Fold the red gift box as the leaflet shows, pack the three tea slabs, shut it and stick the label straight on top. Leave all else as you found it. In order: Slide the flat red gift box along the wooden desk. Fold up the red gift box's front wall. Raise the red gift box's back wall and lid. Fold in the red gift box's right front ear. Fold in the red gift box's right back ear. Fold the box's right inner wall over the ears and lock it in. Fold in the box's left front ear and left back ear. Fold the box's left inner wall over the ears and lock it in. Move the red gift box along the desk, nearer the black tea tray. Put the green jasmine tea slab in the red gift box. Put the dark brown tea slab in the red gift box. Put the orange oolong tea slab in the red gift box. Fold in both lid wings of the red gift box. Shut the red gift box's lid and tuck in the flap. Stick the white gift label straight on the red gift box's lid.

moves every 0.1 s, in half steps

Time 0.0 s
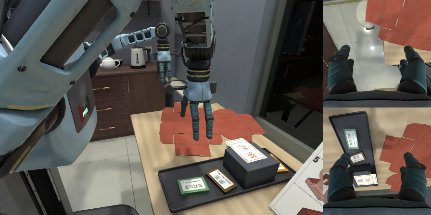C526 R524570360500600500484500599112t519434631i519566631m481566631r481434631e498482296 L503564468500600500515500401112t519566631i519434631m481434631r481566631e429527474

R498500498 L498498498
B498502501
B492508502
R498498498 L498498498 B484516504
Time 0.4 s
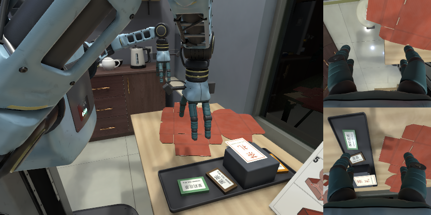C526 R523571362499600500484500599112t519434631i519566631m481566631r481434631e497482297 L501564469500600500516500401112t519566631i519434631m481434631r481566631e427527475

B476525505
B468533507
B462539509
B457544511
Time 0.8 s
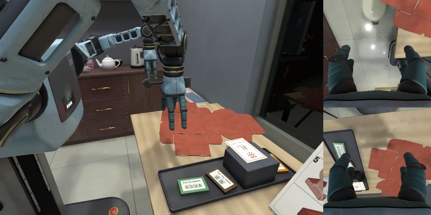C526 R509570373500600500482500598112t519434631i519566631m481566631r481434631e484482309 L485564480500600500518500402112t519566631i519434631m481434631r481566631e411527485

B454547511
B451549512
B450550512
B451550512
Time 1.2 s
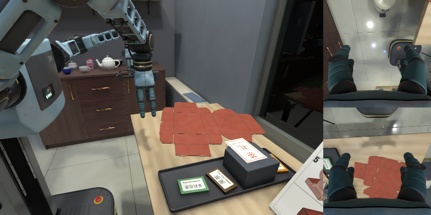C526 R482570395500600500479500598112t519434631i519566631m481566631r481434631e462482327 L455564501500600500521500402112t519566631i519434631m481434631r481566631e384527501

B454547511
B458543510
B462538509
B468533508
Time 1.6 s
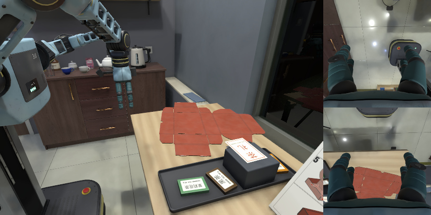C526 R463570410500600500476500597112t519434631i519566631m481566631r481434631e443482343 L433564515500600500524500403112t519566631i519434631m481434631r481566631e359527515

B475525506
B484517504
B492509502
hold
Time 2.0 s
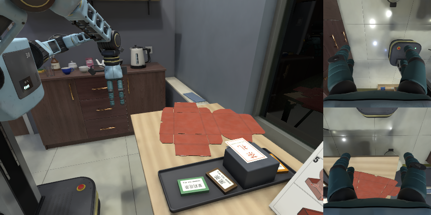C526 R453570417500600500475500597112t519434631i519566631m481566631r481434631e434482350 L422564522500600500525500403112t519566631i519434631m481434631r481566631e348527521

hold
hold
hold
hold
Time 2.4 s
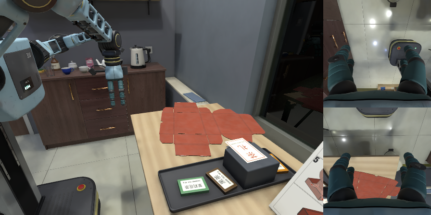C526 R454570417500600500475500597112t519434631i519566631m481566631r481434631e434482350 L422564522500600500525500403112t519566631i519434631m481434631r481566631e348527520

L502498498
L513496495503504495500
L533492494506510487500
L559488489510518478500
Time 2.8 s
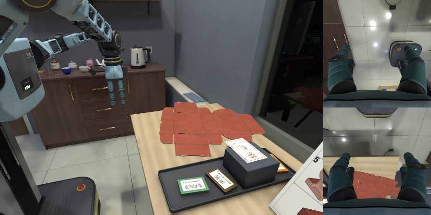C526 R454571417500600500475500597112t519434631i519566631m481566631r481434631e434482350 L425564521504600502522501403112t519566631i519434631m481434631r481566631e349526521

L586482482514526467500
L614474470516536456500
L642464453518546446500e547486501
L663452428520558435500e557488499
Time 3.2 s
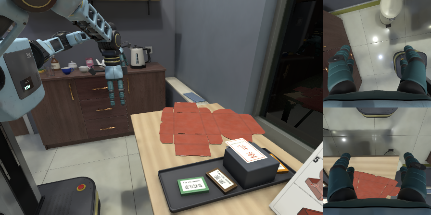C526 R454571417500600500475500597112t519434631i519566631m481566631r481434631e434482350 L445560517527596507503506400112t519566631i519434631m481434631r481566631e354523521

L681440400523568426500e565494498
L684434373523576418500e566498495
L669434360524582412500e558508495
L637450364528584411500e538520497
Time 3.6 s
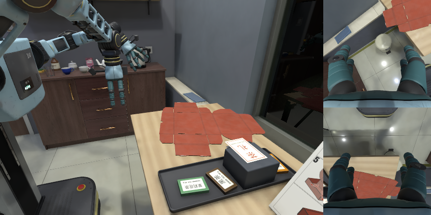C526 R454571417500600500475500597112t519434631i519566631m481566631r481434631e434482350 L474550497566575498469525408112t519566631i519434631m481434631r481566631e365522520

L596472382536584410500
L555492402544580408500
L520486411555578402500
L494450414565574392500
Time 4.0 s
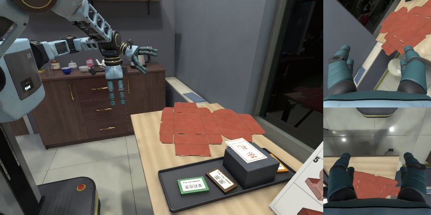C526 R454570417500600500475500597112t519434631i519566631m481566631r481434631e434482350 L485546481590537477457565438112t519566631i519434631m481434631r481566631e365527521

L477404409572570387500e470514502
L463376403575564390500e480502502
L448378396577564400500e490492502
L430404389580564409500e496492501
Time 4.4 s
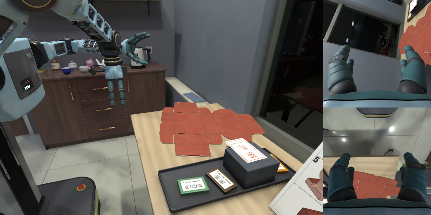C526 R454571417500600500475500597112t519434631i519566631m481566631r481434631e434482350 L479527466587498451493598483112t519566631i519434631m481434631r481566631e360529521

L416442388587568422500e496496503
L407484396594566435500e498498500
L409526409599566444500e502500502
L415564427607564451500e512494498
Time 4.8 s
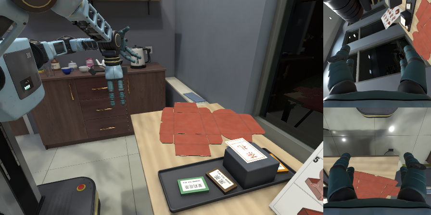C526 R454570417500600500475500597112t519434631i519566631m481566631r481434631e434482350 L465524449563502422532590529112t519566631i519434631m481434631r481566631e360528521

L426596445617568453500e526496499
L436620465626572456500e542494496
L450632493630578457500e558496493
L464632523627578462500e562500492
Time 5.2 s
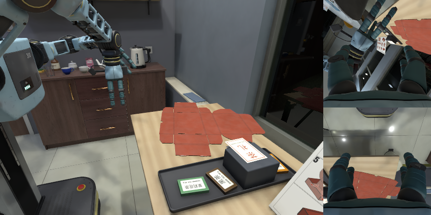C526 R454571417500600500475500597112t519434631i519566631m481566631r481434631e434482350 L454544443536546419569545556112t519566631i519434631m481434631r481566631e364527521

L476620547618572469500e561504490
L490600563605564476500e557504489
L497578572593552484500e553504488
L503558571579542489500e548502487
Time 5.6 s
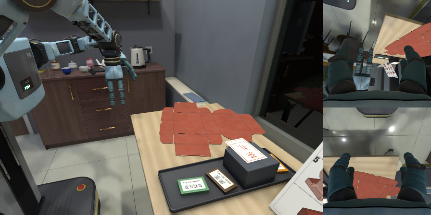C526 R454571417500600500475500597112t519434631i519566631m481566631r481434631e434482350 L452561454521582446591505542112t519566631i519434631m481434631r481566631e373528519

L506540562564532494500e541504488
L505526550548524497500e527504493
L502514534534516498500e519504494
L501506518
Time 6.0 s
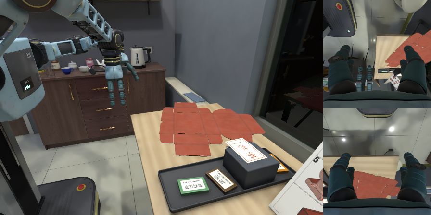C526 R454570417500600500475500597112t519434631i519566631m481566631r481434631e434482350 L453566463517593467595493529112t519566631i519434631m481434631r481566631e378529518

hold
hold
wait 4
L497498496
hold
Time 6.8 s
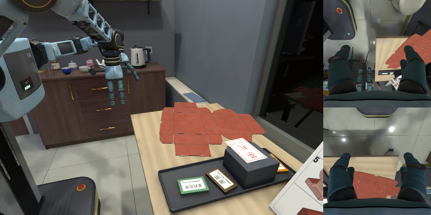C526 R454570417500600500475500597112t519434631i519566631m481566631r481434631e434482350 L453566463517594469596492528112t519566631i519434631m481434631r481566631e378529517

hold
hold
Re509508496
Re535532479
Re558560464 L500498498
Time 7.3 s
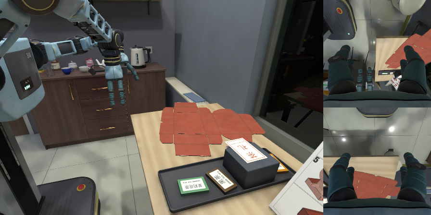C526 R453570417500600500475500597112t519434631i519566631m481566631r481434631e435483349 L453566463517593469596492528112t519566631i519434631m481434631r481566631e378529517

Re573586456
Re573602458
Re569612465
R500500498e560622474
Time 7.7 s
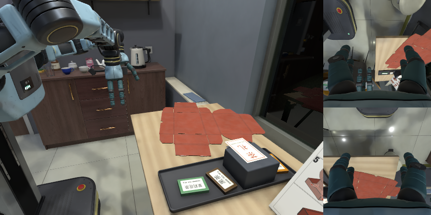C526 R453570417500600500474500597112t519434631i519566631m481566631r481434631e447498342 L453566463517593469596492528112t519566631i519434631m481434631r481566631e378529517

Re550626482
Re539632491
Re527632505
R502500498e519634513 Lt500498500i500502500m500502500r500498500
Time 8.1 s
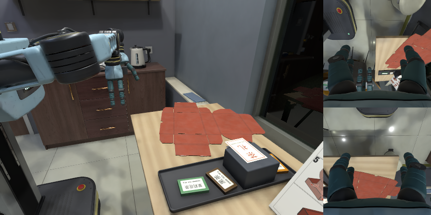C526 R454570417500600500475500597112t519434631i519566631m481566631r481434631e454518340 L453566463517593469596492528112t519566631i519434631m481434631r481566631e378529517

R530506498500504490500e507612515 Lt500488500i500512500m500512500r500488500e500498500
R571514501502508477500e502568510 Lt500488500i500512500m500512500r500488500
R609524504504512467500e499534506 Lt500489500i500511500m500511500r500489500
R629526506505514460500e500504502 Lt500489500i500511500m500511500r500489500
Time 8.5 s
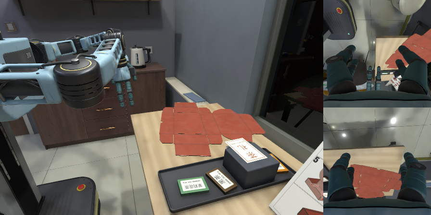C526 R463572417508600501479501598112t519434631i519566631m481566631r481434631e455532341 L453566463517593469596492528092t519554631i519445631m481445631r481555631e378528517

R636528507504514458500e499498506 Lt500489500i500511500m500511500r500489500e504508499
R638528506504514456500 Lt500489500i500511500m500511500r500489500
R638526506504514455500 Lt500490500i500511500m500511500r500489500
R638526506504514455500 Lt500496500i500506500m500506500r500494500
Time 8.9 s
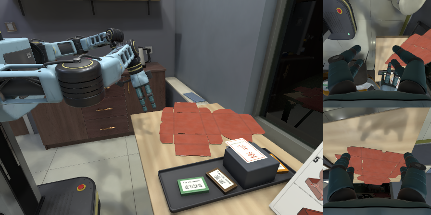C526 R486577418530595501488503599112t519434631i519566631m481566631r481434631e455532343 L453566463517593469596492528067t519541631i519457631m481457631r481543631e378529517

R638526506504514455500 Li500500499m500500499r500500499
R638526508504514456500 Lt500496499i500506499m500506499r500494499
R640526508506514456500 Lt500484497i500523496m500523496r500477496
R638526508506514454500 Lt500498500i500503500m500503500r500497500
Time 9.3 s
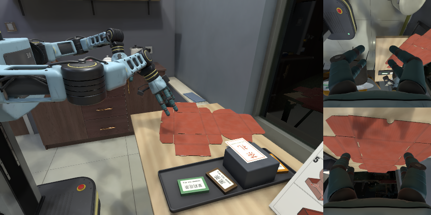C526 R512582419553585498499503600112t519434631i519566631m481566631r481434631e454534348 L453566463517594469596492528043t519530630i519471630m481471630r481529630e378529517

R636528509506512454500 L498500498t500503501
R634530509504512456500 L498504498
R603554507503508465500 L498536498
R560584503 L500578498
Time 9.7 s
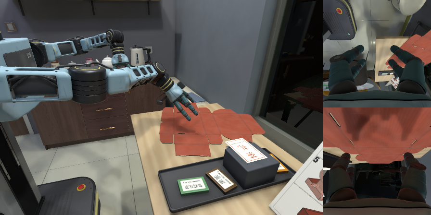C526 R532589420569572495507501600112t519434631i519566631m481566631r481434631e451538359 L453569463517594469596492528056t519536631i519464631m481464631r481536631e378530517

R523582502 L497584496
R504554501 L497558496
L497524496502500500500
hold
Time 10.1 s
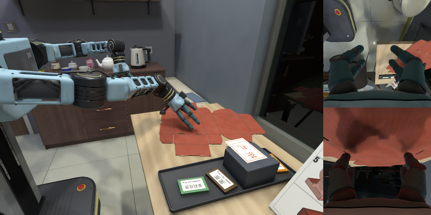C526 R534598420572570495507500600112t519434631i519566631m481566631r481434631e448544363 L453578463517594469596492528057t519537631i519463631m481463631r481537631e377533518

hold
hold
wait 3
R497496496
hold
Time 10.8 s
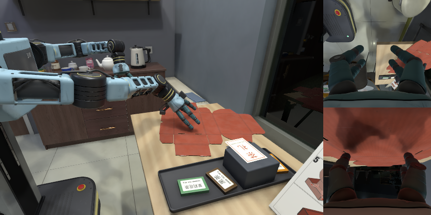C526 R534598420572569495506500600112t519434631i519566631m481566631r481434631e448544363 L453578463517594469596492528057t519537631i519463631m481463631r481537631e377533518

hold
hold
hold
R497510496
R499528496500502500500
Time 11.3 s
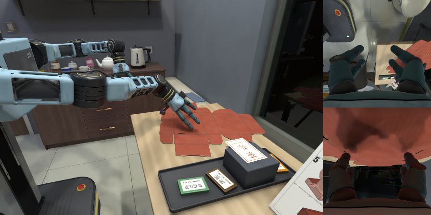C526 R534598420572569495506500600112t519434631i519566631m481566631r481434631e449544363 L453578463517594469596492528057t519537631i519463631m481463631r481537631e377533518

R500536498
R500532498
R489526496501498504500
R480524494500494510500
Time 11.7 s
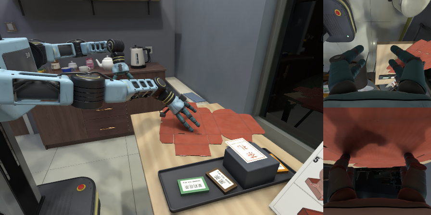C526 R534601420572569495507499600112t518434631i519566631m481566631r481434631e447546365 L452578463517594469596492528057t519537631i519463631m481463631r481537631e378533518

R464520491499490518500
R446518486497486527500
R433516482496484533500t504500500i500497501
R429516481497482535500t505500500i500495502
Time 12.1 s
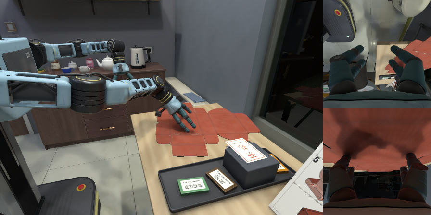C526 R528602419564577499502499600112t515434631i519570629m481566631r481434631e451545357 L453578463517594469596492528057t519537631i519463631m481463631r481537631e378533518

R427516481497482537500t504500500
R427516481497482537500t504500500i500493503
R427518481497482537500t505501501i500493503
R427518481495482536500i500492504
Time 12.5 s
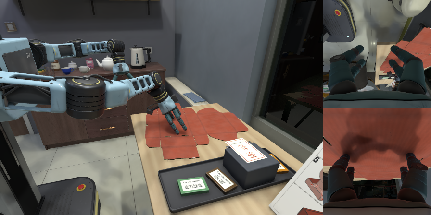C526 R516602417548588504492500600112t517432630i519569630m481566631r481434631e453544348 L453578463517594469596492528057t519537631i519463631m481463631r481537631e378533518

R427518481495482536500t505502501i500492503
R428518483492482534500t505503501i500492503
R428518483492484534500t504504501i500491503
R430518485492484532500
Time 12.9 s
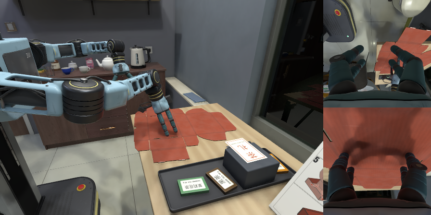C526 R505603415530595505482500598112t520431630i519568630m481566631r481434631e453544344 L453578463517594469596492528057t519537631i519463631m481463631r481537631e378533518

R438518485493486528500t502505502i500491504
R451516489494488523500t501505502i500490504
R466516490t501506502
Ri500489504
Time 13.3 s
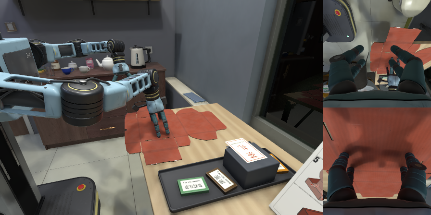C526 R496604413517598504475500597112t521432630i519568630m481566631r481434631e453545342 L453578463517594469596492528057t519537631i519463631m481463631r481537631e378533518

Rt500507503
hold
Rt500507503i500488504
Rt499508503
hold
Ri500487504
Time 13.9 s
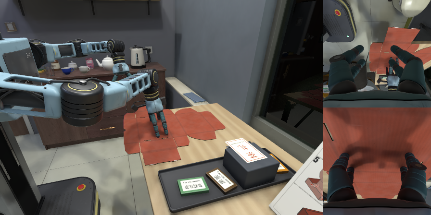C526 R496604413516599504476500597112t519432630i519568630m481566631r481434631e453545342 L453578463517594469596492528057t519537631i519463631m481463631r481537631e378533518

R491514496498496502500t500509503
R476516492497494507500t500509503
R459516489496492513500i500486504
R444518486495490517500t500509503
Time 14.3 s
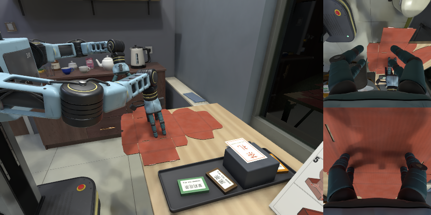C526 R492604412511599503474500596112t518433630i519568630m481566631r481434631e453545342 L453578463517594469596492528057t519537631i519463631m481463631r481537631e378533518

R438518485496490519500
R440516485496490519500t501510504i500485505
R449516487497492517500
R466514490
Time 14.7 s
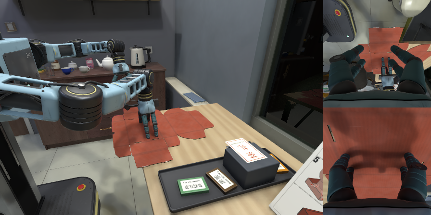C526 R484604411502600501469499595112t517432631i519566631m481566631r481433631e453546340 L453578463517594469596492528057t519537631i519463631m481463631r481537631e378533518

Rt502511504
R489516494
hold
Rt502511503
hold
Rt503511503i500488504r500501501
hold
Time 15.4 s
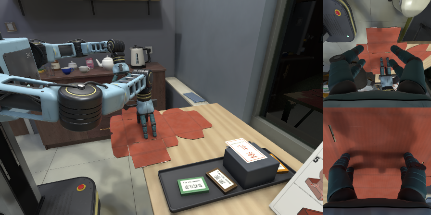C526 R482604410500600501468499595112t518434631i519565631m481566631r481433631e453546339 L453578463517594469596492528057t519537631i519463631m481463631r481537631e378533518

Ri500488504 L493510475508498499500
Rr500502500 L485524444518498497500e529496490
L480536414528496495500e553496480
R495516497500500502500 L475542401531496494500
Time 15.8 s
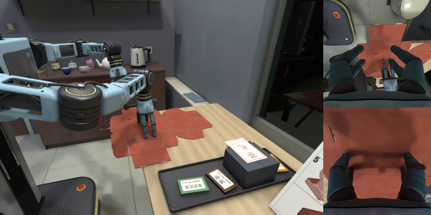C526 R482604410500600501468499595112t519435631i519565632m481566631r481434631e453546339 L451582455519596479595488529057t519537631i519463631m481463631r481537631e381533516

Rt501509503i500489503 L474544397533494494500
L472544395533494494500
Rr500502501 L474544395533494492500
L474546395533496492500
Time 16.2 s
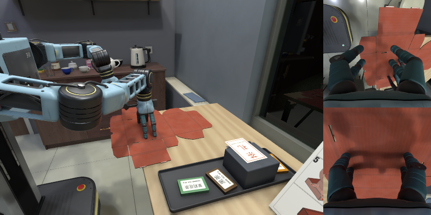C526 R482604410500600500468500595112t519435631i519565631m481566631r481434630e453546340 L446590438523597498593479529057t519537631i519463631m481463631r481537631e396534508

Rt500508503 L474554417530496486500
Ri500490503 L476564448522498475500
L475574476516498468500e526530467
R493516497 L475578488511500463500
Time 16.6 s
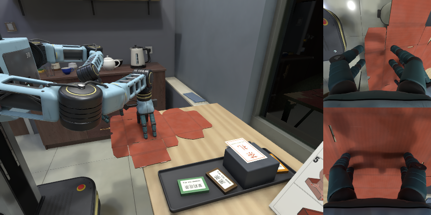C526 R482604410500600500468500595112t519435631i519565631m481566631r481434631e453546340 L443600430535593511589463527057t519537631i519463631m481463631r481537631e407538498

Rr500502501 L496560499509500470500
Rr500502502 L525532505
Rt501508503i500491503 L539488511
Rr500503502 L532452508
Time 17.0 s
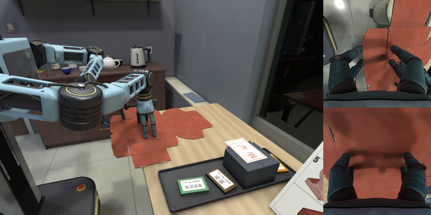C526 R482604411500600500468500595112t519435631i519565631m481566631r481433631e453546340 L446604431545588514585453525057t519537631i519463631m481462631r481537631e408541496

L530428509
Rt501507503r500503501 L536420509
L554428516m500506500e498456509
L569444519i500503500m500508500
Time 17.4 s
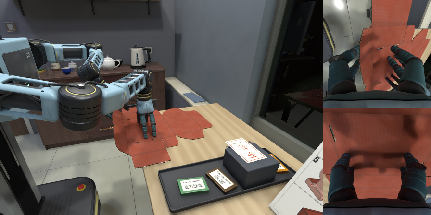C526 R482604411501600500468500595112t519434632i519565631m481566631r481434631e453546340 L452593432545588514585453525060t519537631i519460631m481457631r481537631e408535498

Ri500492503 L580468523m500510500
Rt501507502 L586492524i500504500m500511500
L578512524i500505500m500512500
L565526520500500498500i500505500m500512500
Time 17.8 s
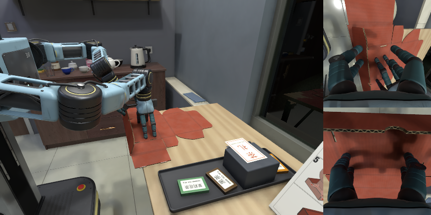C526 R482604410501600500469500595112t519435632i519566631m481566631r481434631e453546340 L463591436544589513585454525059t519537631i519461631m481459631r481537631e408533497

Rr500503500 L543524514i500505500m500512500
hold
Rt501506502i500492503m500499501 Li500506500m500511500
Rt501506501 Lm500512500
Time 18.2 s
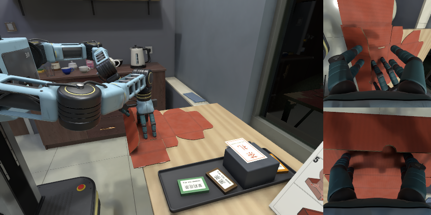C526 R482604410500600500469500595112t519435632i519565632m481566631r481434630e453546340 L467593437543589513586455525059t519537631i519461631m481460631r481537631e408534497

Ri500493503 Li500507500
Rt501505502 Lm500513499
L487494496i500508500
Rm500498500r500504502 L457474486m500514499
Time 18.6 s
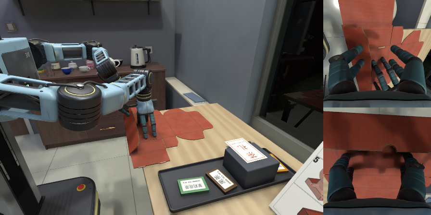C526 R482604410500600501469499595112t519434631i519565632m481566631r481433630e453546340 L466593437544589513586455525057t519537631i519464631m481463631r481537631e408534497

Ri500494502 L429448481493498507500
L415426482482500524500i500504500m500509500
L415416492472502536500i500498500m500505500
L420416499464504537500i500496500m500501500
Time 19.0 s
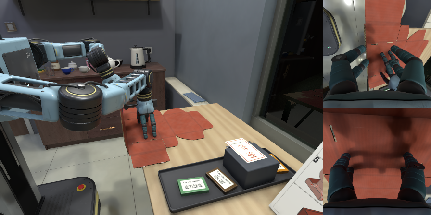C526 R482604410500600501469499595112t519434631i519565632m481566631r481433631e453546340 L455584434536593506589464528052t519537631i519468631m481473631r481537631e405531501

Ri500494501 L440434503469504528500i500495500m500493501
Rt500505501i500495501r500505502 Lm500490501
hold
Lm500495500
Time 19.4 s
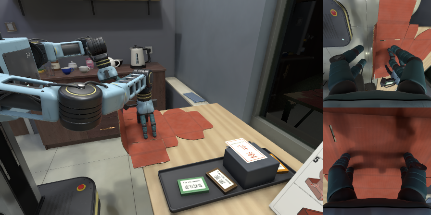C526 R482604410500600501469499595112t519434631i519565631m481566631r481433631e453546340 L447576434524597493593479530057t519537631i519464631m481465631r481537631e399529506

hold
Rr500505503
hold
Ri500496502r500506503
Rt500504502m500498501r500506502
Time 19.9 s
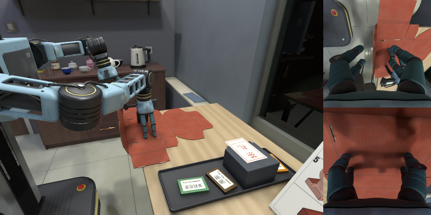C526 R482604410501600500469500595112t518434631i519565631m481566631r481433631e453546339 L447575435524597493593479530057t519537631i519463631m481463631r481537631e399529506

hold
L500500500
Rr500506502
Rt501504502
hold
Ri500496501 L500500500
Rm500498502
Ri500497501
R495512497 L504498511492494501500t500492500i500508500m500508500r500492500
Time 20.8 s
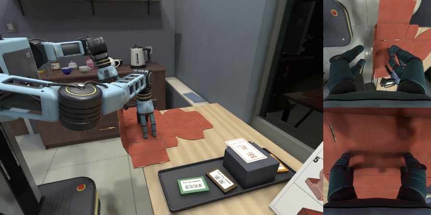C526 R482604410500600500469500595112t519434631i519565631m481566632r481434631e453546340 L447575435524597493593480530057t519536631i519463631m481463631r481537631e399529506

R495498497m500498501r500506502 L518488550472482501500t500496499i500507499m500507499r500493499
R487486496500500502500 L531478588451472501500t500499500i500501500m500501500r500499500e396514565
R466486490500502502500 L537472607443466501500t500495500i500505500m500505500r500495500
R442486485498506502500t500501501i500499501m500498500r500504501 L534472605445466500500t500495500m500505500
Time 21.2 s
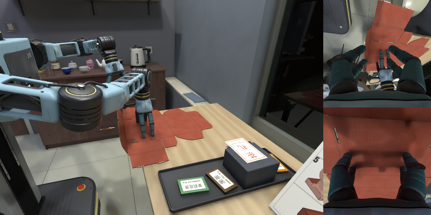C526 R480603410500600500469500595109t519438633i519563632m481565632r481438633e453545338 L452572447525593473588491547045t519530631i519469631m481469631r481531631e387531514

R427492479499508504500t500498499i500502499m500500499r500498499 L532472596449468500500m500505500
R431498479499510504500t499497498i500503499m500501499r500496498 L531476588453470501500t500497500i500503500m500504500r500497500
R452508485t500497498r500495498 L529480580457474500500t500487497i500519495m500519495r500481495
R474514493r500497499 L526482574461476499500t500498500i500503500m500503500r500497500
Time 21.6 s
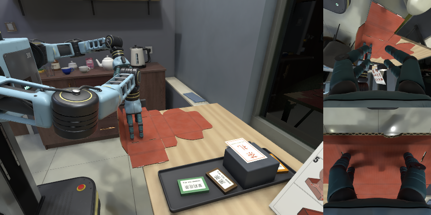C526 R470602407498600500474500597112t519435631i519565631m481565632r481435631e453547333 L457568461530583454579506561025t519521630i519480629m481481630r481520629e373533519

R491520496t500499500 L523482569464476501500i500499501m500498501r500501501
R495520497500500500500 L528488562460476504500i500493502m500492502r500507502
R497514496502500491500 L547506544449474510500
R495512497505500483500 L570528525438472516500m500498500
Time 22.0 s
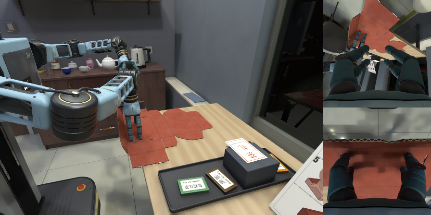C526 R469604407500600500474500597112t519434631i519566631m481566631r481434631e452548332 L463567470535571439570524568033t519525631i519475631m481475631r481525631e369534520

R495512497506500478500 L586544512431472521500
R495512497506500477500 L591550507427472524500
R495512497507500474500m500501500 L591550505425470524500
R493512497507500472500 L592550503425470524500
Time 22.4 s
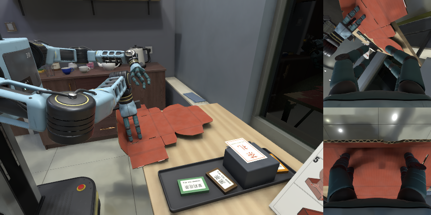C526 R469604407514599504474500597112t519433631i519566631m481566631r481434631e452548329 L478574471538546420554560560034t519525631i519475631m481475631r481525631e379543516

R495512497509500472500 L595550498425470524500
R495512497509500470500 L601552487427470524500
R495512497509500470500 L610552469427470524500
R495512497507500470500t500502500m500501499e489528486 L604548458435474523500
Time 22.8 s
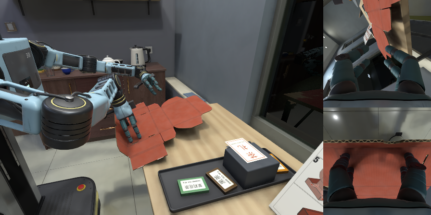C526 R468604407531595508474500597112t519433631i519566631m481566631r481434631e451548326 L494581470547517413536586536034t519525631i519475631m481475631r481525631e393554505

Re490528490 L572534464456482516500
R500510498504500489500i500499500 L538518476477490508500
R502510498501500496500
hold
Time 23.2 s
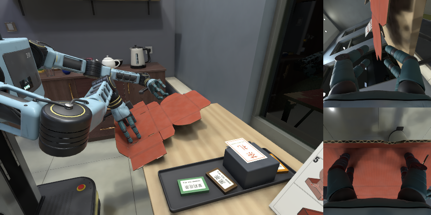C526 R468605407537592510474500597112t519434630i519567631m481566631r481434631e450551325 L501584466551507414529592525034t519525631i519475631m481475631r481525631e402559495

hold
R502508500
Rt500501501r500500501
Ri500498501
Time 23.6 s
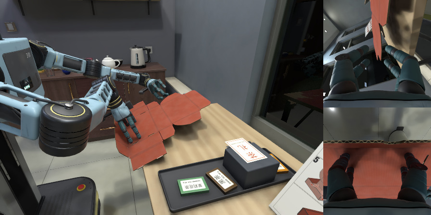C526 R468605407537592510474500597112t519434631i519567631m481566631r481434631e450551325 L501584466551507414529592525034t519525631i519475631m481475631r481525631e402559495

Rm500499500
Rt499502501
Rr500501500 L499498496
hold
Rt500502501i500498501
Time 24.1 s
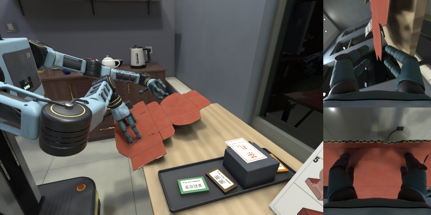C526 R468605407537592510474500597112t518434631i519566631m481566631r481434631e450551325 L501584466551507414529592525034t519525631i519475631m481475631r481525631e402559495

Rm500500501r500501500
hold
Rm500500501r500501500
Lt500498500i500502500m500503500r500498500
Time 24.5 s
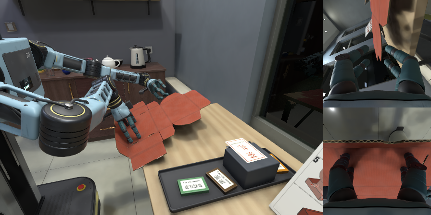C526 R468605407537592510474500597112t518434631i519566631m481566631r481434631e450551325 L501584466551507414529592525034t519525631i519475631m481475631r481525631e402559495

L508504486498500502500t500495500i500505500m500505500r500495500
L519512470499500506500m500505500
Rt500503501 L530514454t500495500i500505500m500505500r500495500
Ri500498501 L536512442t500495500i500505500m500505500r500495500
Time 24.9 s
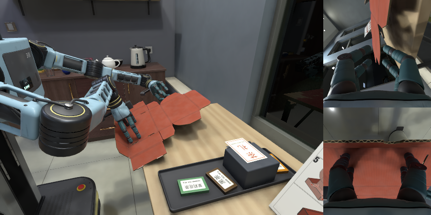C526 R468605407537592510474500597112t518434631i519566631m481566631r481434631e450551325 L504586461551508414527593525023t519519631i519480631m481480631r481520631e405559492

L537508438500498502500t500495500i500505500m500505500r500495500
L537506436502496502500t500495500i500505500m500505500r500495500
L529506450502494502500t500495500i500505500m500505500r500495500
L516502468t500495500i500505500m500505500r500495500
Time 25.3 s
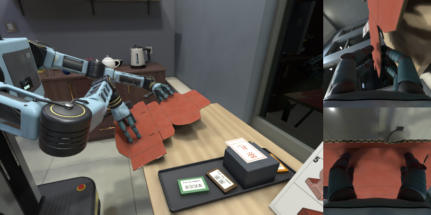C526 R468605407537592510474500597112t518434631i519567631m481566631r481434631e450551325 L510587452552509415526593526011t519513631i519486631m481486631r481514631e410559485

Lt500495500i500505500m500505500r500495500
Lt500495500i500505500m500505500r500495500
Ri500497501m500499499 Lt500495500i500505500m500505500r500495500
Rt501502501 Lt500495500i500505500m500505500r500495500
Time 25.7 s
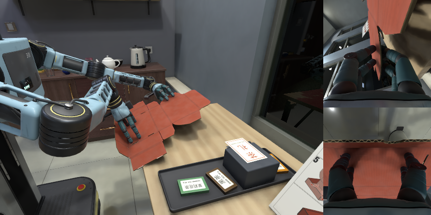C526 R468605407537592510474500597112t518434631i519566631m481566631r481434631e450551325 L511587451553509416525593526001t519508631i519491631m481491631r481509631e409559485

Lt500499500i500505500m500505500r500495500
Lt500493496i500511495m500511495r500490495
R502508500501500504500i500497502 L493490497502502487500t500483490i500525485m500525485r500476485
R502508500499500506500m500499501 L487476494507506470500t500474483i500536472m500536472r500464472
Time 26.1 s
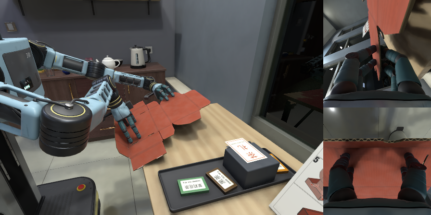C526 R468605407536593510474500597112t519434631i519566631m481566630r481434631e450551325 L510586451553508415528592526000t519506630i519493631m481494631r481507631e409559485

R504506499497500515500 L478468494509506453500t500474483i500536471m500536471r500464471
R506506499494500522500t500502501 L474466493512506445500t500475484m500535472
R506506501493500528500m500499501 L468472492513504440500r500465472
R508506500493500530500 L463476489513504440500
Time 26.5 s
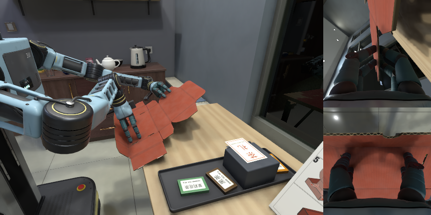C526 R468604407526596507474500596112t519435632i519565632m481566631r481433630e450551326 L507581450552498415554578531000t519506630i519494631m481494630r481506630e405562489

R508508500492500532500t499500500i500498500r500502501 L459484487513506440500
R510508500492502534500t500499499i500500499m500499501 L454490484513508440500
R510510500492502534500i500502499r500503502 L450496481513508440500
R510510500492502532500t500499499 L447498480513508442500
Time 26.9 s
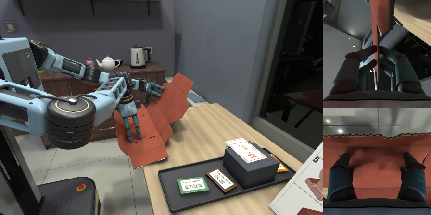C526 R468604407508600503473500596112t519435631i519564632m481566631r481433631e451550329 L500579449547487413578553534000t518506630i519494630m481494630r481506630e400566491

R508510500493502526500t500499500i500502499m500499501 L443496480513508442500
R506510499496502519500i500502499 L441496481513508442500
R504510499496502511500r500504502 L439496479515508442500e470516514
Ri500502499 L439494481516506444500
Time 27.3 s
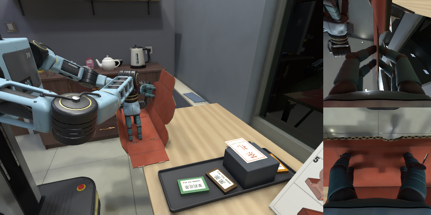C526 R469604407498600500473500596112t519434631i519565631m481566632r481433631e451550333 L491577446539480410591522535000t518506630i519494630m481494630r481506630e395570492

Ri500502499r500504501 L450496483512506457500
R502512498500502502500i500503499 L469502490507504474500
L485504495
Rt499499499m500498500
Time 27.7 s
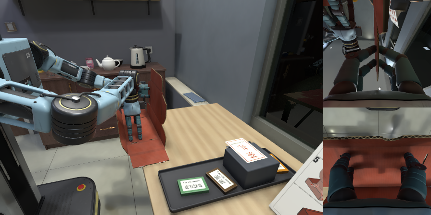C526 R469604407498600500473500596112t519434631i519566631m481566631r481434631e452550333 L486576445534477409594506534000t518506630i519494630m481494630r481506630e392572494

hold
hold
L500506498503500504500
Rt500499500 L500508498509500504500
L500508498515500505500
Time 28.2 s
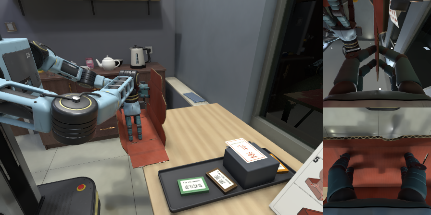C526 R469604407498600500473500596112t518434631i519567631m481566631r481433631e452550333 L486576445534478409594506534000t518506630i519494630m481494630r481506630e392572494

L498508498520502506500
Rr500505502 L498510498522502508500
L498512498522502510500
Ri500501500 L500512498522500510500
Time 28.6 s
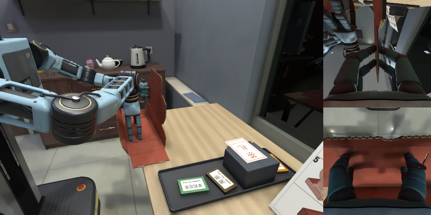C526 R469604407498600500473500596112t518434631i519567631m481566631r481433631e452550333 L485576445534487407594505534000t518506630i519494631m481494630r481506629e392569497

Rm500498501 Lm500534474r500466475
L500514498513500506500
hold
Ri500500499
hold
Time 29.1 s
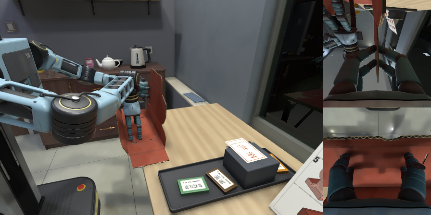C526 R469604407498600500473500596112t518434631i519566631m481566631r481433631e452550333 L486576445535491407594504535000t518506631i519494631m481494629r481506629e391568498

hold
R502476491500494500500t500508500i500492500m500490501r500511501
R503444483502484498500t500512500i500487500m500487500r500513500
R504424467505464495500t500512500i500487500r500512500
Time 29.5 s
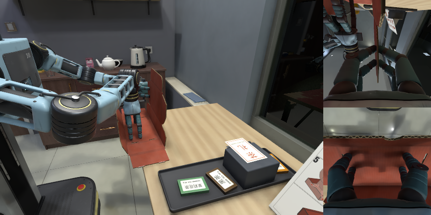C526 R469602406498600500471500596103t518441631i519560631m481559632r481441632e452549332 L486576445535490407594505535000t518506631i519494631m481494629r481506629e391568498

R503422451509444492500t500511499i500488500m500490499r500510499 Lt500475483m500534474r500465474
R503432438511432492500t500506501i500491502m500492501r500508501 L495512497
R505444432511426492500t500519501i500471500m500472500r500528500
R505460432511424492500t500504500i500494500m500495500r500505500
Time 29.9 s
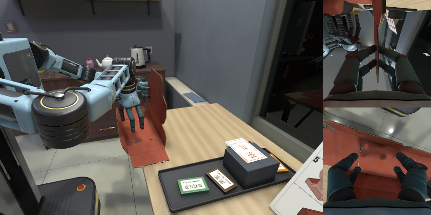C526 R470591399502600504445497584082t518451631i519549632m481549632r481451632e451544321 L486576445535490407594504535000t518506631i519494631m481494629r481506629e391568498

R505476432510424490500t500514499i500480498m500480499r500519499
R506488434510424490500t500493499i500511499m500510499r500490499
R506496434510424490500
R506496434510424490500
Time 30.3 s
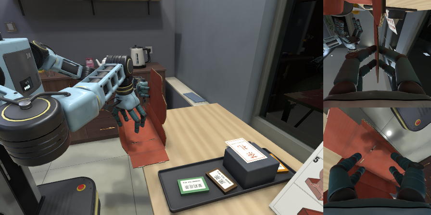C526 R471586387504599513412497548068t518456631i519541632m481541632r481459632e446542308 L486576445535491407594504535000t518506631i519494631m481494629r481506629e391568498

R506498434510424490500
R506496434510424490500
R508496433510424490500
R508496433512424490500i500501500
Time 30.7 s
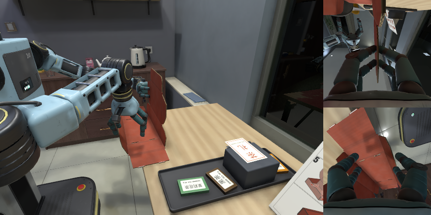C526 R472586377503598521400501508078t518453631i519547631m481547631r481453631e439541296 L486576445535491407594504535000t518506631i519494631m481494629r481506629e391568498

R506502436510428490500r500499500
R505522452509448492500
R500548469
R499566482
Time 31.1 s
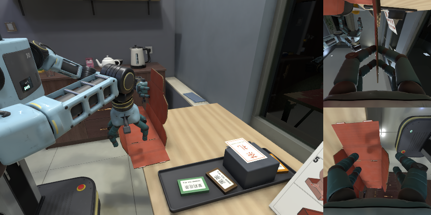C526 R473588368500596526403506475078t518453631i519547631m481547631r481453631e433541289 L486576445535491407594505535000t518506630i519493631m481494629r481506629e391568498

R500572490
R515554503
R532530518e523510526
R542510531
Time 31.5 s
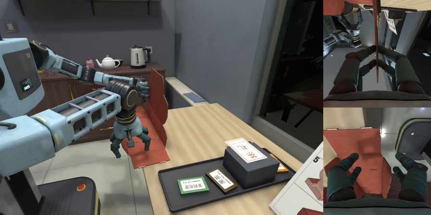C526 R475598368499596526403506475078t518453631i519547631m481547631r481453631e433543290 L486576445535491407594505535000t518506630i519493631m481494629r481506629e391568498

R546500538
R543500545
R538500550
R522500553
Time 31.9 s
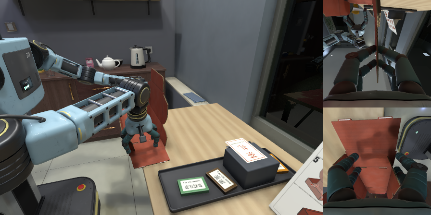C526 R482598375499597526404506474078t518453631i519547631m481549631r481453631e439545297 L486576445535491407594505535000t518506630i519493631m481494629r481506629e391568498

R508500551500500498500
R496500552m500498500
R494500542m500498500
R509500496
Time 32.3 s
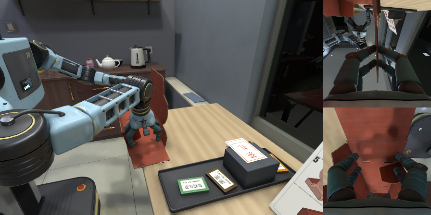C526 R483598383499597526404506474078t518453631i519547631m481548631r481453631e443546303 L486576445535491407594505535000t518506630i519493631m481494629r481506629e391568498

R530500443
R544500402
R547500393m500500501
R534500420m500501500
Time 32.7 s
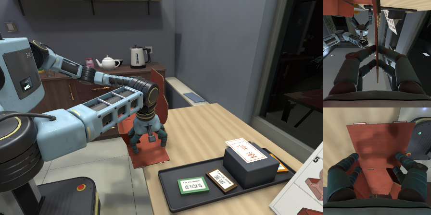C526 R488598372499597526404506474078t518453631i519547631m481547631r481453631e440545298 L486576445535491407594505535000t518506630i519494631m481494629r481506629e391568498

R518498456
hold
hold
R500500500
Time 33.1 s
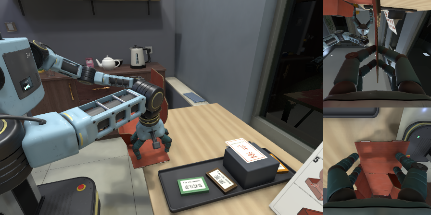C526 R491598366500597526404506474078t518453631i519547631m481548631r481453631e438544296 L486576445535491407594505535000t518506630i519493631m481494629r481506629e391568498

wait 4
R500502500
hold
hold
hold
R500500500
hold
hold
R520494498500496488500
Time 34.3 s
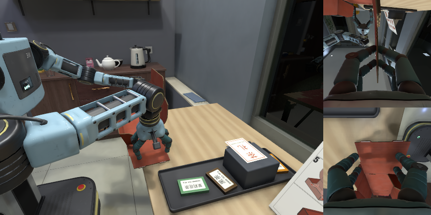C526 R491598366500597526404506474078t518453631i519547631m481548631r481453631e439544296 L486576445535491407594505535000t518506630i519493631m481494629r481506629e391568498

R540486498497492474500
R558480497495488464500
R559482499494486460500
R537498511498482470500
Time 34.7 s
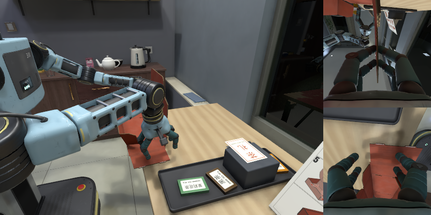C526 R499596366513596524407521469078t518453631i519547631m481548631r481453631e439544297 L486576445535491407594505535000t518506630i519493631m481494629r481506629e391568498

R513518524499478484500
R497530525501480494500
R493530518500482498500
R488520512500468498500
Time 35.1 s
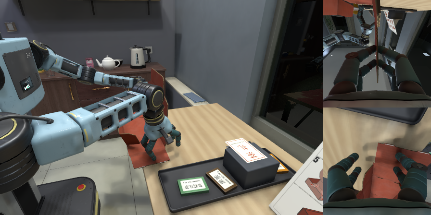C526 R501599369518595525413527460078t518453631i519547631m481548631r481453631e440545298 L486576445535491407594505535000t518506630i519493631m481494629r481506629e391568498

R482512512500450500500
R476510513502434500500
R474510511502426502500 L500512498
R473510509502424500500i500502500
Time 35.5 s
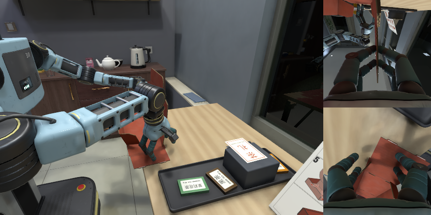C526 R497600371509595529430527434078t518453631i519547631m481548631r481452631e440546299 L485576445535491407594505535000t518506630i519494631m481494629r481506629e391568498

R471510508502424500500
R471510506504422499500i500502501
R472508503504426501500i500502501r500501500
R480498504
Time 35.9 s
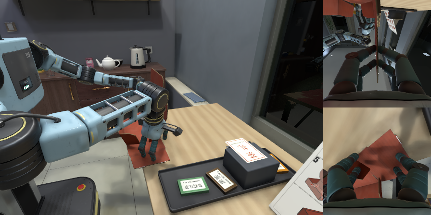C526 R492600372496595530463526411079t518453631i519547631m481548631r481452631e442546301 L485576445535491407594505535000t518506630i519493631m481494629r481506629e391568498

R487492507502480502500
R486490511501522506500
R474492513498554513500i500500501e496490489
R466494515495574517500i500499500
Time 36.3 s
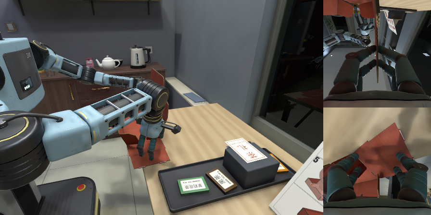C526 R490599374494595530461525412080t518453631i519549631m481548631r481454631e442546301 L486576445535491407594505535000t518506630i519493631m481494629r481506629e391568498

R464496515496582519500
R467500519494586522500
R472500522494586522500r500498500
R474500523494586522500r500497499
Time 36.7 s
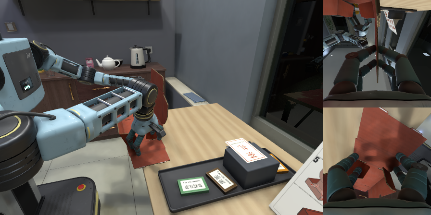C526 R485598376497596529427518434079t518453631i519548631m481548631r481454631e441545299 L486576445535491407594505535000t518506630i519494631m481494629r481506629e391568498

R475500529494582520500
R480500545495560515500
R486500564r500497500
R485500580499514504500
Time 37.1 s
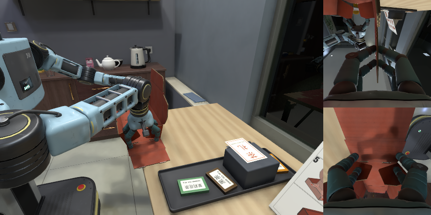C526 R482598382499596526404507471079t518453631i519548631m481548631r481453631e443546302 L486576445535491407594505535000t518506630i519494631m481494629r481506629e391568498

R484500585
R492500565
R504500534
R518500476
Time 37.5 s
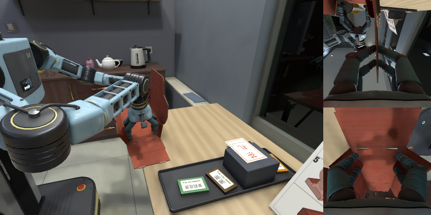C526 R480598394499597526404506473079t518453631i519548631m481547631r481452631e447547311 L486576445535491407594505535000t518506630i519494631m481494629r481506629e391568498

R525500426 Lt501475483i499536470m499534474r499466474
R524500390502500500500
R515500377504500501500r500499500 L495512497
R496504374511502502500 L491512496
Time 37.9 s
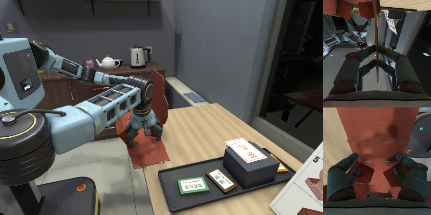C526 R484598380499596527404506473079t518453631i519548631m481547631r481451631e442546301 L486576445535491407594505535000t518506631i519494631m481495629r481506629e391568498

R474506377517502503500r500501500 L487512494
R458506376521504502500 L484512493
R450506377523504504500 L482512493
R449506381521504504500 L482512493
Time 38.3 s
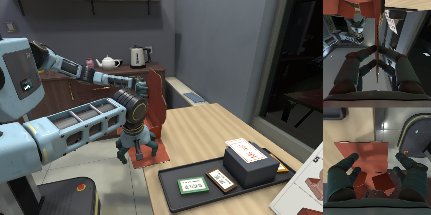C526 R479599360498593537403508476079t518453631i519548631m481547631r481451631e427542284 L484576444535491407594504535000t518506631i519494631m481494629r481506629e389568499

R455506393519504504500 L485514495
R467504425515502503500 L489514496
hold
Li499535471r499467476
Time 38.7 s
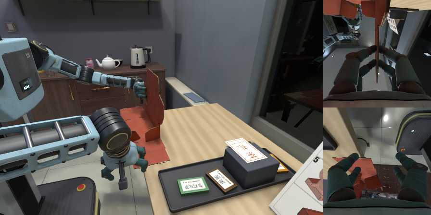C526 R473600346498589546403509478079t518453631i519548631m481547631r481452631e414535276 L482576443535491407594504535000t518506631i519494630m481494629r481506629e388569500

hold
hold
R490528481513504502500t500504500i500496500m500496500r500505500
R481556467525508501500t500507500i500489500m500488500r500512500
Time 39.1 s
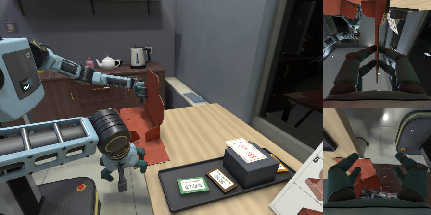C526 R472601346497588547403509478078t518453631i519547631m481547631r481452631e414535275 L482576443535491407594504535000t518506631i519494631m481494629r481506629e388569500

R481576473533508502500t500503500i500496500m500496500r500504500 Li500535472m500535474r500466475
R483578497531506502500t500510499i500485499m500485499r500515499
R486572525523502504500t500499500i500502500m500503500r500498500
R487558539515500503500
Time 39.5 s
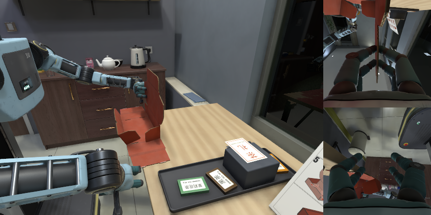C526 R469613344498579562402510483059t518461631i519537631m481536631r481463631e412536275 L482576443535491407594504535000t518506631i519494631m481494629r481506629e388569500

R490514531
R493466518
R496428509
R496414511498500498500r500499500
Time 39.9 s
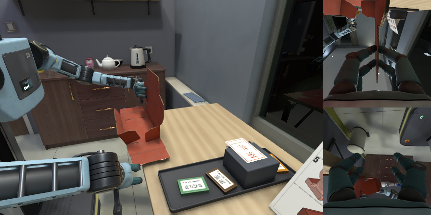C526 R468611348497577564402510484070t518457631i519543631m481543631r481457631e412536275 L482576443535491407594504535000t518506631i519494631m481494629r481506629e388569500

R494410520496500499500r500499500
R493412528494500499500
R493416538490498500500r500499500
R493422548488494500500
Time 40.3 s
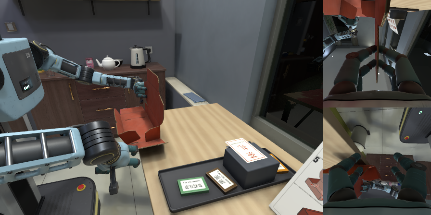C526 R467599351498578562402510484070t518457631i519543631m481543631r481457631e410532274 L482576443535491407594504535000t518506631i519494631m481494629r481506629e388569500

R493432560489494496500
R495444568490494492500r500498500
R495464578494494479500
R495484582499494464500
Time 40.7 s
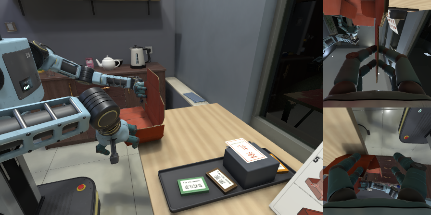C526 R466587362499583556403513479070t518457631i519543631m481543631r481457631e415534276 L482576443535491407594504535000t518506631i519494631m481494629r481506629e388569500

R496504576506496446500 L495514497
R498520564512500435500 L491514496508502509500
R501530549515502428500r500498500 L489514496
R502532540517502430500 L487514494506502511500
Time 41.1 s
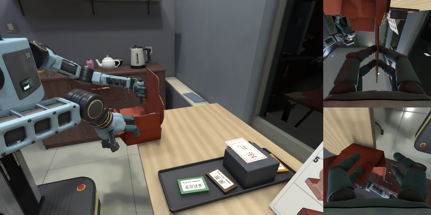C526 R467589372521579558410539479070t518457631i519543631m481543631r481456631e414535276 L482576443535491407594504535000t518507631i519494631m481494629r481506629e387569500

R509522535516500454500
R517508533512498486500
R529500533508498511500e536520518
R532496530506498519500r500501500
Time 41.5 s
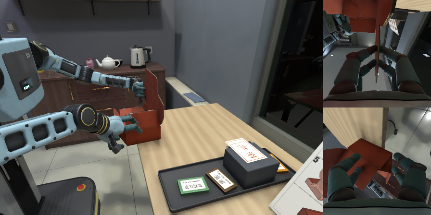C526 R470592378537567564421559484070t518457631i519543631m481544631r481455631e415538277 L481576443535491407594506534000t518508631i519495630m481494629r481505629e386569501

R525496524503498516500
hold
hold
Rm500497501r500501501
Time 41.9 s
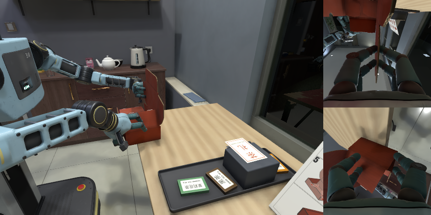C526 R473591381533568566417554485070t518457631i519543631m481546631r481456631e419539279 L481576443535491407594506534000t518508631i519495630m481494629r481505629e386569501

hold
Rm500496501
Rm500495500
hold
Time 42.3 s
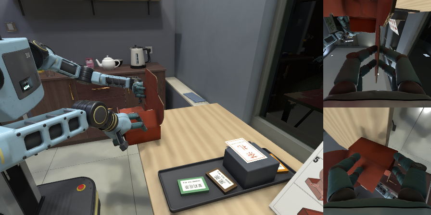C526 R473591381533568566418554485070t518457631i519543631m481545631r481457631e419539279 L481576443535491407594506534000t518508631i519495630m481494629r481505629e386569501

Rm500495500
hold
hold
R504506511504494511500
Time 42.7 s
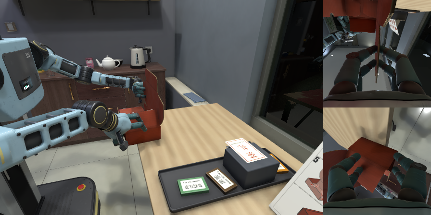C526 R473591381533568566418554485070t518457631i519543631m481544631r481457631e419539279 L481576443535491407594506534000t518508631i519495630m481494629r481505629e386569501

R510510519510488522500m500495500
R512512522512484532500
R514508520511484539500
R512504518508484541500
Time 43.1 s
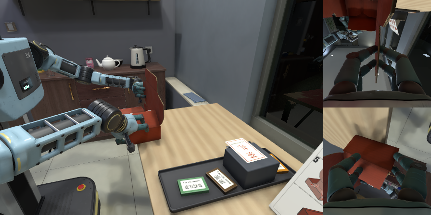C526 R474592384516567572411541481070t518457631i519543631m481543631r481457631e423542281 L481576443535491407594506534000t518508631i519495630m481494629r481505629e386569501

R509504515506484542500
R507506507511482539500
R507512503517478535500
R507516497526478532500
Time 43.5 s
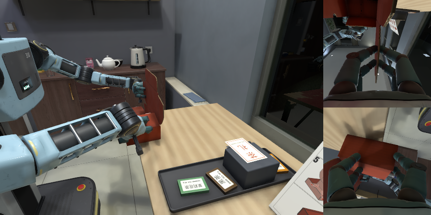C526 R475593384495563577407525473070t518457631i519543631m481544631r481457631e427545285 L481576443535491407594506534000t518508631i519496630m481494629r481505629e386569501

R507518495532480529500
R505520493533486522500
R503524495530490517500r500501500
R502526498518494511500
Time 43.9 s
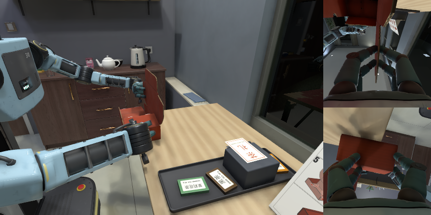C526 R476594383483547587407521470071t519456631i519543631m481543631r481454631e428551288 L481576443535491407594506534000t518508631i519496630m481494629r481505629e386569501

R500526500
R500522502r500504501
R500520502497498507500r500504501
Rt500502501r500505501
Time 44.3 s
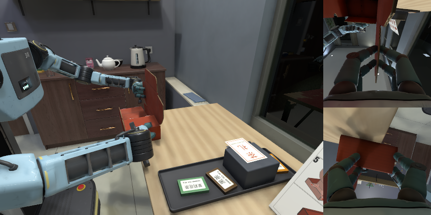C526 R476595383483544588407523470072t518456631i519543631m481543631r481454631e428553289 L480576443535491407594505534000t518508631i519496630m481494629r481505629e387569500

Rr500506501
Rr500506500
Rr500507500
Rm500497500
Rt500502500r500508500
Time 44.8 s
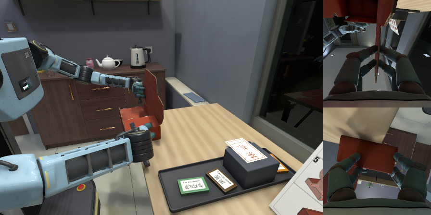C526 R476595383483544588407523471071t518456631i519543631m481543631r481454631e428553289 L480576443535491407594505534000t518508631i519496630m481494629r481505629e387569501

hold
Rr500509501 L500514498505500507500t500485492i500519488m500520489r500481489
Rm500497500 L500514498499500504500t500501500i500501500m500501500r500501500
Rr500510501 L500512498494500503500t500502500i500498500m500498500r500502500
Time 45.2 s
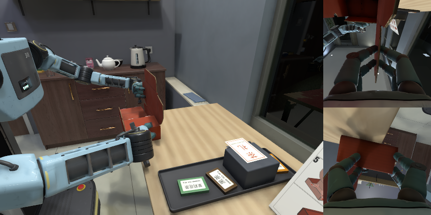C526 R476595383483544588407522471071t518456631i519543631m481543631r481454631e428553289 L480576443535490407594506534000t518510632i519495631m481492630r481507629e386569501

L502510498490500502500t500504500i500496500m500496500r500504500
Rr500511501 L502506500488500500500t501509499i500486500m500489500r500511501
R496516503r500511501 L502502500485500497500t501520499i500477500m500477500r500524501
Rr500511501 L495504517487500496500t501516499i500481500m500483501r500518501
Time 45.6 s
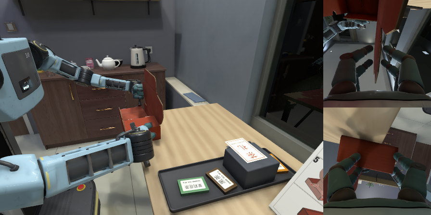C526 R476595383483544588407522471071t518457631i519543631m481544631r481454631e428553289 L480577443535483408594508534028t519524631i519480631m481478630r481522630e386571499

Rr500512501 L485510548489500498500t500509500i500488500r500511501
L473518583
Rr500513501 L464524609
Rt501502501 L457518594513502502500
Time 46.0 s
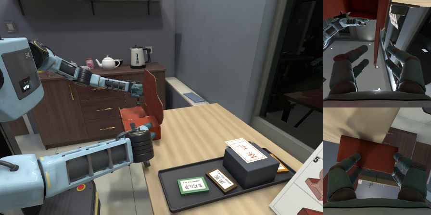C526 R476595383483544588407522471070t518457631i519543631m481544631r481455631e428553289 L476580455535480408594508534040t519529631i519472631m481472631r481528631e384571500

L446504549535502503500
Rr500514501 L439492501558502507500
Rt500501500 L434486472573502509500
L444488450578502514500
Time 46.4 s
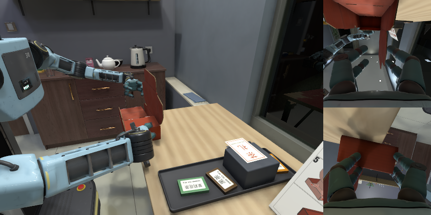C526 R476595383483544588407522471070t519457632i519543631m481544631r481455631e428553289 L468579457534505406594503535040t518529631i519472631m481472631r481528631e374563510

Rm500496500r500514501 L463496424579500518500
Rr500515501 L485502399577498520500
Rt499501500 L503504385575496520500
L518500379573496519500
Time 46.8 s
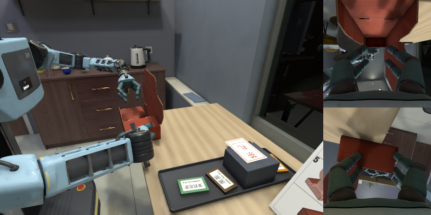C526 R476595383483543588407522471070t519457631i519543631m481544631r481455631e428553289 L463581441531552420594497535040t518529631i519472631m481472631r481528631e375551515

Rm500495500r500516500 L531494374571498519500
Rt499500499 L541486372571498519500
L547480371571496519500
Rr500517500 L549472373571496519500
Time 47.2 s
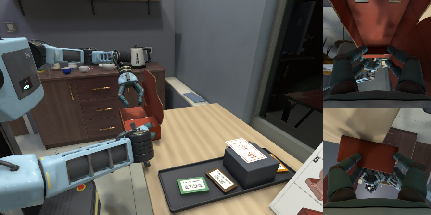C526 R476595383483543588407522471070t518457631i519543631m481544631r481455631e428553289 L470579420524581447594494533040t518529631i519472631m481472631r481528631e398544505

L549464373573496519500
Rt500499500 L539464395560498517500
Rr500517500 L524474432539498511500
Rr500518500 L509488470
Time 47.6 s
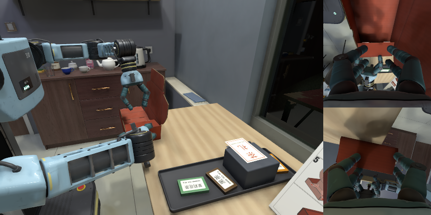C526 R476596383482544588407521470070t518457630i519543631m481544631r481456631e428553289 L476575405517595475594492532040t518529631i519472631m481472631r481528631e419532480

Rt501500501m500494501
hold
Rt501500501 L500500500500500500500
hold
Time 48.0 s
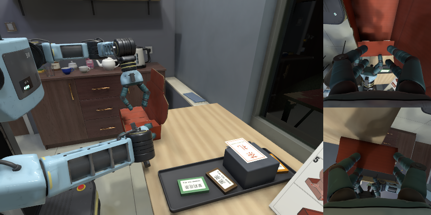C526 R476596383482544588407521470071t519456631i519543631m481544631r481456631e428553289 L476574405517596476594492532040t518529631i519472631m481472631r481528631e420531478

Rr500518499
Rm500494500 L500506500
L505534485499500504500
L509566474499498506500
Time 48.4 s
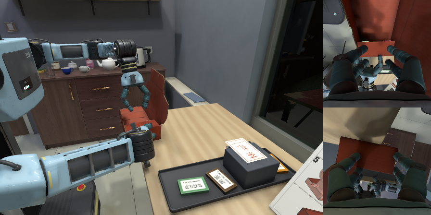C526 R476596383482544588407521470071t519456631i519543631m481544631r481456631e428553289 L476576404516596476594492532040t518529631i519472631m481472631r481528631e420531477

Rt499500500 L506584480
Rr500519499 L502586498
L497584507502500502500
R496510503 L498582502505500503500
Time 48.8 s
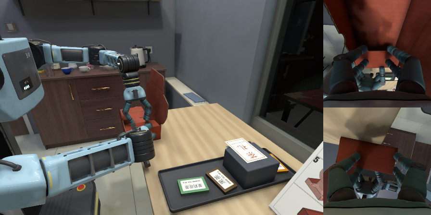C526 R476596383482544588407521470071t519456631i519543631m481544631r481456631e428553289 L477591402514596476594495533040t518529631i519472631m481472631r481528631e421537475

R496498501 L502576489507500503500
R496486501 L506566478509500502500
R496484503 L507544474m500499501
L506520477
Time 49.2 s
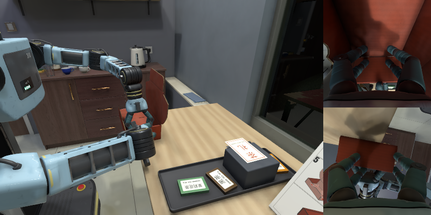C526 R476595383481545587407519470071t518456631i519543631m481542631r481470631e428552289 L478601399511597480595496532040t518529631i519472631m481473630r481528631e422541469

R495492505t500501501r500506499 L504502479
R495496507r500491500 L504496481m500498501
Rr500485501 L506494478m500497501
R494498511t499502500m500498500r500485501 L506492477
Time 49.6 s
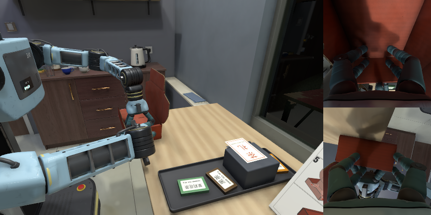C526 R476594383481546587406519470072t519455632i519543631m481541631r481463631e428552288 L479601397511597481594495533040t518529631i519472631m481473631r481528631e423541466

Rt499503500r500491500 L504494481
Lm500497501
Rm500499500 Lm500497501
Rt500503500r500499500 Lm500497501r500501500
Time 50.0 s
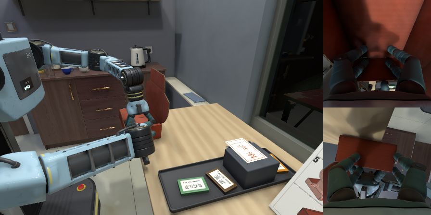C526 R476594384481545587406519470072t519456631i519544631m481542631r481457631e428552288 L479600395512597481594495533040t518529631i519472631m481472631r481528631e423541464

hold
Rt500503500i500501500m500499500 Lm500497500
Lr500501501
Rt500503500m500500499 Lr500502501
R495502505t500503500 Lm500497500
R496506503 L498498498
R496510501
R496512501t499503501 L496500501r500503500
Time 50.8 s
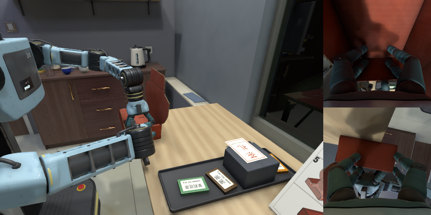C526 R476595384481545587407519470071t519457631i519544631m481543630r481457631e428552289 L479601395512597481594495533040t518529631i519472631m481471631r481528631e423541464

R496514501
R496516501m500500501
R496520503i500499500 L498500500
R496524503
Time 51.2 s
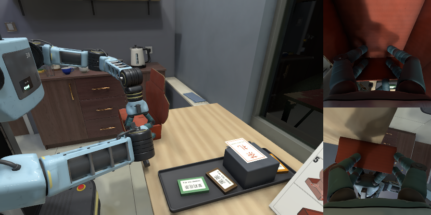C526 R476596383482545588407520470071t518457631i519544631m481544631r481455631e428553289 L479601395512597481594495533040t518529631i519472631m481470631r481529631e423541464

R498526502 Lm500499500
Rt501502500
Rr500503500
Rr500504500
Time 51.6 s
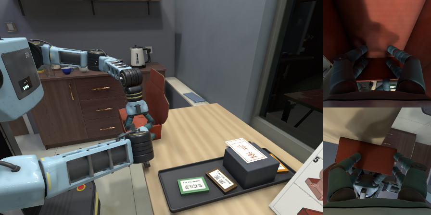C526 R476596383482544588407522470070t518457631i519544631m481544631r481454630e428553289 L479601395512597480594495533040t518529631i519472631m481471631r481530631e423541464

Rm500498500r500505501 Lr500499499
Lm500500501
Rr500506501 Lm500501500
Rt500501500r500506501 Lr500499500
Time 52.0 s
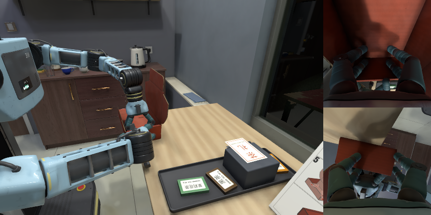C526 R476597383482544588407523470070t519458631i519544631m481544631r481454630e428554289 L479601395512597480594495533040t518529631i519472631m481471632r481529631e423542464

Rt500500501r500507501
R498514502t500507500i500494500m500499500r500510501 L501500504t500506500i500493500m500493499r500505500
R498492498494496511500t500512500i500488500r500514501 L503494516500498500500t500515500i500484500m500482499r500517500
R497470494488494514500i500488500m500499500 L504484534498496500500m500480499r500520500
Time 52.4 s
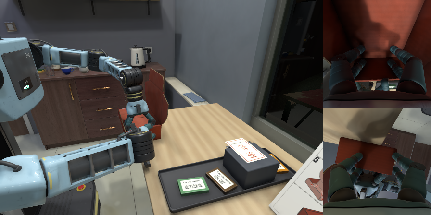C526 R476596383482544588407522470063t519461631i519540631m481544631r481456631e428553289 L479601395512597480594495533052t518535631i519467631m481465631r481534631e423541464

R498454488467498510500t500512500i500501500m500499500 L494462556494496499500m500488500r500514500
R497446486443502503500t500505500i500502500r500512500 L477442574490498500500m500497500r500504500
R503448493426506494500t500505499i500492499m500491500r500506499 L460434587489498498500m500502500r500498500
R509456506419508489500t500515495i500471493m500472496r500522494 L449438593
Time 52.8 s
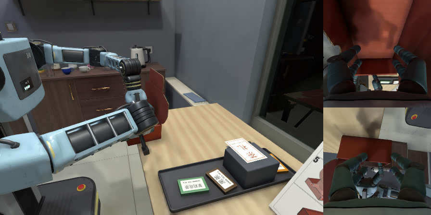C526 R476589381480568571407509465045t519473631i519535631m481540631r481469631e431547289 L476592407513596476594496535071t518544631i519457631m481455631r481545631e420539477

R516462519416508487500t500501500i500490500m500491500r500505500e568452560 L445446596498500498500
R516468532416506486500t500498501i500499500 L439452599
R509480557419504483500t500492502i500507502m500500501r500494502 L426462602502500500500e433474598
R498494586425504480500 L412470604504500499500e421478599
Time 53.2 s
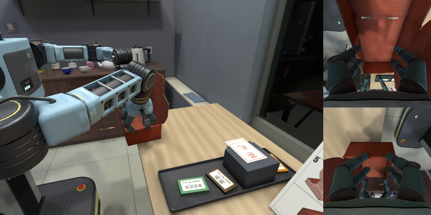C526 R479585386488593534406501466037t519474631i519527630m481530631r481474631e443539300 L466585423515596476593494535071t518544631i519457631m481456631r481544631e411536494

R488508606433502478500 L405482610
R483522611443502480500 L408492613504500501500
R482540599459500486500 L423500608
R485556580471500489500 L441506597502500502500
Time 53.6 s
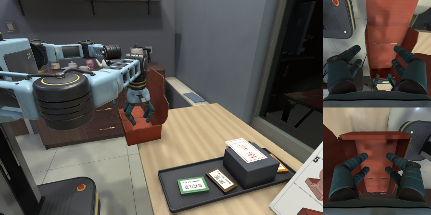C526 R477589403498600504406499466039t519472631i519527631m481527631r481473631e453536325 L453583441516596478593493535071t518544631i519457631m481456631r481544631e395534509

R487572551 L463506564
R491578526493500497500 L480504534
R496562509
R498536500
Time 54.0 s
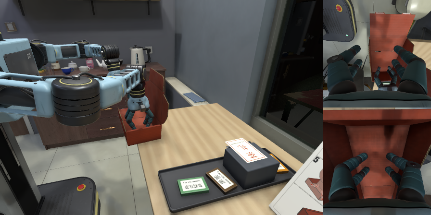C526 R476600407500600499406499467039t519472631i519527631m481527631r481473631e454540334 L449584447515596478593493535071t518544631i519457631m481456631r481544631e387534514

hold
hold
hold
R498506498 L498520500498500502500
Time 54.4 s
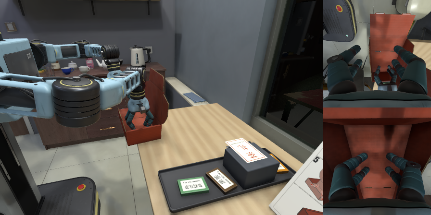C526 R476601407500600500406500467039t519472631i519527631m481527631r481473631e454541335 L449584448515596478593493535071t518544631i519457631m481456631r481544631e387534514

R500512498 L496540501499500504500
R500518498 L494556501497502507500
R500520500 L494560501497502507500
R498520500 L494562501497502507500
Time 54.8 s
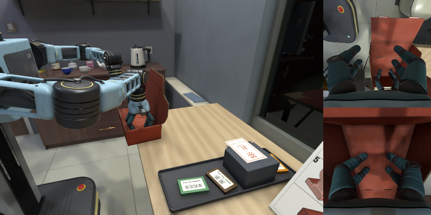C526 R476603407500600500406500467039t519472631i519527631m481528631r481474631e454542335 L449592448512596476594497535071t518544631i519457631m481456631r481544631e387537514

R498522500 L498558502499502506500
L520542506
L543522510
Rt499501501i500500501r500499501 L562506504
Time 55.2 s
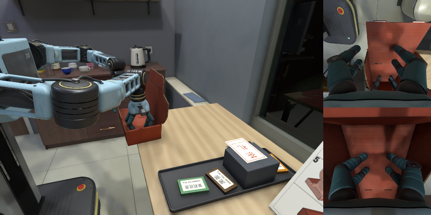C526 R476604407500600500406500467039t519472630i519527630m481528630r481474630e454542335 L452599449509597476594500534071t518544631i519457631m481456631r481544631e389540512

Rm500499501 L568498495e547498471
L563496476e552496466
R498522498r500498501 L554496461
L541498445
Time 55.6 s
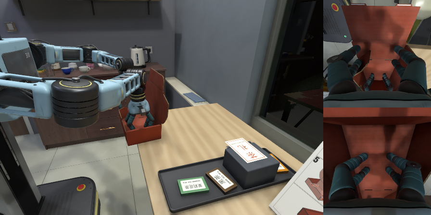C526 R477603407500600500406500467039t519473631i519528631m481528631r481474631e454541335 L461599446509597476594500533071t518544631i519457631m481455631r481544631e397540507

Ri500499501m500498501 L529498448m500502501
Rr500497501 L507500495
L486500556
Rm500498501 L471500605
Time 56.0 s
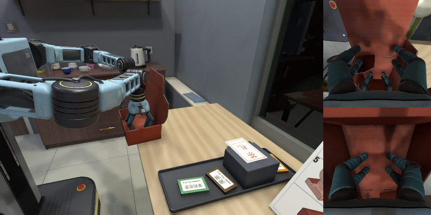C526 R476603407500600500406500467038t519473631i519527631m481528631r481474631e454541335 L463598446509597476594499534071t518544631i519457631m481457631r481544631e399540505

L471500624
Rr500497501 L505502603
Rm500498501 L544504569
Ri500500501 L558506515500500502500
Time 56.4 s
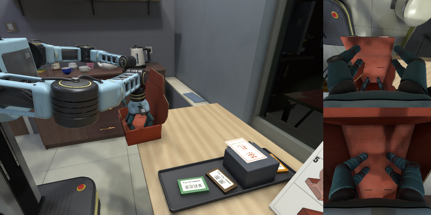C526 R476603407500600500406500467038t519472631i519527631m481527631r481473631e454541335 L464599462509597476594500534071t518544631i519457631m481456632r481544631e391540511

Rr500497501 L545504469
L510500445
Rr500496501 L478496439
L462496438
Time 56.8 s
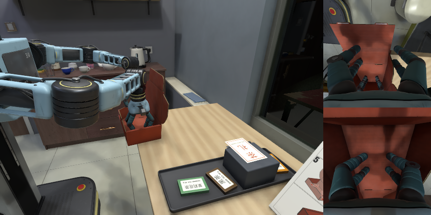C526 R476603407500600500406500467038t519473631i519527631m481527631r481473631e454541335 L465599454509597476594500534071t518544631i519457631m481457632r481544631e396540507

L461496436
L481498432e520496486
L503500428
L521500427
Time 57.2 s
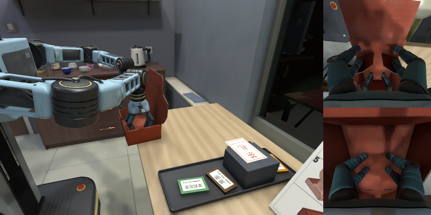C526 R476603407500600500406500467038t518472631i519527631m481527631r481473631e454541335 L462598444509597476594500534071t518544631i519457631m481457632r481543631e398540506

L527500426m500499499r500499500
Rr500496501 L529500425r500501500
Ri500501500 L527500430r500501500
Rt500501500 L523502449m500497500
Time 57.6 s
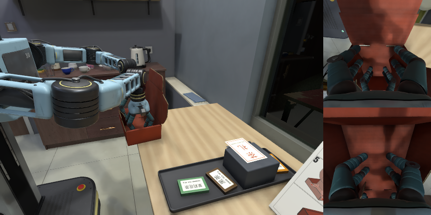C526 R476603407500600500406500467038t518473631i519527631m481527631r481473631e454541335 L467598432509597476594500534071t518544631i519457631m481457631r481543631e406541499

Rr500495501 L514502477m500497500r500502500
L493502528
L473500574r500502500
L455502604498500498500r500502500
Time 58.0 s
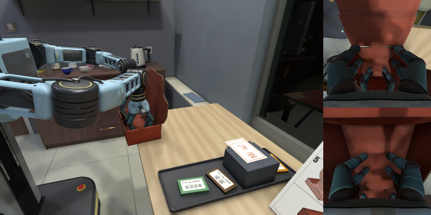C526 R476603407500600500406500466038t519473631i519527631m481527631r481473631e454542335 L465598437509597476594500534071t518544631i519457631m481456631r481543631e405541499

L442502611495498497500
L421504597491496494500
Rm500498500 L404506583488494488500m500501500r500500499
L390508572485494485500r500499500
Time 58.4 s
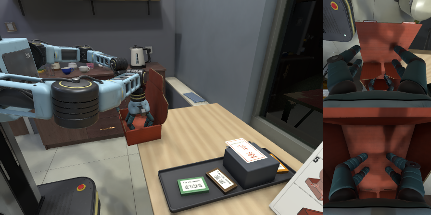C526 R476603407500600500406500466038t519473631i519527631m481527631r481473631e454542335 L453599452515595471593497536071t518544631i519457631m481455631r481544631e388540513

Rt500502500 L384510567483494483500
L388508562483494485500
Rt500502501 L397508556483496487500
L426504539488496492500
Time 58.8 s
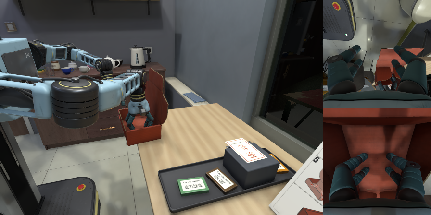C526 R476603407500600500406500466038t519473631i519527631m481527631r481473631e454542335 L435600462524590463591492540071t518544631i519457631m481456631r481544631e361537521

L461502520493498495500
Rr500495501 L487502507
hold
hold
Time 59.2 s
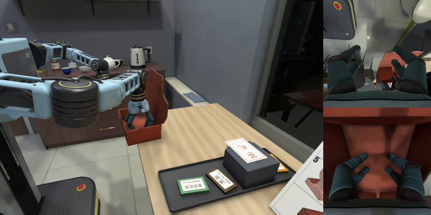C526 R476603407501600500406501466038t519473632i519527631m481528631r481472631e454541335 L432600464526589461591491540071t518544631i519457631m481456631r481544631e353535521

Rt500501500
Rm500497501
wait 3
Rr500496501 L504502501
hold
hold
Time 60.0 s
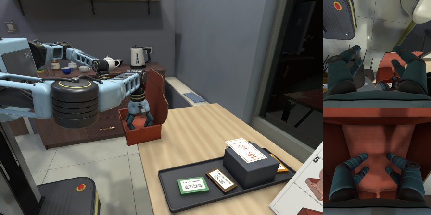C526 R476603407500600500406500466038t519473631i519527631m481527631r481472631e454542335 L432600464526589462591491540071t518544631i519457631m481456631r481544631e353535521

hold
Rr500497501
Rt500501500i500501501
hold
L491516504495498497500t500504500i500496500m500497500r500504500
L472542512484492489500
L465564511475490484500m500497500
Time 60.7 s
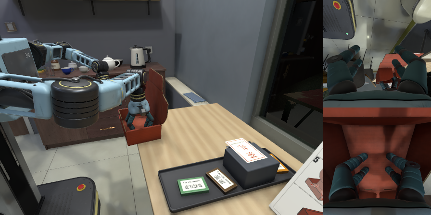C526 R476603407500600500406500466038t519473631i519527631m481527631r481472631e454542335 L431603464528587459590491542076t518546631i519454631m481454631r481546631e351535521

Rt500501499 L476576501472492483500
Rm500497500 L495574483477496486500
L512570465484498491500
Rr500498500 L515540462491500494500
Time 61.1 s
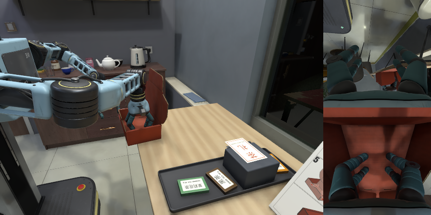C526 R476603407500600500406500466037t519474630i519527631m481527631r481472631e454542335 L429614463536578449588490546078t518547631i519453631m481453631r481547631e348536520

Rt500499500m500498500 L512492475495500497500
Rt500499501r500499501 L506446487
R500522500500500498500i500502501 L504420491
L506414487502500502500
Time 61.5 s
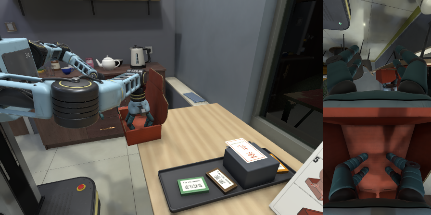C526 R476603407500600500406500466037t519474631i519527631m481527631r481472631e454542335 L430610459537576447588489546078t518547631i519453631m481453631r481547631e348536520

L508414480505500503500
Rr500500501 L515418473507502505500
Rt500499500 L522422463507504507500r500501500
Rt500498500 L530428454509506506500
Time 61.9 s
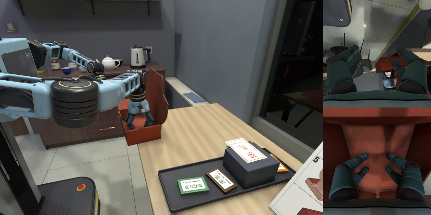C526 R476603407500600500406500466037t519474631i519527631m481527631r481472631e454542335 L432596456535579450588490545078t518547631i519453631m481453631r481547631e349534521

Ri500503501 L535438447511506504500e574506502
Rr500500501 L542452441515506495500e585506498
L545470436521504484500
Rr500500501 L549490438525504471500
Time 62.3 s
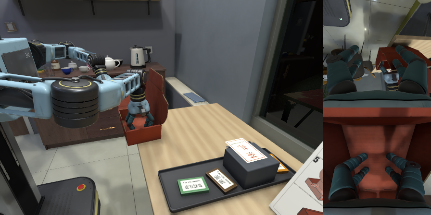C526 R476603407500600500406500466039t519472631i519527631m481527631r481472631e454541335 L437587447534582455590485542078t518547631i519453631m481453631r481547631e361535521

Rt500500501 L555508445527502458500r500502499
Rr500500501 L561518458525500450500
Ri500502501 L566524471525498448500
Rr500500501 L561522478516498456500r500502500
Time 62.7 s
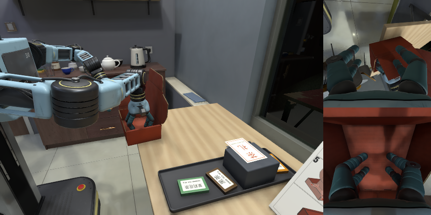C526 R477603407500600500406500466039t519473631i519528631m481528631r481473631e454541335 L447589440554578467583458537078t518548631i519453631m481453631r481548630e372540519

L550516484505498473500
L537510489496500489500
L529506492489500498500
L523504494490500502500r500500501
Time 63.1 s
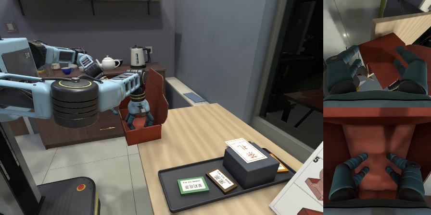C526 R477603407501600500406501466039t519473631i519528631m481528631r481473631e454541335 L454591437563571468577449537078t518548631i519453631m481453631r481549631e376543517

L515504495
Lr500499501
Rt500500499
Rm500496500
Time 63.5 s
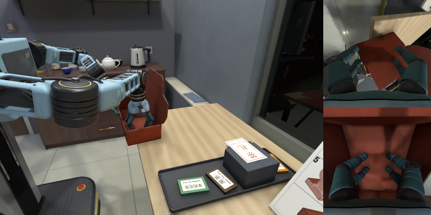C526 R477603407501600500406501466039t519473631i519528631m481528631r481473631e454541335 L456591437562570466577450539078t518548631i519453631m481453631r481549631e377544516

Ri500501501 Lr500499500
Rr500501500 Lr500498500
hold
L504502497498502502500
L510506490485508507500r500498500
L519510482470514512500
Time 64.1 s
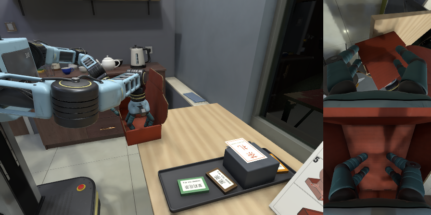C526 R476603407500600500406500466039t519473631i519527631m481528631r481472631e454541335 L456591436562570464578452539078t518548631i519453631m481453631r481549631e377544516

L523510481461520522500
L524508485460522526500r500497500e516482499
L517508495462522524500e512490498
Rm500496501 L513508504465522517500
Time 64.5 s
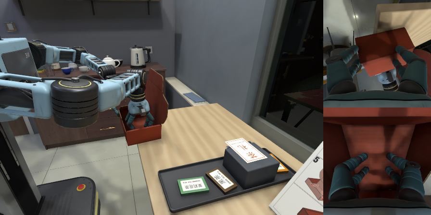C526 R476603407500600500406500466038t519473631i519527631m481527631r481472631e454542335 L459592434547566441588471538079t518548631i519452631m481452631r481546630e378542517

L508512509465520511500r500500501
L506514509464518505500
L504518509459516498500r500501501
L502522510456514492500
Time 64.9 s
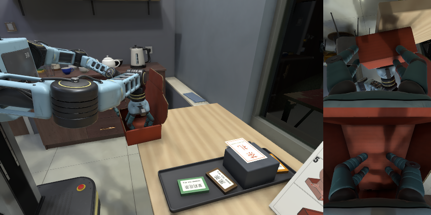C526 R476603407500600500406500466038t519473631i519527631m481527631r481472631e454542335 L459593435539552424592479533080t519548631i519452631m481452631r481548631e376546516

L501524508466508492500
Rr500503500 L503522504479504496500
Rm500497500 L502522500
L502522500
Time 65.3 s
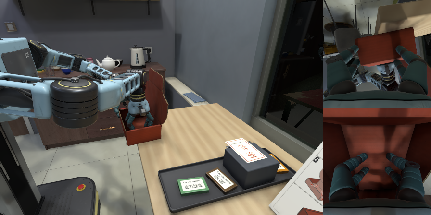C526 R476603407500600500406500466038t519473631i519527631m481527631r481472631e454542335 L459595436540541418592478534080t519548631i519452631m481451631r481550631e372552515

Lr500497501
Rr500504500
Lt500499501m500502501r500496501
Ri500503500 Lr500495501
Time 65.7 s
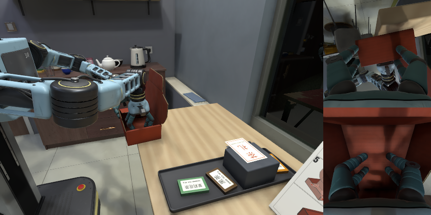C526 R476603407500600500406500466038t519473631i519527631m481527631r481472631e454542335 L459595436540540418592478534080t518548631i519452631m481452631r481550631e372553515

hold
Ri500503501m500498500 Li500502500r500497500
Rr500505500 Lt500495500i500508500m500508500r500492500
Ri500503501 Lt500491500i500515500m500515500r500486500
Lt500487499i500519499m500520499r500480500
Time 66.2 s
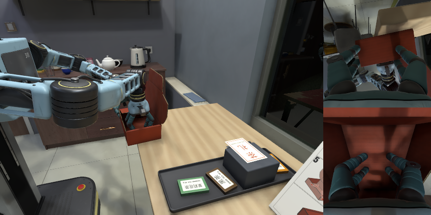C526 R476603407500600500406500466038t519473631i519527631m481527631r481472631e454542335 L459595436540541418592478534074t519547631i519456631m481453631r481550631e372553515

L502512498t500491500i500513500m500514500r500485501
Lt500498500i500508500m500508500r500489501
Rr500505500 Lt500503501i500504501m500504501r500492501
Lt500504500i500502500m500502500r500494500
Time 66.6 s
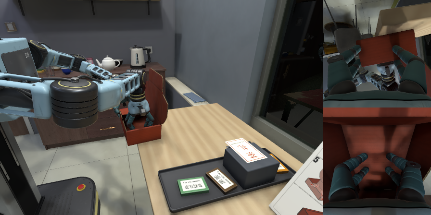C526 R476603407500600500406500466038t519473631i519527631m481527631r481472631e454542335 L459596436540541418592479534066t519540631i519458631m481456631r481550631e372553515

R500512498m500498501 Lt500506500i500500501m500501500r500496500
R500494498 Li500499500m500499500r500497501
R499470496509500502500i500503502r500506500 Lt500505500i500498500r500498501
R502444491525500503500 Lt500504500
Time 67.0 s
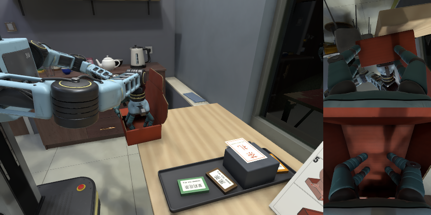C526 R476603407500600501406500466040t519473631i519529632m481526632r481476631e454541334 L459596436539541418592479533073t519545631i519456631m481453631r481549631e372553515

R502420491536500505500i500499500m500501500r500499500 Li500499500m500500499
R500410498536500505500i500498499r500496500 Lr500501500
R495406507527502505500 Li500499500
R492404514521502504500
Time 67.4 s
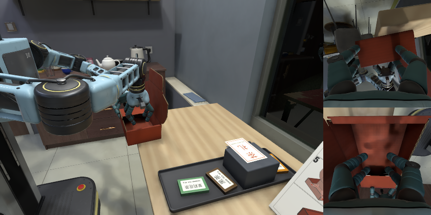C526 R476589408497598519406504467039t519473631i519528632m481526632r481474631e453538325 L459596436540541418592479534075t519547631i519455631m481453631r481549631e372553515

R486412531517500503500t500500501 Lt500501500m500500501
R477426559513500504500i500499500
R474450566 Lt500499500i500501500m500502501r500498500
R481472550 Lt499500500i500498500m500501500
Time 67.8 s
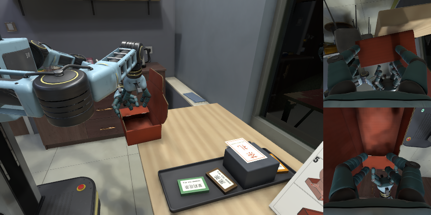C526 R473576415496596527405505468039t519473631i519527631m481527632r481473631e454535328 L459596436540541418592479534075t519547631i519455631m481452631r481549631e372553515

Lt500499500i500501500m500502500
hold
hold
R500500498
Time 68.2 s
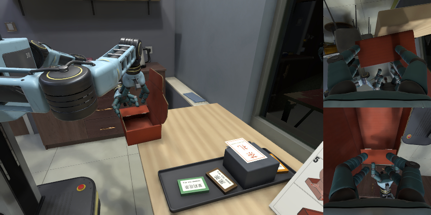C526 R472574418496596527405505468038t519473631i519527631m481527632r481473631e454534331 L459596436540541418592479534075t519546631i519455631m481453631r481549631e372553515

hold
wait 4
R495534515
R490564531
R490586524
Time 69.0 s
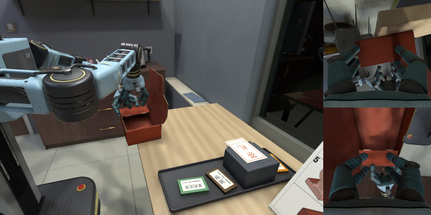C526 R471580421495596527405504468038t519473631i519527631m481527632r481473631e454536332 L459596436540541418592479534075t519546631i519455631m481453631r481549631e372553515

R497586507
R501584496498500498500
R500582498495500497500 L499506496
R496576511493500497500 L499496496
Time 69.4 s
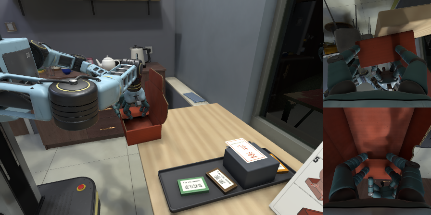C526 R471594422496597526406505468038t519473631i519527631m481526631r481473631e454541333 L459596436539541418592479534075t519546631i519455631m481453631r481549631e372553515

R492566520493500497500 L499486496
R490544522495500497500m500501500 L501484494
R490522522m500502500
R490504520 L499492492
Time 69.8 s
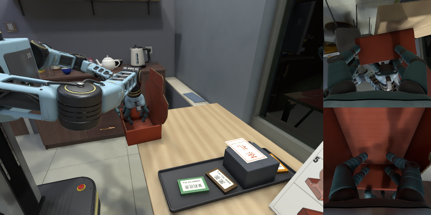C526 R470601425497597523406505467038t519473631i519527631m481526631r481473631e453544337 L460594436539542418592481534074t519546631i519456631m481453631r481547631e373552515

R489496518 L499496492500502500500
R490494520m500503500 L500496490
R488494523 L502498487i500501500m500502500r500499500
R490494520
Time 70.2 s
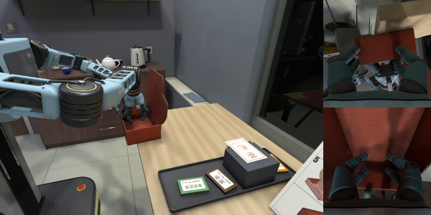C526 R469600427497597522406505468038t519473631i519527631m481526630r481473631e453544340 L460594436539542418592480534074t519546631i519456631m481453631r481547631e372551516

Rm500504501
hold
Rr500499500
hold
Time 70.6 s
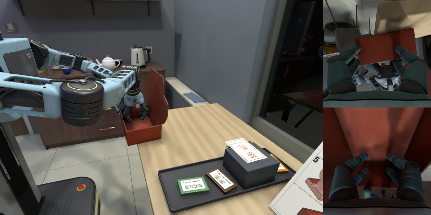C526 R469600428498597522405505468038t519473631i519527631m481526631r481473631e453544341 L460594436539542418592480534074t519546631i519456631m481454631r481547631e373552516

Rm500504501
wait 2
Rm500505501 L500504492
R496498501 L499508494
R496500501 L499510496
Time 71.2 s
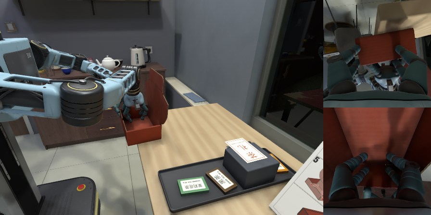C526 R469600428497597522405505468038t519473631i519527631m481527631r481473631e453544341 L460594436539542418592480534074t519546631i519456631m481454631r481547631e373552515

R498500498m500505501 L497512496
Rm500504501 L499514496m500502500
R498500498 L499520496t500498500
L499524496
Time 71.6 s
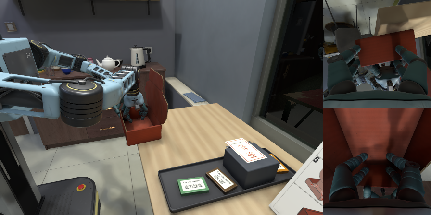C526 R469600428498597523406505468038t519473631i519527631m481529632r481472631e453544341 L460595436539541418592479533074t519547631i519457631m481454631r481548631e373553515

R498502500 L499528496
Rm500502500
Rm500501500
Rr500501500
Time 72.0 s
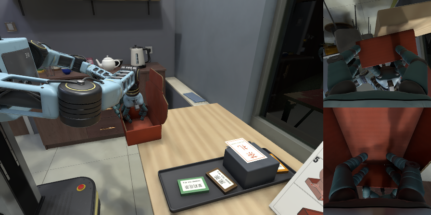C526 R468601428498597523406505468038t519473631i519527631m481529632r481471631e453544341 L459596436540540418592477533074t519547630i519457631m481454631r481550630e373554515

Rm500501500r500502500
hold
Rm500501500
Rm500501500
Rm500499500r500503500
R502500500 L502518498
R502502498 L502512498
R503504495r500503500 L500506498
R503504493r500503500 L500500498
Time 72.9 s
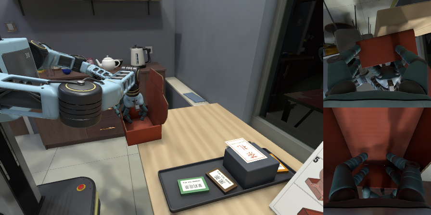C526 R469601428497597523406505467038t519473631i519527631m481528631r481473631e453545341 L460596436540540418592477533074t519546630i519456631m481455631r481550630e373554515

R504504491 L498494498
R502502489r500499500 L498488498
R501500494 L498488498
R498496498 L499490496
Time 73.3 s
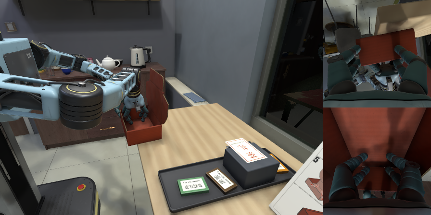C526 R469602427497597523406505467038t519473631i519527631m481528631r481474631e453545339 L460595436539541417592480533072t519545631i519457631m481455631r481548631e373552515

R495492505 L499494494
R494490509 L500498492t500503500i500495500m500498500r500501500
R494492509 L500498492r500501500
R495494507 Li500496500
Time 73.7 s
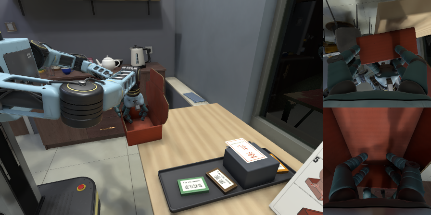C526 R469601428497597523405505468038t519473631i519527631m481528631r481473631e453544340 L460594435538542417592481533075t519546631i519455631m481454631r481547631e373552515

Lt499502501i500497500
R500500498500500500500 L500500498500500500500i500497500m500499500
R499500496 L500500498t499501501
Li500499500
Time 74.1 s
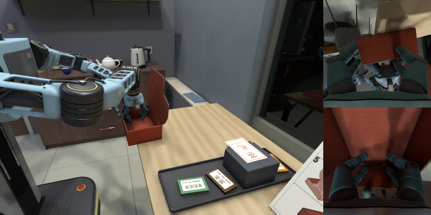C526 R469600428498597523405505468038t519473631i519527631m481527631r481472631e453544341 L460594435539542418592481534080t518548631i519452631m481453631r481547631e373552515

hold
Rm500500499r500502499 Li500501500
hold
R494498503 L499500496
R493496505m500501500 L501500494500502500500
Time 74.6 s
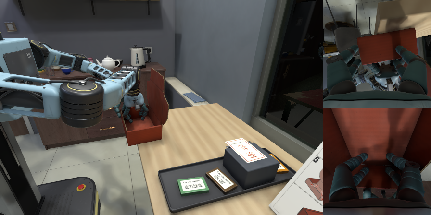C526 R469600428498597522405505468038t519473631i519527631m481527630r481472631e453544341 L460594435539542418592481534080t518548631i519452631m481453631r481547631e373552515

R492494510502498500500 L500500492t501500500
R492494510 L500500490
R493494507 Lt501500500
Rr500503500 L500502490t500499500
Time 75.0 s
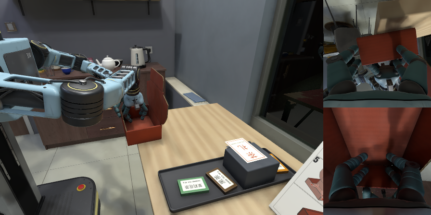C526 R469600428498597522405505468038t519473631i519527631m481527631r481472631e453544341 L460594435539542418592480534081t519549631i519452631m481453631r481548631e373552515

hold
Rm500501501
Rr500504500
Lt500498500
hold
Rm500501500r500504499
Rm500501500 L500504492t499498501
R494498503 L499506494t499497501
R496498501r500504499 L499510496i500502500
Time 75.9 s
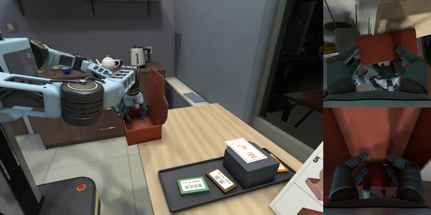C526 R469600428498597522405505468038t519473631i519527631m481527631r481472631e453544341 L460594435539542418592480534081t518549630i519452631m481453631r481548631e373552515

R498498498 L498512498t500497501
R497498496 L500516498
R497500496r500504499 L497520496t500497501
L499524496
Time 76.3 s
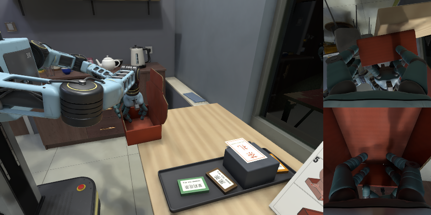C526 R468600428498597523405505468038t519473631i519527631m481528631r481474631e453544341 L460596436539541418592480533079t518548631i519452631m481453631r481548631e373553515

R500502498 L499530496
R500502500i500501500m500499500 L499530496
Lr500497501
Rr500502500 Lt501497501i500501501
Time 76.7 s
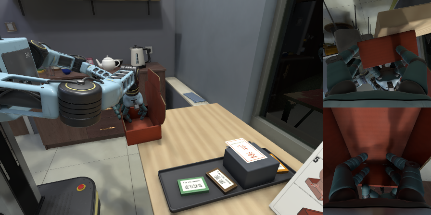C526 R468600428498597523406505467038t519473631i519527631m481527631r481474631e453544341 L459597436540540418591476533079t518548631i519453631m481453631r481551630e372554515

Lr500495502
Lr500493502
Rr500501500
Ri500501499r500501499 Lr500491502
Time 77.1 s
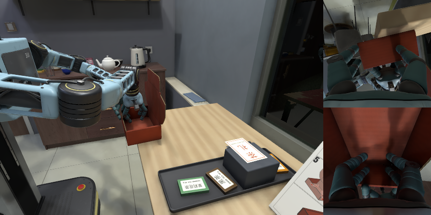C526 R468600428497597523406505467038t519473631i519527631m481527631r481474631e453545341 L459597436540540418591475533079t519548631i519453632m481453631r481552631e372554515

Lt499497500
Lr500490501
Ri500502500r500501500 Lr500489501
Rr500501500 Li500501500
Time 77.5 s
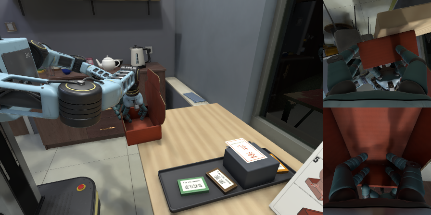C526 R468600428497597523406505467038t519473631i519527631m481527631r481474631e453545341 L460597436540540418591475533079t519547631i519452632m481453631r481551631e372554515

R503496493t500501500i500501500 L500514498499502515500r500489501
R511486473496502499500 L501490506497506517500r500488502
R517470450491506498500 L499468516504506522500
R519452427487514494500r500500501 L490450534525502526500t499498500i500500499r500488501
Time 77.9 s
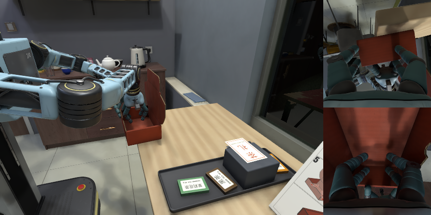C526 R470598424498598521405505469038t519473631i519528631m481527631r481474631e453543339 L460595437536543417593481530076t518545631i519453631m481452631r481544632e373553515

R513436418484524493500i500499501 L478436543548494529500t500501500
R506428413484540493500 L468428533565488532500t500502500i500499500r500502500
R507432417485556495500r500499500 L465424517574482535500r500507499
R512452424487574498500 L464422505576480536500r500508499
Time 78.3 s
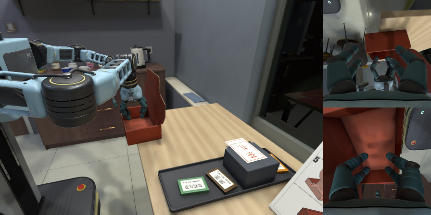C526 R472587410506599512401507490037t519473631i519527631m481527631r481474631e454537329 L455584442529574439594487530078t518547631i519452631m481452631r481543632e374539518

R518470433492586501500 L463416507578482534500t500501500
R519482439494592503500 L454406517578488534500
R521488441497594505500 L452404523571494529500
R522492443499594504500 L461428520549498521500
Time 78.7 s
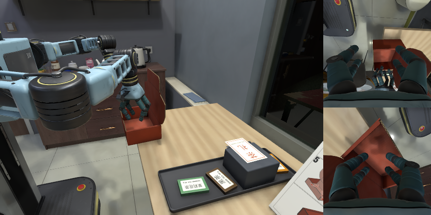C526 R475584400508599506409505540037t519473631i519527632m481527631r481473631e453535324 L448570446518595475594491533079t518547631i519452631m481452631r481547631e385528515

R522496445499594504500
R525504448501594504500
R527510452503594506500
R530514454505592505500 L498498500502502502500
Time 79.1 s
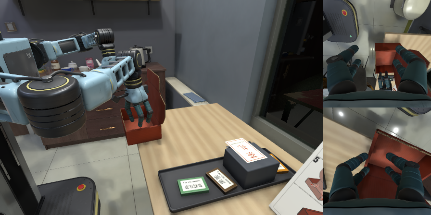C526 R480585392508600502441503581037t519473631i519527632m481527631r481473631e452536319 L446567447514597482594492532079t518547631i519452631m481452631r481547631e388524513

R526514456505584503500
R517510470504556501500
R507504484502530502500
R501500496
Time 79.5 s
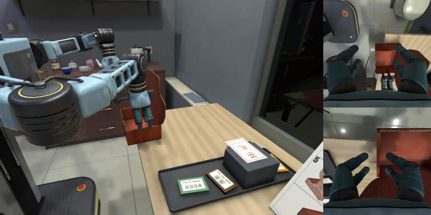C526 R483586387507600502469500595037t519473631i519527632m481527631r481473631e450537315 L446567447514598483595492531079t518547631i519452631m481452631r481547631e388524513

R500498500500502500500
hold
hold
R498500498
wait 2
L498500498
R496498501 L496500499
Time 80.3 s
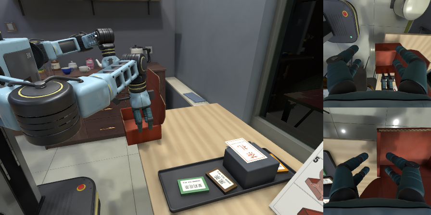C526 R483586387507600502469500595037t519473631i519527632m481527631r481473631e450537315 L446567447514598483595492531079t518547631i519452631m481452631r481547631e388524513

hold
hold
L498498498
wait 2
R500520500t500506500i500494500m500494500r500505500 Lt500493500i500508500m500508500r500491500
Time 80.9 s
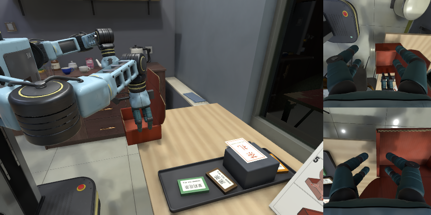C526 R482586388507600502469500595037t519473631i519527632m481527631r481473631e450537315 L445567447514598483595492531079t518547631i519452631m481452631r481547631e388524513

R503542504 Lt500489500i500511500m500512500r500488500
R503562504t500506500i500494500r500505500 Lt500489500i500511500m500512500r500488500
R502564502t500506500i500494500m500494500r500505500e499518504 Lt500489500i500511500m500512500r500488500
R498546500t500506500i500494500m500494500r500505500 Lt500489500i500512500m500512500r500489500
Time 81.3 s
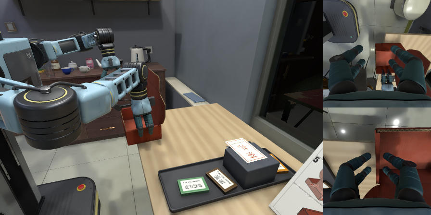C526 R483594388507600502469500595023t519481632i519520632m481521631r481479631e450540316 L446567447514598483595492531056t518535631i519463631m481464631r481535631e388524513

R498526498t500506500i500494500m500494500r500505500 Lt500495500i500510500m500505500r500495500
Rt500506500i500494500m500494500r500505500 Lt500495500i500505500m500505500r500495500
Rt500506500i500494500m500494500r500505500 Lt500496499i500504499m500504499r500496499
Rt500506500i500494500m500494500r500505500 Lt500490498i500511497m500513497r500487497
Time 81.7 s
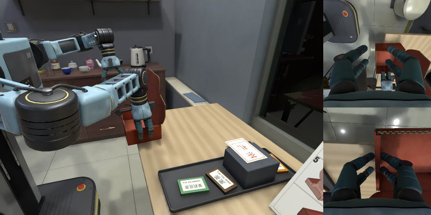C526 R483598388507600502469500595009t519488632i519513632m481514631r481484631e450540316 L445567447514598483595492531039t518528631i519472631m481472631r481528631e388524513

Rt500506500i500494500m500494500r500505500 Lt500496499i500506499m500505499r500495499
Rt500501499i500499499m500499500r500505500 Lt500502501i500499501m500499501r500502501
R500496498r500505500 Lt500504501
R500484498r500503500 Li500496501m500496501
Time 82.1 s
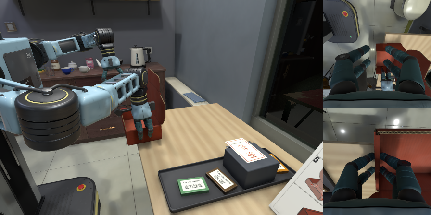C526 R483598388507600502469500595007t519489632i519512632m481512632r481489632e450540316 L445567447514598483595492531034t518526631i519475631m481475631r481525631e388524513

R498470500t500513495i500482492m500483492r500513493 Lt500501500
R498458500t500521490i500468483m500469482r500526484
R498456500t500527484i500461473m500461472r500535475
R498466500m500462473r500533476
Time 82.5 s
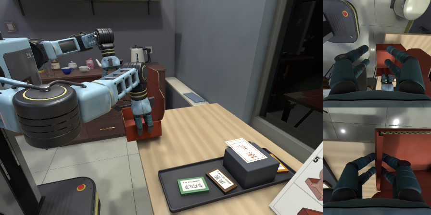C526 R483592388507600502469500595002t519492631i519510631m481510631r481492630e450538316 L445567447514598483595492531036t518526631i519474631m481474631r481527631e388524513

Rt500525485
hold
hold
hold
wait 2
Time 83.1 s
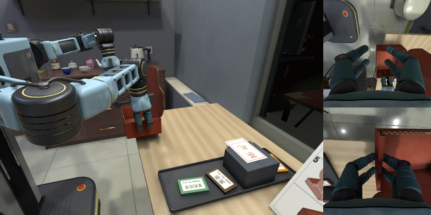C526 R483590388507600502469500595002t519493630i519510631m481510631r481492630e451538316 L445567447514598483595492531037t518526631i519474631m481474631r481527631e388524513

B505500500
B513499500
B524499500
R504502499 B533498501
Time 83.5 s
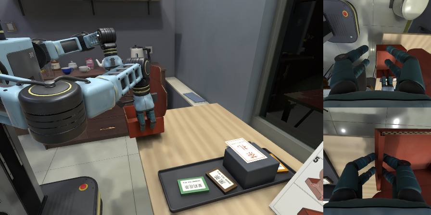C526 R487590389507600502469500595002t519493630i519510631m481510631r481492630e455538317 L450567448514598483595492531037t518526631i519474631m481474631r481527631e393524514

B542498501
B548498501
B553498500
B557497501
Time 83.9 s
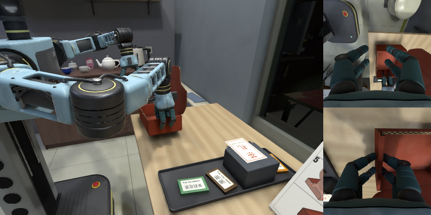C526 R506590393507600502469500595002t519493630i519510631m481510631r481492630e474538321 L468567452514598483595492532037t518526631i519474631m481474631r481527631e411524518

B559497501
B560497501
B558497501
B555497501
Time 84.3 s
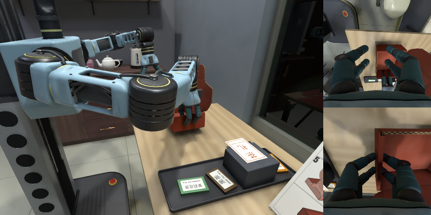C526 R530590399507600502469500595002t519493630i519510631m481510631r481492630e498538326 L492567457514598483594492532037t518526631i519474631m481474631r481527631e434524523

B550498501
B543498500
Rt500524486 B535498500
B527498500
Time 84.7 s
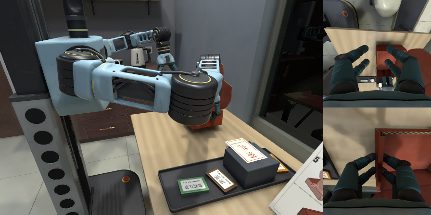C526 R548590403507600502469500595002t519493630i519510631m481510631r481492630e516538330 L510567461514598483594492532037t518526631i519474631m481474631r481527631e452524527

B518499501
hold
hold
hold
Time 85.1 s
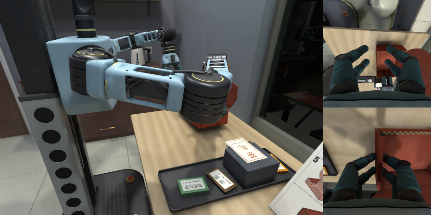C526 R553590404507600502468500595002t519493630i519510631m481510631r481492630e520538331 L515567462514598483594492532037t518526631i519474631m481474631r481527631e456524528

hold
hold
hold
hold
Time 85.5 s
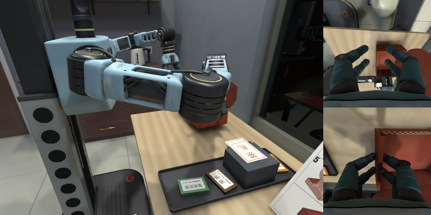C526 R552590404507600502468500595002t519493630i519510631m481510631r481492630e520538331 L514567462514598483594492532037t518526631i519474631m481474631r481527631e456524528

hold
hold
hold
R499502515500504500500
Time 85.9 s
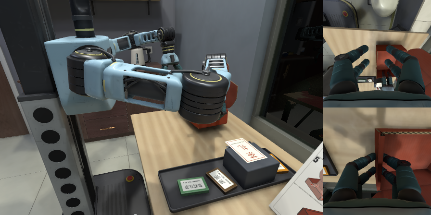C526 R552590404507600502468500595002t519493630i519510631m481510631r481492630e520538331 L514567462514598483594492532037t518526631i519474631m481474631r481527631e456524528

R497506529500506500500
R496510542500510500500t500523487m500462472
R496512544502510500500
R496522531
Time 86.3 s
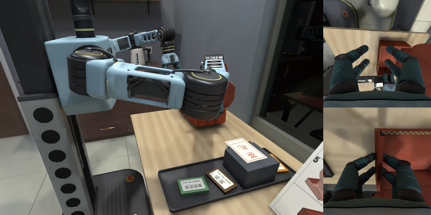C526 R552592409507600501473501596002t519492630i519510631m481510631r481492630e522538337 L514567462514598483594492532037t518526631i519474631m481474631r481527631e456524528

R497532517i500461472
R499534504
R500530500
hold
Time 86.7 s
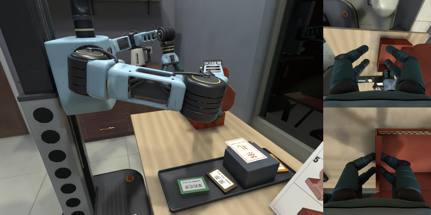C526 R552597411507600502474500597002t519492631i519510631m481509631r481491630e522541338 L514567462514598483594492532037t518526631i519474631m481474631r481527631e456524528

R498510498
hold
R498500498
R498500498498500500500
hold
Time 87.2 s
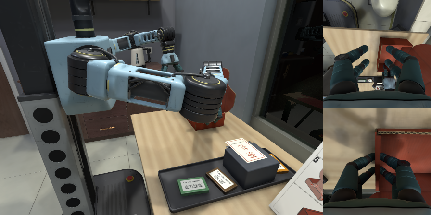C526 R552598411507600502474500597002t519492631i519510631m481509631r481491630e522541338 L514567462514598483594492532037t518526631i519474631m481474631r481527631e456524528

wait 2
Rt500513494i500479489m500479489r500519490
Rt500501500i500501500m500501500r500501500
Rt500498500i500502500m500502500r500498500
Rt500496500i500504500m500504500r500496500
Rt500489499i500509499m500510499r500490499
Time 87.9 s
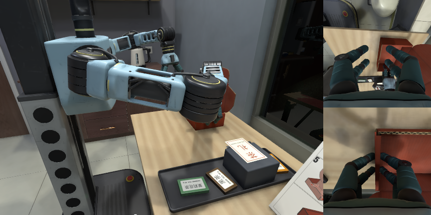C526 R552598411507600502474500597007t519490631i519512632m481511631r481489631e522541338 L514567462514598483594492532037t518526631i519474631m481474631r481527631e456524528

Rt500476499i500523499m500524499r500475499
Rt500475499i500525499m500526499r500475500
Rt500483500i500518500m500519500r500482501
Rm500509500
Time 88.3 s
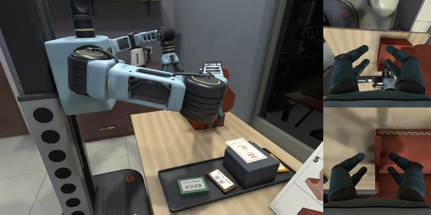C526 R552598411507600501474500597055t519464631i519535631m481535631r481465631e522541338 L514567462514598483594492532037t518526631i519474631m481474631r481527631e456524528

R500498500r500497500
hold
hold
hold
hold
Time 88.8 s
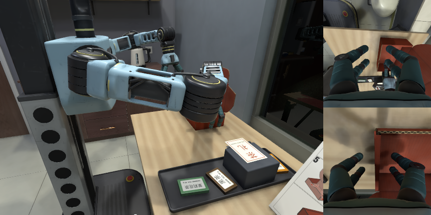C526 R552598411507600501474500597059t519462631i519538631m481538631r481462631e522541339 L514567462514598483594492532037t518526631i519474631m481474631r481527631e456524528

R498484498
R498456498
R489434486
R474424462500502500500
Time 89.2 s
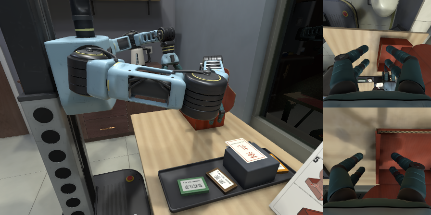C526 R551591411507600502474500597059t519462631i519538631m481538631r481462631e522539338 L514567462514598483594492532037t518526631i519474631m481474631r481527631e456524528

R459438426500504502500
R449462392498506502500
R444484368499506504500
R442496356499506504500
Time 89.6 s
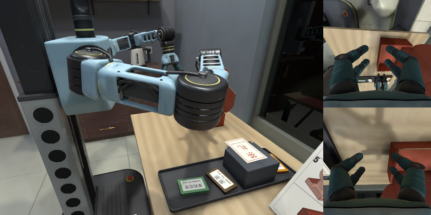C526 R544585394506600502477500597060t519462631i519538631m481538631r481462631e517536323 L514567462514598483594492532037t518526631i519474631m481474631r481527631e456524528

R442502354499506506500
R441502352497506507500
R441502352497508507500
R441502352497508507500
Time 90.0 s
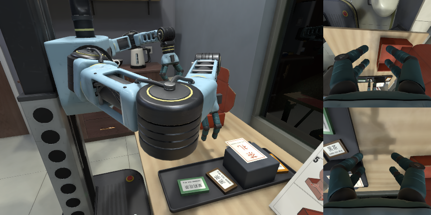C526 R534585370504600501480500598060t519462631i519538631m481538631r481462631e502535303 L514567462514598483594492532037t518526631i519474631m481474631r481527631e456524528

R441502352
R441502352497506507500
R442502354497506505500
R442500356497508507500e348468452
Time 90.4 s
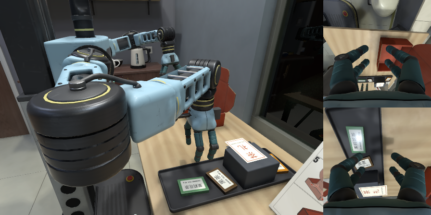C526 R525586347502600501484500599060t519462631i519538631m481538631r481462631e479530288 L514567462514598483594492532037t518526631i519474631m481474631r481527631e456524528

R453500383
R467500425
hold
hold
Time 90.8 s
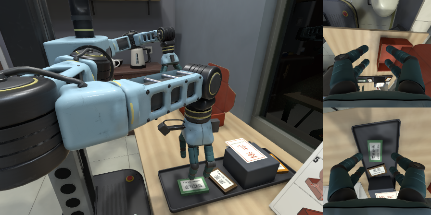C526 R520586335500600500486500599060t519462631i519538631m481538631r481462631e463526285 L514567462514598483594492532037t518526631i519474631m481474631r481527631e456524528

hold
hold
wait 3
R500498502
hold
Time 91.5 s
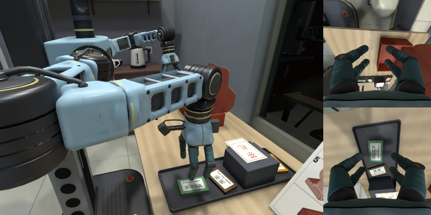C526 R520586334500600500486500599060t519462631i519538631m481538631r481462631e463526285 L514567462514598483594492532037t518526631i519474631m481474631r481527631e456524528

hold
hold
hold
R497528494t500499500
R496556491
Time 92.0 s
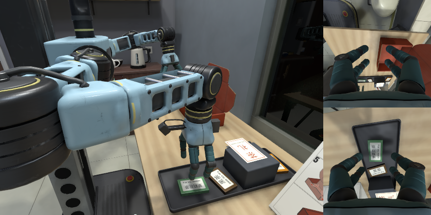C526 R521586334500600500486500599060t519462631i519538631m481538631r481462631e463526285 L514567462514598483594492532037t518526631i519474631m481474631r481527631e456524528

R496578489500502500500
R497578494
R498562498
R498542500
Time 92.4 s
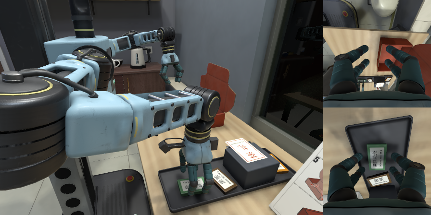C526 R520598333499600500487500599060t519462631i519538631m481538631r481462631e464526285 L514567462514598483594492532037t518526631i519474631m481474631r481527631e456524528

R498526500
R498518500
R498512500
hold
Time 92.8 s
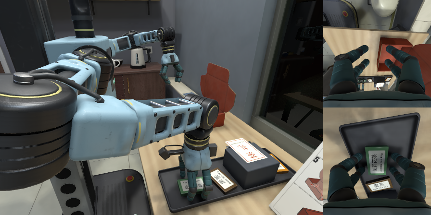C526 R520603333500600500487500599060t519462631i519538631m481538631r481462631e465527285 L514567462514598483594492532037t518526631i519474631m481474631r481527631e456524528

hold
hold
Rt500506500i500494500m500494500r500506500
Rt500512500i500488500m500488500r500512500
Rt500512500i500488500m500488500r500512500
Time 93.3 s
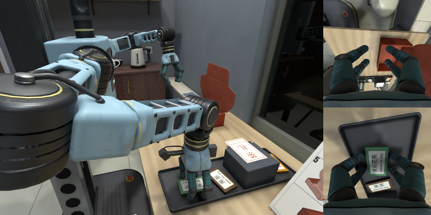C526 R520603333500600500487500599055t519464631i519536631m481536631r481464631e465527285 L514567462514598483594492532037t518526631i519474631m481474631r481527631e456524528

Rt500502500i500496500m500497500r500503500
Rt500504499i500491498m500492498r500508498
Rt500509498i500485497m500485497r500514497
Rt500511498i500483496m500483496r500517496
R498500500t500510498
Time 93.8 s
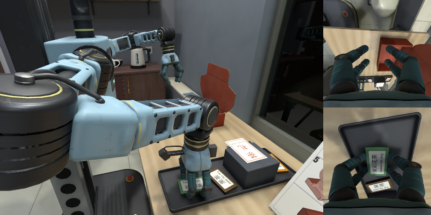C526 R520603333500600500487500599042t519471631i519529631m481529631r481471631e465527285 L514567462514598483594492532037t518526631i519474631m481474631r481527631e456524528

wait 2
R498498500
R498484500
R498468500
R498446500
R498428500
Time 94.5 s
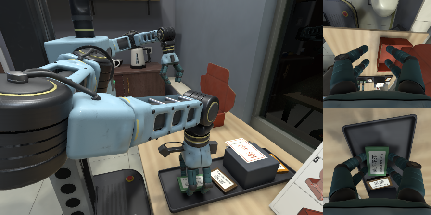C526 R520599333500600500487500599042t519471631i519529631m481529631r481471631e464526285 L514567462514598483594492532037t518526631i519474631m481474631r481527631e456524528

R498408500
R498400500e487502498
R498422500e494504499
Re498506498
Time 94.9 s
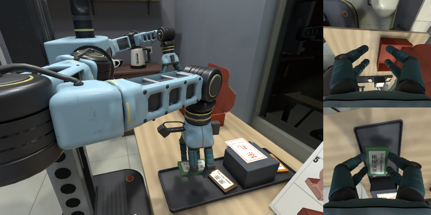C526 R520585333500600500487500599042t519471631i519529631m481529631r481471631e461526285 L514567462514598483594492532037t518526631i519474631m481474631r481527631e456524528

hold
hold
hold
R511498547500498500500
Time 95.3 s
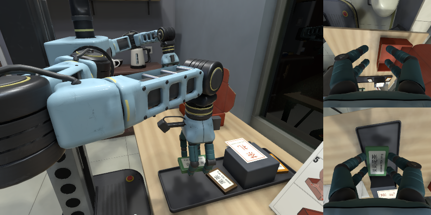C526 R520583333500600500487500599042t519471631i519529631m481529631r481471631e461526285 L514567462514598483594492532037t518526631i519474631m481474631r481527631e456524528

R522498596500496500500
R534498634
R536500648500496500500
R535498650502496498500e654530568
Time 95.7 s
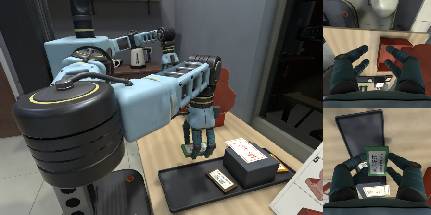C526 R524583347499600499485500599042t519471631i519529631m481529631r481471631e480530289 L514567462514598483594492532037t518526631i519474631m481474631r481527631e456524528

R533498651502494498500e646524584
R535498650502494498500
R535498650
R535498650502496500500
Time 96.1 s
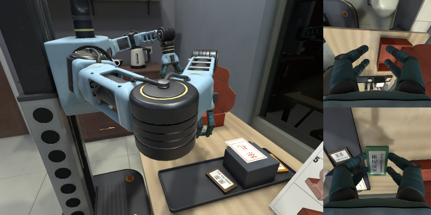C526 R531583374500600499482500598042t519471631i519529631m481529631r481471631e503534304 L514567462514598483594492532037t518526631i519474631m481474631r481527631e456524528

R535498650502494500500
R535498650
R537498650502494498500
R536498648
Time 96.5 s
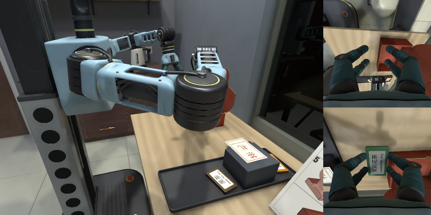C526 R537583398499600499479500598042t519471631i519529631m481529631r481471631e518536325 L514567462514598483594492532037t518526631i519474631m481474631r481527631e456524528

R536498648502494498500
R534500648
R531506643502494498500
R521534620
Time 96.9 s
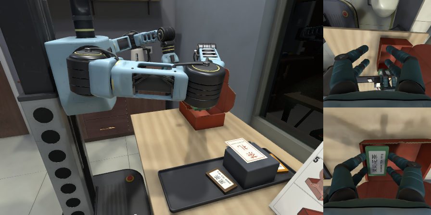C526 R543583422499600499477501597042t519471631i519529631m481529631r481471631e524536349 L514567462514598483594492532037t518526631i519474631m481474631r481527631e456524528

R507564592
R501590557
R500594531
R502576512
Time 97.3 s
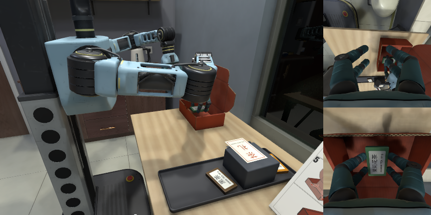C526 R544595435499600499476501597042t519471631i519529631m481529631r481471631e523540362 L514567462514598483594492532037t518526631i519474631m481474631r481527631e456524528

R502552502
R502532498
R500524498
R500514498
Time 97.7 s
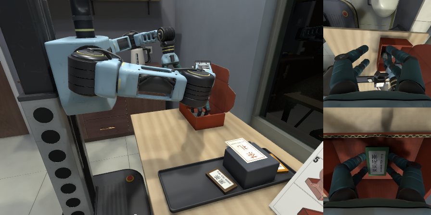C526 R544602436500600500476500597042t519471631i519529631m481529631r481471631e522544362 L514567462514598483594492532037t518526631i519474631m481474631r481527631e456524528

hold
hold
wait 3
R499500496
hold
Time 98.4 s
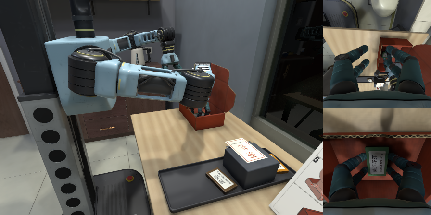C526 R545603436500600500476500597042t519471631i519529631m481529631r481471631e522544362 L514567462514598483594492532037t518526631i519474631m481474631r481527631e456524528

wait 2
Rt500507498i500488497m500488497r500512497
Rt500502499i500496499m500496499r500504499
Rt500499500i500501500m500501500r500499500
Rt500497500i500503500m500503500r500497500
Rt500495500i500505500m500505500r500495500
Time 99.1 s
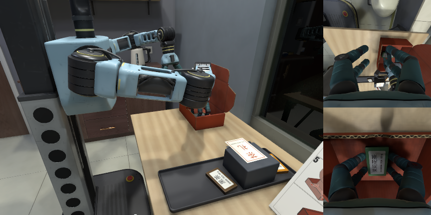C526 R545603435500600500476500597047t519468631i519531631m481532631r481468631e522544362 L514567462514598483594492532037t518526631i519474631m481474631r481527631e456524528

Rt500492500i500508500m500508500r500492500
Rt500494500i500508500m500506500r500494500
Rt500497500i500508500m500503500
Rr500499500
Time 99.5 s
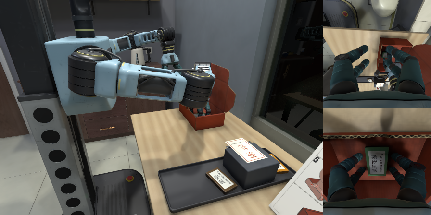C526 R545603435500600500476500597060t519462631i519538631m481537631r481463631e522544362 L514567462514598483594492532037t518526631i519474631m481474631r481527631e456524528

Ri500503500
R498494498i500499500
R498472498i500497500
R497442496
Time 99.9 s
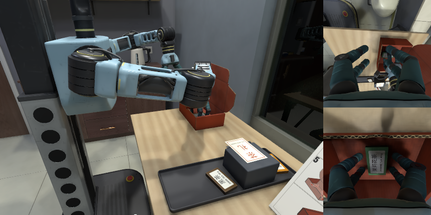C526 R544602435500600500476500597061t519462631i519539631m481537631r481462631e522544362 L514567462514598483594492532037t518526631i519474631m481474631r481527631e456524528

R491406496
R485388485500494500500
R486408446500474500500
R489442400500450500500
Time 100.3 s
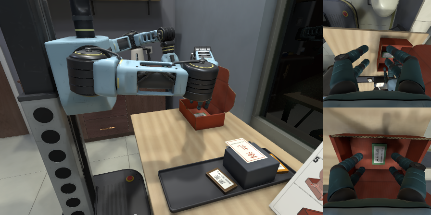C526 R543586431501600500469500595060t519462631i519538631m481537631r481462631e524537359 L514567462514598483594492532037t518526631i519474631m481474631r481527631e456524528

R495474365500430500500
R495488348498422502500
R497492346498418502500
R497494346498418502500
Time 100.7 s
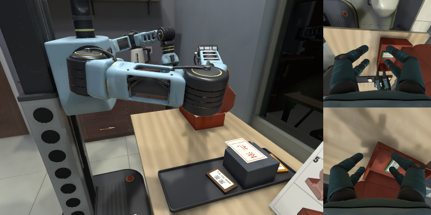C526 R542583408501600501433500574060t519462631i519538631m481537631r481462631e522536337 L514567462514598483594492532037t518526631i519474631m481474631r481527631e456524528

R497494346498418500500
R495494344498418500500e439486373
R495494344498418500500
R495492346498418502500
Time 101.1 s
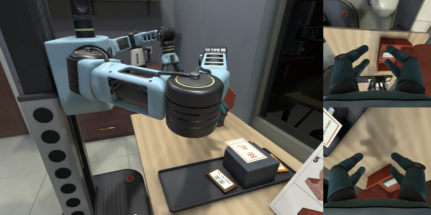C526 R542582383501600501407500537060t519462631i519538631m481537631r481462631e513535315 L514567462514598483594492532037t518526631i519474631m481474631r481527631e456524528

R497494346498418500500
R495492346498418500500
R497492346498418500500
R495492348498418500500
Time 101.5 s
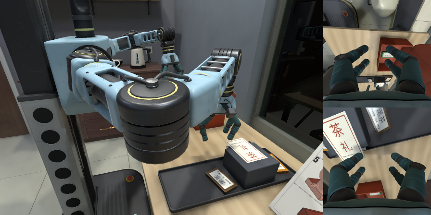C526 R542581359500600501400500492060t519462631i519538631m481537631r481462631e497532299 L514567462514598483594492532037t518526631i519474631m481474631r481527631e456524528

R497494354498420500500
R497494366498428500500
R496494405498448500500
R496496448
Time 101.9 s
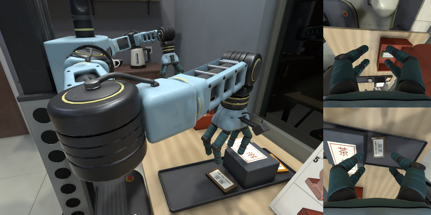C526 R541580339500600501410500456060t519462631i519538631m481537631r481462631e483530290 L514567462514598483594492532037t518526631i519474631m481474631r481527631e456524528

hold
hold
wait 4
R498498502
hold
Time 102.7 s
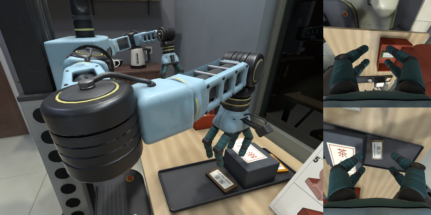C526 R541580337499600501411500454060t519462631i519538631m481537631r481462631e482530290 L514567462514598483594492532037t518526631i519474631m481474631r481527631e456524528

hold
R477526494495500505500
R461554487492502512500
R459584486
R473594489
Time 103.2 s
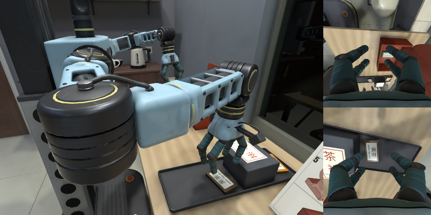C526 R537587336495600497411494454060t519462631i519538631m481537631r481462631e480530289 L514567462514598483594492532037t518526631i519474631m481474631r481527631e456524528

R489584496498500502500
R496562499
R498536500
hold
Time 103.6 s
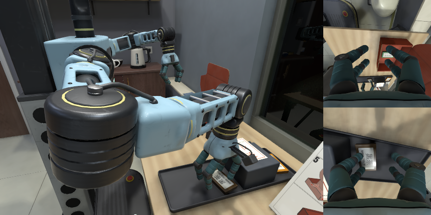C526 R536598335494600497411494454060t519462631i519538631m481537631r481462631e481531289 L514567462514598483594492532037t518526631i519474631m481474631r481527631e456524528

hold
hold
Rt500501501
hold
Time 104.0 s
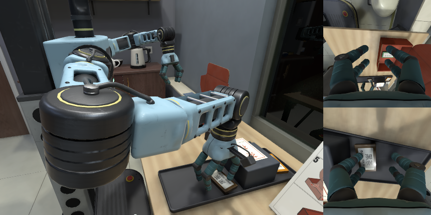C526 R536599335496600497411495454060t519462631i519538631m481537631r481462631e480531289 L514567462514598483594492532037t518526631i519474631m481474631r481527631e456524528

hold
hold
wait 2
R496500501
R492502500
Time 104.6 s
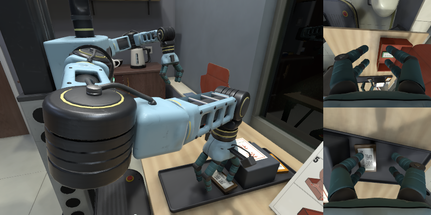C526 R536600335495600497411494454059t519463632i519538631m481537631r481462631e480531289 L514567462514598483594492532037t518526631i519474631m481474631r481527631e456524528

R486502501
R480500500t499499499
R475502499
R473502497
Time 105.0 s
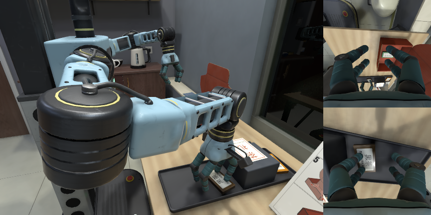C526 R533600335495600497411494454060t518462631i519538631m481537631r481462631e479531288 L514567462514598483594492532037t518526631i519474631m481474631r481527631e456524528

R473502497
R473502497t501501500
R473502497
R473502497r500502500
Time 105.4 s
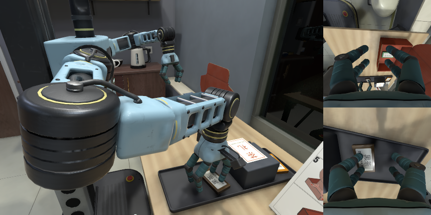C526 R529600335495600497411494454060t518462631i519538631m481537631r481461631e476530287 L514567462514598483594492532037t518526631i519474631m481474631r481527631e456524528

R477502498r500503501
Rt500500501
hold
hold
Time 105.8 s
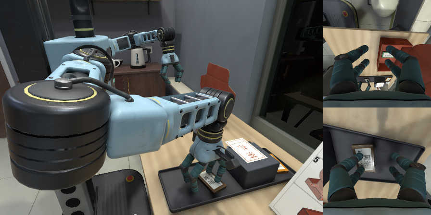C526 R527600335495600497411494454060t519462631i519538631m481537631r481461631e474529287 L514567462514598483594492532037t518526631i519474631m481474631r481527631e456524528

Rr500504500
Rr500505500
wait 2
R504484501
R513466506502500500500
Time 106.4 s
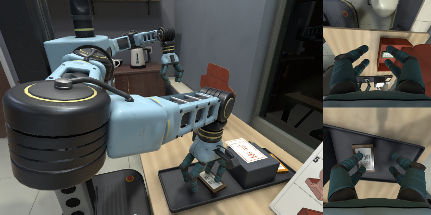C526 R527599335495600497411494454060t519462632i519538631m481537631r481464631e474529287 L514567462514598483594492532037t518526631i519474631m481474631r481527631e456524528

R527454511503500495500t500501499r500501500
R531452514504500491500r500498500
R525468514
R514482508503500495500t500499500
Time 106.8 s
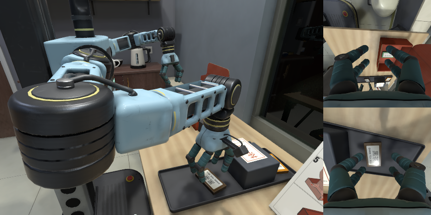C526 R532592337498600499411498454059t519463631i519538631m481537631r481464631e475529287 L514567462514598483594492532037t518526631i519474631m481474631r481527631e456524528

hold
hold
R498498500
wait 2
R502530510500498498500
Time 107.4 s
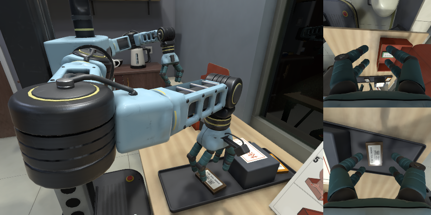C526 R532592337499600500411499454060t519462631i519538631m481537631r481463631e475529287 L514567462514598483594492532037t518526631i519474631m481474631r481527631e456524528

R505556517500496498500
R503562516
R502546510
R499528504
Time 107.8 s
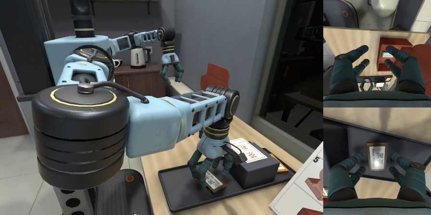C526 R533600339499600500412499453060t519462631i519538631m481537631r481463631e478531288 L514567462514598483594492532037t518526631i519474631m481474631r481527631e456524528

R498520502
hold
R498506500
hold
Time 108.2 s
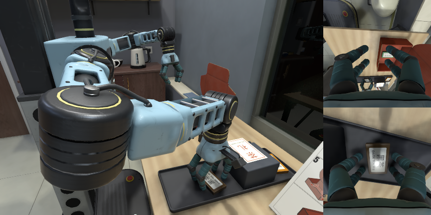C526 R533603339499600500412499453060t519462631i519538631m481537631r481463631e479531288 L514567462514598483594492532037t518526631i519474631m481474631r481527631e456524528

Rr500499500
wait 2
Rt500512500i500488500m500488500r500512500
hold
Rt500512500i500488500m500488500r500512500
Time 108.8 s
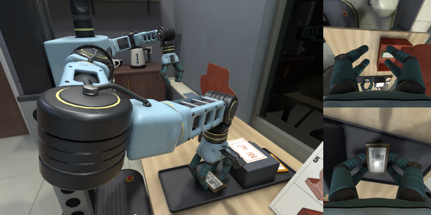C526 R533603339499600500412499453044t519471631i519531631m481530631r481469631e479531288 L514567462514598483594492532037t518526631i519474631m481474631r481527631e456524528

Rt500501499i500497499m500497499r500503499
Rt500505499i500491498m500491498r500509498
Rt500509497i500484496m500485496r500515496
Rt500510497i500484496m500484496r500516496
R498500500m500485496
Rt500509498
hold
R498492500
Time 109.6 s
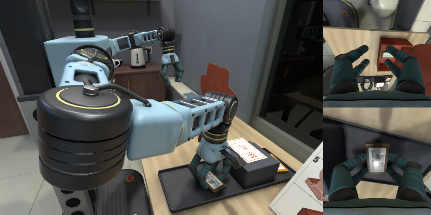C526 R533603339499600500412499453042t519471630i519530631m481529631r481470631e479531288 L514567462514598483594492532037t518526631i519474631m481474631r481527631e456524528

R498478500
R498458500
R498436500
R500416500
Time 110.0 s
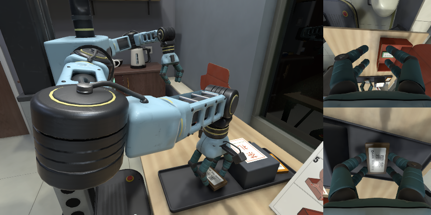C526 R533598339499600500412499453042t519471630i519530631m481529631r481470631e478530288 L514567462514598483594492532037t518526631i519474631m481474631r481527631e456524528

R498400500
R498410500
R498440500
R498472500
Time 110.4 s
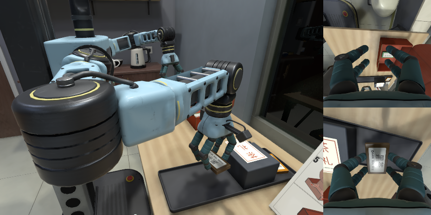C526 R533584339500600500412500453042t519471630i519530631m481529631r481470631e477529288 L514567462514598483594492532037t518526631i519474631m481474631r481527631e456524528

R498490500
hold
hold
R505498548500526500500
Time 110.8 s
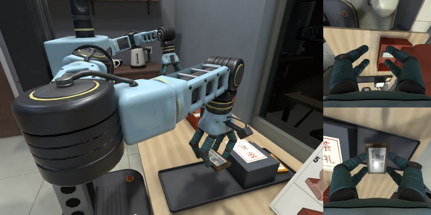C526 R533583339499600500412499453042t519471630i519530631m481529631r481470631e477529288 L514567462514598483594492532037t518526631i519474631m481474631r481527631e456524528

R512498595500554500500
R520500637500578500500
R521500651500586500500e626528574
R521498653500588500500e622526587
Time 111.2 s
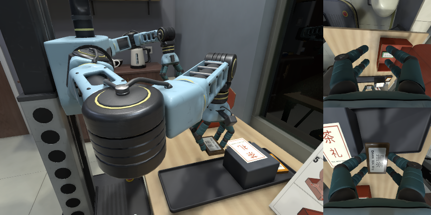C526 R536583357499600500401499486042t519471630i519530631m481529631r481470631e492533295 L514567462514598483594492532037t518526631i519474631m481474631r481527631e456524528

R519498651500588498500
R519496651500590498500
R519498651502590498500
R519498653502590498500
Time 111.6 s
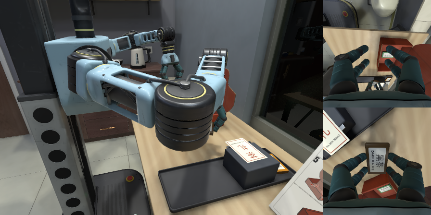C526 R539583381499600499406499535042t519471630i519530631m481529631r481470631e510537312 L514567462514598483594492532037t518526631i519474631m481474631r481527631e456524528

R519498653502590498500
R519498653502590500500
R519500651502590500500
R521500651502588498500
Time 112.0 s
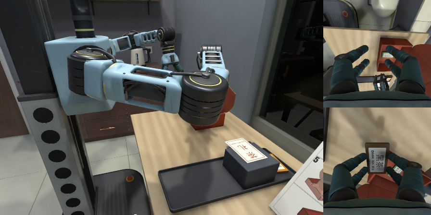C526 R543583406499600500434499575042t519471630i519530631m481529631r481470631e521538334 L514567462514598483594492532037t518526631i519474631m481474631r481527631e456524528

R518502649502586498500
R512520638502570498500
R505546621502552498500
R502572585502530498500
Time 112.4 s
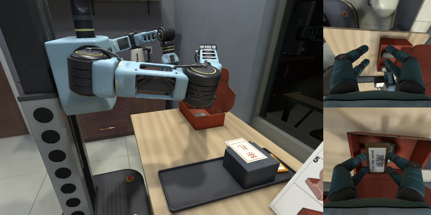C526 R545586429499600499470500596042t519471630i519530631m481529631r481470631e524539357 L514567462514598483594492532037t518526631i519474631m481474631r481527631e456524528

R502584551
R504570520
R503552504
R502532498
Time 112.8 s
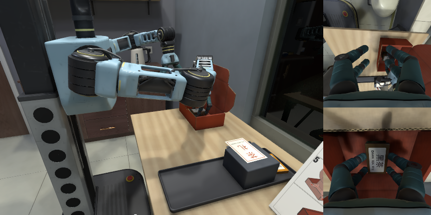C526 R546597436499600500477500597042t519471630i519530631m481529631r481470631e522544363 L514567462514598483594492532037t518526631i519474631m481474631r481527631e456524528

R499524496
R500516498
hold
hold
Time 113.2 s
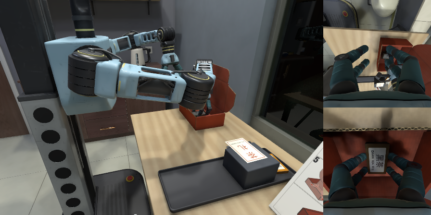C526 R546601436500600500477500597042t519471630i519530631m481529631r481470631e522545363 L514567462514598483594492532037t518526631i519474631m481474631r481527631e456524528

hold
hold
hold
R499500496
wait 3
Rt500507499i500488497m500489497r500511498
Rt500502499i500496499m500496499r500504499
Rt500499500i500501500m500501500r500499500
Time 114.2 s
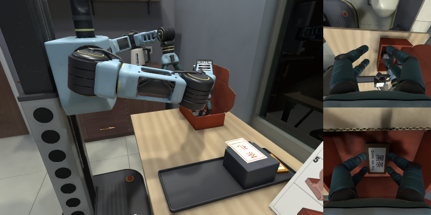C526 R546601436500600500476500597044t519470630i519530631m481530631r481470631e522545363 L514567462514598483594492532037t518526631i519474631m481474631r481527631e456524528

Rt500497500i500503500m500503500r500497500
Rt500495500i500505500m500505500r500495500
Rt500482500i500517500m500518500r500483500
Rt500478501i500522500m500523500r500478500
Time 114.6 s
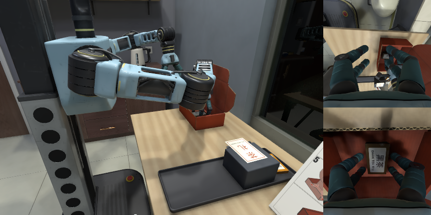C526 R546601436500600500477500597065t519459631i519540631m481540631r481460631e522545363 L514567462514598483594492532037t518526631i519474631m481474631r481527631e456524528

Ri500518500m500518500r500482500
Rt500492500i500510500r500490500
hold
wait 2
R498494498
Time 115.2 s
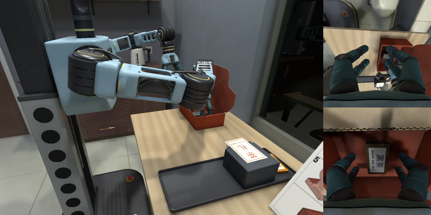C526 R546601436500600500477500597091t519447631i519554631m481553631r481446631e522545363 L514567462514598483594492532037t518526631i519474631m481474631r481527631e456524528

R498472498
R497444494
R495416485
R492406467
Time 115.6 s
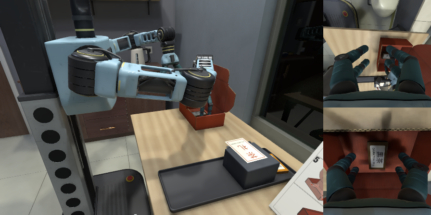C526 R546594435500600500476500597091t519447631i519554631m481553631r481446631e523542362 L514567462514598483594492532037t518526631i519474631m481474631r481527631e456524528

R499420431500502500500
R512448394500504500500
R524468367500506500500
R529480354500506502500
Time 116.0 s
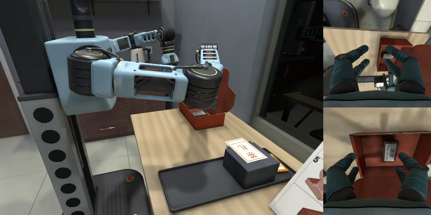C526 R546584424500600501478499597091t519447631i519554631m481553631r481446631e524539349 L514567462514598483594492532037t518526631i519474631m481474631r481527631e456524528

R531482352500506502500
R531484352498506502500
R533484353498506500500
R537486354498506500500
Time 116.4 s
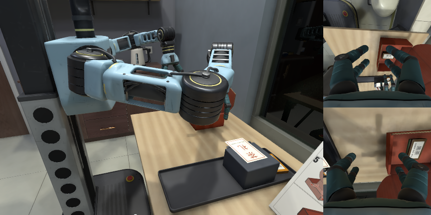C526 R552581398500600501481499598091t519447631i519554631m481553631r481446631e520538329 L514567462514598483594492532037t518526631i519474631m481474631r481527631e456524528

R556490365498506500500
R576496376498506500500
R592500385498506500500
R599502389498506500500
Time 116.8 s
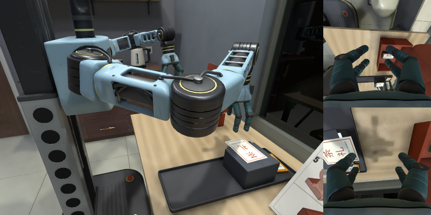C526 R563579377500600501484499599091t519447631i519554631m481553631r481446631e515537319 L514567462514598483594492532037t518526631i519474631m481474631r481527631e456524528

R601502391500506500500
R601502391500506498500
R598502394500506498500
R590502404497506496500
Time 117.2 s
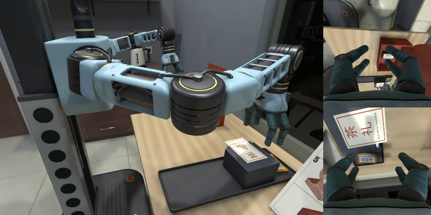C526 R578580362499600502487498599091t519447631i519554631m481553631r481446631e515535319 L514567462514598483594492532037t518526631i519474631m481474631r481527631e456524528

R561502433
R532500463
hold
hold
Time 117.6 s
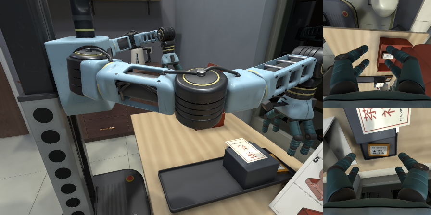C526 R587580351500600501489499599091t519447631i519554631m481553631r481446631e517534322 L514567462514598483594492532037t518526631i519474631m481474631r481527631e456524528

hold
R498500500500500500500
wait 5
R498498502
hold
hold
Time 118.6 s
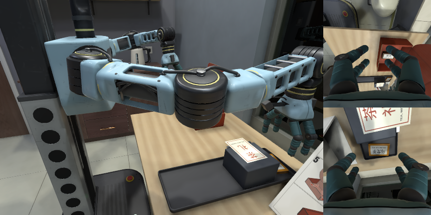C526 R588580351500600501489499599091t519447631i519554631m481553631r481446631e517534322 L514567462514598483594492532037t518526631i519474631m481474631r481527631e456524528

hold
R496524509500494500500t500501500m500499500
R494550513500488500500t500505501i500493501m500492501r500507501
R494572513500486500500t500502500i500498500m500498500r500502500
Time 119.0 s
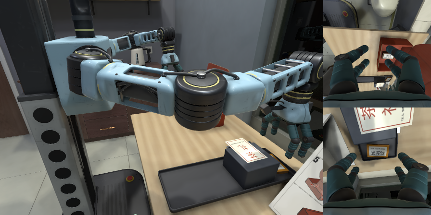C526 R587585353500600501486499599086t519449631i519551632m481550631r481449632e517536323 L514567462514598483594492532037t518526631i519474631m481474631r481527631e456524528

R496576509t500506501i500491501m500491501r500508501
R497576505500496498500t500499500i500501500m500502500r500499500e498520502
R496574503e499522504
R496558501i500503499r500497499
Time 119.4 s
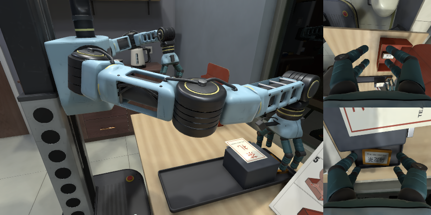C526 R587598354500600500483500599085t519449632i519550632m481550632r481450632e517540323 L514567462514598483594492532037t518526631i519474631m481474631r481527631e456524528

R498542498
R498526498
R498520500
R498512500
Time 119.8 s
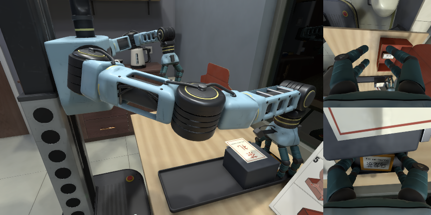C526 R587602353500600500483500599086t519449631i519551631m481551631r481449631e516542323 L514567462514598483594492532037t518526631i519474631m481474631r481527631e456524528

hold
hold
hold
Rt500505500i500494500m500495500r500506500
Rt500511500i500488500m500489500r500512500
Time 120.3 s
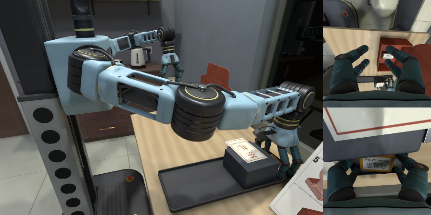C526 R587603353500600500483500599081t519451631i519549631m481549631r481451631e516542323 L514567462514598483594492532037t518526631i519474631m481474631r481527631e456524528

Rt500511500m500489500
Rt500499500i500497500m500498500r500503500
Rt500501500i500490500m500494500r500509500
Rt500507500i500483500m500487500r500515500
Rt500509500i500482500m500485500r500517500
Rr500518500
Ri500484500
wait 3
R498496500
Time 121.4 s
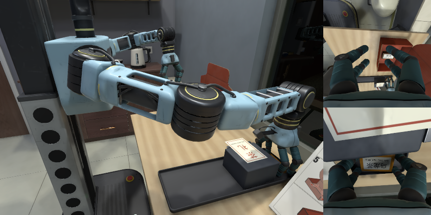C526 R587603353500600500483500599073t519456631i519545631m481543632r481454631e516542323 L514567462514598483594492532037t518526631i519474631m481474631r481527631e456524528

R498484500
R498468500
R498444500
R498426500
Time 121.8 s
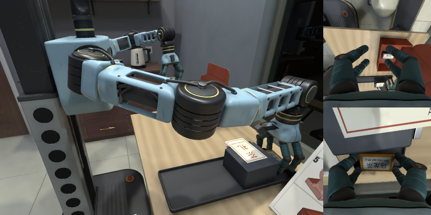C526 R587598353500600500483500599073t519456631i519545631m481543632r481454631e516541323 L514567462514598483594492532037t518526631i519474631m481474631r481527631e456524528

R496408501
R498400500
R498422500
R498454500
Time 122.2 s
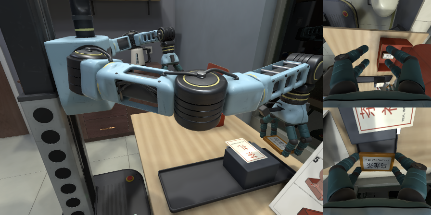C526 R587584354500600500483500599073t519456631i519545631m481543632r481454631e517536322 L514567462514598483594492532037t518526631i519474631m481474631r481527631e456524528

hold
hold
hold
R465488531
R435478563500498500500
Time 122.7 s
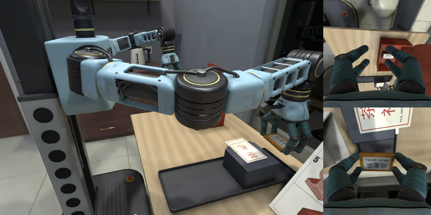C526 R586583354500600500483500599073t519456631i519545631m481543632r481454631e517535322 L514567462514598483594492532037t518526631i519474631m481474631r481527631e456524528

R405478589
R397484599500496502500
R393494602500496502500
R394502604500496502500
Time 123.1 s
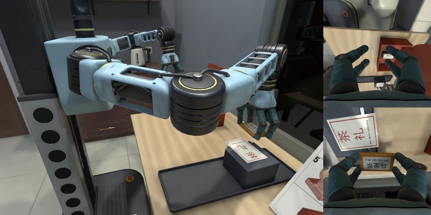C526 R571580369501600500481500598073t519456631i519545631m481543632r481454631e515536319 L514567462514598483594492532037t518526631i519474631m481474631r481527631e456524528

R394506606500496502500
R399506609
R417506620500496502500e527504554
R439506630
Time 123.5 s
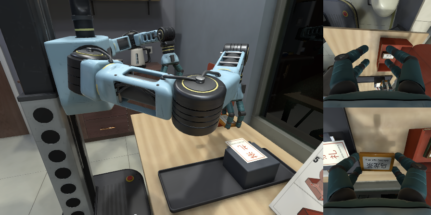C526 R556581387501600500480501598073t519456631i519545631m481543632r481454631e516537322 L514567462514598483594492532037t518526631i519474631m481474631r481527631e456524528

R455506639502496502500
R462506644502496502500
R464504643502496500500
R466506643502496500500
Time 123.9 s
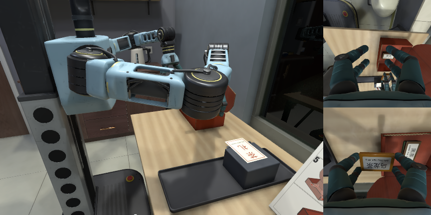C526 R549582409500600500478500597073t519456631i519545631m481543632r481454631e522538339 L514567462514598483594492532037t518526631i519474631m481474631r481527631e456524528

R467516637502496500500
R469530628
R479554602
R487570572
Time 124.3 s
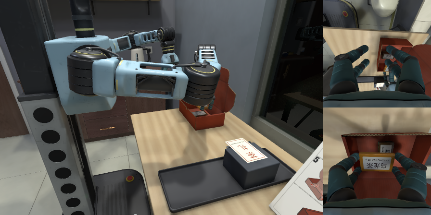C526 R545586431499600499476500597073t519456631i519545631m481543632r481454631e524539358 L514567462514598483594492532037t518526631i519474631m481474631r481527631e456524528

R495566538
R499548515
R498534502
R500524498
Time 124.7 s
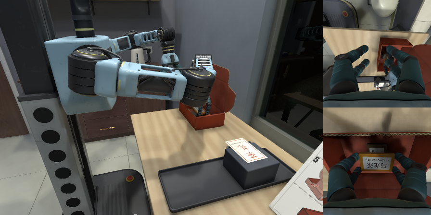C526 R544595436500600500476500597073t519456631i519545631m481543632r481454631e522543362 L514567462514598483594492532037t518526631i519474631m481474631r481527631e456524528

hold
R500508498
hold
hold
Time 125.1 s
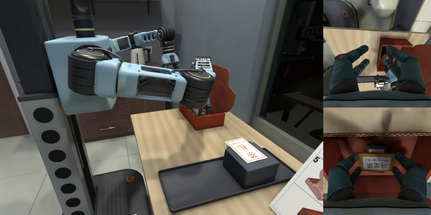C526 R544598436500600500476500597073t519456631i519545631m481543632r481454631e522544362 L514567462514598483594492532037t518526631i519474631m481474631r481527631e456524528

hold
hold
hold
R499498496
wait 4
Rt500504500i500492500m500493500r500509500
Rt500499500i500499500m500499500r500499500
Rt500498500i500502500m500502500r500498500
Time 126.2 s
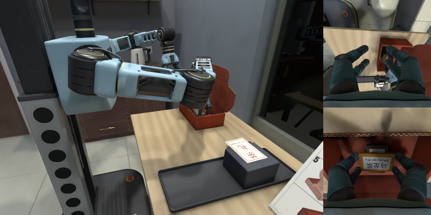C526 R544598435500600500476500597075t519454631i519545631m481544632r481453631e522544362 L514567462514598483594492532037t518526631i519474631m481474631r481527631e456524528

Rt500496500i500504500m500504500r500496500
Rt500494500i500507500m500508500r500494500
Rt500494500
Rr500497500
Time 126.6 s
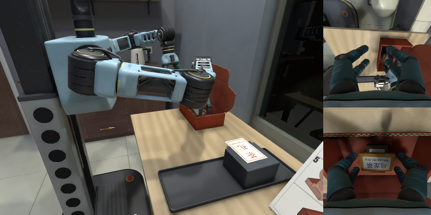C526 R544598435500600500476500597086t519449631i519551631m481550632r481448631e522544362 L514567462514598483594492532037t518526631i519474631m481474631r481527631e456524528

hold
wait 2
R498488498
R498468498
R495444497
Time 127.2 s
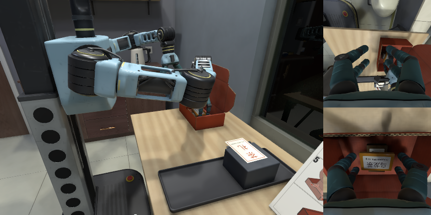C526 R544596435500600500476500597089t519447631i519552631m481552632r481447631e522543362 L514567462514598483594492532037t518526631i519474631m481474631r481527631e456524528

R487426494
R485430495
R487454494
R493478497
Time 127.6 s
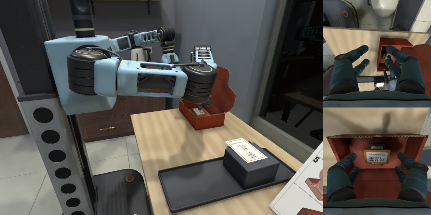C526 R543586435500600501476499597089t519447631i519552631m481552632r481447631e523539361 L514567462514598483594492532037t518526631i519474631m481474631r481527631e456524528

hold
hold
hold
R499476476500474500500t500505500i500495500m500496500r500506500 L511488504500502502500
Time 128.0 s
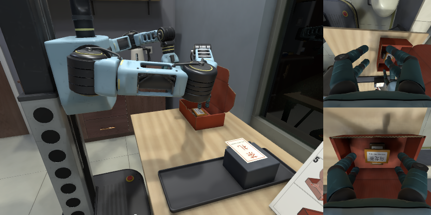C526 R542585435500600500476500597089t519447631i519552631m481552632r481447631e523539361 L514567462514598483594492532037t518526631i519474631m481474631r481527631e456524528

R501454453500450500500t500511500i500489500m500490500r500512500 L522476510503504504500
R502436435500430500500t500511500i500489500 L534466516503504506500
R503430428500424500500t500511500i500489500m500490500r500511500 L536464518503504506500
R502428426500422500500t500511500i500489500m500490500r500511500e503456440 L536464520503504506500
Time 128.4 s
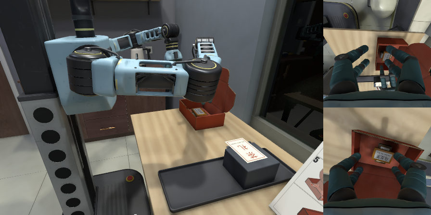C526 R543577427500600501447499585067t519459631i519542631m481543632r481458631e524535353 L519563465511598484595494530037t518526631i519474631m481474631r481527631e459522526

R505428428498420500500t500511500i500489500m500490500r500512500e499450439 L536466520503504506500e520494488
R509430429500420500500t500511500i500488500m500489500r500512500e495450442 L540466519505504505500e530484478
R517432432502420500500t500505500i500495500m500490500r500505500e491448443 L544468516505504505500
R530438433504422499500t500504500i500494500m500494500r500505500e490458449 L548470515507504505500
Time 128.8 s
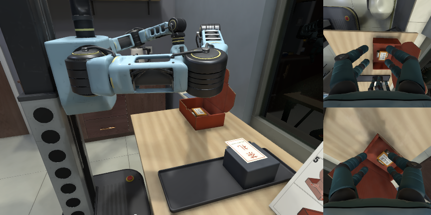C526 R544565416500600501416499554043t519471632i519530632m481531632r481471631e524527343 L525558468507599485596497528037t518526631i519474631m481474631r481527631e463520523

R541442437506422499500t500503499i500496499m500496499r500504499e490464457 L552474515509504504500
R548444440506422499500t500508498i500489498m500491498r500511498e492480467 L554476514511504506500
R553448445508422499500t500501500i500499500m500498500r500501500e494484477 L558478513511504506500
R566458461510428500500i500501500 L570484513505502505500
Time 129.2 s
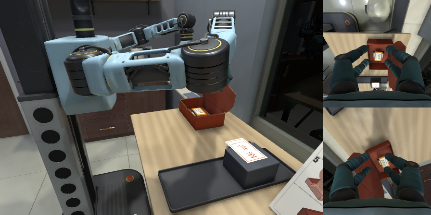C526 R552556406499600505401499513031t519477630i519523631m481524631r481477630e522523336 L534554471503599490597500525037t518526631i519474631m481474631r481527631e470517517

R582472482513434502500 L584492513499500504500
R598488510513444504500t500498500m500502500 L600500511492496501500
R603500527513452506500 L604508511488494500500
R576506526511468502500 L577508508
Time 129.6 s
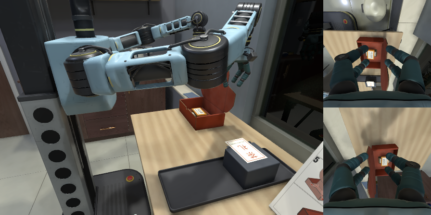C526 R566553405494599511402496478037t519473631i519527631m481526631r481474631e523521343 L549553472500599487596503526037t518526631i519474631m481474631r481527631e479516506

L542506504
L512500500500498498500
R498498502 L500498498
hold
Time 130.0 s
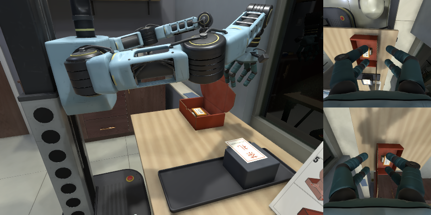C526 R572554407493599514404497471037t519473631i519527631m481527631r481474631e524521348 L554554473500599485596504527037t518526631i519474631m481474631r481527631e482517502

R498500502500500500500
R498500500
hold
R494508501500502500500t500505500i500495500m500495500r500505500 L496508499500502498500t500495500i500506500m500505500r500494500
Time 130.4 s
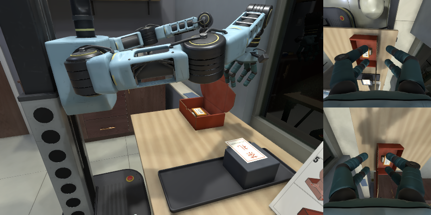C526 R572554407492599513404497471037t519473631i519527631m481527631r481474631e524521348 L555554473501599485596504528037t518526631i519474631m481474631r481527631e482517502

R491526504500506498500 L495524497500504498500
R489542506t500505500m500495500r500505500 L495542495500506498500t500495500m500505500
R491552508t500505500i500495500m500495500r500505500 L495550493t500495500i500506500m500505500r500494500
R493554505t500505500i500495500m500495500r500505500 L497554493t500495500i500506500m500505500r500494500
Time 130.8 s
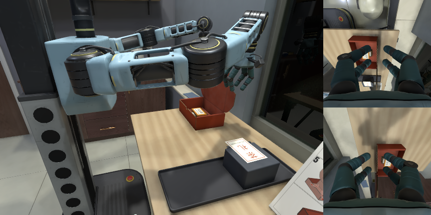C526 R571559408494599513404497473026t519479631i519522631m481521631r481479631e524524346 L554559472501599485597503525025t518521631i519480631m481479631r481521631e482519504

R493554507t500505500m500495500r500505500 L496554491t500495500i500506500m500505500r500494500
R493544505t500505500i500495500m500495500r500505500 L499544492t500495500i500506500m500505500r500494500
R494528503t500505500i500496500m500495500r500505500 L497528494t500495500i500506500m500505500r500494500
Rt500505500i500495500m500495500r500505500 Lt500495500i500506500m500505500r500494500
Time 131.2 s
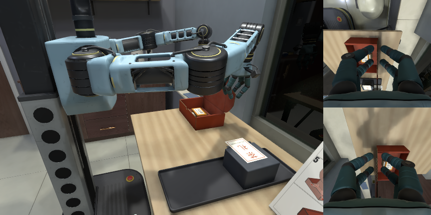C526 R570567409493599513404497473015t519485631i519516631m481516631r481485631e524527345 L554567471501599485597503525011t518514631i519487631m481485631r481514631e482523505

Rt500505500i500495500m500495500r500505500 Lt500495500i500506500m500505500r500494500
Rt500505500i500496500m500495500r500505500 Lt500495500i500506500m500505500r500494500
Rt500505500i500495500m500495500r500505500 Lt500495500i500506500m500505500r500494500
Rt500505500i500495500m500495500r500505500 Lt500495500m500505500r500499500
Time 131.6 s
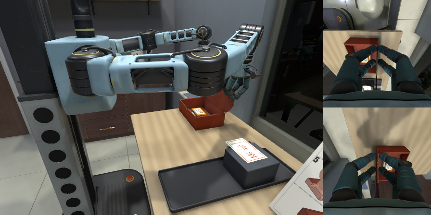C526 R570567409494599513404497474004t519491631i519511631m481510631r481490631e524528345 L554567471501599485597503525000t518509631i519492632m481490631r481508632e482523505

Rt500504500m500495500r500505500 Lt500499500i500501499m500505500r500500499
R496498499500514500500t500501500i500499500m500498500r500502500 L494500499500488500500t500496498i500507497m500504498r500493497
R487498498500536498500t500505497i500493496m500492496r500507496 L489500496502466500500t500492495i500514493m500511494r500485493
R482500499500556498500t500509495i500485493m500484492r500514493 L482500493502444498500t500487493i500521489m500517490r500478489
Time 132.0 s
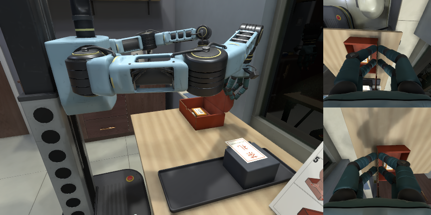C526 R570567409494599514403497477000t519493632i519510631m481509632r481493632e524528344 L554567471502599485596503528000t518508631i519493632m481492631r481508631e481523506

R475498499500568498500t500513493i500481490m500479489r500518490 L478498490502432498500t500487493m500518490
R474498501500572498500i500483491m500480489 L475498486502428498500i500520489
R472498503500572498500r500516491 L477498484502428498500t500487494
R472500505500574498500 L478498482502428498500r500482490
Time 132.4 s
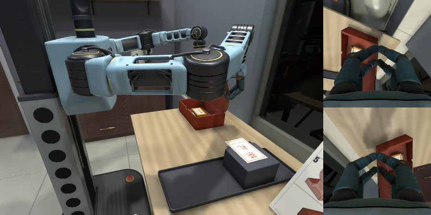C526 R566567409502599514402499518000t519494631i519507630m481508631r481494630e523528339 L551567469509599489577501564000t518507631i519494631m481492631r481505631e478522510

R473500507502574498500i500484492 L480498481501426496500
R473498509501574496500 L482498479501426496500
R473500509503574495500 L483500477499426494500
R474500511503572495500 L483500477499428494500
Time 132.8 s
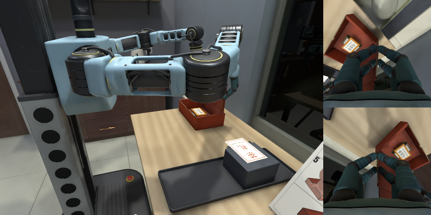C526 R562567410510599512417501556000t519494631i519507630m481507631r481494631e522528337 L548567466515599494544499590000t518508631i519494631m481492631r481506631e476521512

R474502513505572493500 L485502476499428492500
R476500515505572493500 L487502476499428492500
R477502517507574493500 L489502474498428490500e504484491
R479502518509574492500 L489502474498428488500e508488488
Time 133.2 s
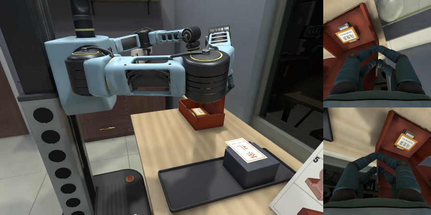C526 R559568412518598509446502584000t519494631i519507630m481507631r481494631e522528337 L546568463520598501505498600000t518508631i519494631m481492631r481506631e476520512

R479502518510572490500 L489502474498428488500e510488486
R476506515512562486500 L487506476499438482500
R473510507512544479500 L482510481499456476500
R470514502513528473500 L474516481502474469500e492522514
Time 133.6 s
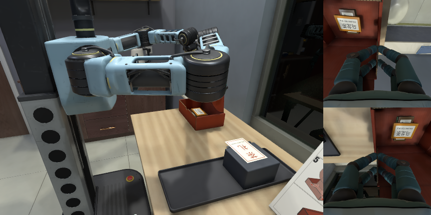C526 R556569414528596507480499598000t519494631i519507630m481507631r481494631e523528338 L544569459527596508470500595000t518508631i519494631m481492631r481506631e477518511

R467516498512518467500 L470518481504484467500e496598519
R465524497513510463500 L467524486507490462500
R462528493512502457500e482614479 L464530491510494455500e481680508
R462532491512498455500m500483491r500518490e474638481 L464532495513500453500e469660506
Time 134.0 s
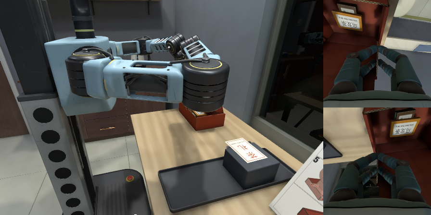C526 R551572414547588510487496599000t519494630i519507630m481506631r481493631e521534333 L540572457546588514464504593000t518508631i519494631m481493630r481506631e475535514

R465534488510494455500e468632480 L465534497514504455500e459638500
R469534490508494456500e465596476 L469536498514506459500e458596504
R471534489505492460500e467570474 L471534497516508464500e458570506
R480526494503494471500e476544480 L479526498512506475500e471544506
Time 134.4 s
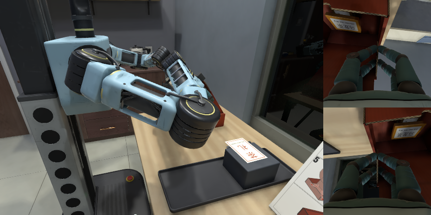C526 R546577412566573516482494598000t519494630i519507630m481507631r481493630e516553329 L535577456566573518468506595000t518508631i519494631m481493630r481506631e469553514

R487514496e486526488 L488516500508504486500
R496506499499498494500e495510497
L496504501
hold
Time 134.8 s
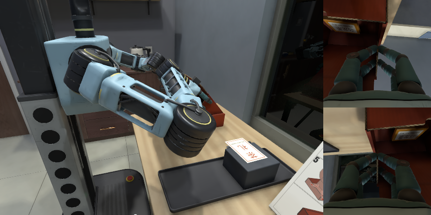C526 R545579412571568518480495598000t519494630i519507630m481507631r481493630e514556328 L534578456571568519470505595000t518508631i519494631m481493630r481506631e467556515

L498502500
R498500500t500507497i500491496m500490496r500510496
Rt500501500i500499500m500499500r500501500
Rt500498500i500502500m500502500r500498500
Rt500496500i500504500m500504500r500496500
Rt500491500i500509500m500509500r500491500
Rt500477499i500521500m500522499r500476499
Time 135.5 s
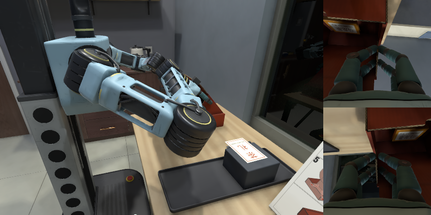C526 R545579412571568518480495598004t519490631i519510631m481510631r481490631e514556328 L534578456571568519470504595000t518508631i519494631m481493630r481506631e467556515

Rt500470498i500525500m500526500r500473500
Rt500475498i500520500r500480500
Rt500490500
Rt500500501r500496500
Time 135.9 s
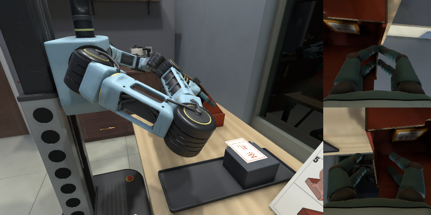C526 R545579412571569518480495598059t519460630i519535631m481535631r481465631e514556328 L534578456571568519470504595000t518508631i519494631m481493630r481506631e467556515

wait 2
Rt500501500
hold
R491494498
R477482494
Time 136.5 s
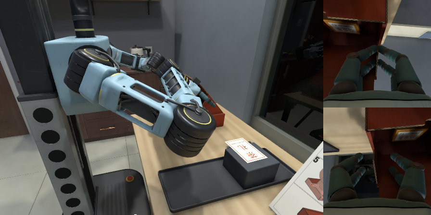C526 R545579412571569518480495598058t519463631i519536631m481537631r481463631e514556328 L534578456571568519470504595000t518508631i519494631m481493630r481506631e467556515

R462470491e500504502
R453462489e499510506 Lr500482491
R461464469498500502500e492506491
R487470431493504507500
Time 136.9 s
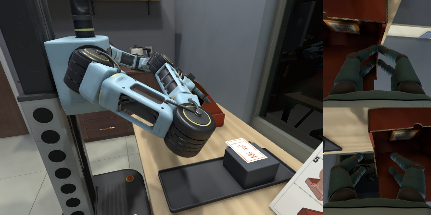C526 R539573410570569518480495598058t519463631i519537631m481537631r481463631e514556328 L534578456571568519470505595000t518508631i519494631m481493630r481506631e467556515

R512474402488500510500
R527470395480488514500
R525460416470468516500
R517446452459444512500
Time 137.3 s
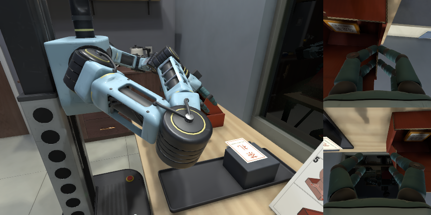C526 R541569395565575515474503597058t519463631i519537631m481537631r481463631e508550314 L534578456571568519470504595000t518508631i519494631m481493630r481506631e467556515

R513436481449428512500
R508430499439418514500
R506430509436414514500e539430535
R501438518437408510500e538430538
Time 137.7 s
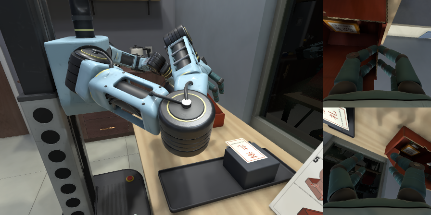C526 R543559393552584515436526573058t519463631i519537631m481537631r481463631e511542314 L534578456571568519470504595000t518508631i519494631m481492630r481506631e467556515

R499444525442404503500e530428531
R495450527447402498500e524436530
R495452529448400496500e518436531
R495452529448400496500e517434533
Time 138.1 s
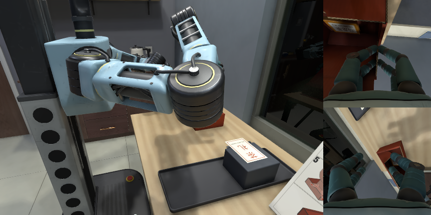C526 R542550397543589513411540519058t519463631i519537631m481537631r481463631e515530319 L534578456571568519470504595000t518508631i519494631m481492630r481506631e467557515

R494458534449398498500e515436536
R491466540453398499500e514444542
R491478549456396502500e513446544
R489486557458396506500e514454554
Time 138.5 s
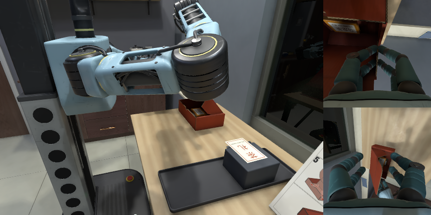C526 R541545403537592511418537457058t519463631i519537631m481537631r481463631e518520326 L534578456571568519470504595000t518508631i519494631m481492630r481506631e467556515

R489490559461394507500
R487494561461394509500e515466566
R483504562463394511500e513472567 Lt501486493m500519490r500483492
R475524562468394512500e512486565
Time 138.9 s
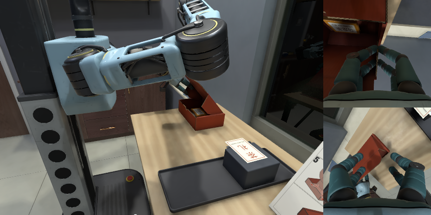C526 R540544413526596508457519412058t519463631i519537631m481537631r481463631e520514336 L534578456571568519470504595000t518508631i519494631m481492630r481506631e467556515

R473534552474408511500
R480528532485440509500
hold
R494504503
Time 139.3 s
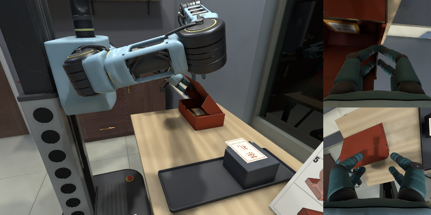C526 R536548419517598505495506400058t519463631i519537631m481537631r481463631e522514343 L534578456571568519470505595000t519508631i519494631m481492630r481506631e467556515

R496500501500498500500
hold
R498500500
hold
hold
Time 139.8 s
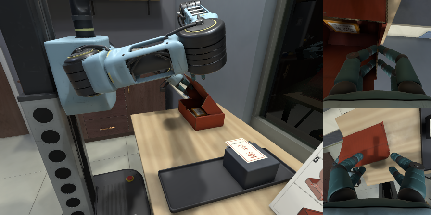C526 R536549420517598505496506400058t519463631i519537631m481537631r481463631e522515343 L534578456571568519470505595000t519508631i519494631m481492630r481506631e467556515

R485526517493466505500
R472548534486438511500
R472548534486438513500
R482528522
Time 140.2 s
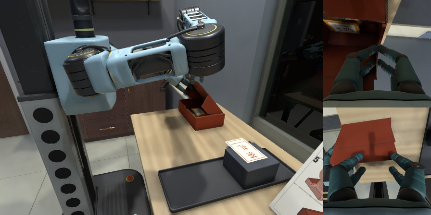C526 R533553423513599504515502401058t519463631i519537631m481537631r481463631e523517347 L534578456571568519470504595000t519508631i519494631m481492630r481506631e467556515

hold
R496502501500496500500
hold
hold
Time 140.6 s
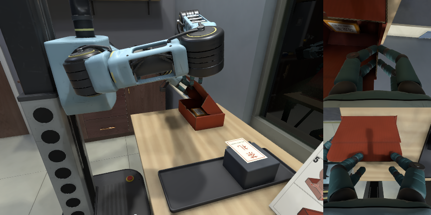C526 R532555424510599503526500403058t519463631i519537631m481537631r481463631e523518349 L534578456571568519470504595000t519508631i519494631m481492630r481506631e467556515

Lt500489495i500515493m500514493r500487494
Lt500496498i500505498m500505498r500496498
Lt500501500i500499500m500499500r500501500
Lt500503500i500497500m500497500r500503500
Lt500505500i500495500m500495500r500505500
Lt500517499i500482499m500483499r500519499
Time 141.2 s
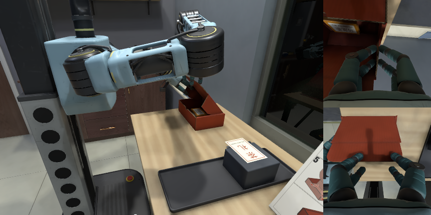C526 R532555424510599503526500403058t519463631i519537631m481537631r481463631e523518348 L534579456571568519470504595004t518511631i519491632m481489631r481509631e466556515

Lt500526498i500477499m500478500r500525499
Lt500519499m500483500r500519499
Lt500507500i500489500r500510500
Lt500499501
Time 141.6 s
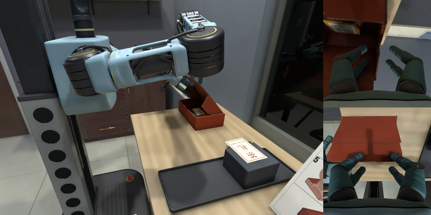C526 R532555424510599503526500403058t519463631i519537631m481537631r481463631e523518348 L534579456570568519470504595047t518534630i519470631m481470631r481530631e467556515

hold
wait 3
L496496499
Rt499500501 L483486495
L468474492e500506498
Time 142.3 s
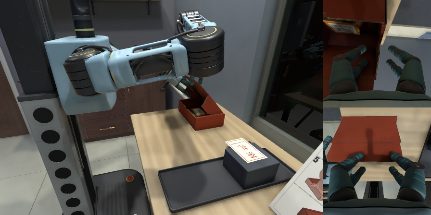C526 R532555424510599503526500403058t519463631i519537631m481537631r481463631e523518348 L533579456570568519470504595046t518532631i519469631m481469631r481531631e467556515

L455464488e501510494
L452462493e499510496
L454468527
Rt500501500 L460478567
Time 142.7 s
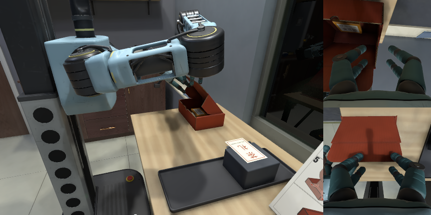C526 R532555424510599503526500403058t518463632i519537631m481537631r481463631e523518348 L526573456570568519470505595046t518532631i519469631m481469631r481531631e466557515

Rt500501499 L465484596501496508500
L470486599503494516500
L479488571503494516500
Rt501500500
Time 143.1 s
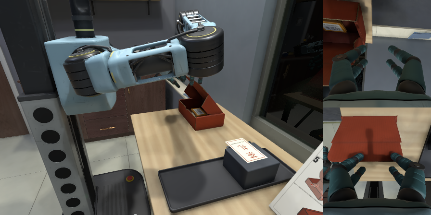C526 R532555425510599503526500403057t518464631i519537631m481537631r481463631e523518348 L521571471566572521468502595046t518532631i519469631m481469631r481531631e454553525

L496496511501498504500
hold
hold
Rt500499500
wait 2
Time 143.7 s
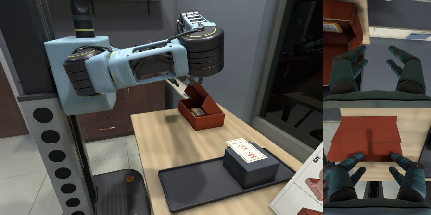C526 R532555424510599503526500403058t519463631i519537631m481537631r481463631e523518349 L521570472564573522467501594046t518532631i519469631m481469631r481531631e453553526

R489508496 L506500501506516511500t500512500i500488500m500488500r500512500
R482516493 L517500505514532522500t500524500i500476500m500476500r500524500
R476522492 L528498509523552534500t500529500i500470500m500470501r500530500
R476522492502500498500 L534498510528566541500t500520500i500474499m500475500r500526499
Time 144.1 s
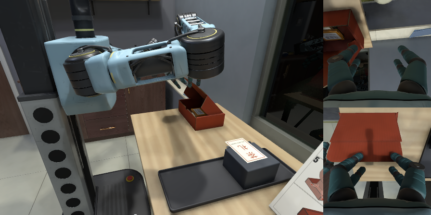C526 R530558424511599503526500403058t519463631i519537631m481537631r481463631e523519348 L523571473558580517485490598095t518557632i519445632m481445632r481555632e454551526

R476522492t499500500 L538498509529574547500t500513499m500484499r500516499
R478520492 L540498509532578549500
R478520494 L542498506531580543500
R480522494 L543500502531584537500m500497499
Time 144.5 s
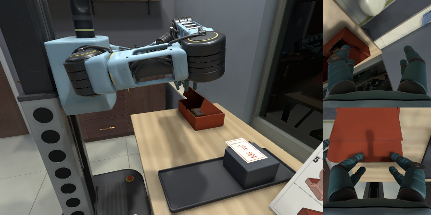C526 R526561423512599503526500403058t518463631i519537631m481537631r481463631e523520346 L530571475541591510532475591112t518566631i519434631m481435631r481566631e459546524

R478524494500500498500 L545502500528588529500
R478524494 L544504498527590525500m500499500
R478524494 L546504497525592524500
R480524494502500498500 L546506495527592523500
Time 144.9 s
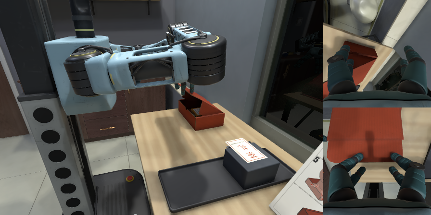C526 R523565422513599503526500403058t518463631i519537631m481537631r481463631e523522345 L537572474530595506576472559112t518566631i519434631m481434631r481566631e466543521

R480526494 L547506491525592522500
R481526496t500500501 L550508482524594520500
R481528496 L553510469521594516500
R481530497500500498500 L555512459521596512500
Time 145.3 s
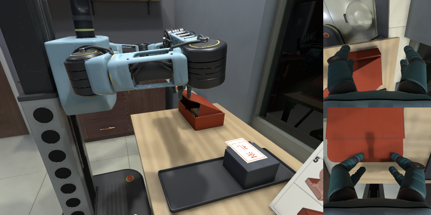C526 R521569422514599504525500403057t518463631i519537631m481537631r481463631e523523344 L545573472522597505596477516112t518566631i519434631m481434631r481566631e474540514

R483532497 L558514452518596511500
R484530499 L557514448518596509500
R484530499t500499499 L559516444516596509500
R484532499500498498500 L559518438516596509500
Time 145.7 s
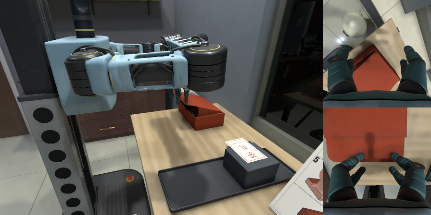C526 R518574421515599504525500403057t518464631i519537631m481537631r481463631e524525344 L555576463517598504589486456112t518566631i519434631m481434631r481566631e482537504

R484534499 L559524428514596510500
R485532499502500498500 L558524422512592508500
R489522498 L539520440509568504500
L522510465
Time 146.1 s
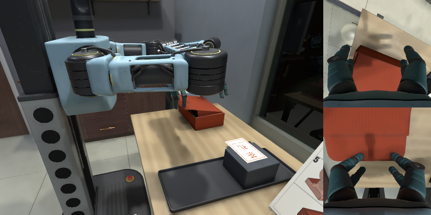C526 R516579421516599504526500403057t518463631i519537631m481537631r481463631e524528344 L564580452513599503560495420112t518566631i519434631m481434631r481566631e490535489

hold
hold
hold
R500500500
R498506500 L509504484502516502500
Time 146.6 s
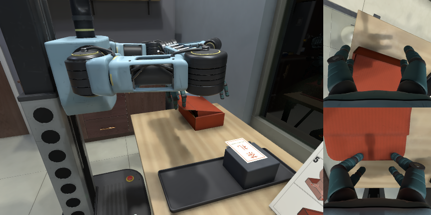C526 R516579421516599504526500403058t518463631i519537631m481537631r481463631e524528344 L564580451514599503557495418112t518566631i519434631m481434631r481566631e490535487

R494516501 L528512456505544505500
R490526500500500498500 L537526440507562507500
R490530500 L532540443507558505500
R492528500 L517552462504538501500
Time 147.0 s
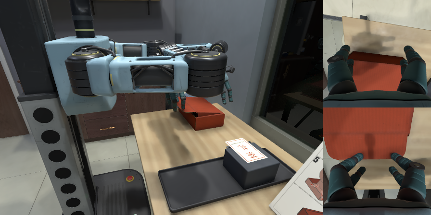C526 R515583421517599504525500403058t518463631i519537631m481537631r481463631e524529345 L569584444511599503534499406112t518566631i519434631m481434631r481566631e493534474

R492526501t500500501 L502562479502520500500
R494520501i500501501 L494556491
L493536497
Ri500500501
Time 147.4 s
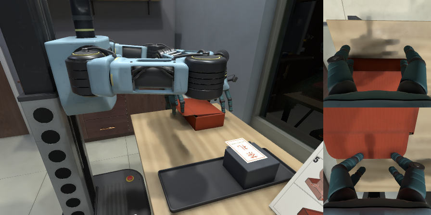C526 R515586421517598504525500403058t518463631i519537631m481537631r481463631e524531345 L570592441511599503526500403112t518566631i519434631m481434631r481566631e493537470

Ri500499500
hold
Ri500499499
hold
Rt500500499
hold
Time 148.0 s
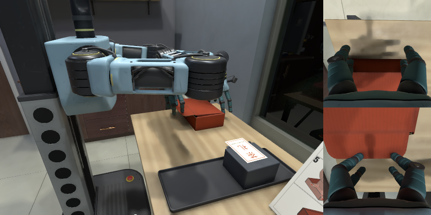C526 R515586421517598504525500403057t519463631i519537631m481537631r481463631e524531345 L570593441511599503526500403112t518566631i519434631m481434631r481566631e493538470

hold
R498500502 L496498503
hold
hold
R498500502
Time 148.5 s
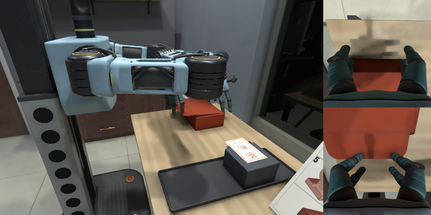C526 R515586421517598504526500403057t519463631i519537631m481537631r481463631e524531345 L570593442511599503526500403112t518566631i519434631m481434631r481566631e493538471

Rt500499501
L496498501
hold
R496502501
R495512505
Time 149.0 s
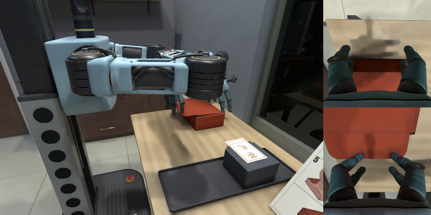C526 R515587422517598504525500403058t519463631i519537631m481537631r481463631e524531345 L570593441511599503526500403112t518566631i519434631m481434631r481566631e493538471

R495526507
R496536511 L492500501
R499542515 L486500501
R503544516 L484500501
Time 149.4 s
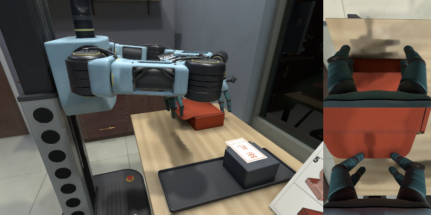C526 R514592423517598505526500403056t519465631i519537631m481537631r481463631e524533347 L569593441512599503526500403112t518566631i519434631m481434631r481566631e493538472

R509546517t500497500 L484498501
R509546513 L490500502
R503544506
R498542502t500497500 Lm500501500
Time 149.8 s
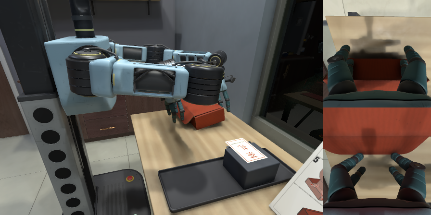C526 R515598425517598504526500403058t518463631i519537631m481537631r481463631e524536349 L568593442512599503526500403112t518566631i519434631m481433631r481566631e493538474

R498534500500500500500i500500501
R504506501503500493500
R511470502505500485500
R517446505505500485500e503464495
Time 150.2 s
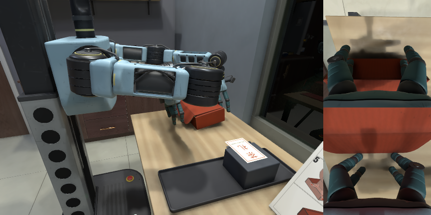C526 R515600425519598505526500403059t518462631i519537631m481537631r481463631e524538349 L568593442512599503526500403112t518566631i519434631m481434631r481566631e493538475

R524430508504500487500t501500500
R534432510
R543442512
R556462516t501501500 Lm500501501
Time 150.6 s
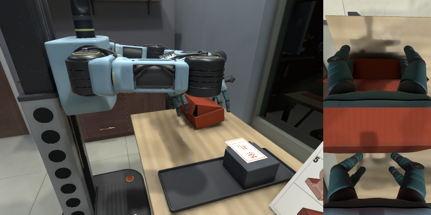C526 R521589427524597507526500403059t519462631i519537632m481537631r481463631e524531349 L568593442511599503526500403112t518566631i519434631m481434631r481566631e493538475

R558478515
R525486505i500500499
R483484495
R446478486i500499499 L498496500m500501500
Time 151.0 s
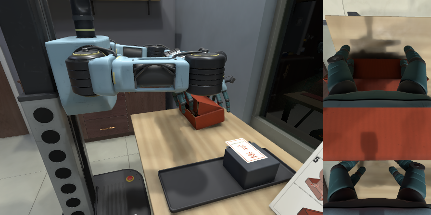C526 R525587428524597507526500403059t519462631i519538631m481537631r481463631e524530349 L568594442511599503526500403112t518566631i519434631m481434632r481566631e493538475

R433472482 L502494502
R440460485500500498500t500501500i500499500 L507480503
R455452486 L507464503
R472446493 L502448500m500499499
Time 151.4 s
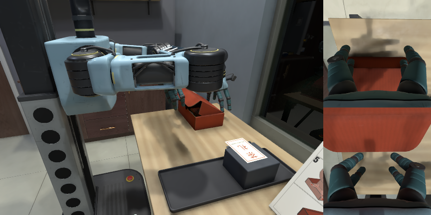C526 R515581425525596507526500403057t519463631i519537631m481537631r481463631e524528349 L569590442511599503526500403112t518566631i519434631m481435632r481566631e493537473

R485450497t499500500 L494440499
R492464500 L491452498m500499500
hold
hold
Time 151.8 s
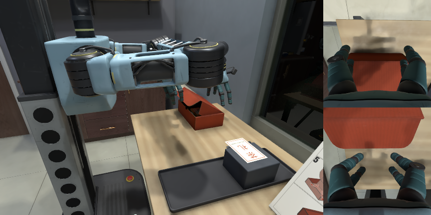C526 R514575425525597507526500403057t518463631i519537631m481537631r481463631e524525349 L568583442511599503526500403112t518566631i519434631m481434631r481566631e493533474

hold
hold
R502500498 L479496498499500504500
R506500497 L460492493498500511500
R516502499 L447496490496500513500
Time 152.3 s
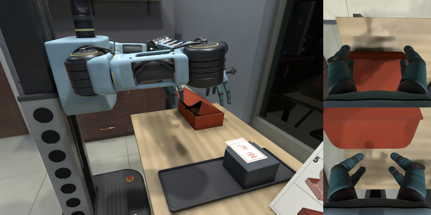C526 R514575425525597507526500403057t518463631i519537631m481537631r481463631e524525349 L567583441510599503526500403112t518566631i519434631m481434631r481566631e493534476

R523504504 L445500490496500513500
R523508506 L458506492
R520514506 L473506495
R518524509 L485504499
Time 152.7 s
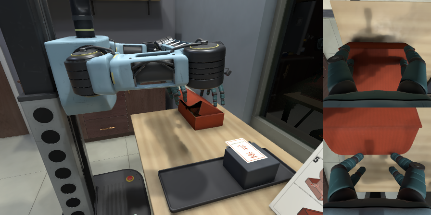C526 R518576425525597507526500403057t518463631i519537631m481537631r481463631e524525348 L559583440505600501526500403112t518566631i519434631m481434631r481566631e492535480

R520534510 L491502498
R527538513
R533536514
R537526513t501499500
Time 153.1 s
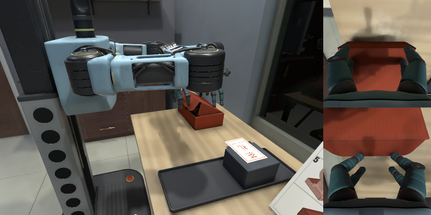C526 R522582427525597507526500403057t518464631i519537631m481537631r481463631e524528349 L558584440504600501526500403112t518566631i519434631m481434631r481566631e492535481

R535518512
R526508507
R515504503
Ri500500501
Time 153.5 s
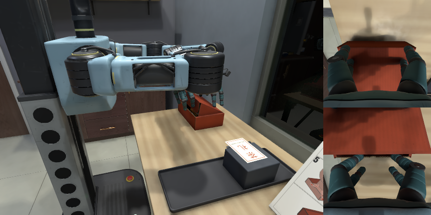C526 R527584428525597506526500403057t519464631i519537631m481537631r481463631e524529349 L558584440504600501526500403112t518566631i519434631m481434631r481566631e492535481

R502500502 Lm500501499
Rt501499501
hold
Lm500501500
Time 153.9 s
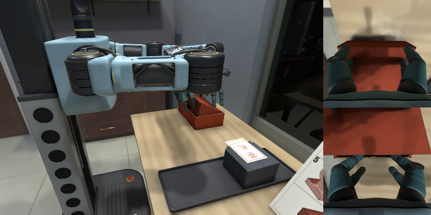C526 R527584429525597507526500403058t519463631i519537631m481537631r481463631e524529349 L558584440504600501526500403112t518566631i519434631m481434630r481566631e492535481

Rt500499500
Ri500501500 Lm500501501
R498504500 L498502500
R494514501 L496504501
R488522500 L494508501m500501501
R483526497 L492512501
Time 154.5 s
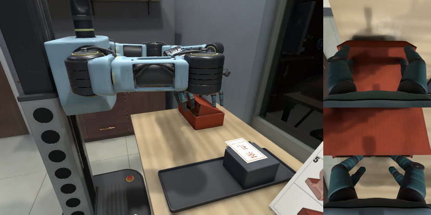C526 R527586429525597507526500403058t519463631i519537631m481537631r481463631e524530350 L558584440504600501526500403112t518566631i519434631m481434631r481566631e492536481

R473518495 L492512501
R459502489i500500499 L492512501
R449484487 L488504500498500502500
R442468485 L483492497499500504500
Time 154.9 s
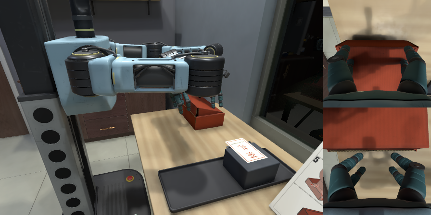C526 R521588427525596507526500403059t519462631i519537631m481537631r481463631e524531349 L557585439503600501526500403112t518566631i519434631m481434631r481567631e492536482

R449466487 L470482493497500505500
R466474490t500501500 L453478489499500504500
Ri500500501 L440480485m500499500
L432484483
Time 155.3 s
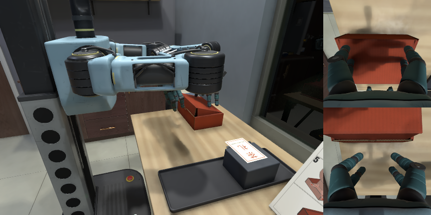C526 R515583426526596507526500403059t519463631i519537631m481537631r481463631e524529349 L552583438501600500526500403112t518566631i519434631m481435631r481566631e491536485

L440494485498500502500
L457508488
L474524493
L483534495m500501500
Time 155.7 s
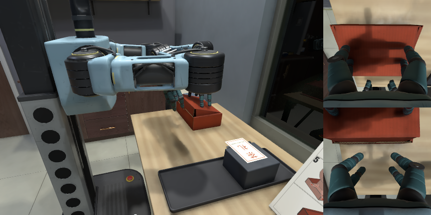C526 R515583426525597507526500403058t519463631i519537631m481537631r481463631e524529349 L544582436501600500526500403112t518566631i519434631m481433631r481566631e489538490

L489534498
L492528500
L494520499
L496516499m500502500
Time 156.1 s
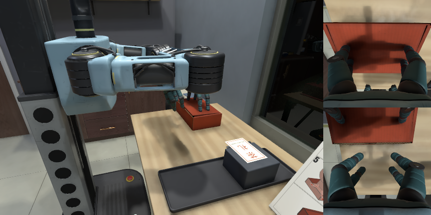C526 R515583426525597507526500403058t519463631i519537631m481537631r481463631e524529349 L542587436500600500526500403112t518566631i519434631m481433631r481567631e489540490

L496506501
L498486500
L498472500m500502501
L498466500m500501501
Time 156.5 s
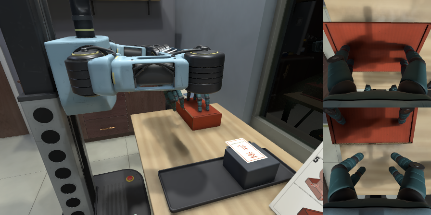C526 R515583426525597507526500403058t519463631i519537631m481537631r481463631e524529349 L542587436500600500526500403112t518566631i519434631m481435631r481566631e489540490

L498470500m500500501
Lm500499500
hold
hold
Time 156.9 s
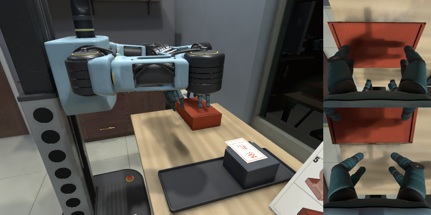C526 R515583426525597507526500403058t519463631i519537631m481537631r481463631e524529349 L542583436500600500526500403112t518566631i519434631m481434631r481566631e489538490

hold
R512494479505528503500t500505500i500495500m500495500r500505500 L499476516t500487500i500513500m500512500r500488500
R527490460509556506500 L499454537502500498500
R540486443512580508500t500505500m500495500r500505500 L499446569503498493500t500488500i500512500m500511500r500489500
R543486439513588506500t500505500i500495500m500495500r500505500 L499454592502498491500t500488500i500511500m500510500r500489500
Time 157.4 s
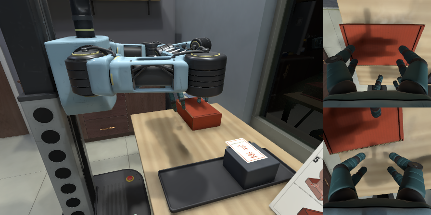C526 R518582421524597505503504400050t519468631i519533632m481533631r481467631e524529344 L542578440501600500526500403091t518553631i519446631m481445632r481555631e488536494

R545486436513592504500t500502500m500497500r500503500 L498466608502498491500t500488500i500512500m500511500r500489500e463494572
R543486437515592503500t500507498i500490498m500490498r500510498 L499472610502500491500t500488500i500512500m500511500r500489500e460498569
R545486436515592501500t500503499i500496499m500496499r500504499 L497480580t500488500i500511500m500510500r500489500
R545486435514590499500t500501500i500499500m500499500r500501500 L498488545t500488500i500511500m500511500r500489500
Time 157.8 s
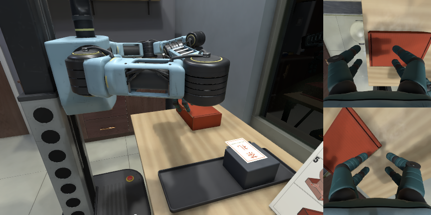C526 R526580410523597501453512413037t519474630i519526631m481526630r481474630e522530334 L542573457506600501526499404064t518539631i519458631m481457632r481543631e482535505

R545486435514590497500t500498501r500497501 L499496515502500500500t500488500i500512500m500511500r500489500
R545486435515590495500 Lt500495500i500512500m500511500r500489500
R543486435513592491500e481494455 Lt500495500i500506500m500512500r500488500
R543486437512592490500m500501500e484494458 Lt500496500i500505500m500506500r500495500
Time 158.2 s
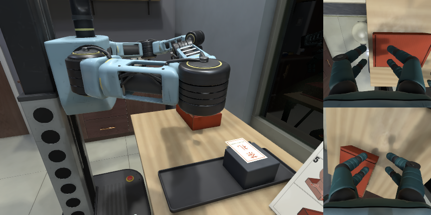C526 R533578400524597497417519448040t519472631i519528631m481527631r481472631e518530325 L542573459507600502526500404042t518529631i519470631m481469632r481531632e481535506

R543484437510592488500e483494465 Li500504500m500506500r500495500
R543486437510590488500e485498472 Lt500494499i500510498m500509498r500491498
R545484436508590486500e487498476 Lt500499500i500503500m500502500r500497500
R545484438508590486500e488496478 Lt500501500
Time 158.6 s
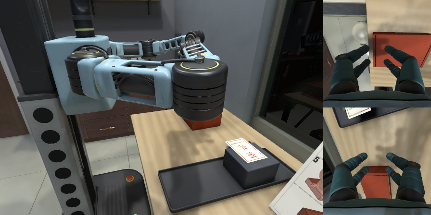C526 R541576389527596490404526496040t519472631i519528631m481528631r481472631e516529319 L542573459507600502526500404030t518523631i519477631m481477631r481523631e481535506

R543484439505592485500e491492485 Lm500498500r500502500
R543486439503592485500e494494489
R543486437499592484500e497488494 Li500499500
R545486438497592484500e500476502
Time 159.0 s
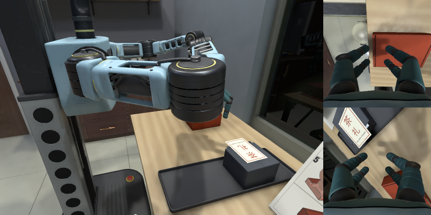C526 R548573379526594478417533545040t519472631i519528631m481528631r481472631e514528317 L542573459507600502526500404034t518525631i519475631m481475631r481525631e481535506

R545486438495590485500e501462506
R542486443495586485500e502456510
R529488458496562489500e502466510
R516492477
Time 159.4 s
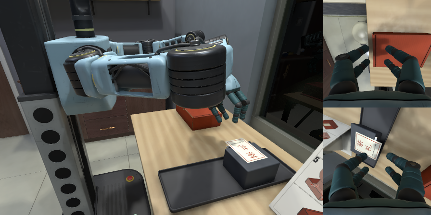C526 R555571369519592465450540577040t519472631i519528631m481528631r481472631e514522318 L542573459507600502526500404034t518525631i519475631m481475631r481525631e481535506

hold
hold
hold
R509496484497524496500e502480510
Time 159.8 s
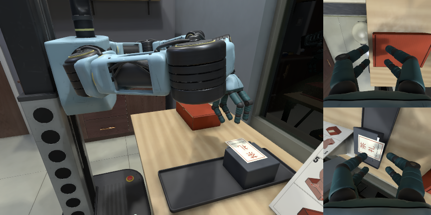C526 R556571368518591463454541579040t519472631i519528631m481528631r481472631e514521318 L542573459507600502526500404034t518525631i519475631m481475631r481525631e481535506

R521492472495546493500e503466516 L498498500
R521490470495546493500e503466518
hold
hold
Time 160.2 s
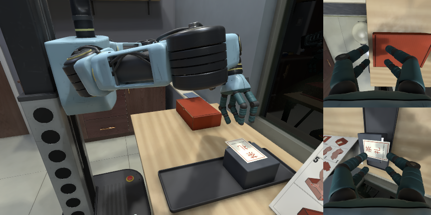C526 R559570364513590458473544586040t519472631i519528631m481528631r481472631e514517320 L542573459507600502526500404034t518525631i519475631m481475631r481525631e481535506

R500498498500502498500
hold
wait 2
R496522501496500499500
R496546501493500497500
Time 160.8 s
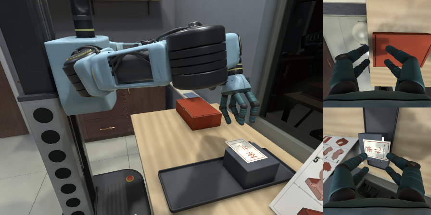C526 R559570363513590458474544586040t519472631i519528631m481528631r481472631e514517320 L542573459507600502526500404034t518525631i519475631m481475631r481525631e481535506

R494566501489500498500
R496570501489500496500
R496562499
R498552498
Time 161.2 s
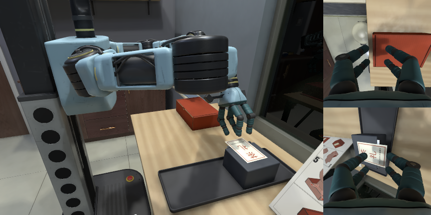C526 R559580363514587453475549583040t519472631i519528631m481528631r481472631e516520322 L542573459507600502526500404034t518525631i519475631m481475631r481525631e481535506

R499542496
R499538496
R502526487
R503514481
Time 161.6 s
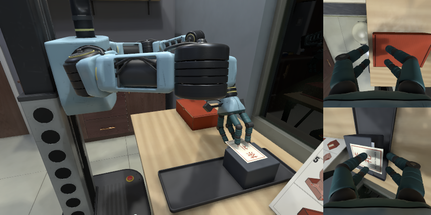C526 R559588362515586452475550583040t519472631i519528631m481528631r481472631e517523322 L542573459507600502526500404034t518525631i519475631m481475631r481525631e481535506

R505504475
R505500473
R504498481
hold
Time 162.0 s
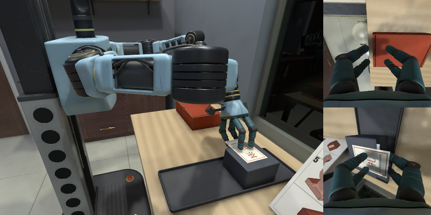C526 R560589358515587452475550583040t519472631i519528631m481528631r481472631e515524320 L542573459507600502526500404034t518525631i519475631m481475631r481525631e481535506

hold
hold
Rt500505500i500495500m500495500r500505500
hold
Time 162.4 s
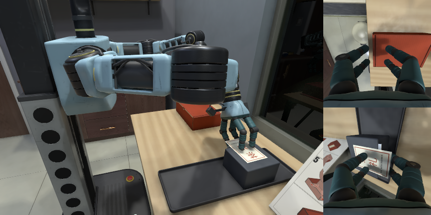C526 R560589358515587452475550583039t519473631i519527631m481528631r481472631e515524319 L542573459507600502526500404034t518525631i519475631m481475631r481525631e481535506

Rt500505500i500495500r500505500
Rt500505500i500495500m500495500r500505500
Rt500505500i500495500m500496500r500505500
Rt500505500i500495500m500496500r500505500
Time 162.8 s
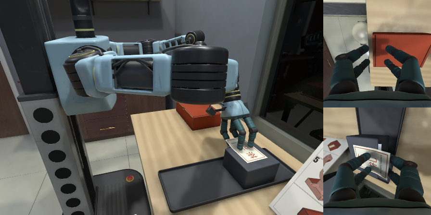C526 R560589358515587452475550583026t519479631i519521631m481522631r481479631e515524319 L542573459507600502526500404034t518525631i519475631m481475631r481525631e481535506

Rt500505500i500495500m500496500r500505500
Rt500505500i500495500m500496500r500505500
Rt500505500i500495500m500496500r500505500
Rt500505500i500495500m500496500r500505500
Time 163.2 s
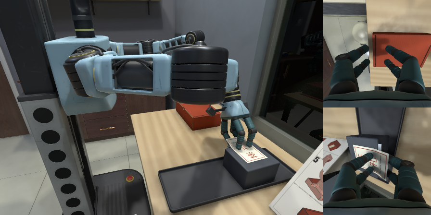C526 R560589358515587452475550583015t519485631i519516631m481517631r481484631e515524319 L542573459507600502526500404034t518525631i519475631m481475631r481525631e481535506

Rt500501500i500500499m500496500r500505500
Ri500500499m500501500r500505500
Rt500503499i500497499m500499500r500501500
Rt500507498i500489497m500491497r500508497
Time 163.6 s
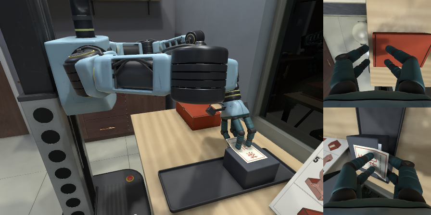C526 R560588358515586452475550583015t519486631i519517631m481517631r481487632e515523319 L542573459507600502526500404034t518525631i519475631m481475631r481525631e481535506

Rt500507497i500488496
R498496500
R498492502
R496488503t500503499
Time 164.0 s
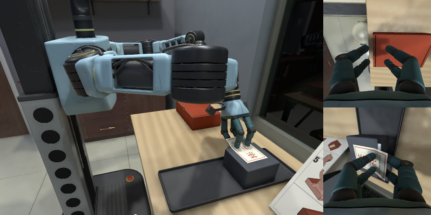C526 R560588358515586452475550583008t519491629i519515631m481515631r481490630e515523320 L542573459507600502527500404034t518525631i519475631m481475631r481525631e481535506

R497484505i500489496m500492497
R497482505t500501500i500492497m500494497
R497484505t500502500i500493498m500496498r500502499
R497488505i500495499m500497499r500503499
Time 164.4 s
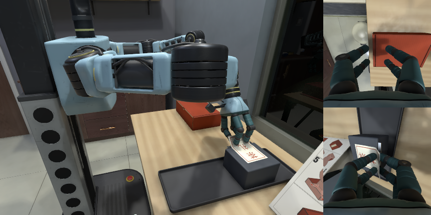C526 R560586359515586452475550583000t519492629i519507629m481509628r481493629e515523320 L542572459507600502526500404034t518525631i519475631m481475631r481525631e481535506

R496490503t500503499i500495498m500496499r500505498
R498490502t500505498i500494497m500494498r500507497
R498490500t500506498i500493497m500493497r500508496
R498490502i500492497m500492497r500509496
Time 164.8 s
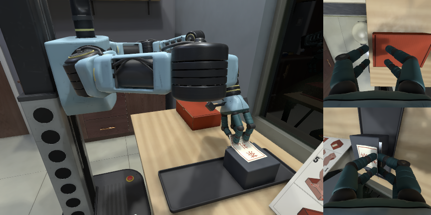C526 R560585359515587452475550583000t519493629i519506628m481507628r481494629e515522320 L542573459507600502526500404034t518525631i519475631m481475631r481525631e481535506

R498492500t500507497i500491496m500492496r500509495
Ri500490495m500491496r500510495
Rt500508496i500488494m500489495r500512494
Ri500487494
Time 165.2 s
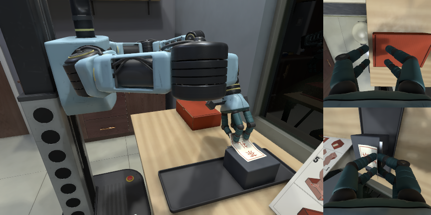C526 R560584359515587452475550583000t519494629i519506629m481507628r481495628e515522320 L542573459507600502526500404034t518525631i519475631m481475631r481525631e481535506

Rt500509496m500489495r500512494
hold
hold
R499488494502500502500
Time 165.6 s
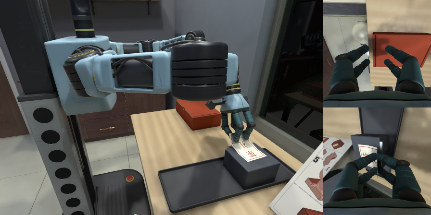C526 R560584359515587452475550583000t519494629i519506629m481507628r481495628e515522320 L542573459507600502526500404034t518525631i519475631m481475631r481525631e481535506

R502480487504500501500e492486489
R504470481509500502500e486486480
R506466477513500504500
R507460470517500505500
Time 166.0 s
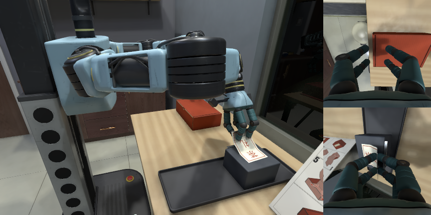C526 R560581357514588455474547584000t519494629i519506629m481507628r481495628e513520317 L542573459507600502526500404034t518525631i519475631m481475631r481525631e481535506

R509454464520500506500
R510448457522500508500
R512440455524500508500
R509430462522500506500
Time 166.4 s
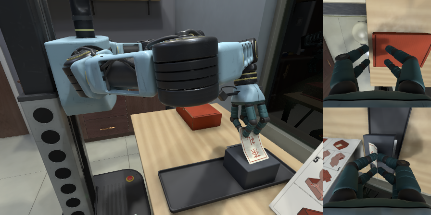C526 R562572351510594467473535590000t519494629i519506629m481507628r481495628e508519310 L542573459507600502526500404034t518525631i519475631m481475631r481525631e481535506

R507426470519500504500
R503442483
hold
hold
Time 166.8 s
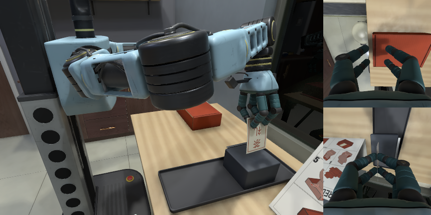C526 R563563347508596475472526592000t519494629i519506629m481507628r481495628e505518307 L542573459507600502526500404034t518525631i519475631m481475631r481525631e481535506

hold
R498498500
hold
hold
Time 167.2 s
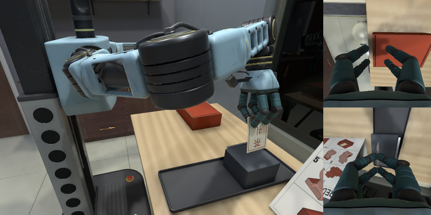C526 R564563347508596475472526592000t519494629i519506629m481507628r481495628e505518307 L542573459507600502526500404034t518525631i519475631m481475631r481525631e481535506

R487500547493476497500 L525498516498500502500
R476502596485452495500 L548500527499500506500
R467504637480432490500e542476559 L548500527
R464506651477424486500e544472569 L530500519499500504500
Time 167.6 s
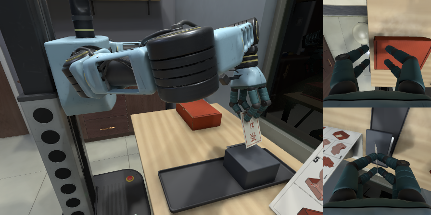C526 R562563355513595472459531586000t519494629i519506629m481507628r481495628e509516312 L547572461504600501526500404034t518525631i519475631m481475631r481525631e483534503

R462506652481422483500
R457506651482420481500
R459506650484420481500
R459508648486422478500
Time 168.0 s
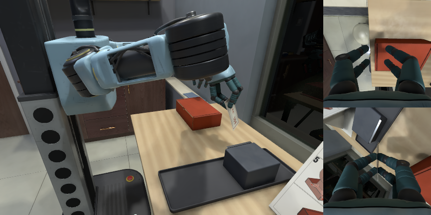C526 R556564382538588472429547553000t519494629i519506629m481507628r481495628e515512324 L549572463503600501526500404034t518525631i519475631m481475631r481525631e484533502

R461508650490422478500
R461506648491422475500e522484585
R461506648495420474500
R461506648497420474500
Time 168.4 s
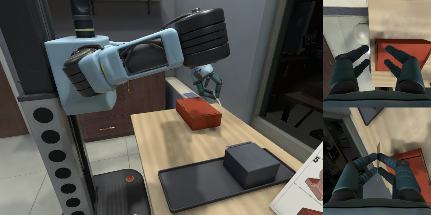C526 R551565407558581487421559516000t519494629i519506629m481507628r481495628e520510338 L550573463503600501526500404034t518525631i519475631m481475631r481525631e484533502

R463508648501420473500
R465510639503424475500
R472528601505444483500t500509495i500487493r500511495
R480546557504466489500e507520527
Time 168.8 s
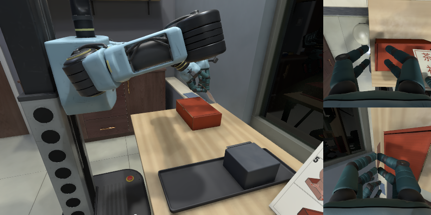C526 R546567430568572514429569485000t519494629i519506629m481507628r481495628e521511349 L549573463503600501526500404034t518525631i519475631m481475631r481525631e484533502

R483556517
R480558500 L497500496
R477546494 L502500487
R478536494 L504502477
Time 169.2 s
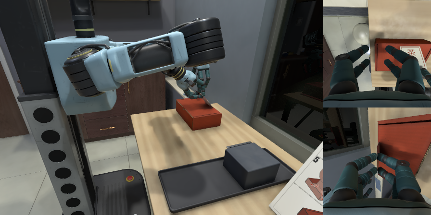C526 R543575432569570519432571481000t519494629i519505629m481507628r481495629e522514351 L549573463503600501526500404034t518525631i519475631m481475631r481525631e484533502

R483524495 L509502462
R487516496 L513504451
R491512496 L516506444500500500500
R491510498 L515506440
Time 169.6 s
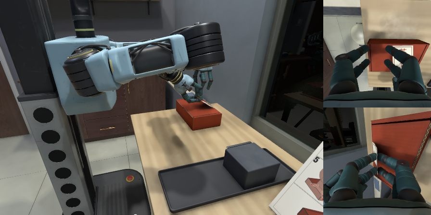C526 R541579432569570519432571481000t519494629i519505629m481507628r481495629e523516352 L551573457503600501526500404034t518525631i519475631m481475631r481525631e487533496

R493510497 L515506440
R491510498 L515504440
R491510498 L515504442500500500500
R491510498 L515506442
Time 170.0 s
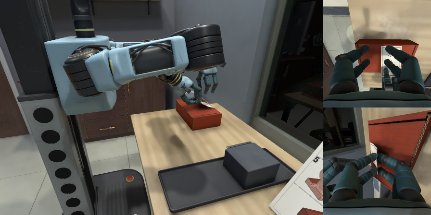C526 R540581431568570519432571481000t519494629i519505629m481507628r481495629e523517352 L554575446502600501526500404034t518525631i519475631m481475631r481525631e490533488

R491508498 L515506442498500500500
R491510498 L514508444
R491512498 L502512457
R489516498 L487518472500500500500
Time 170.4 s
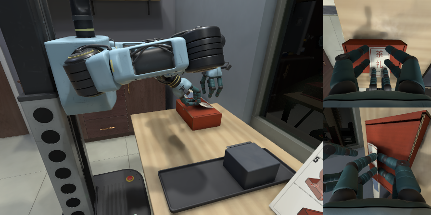C526 R538583431568570519432571481000t519494629i519505629m481507628r481495629e523518352 L557576437502600500526500404034t518525631i519475631m481475631r481525631e493532479

R489520498 L475524484
R487520498 L471526489
R491514498 L478518494
L487510496
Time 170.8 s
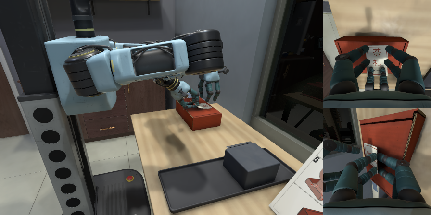C526 R537586430568570519432571481000t519494629i519505629m481507628r481495629e524520353 L553580435502600501527500404034t518525631i519475631m481475631r481525631e492535481

hold
L496500501
hold
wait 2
R496500499500502500500 L493506497
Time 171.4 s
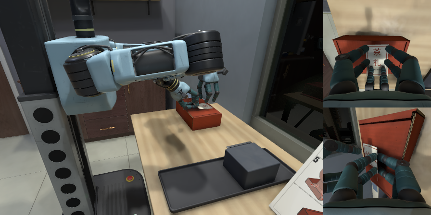C526 R537586430568570519432571481000t519494629i519505629m481507628r481495629e524520353 L553580435502600500527500404034t518525631i519475631m481475631r481525631e492535481

R496500499500504500500 L489516496
R494500499500506500500 L485522495
R496498499500506500500 L483524495
L485526497
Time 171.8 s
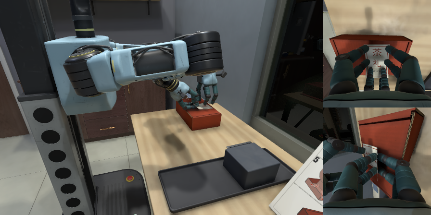C526 R536587430569571517431571483000t519494629i519505629m481507628r481495629e524520354 L551583434502600500527500404034t518525631i519475631m481475631r481525631e491537482

L487526496
L491524498
L496522499500502500500
L498522500
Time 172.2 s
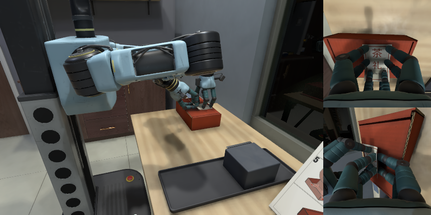C526 R536587430569571517431571484000t519494629i519506629m481507628r481495629e524520354 L550587434502600500526500404034t518525631i519475631m481475631r481525631e491539483

L498526500
Lr500501501
R498496500
hold
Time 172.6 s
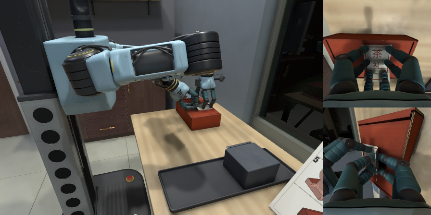C526 R536587430569571517431571484000t519494629i519506629m481507629r481495629e524521354 L550587433502600500526500403034t519525631i519475631m481475630r481525630e491539483

Lm500499501
Lr500501502
hold
hold
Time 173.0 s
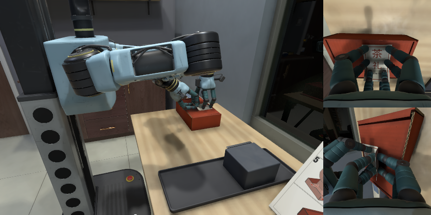C526 R536587430569571516431571484000t519494629i519506629m481507629r481495629e524521354 L550588433501600500526499403034t518525631i519474631m481475631r481525630e491539483

Rt500505498i500493497m500494498r500506498
R498494500t500499500i500499500m500499500r500501500 L498522502m500500501r500502502
R498492500t500498500i500502500m500502500r500498500e498490502
Rt500496500i500504500m500504500r500496500 Lm500500501r500502502
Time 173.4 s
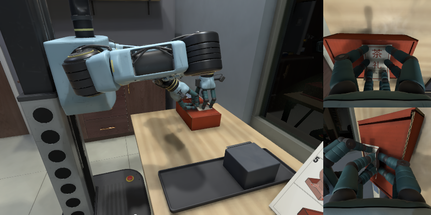C526 R536587430569571517431571484000t519493629i519509630m481509630r481494630e524521354 L550588433502600500526499403034t518525631i519474631m481475631r481525631e491539483

R498492500t500490501i500508499m500509500r500489500 Lt500501501m500499502
R498492500t500490501i500509499m500510501r500488501
Rt500492501i500510499m500507501
R498494498i500510500 Lm500499501
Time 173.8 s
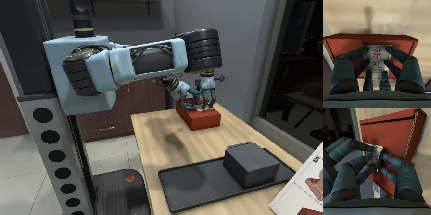C526 R536586430569570517432571484018t519483630i519517630m481518630r481483630e523519354 L550588433502600500526499403034t518525631i519475631m481475632r481525632e491539483

Rt500498501i500504501 Lr500502501
R502498500i500500501m500501501
Rt500499501i500498501
hold
R494498499 Lm500498500
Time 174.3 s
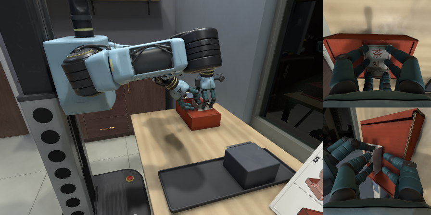C526 R536585430569570517431571484024t519481631i519520631m481519631r481481631e523519354 L550588433502600500526499403034t518525631i519475631m481475632r481525632e491539483

R487498496 Lr500503500
R479498496
R477498494
R470498493
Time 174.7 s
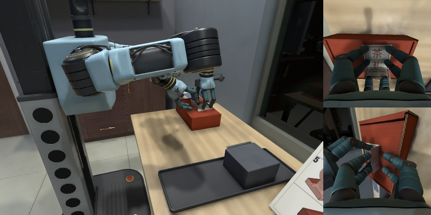C526 R533585429569570517432571484025t519479632i519520631m481519631r481480631e523519355 L550588433503600500526499403034t518525631i519475631m481475631r481525631e491539483

R464498491
R457498490t500501499
R457496490 Li500499501
R468496492 Lt501501500
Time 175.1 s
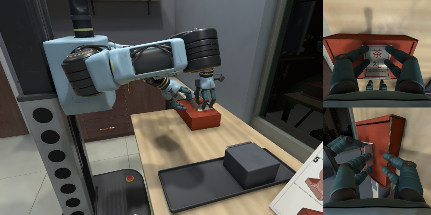C526 R526584428569570517432571484024t519480631i519520631m481519631r481481631e523519356 L550588433503600500526499403034t518525631i519475631m481475631r481525631e491539483

hold
hold
R500502500
Lt500501501m500498501
hold
hold
Lm500497501
R502502500 Li500499502
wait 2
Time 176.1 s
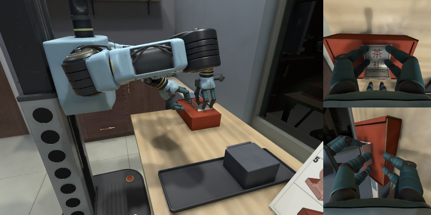C526 R525584427569570517431571484024t519480631i519520631m481519631r481481631e523519356 L550588433503600501526500403034t519525631i519475631m481475631r481526631e491539483

Lr500503500
hold
Lt499501500
hold
R493484485498498511500 L498512500r500501500
R477456455493496526500e493468432 L496494501i500498501
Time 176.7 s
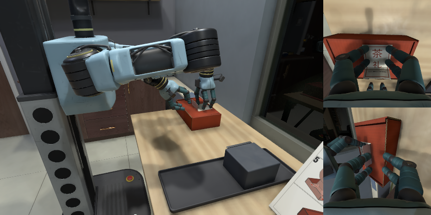C526 R525583426567572516430569483024t519480631i519520631m481519631r481481631e523519356 L550588434503600501526501403034t518526631i519475631m481474631r481528631e491539483

R477434423488494543500e482458385 L485482499t500501501r500500501
R489426400485496550500 L468476492m500498500r500498500
R506430391487498551500 L453476487500500498500t500499500i500499500m500501499
R522438392489498547500 L448486485499500496500i500501499m500502499
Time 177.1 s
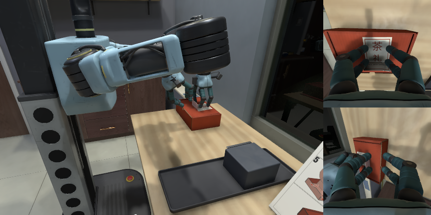C526 R523574413549586512416550478024t519480631i519520631m481519631r481481631e520513335 L546585433502600501526500403037t518527632i519474632m481472632r481527631e491538486

R532444400490500543500 L453498489501500496500
R536448414489500539500 L460506491
R534456430491500530500 L468512494
R527466448492500524500 L477516494
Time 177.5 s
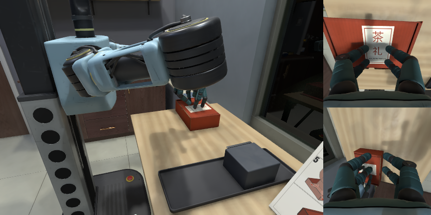C526 R528565397527596508407528475024t519480631i519520631m481519631r481481631e512514318 L539586431505600501526500403035t518526631i519475631m481474631r481526631e489540489

R516478466495500515500 L485518497
L492520500
L494522501
R500498500 L496522503
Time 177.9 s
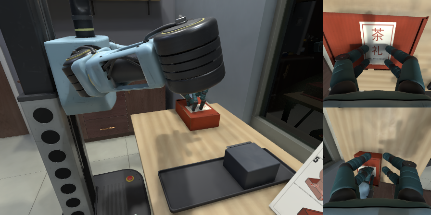C526 R530563394521597506406522475024t519480631i519520631m481519631r481481631e511515315 L538588430505600501526500403034t518526631i519475631m481474631r481526631e489541490

L496520503
hold
Lt501500500
Li500499500r500499501
Lm500501501
hold
Lr500498501
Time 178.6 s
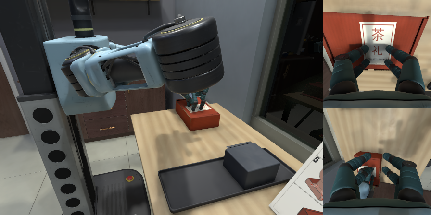C526 R530563394522597506406522475024t519480631i519520631m481519631r481481631e511515315 L538588430505600501526500403034t519526631i519475631m481474630r481526631e489541490

hold
Li500499501
Lm500501501
Lt500499500
Li500498501
Lm500501501
hold
Lr500497501
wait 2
L498502502t499500500m500502501
L500486502t500501500
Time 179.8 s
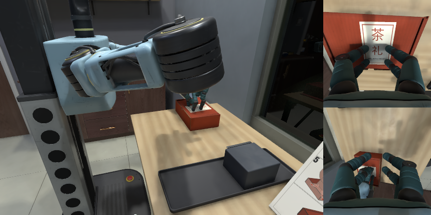C526 R530563394522597506406522475024t519480631i519520631m481519631r481481631e511515315 L538588430504600501526500403034t519525631i519475631m481474631r481526631e489541490

L513482506
L524482508i500500499
L522492508m500499499r500501499
L513506506
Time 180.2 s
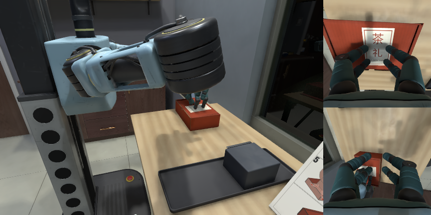C526 R530563394522597506406522475024t519480631i519520631m481519631r481481631e511515315 L541586431504600501526500403035t519526631i519474631m481476632r481523632e489540488

L505514503i500501500
L500520502r500501500
L500520500r500501500
L498518500
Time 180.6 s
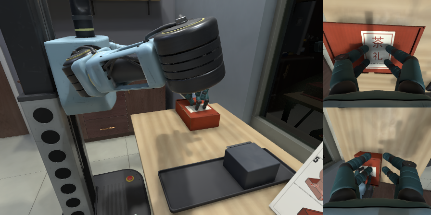C526 R530563394522597506406522475024t519480631i519520631m481519631r481481631e511515315 L542588431504600501526500403035t519526631i519475631m481474631r481524631e489540488

R498500502 L498518500
R500500502
hold
Lr500502501
Lt499500501
L498518502m500501501
Lr500503502
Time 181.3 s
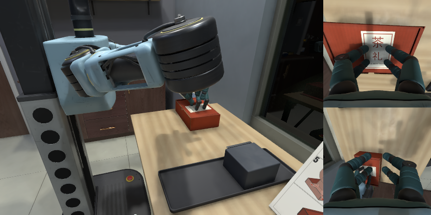C526 R530563394522597506406522475024t519480631i519520631m481519631r481481631e511515315 L542588431505600501526500403034t519525631i519474631m481474631r481524630e489540488

hold
Rt500488500i500512500m500512500r500487500 L498504502t500513500i500487500m500488501r500516501
Rt500483500i500517500m500518500r500482500 L500480500t500516500i500484500m500485501r500519501
R498498498 L493458516500496498500t500517500i500483500m500483501r500521500e497490515
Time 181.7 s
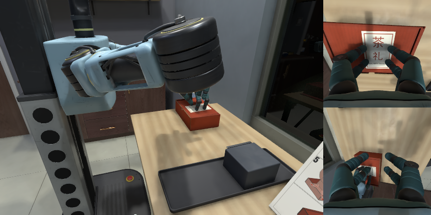C526 R530563394522597506406522475034t519474631i519525631m481524632r481476631e511515315 L542588432504600501526500403044t518530631i519470631m481472631r481528631e489540488

R491494494r500491500 L477442541495490497500t500507500i500493500m500490500r500513500
R481490487 L459438573491484494500t500499500i500501500m500499500r500500499
R477488486 L449446597489480494500t500496500r500495500
R477488484 L446450610487478494500m500503500r500494500
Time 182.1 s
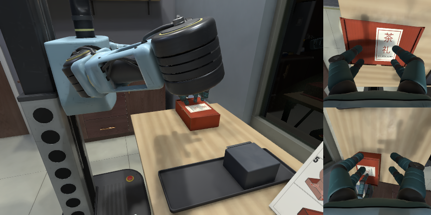C526 R528562392522597506406523475057t519464631i519536631m481537631r481464631e509515313 L537579440507600497532495406062t518539631i519461631m481460632r481541631e485539499

R477488484 L444452614487476494500t500498500
R479488484 L444454612487476494500m500502499
R479486484 L445456608489476494500
R481490485 L456466588491482496500
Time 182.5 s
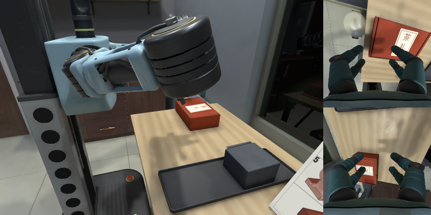C526 R525560390522597506406523475057t519464631i519537631m481537631r481463631e507515311 L530572456512599492543487410059t518538631i519462631m481463631r481538631e472539516

R488494490 L470478555
L484490525498494500500
hold
hold
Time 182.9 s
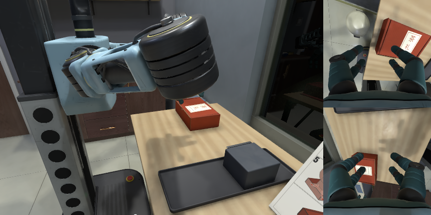C526 R524559388522597506406522475057t519464631i519537631m481537631r481463631e506515310 L526568465514598489549484414059t518538631i519462631m481463631r481538631e466538522

hold
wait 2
L500500498
R496498499
hold
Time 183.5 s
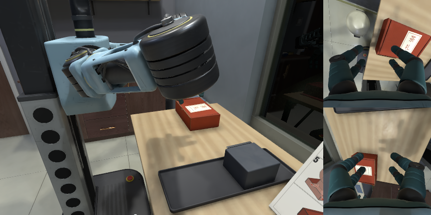C526 R524559388522597506406522475057t519464631i519537631m481537631r481463631e507515310 L526569465513599489549484414059t518538631i519462631m481463631r481538631e466538521

hold
hold
hold
hold
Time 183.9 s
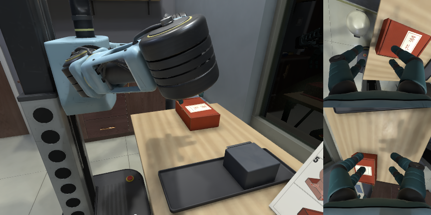C526 R523559388522597506406522475057t519464631i519537631m481537631r481463631e506515309 L526569465513599489549484414059t518538631i519462631m481463631r481538631e466538521

hold
hold
hold
hold
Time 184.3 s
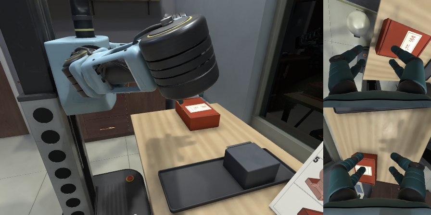C526 R523559388522597506406522475057t519464631i519537631m481537631r481463631e506515309 L526569465513599489549484414059t518538631i519462631m481463631r481538631e466538521

done
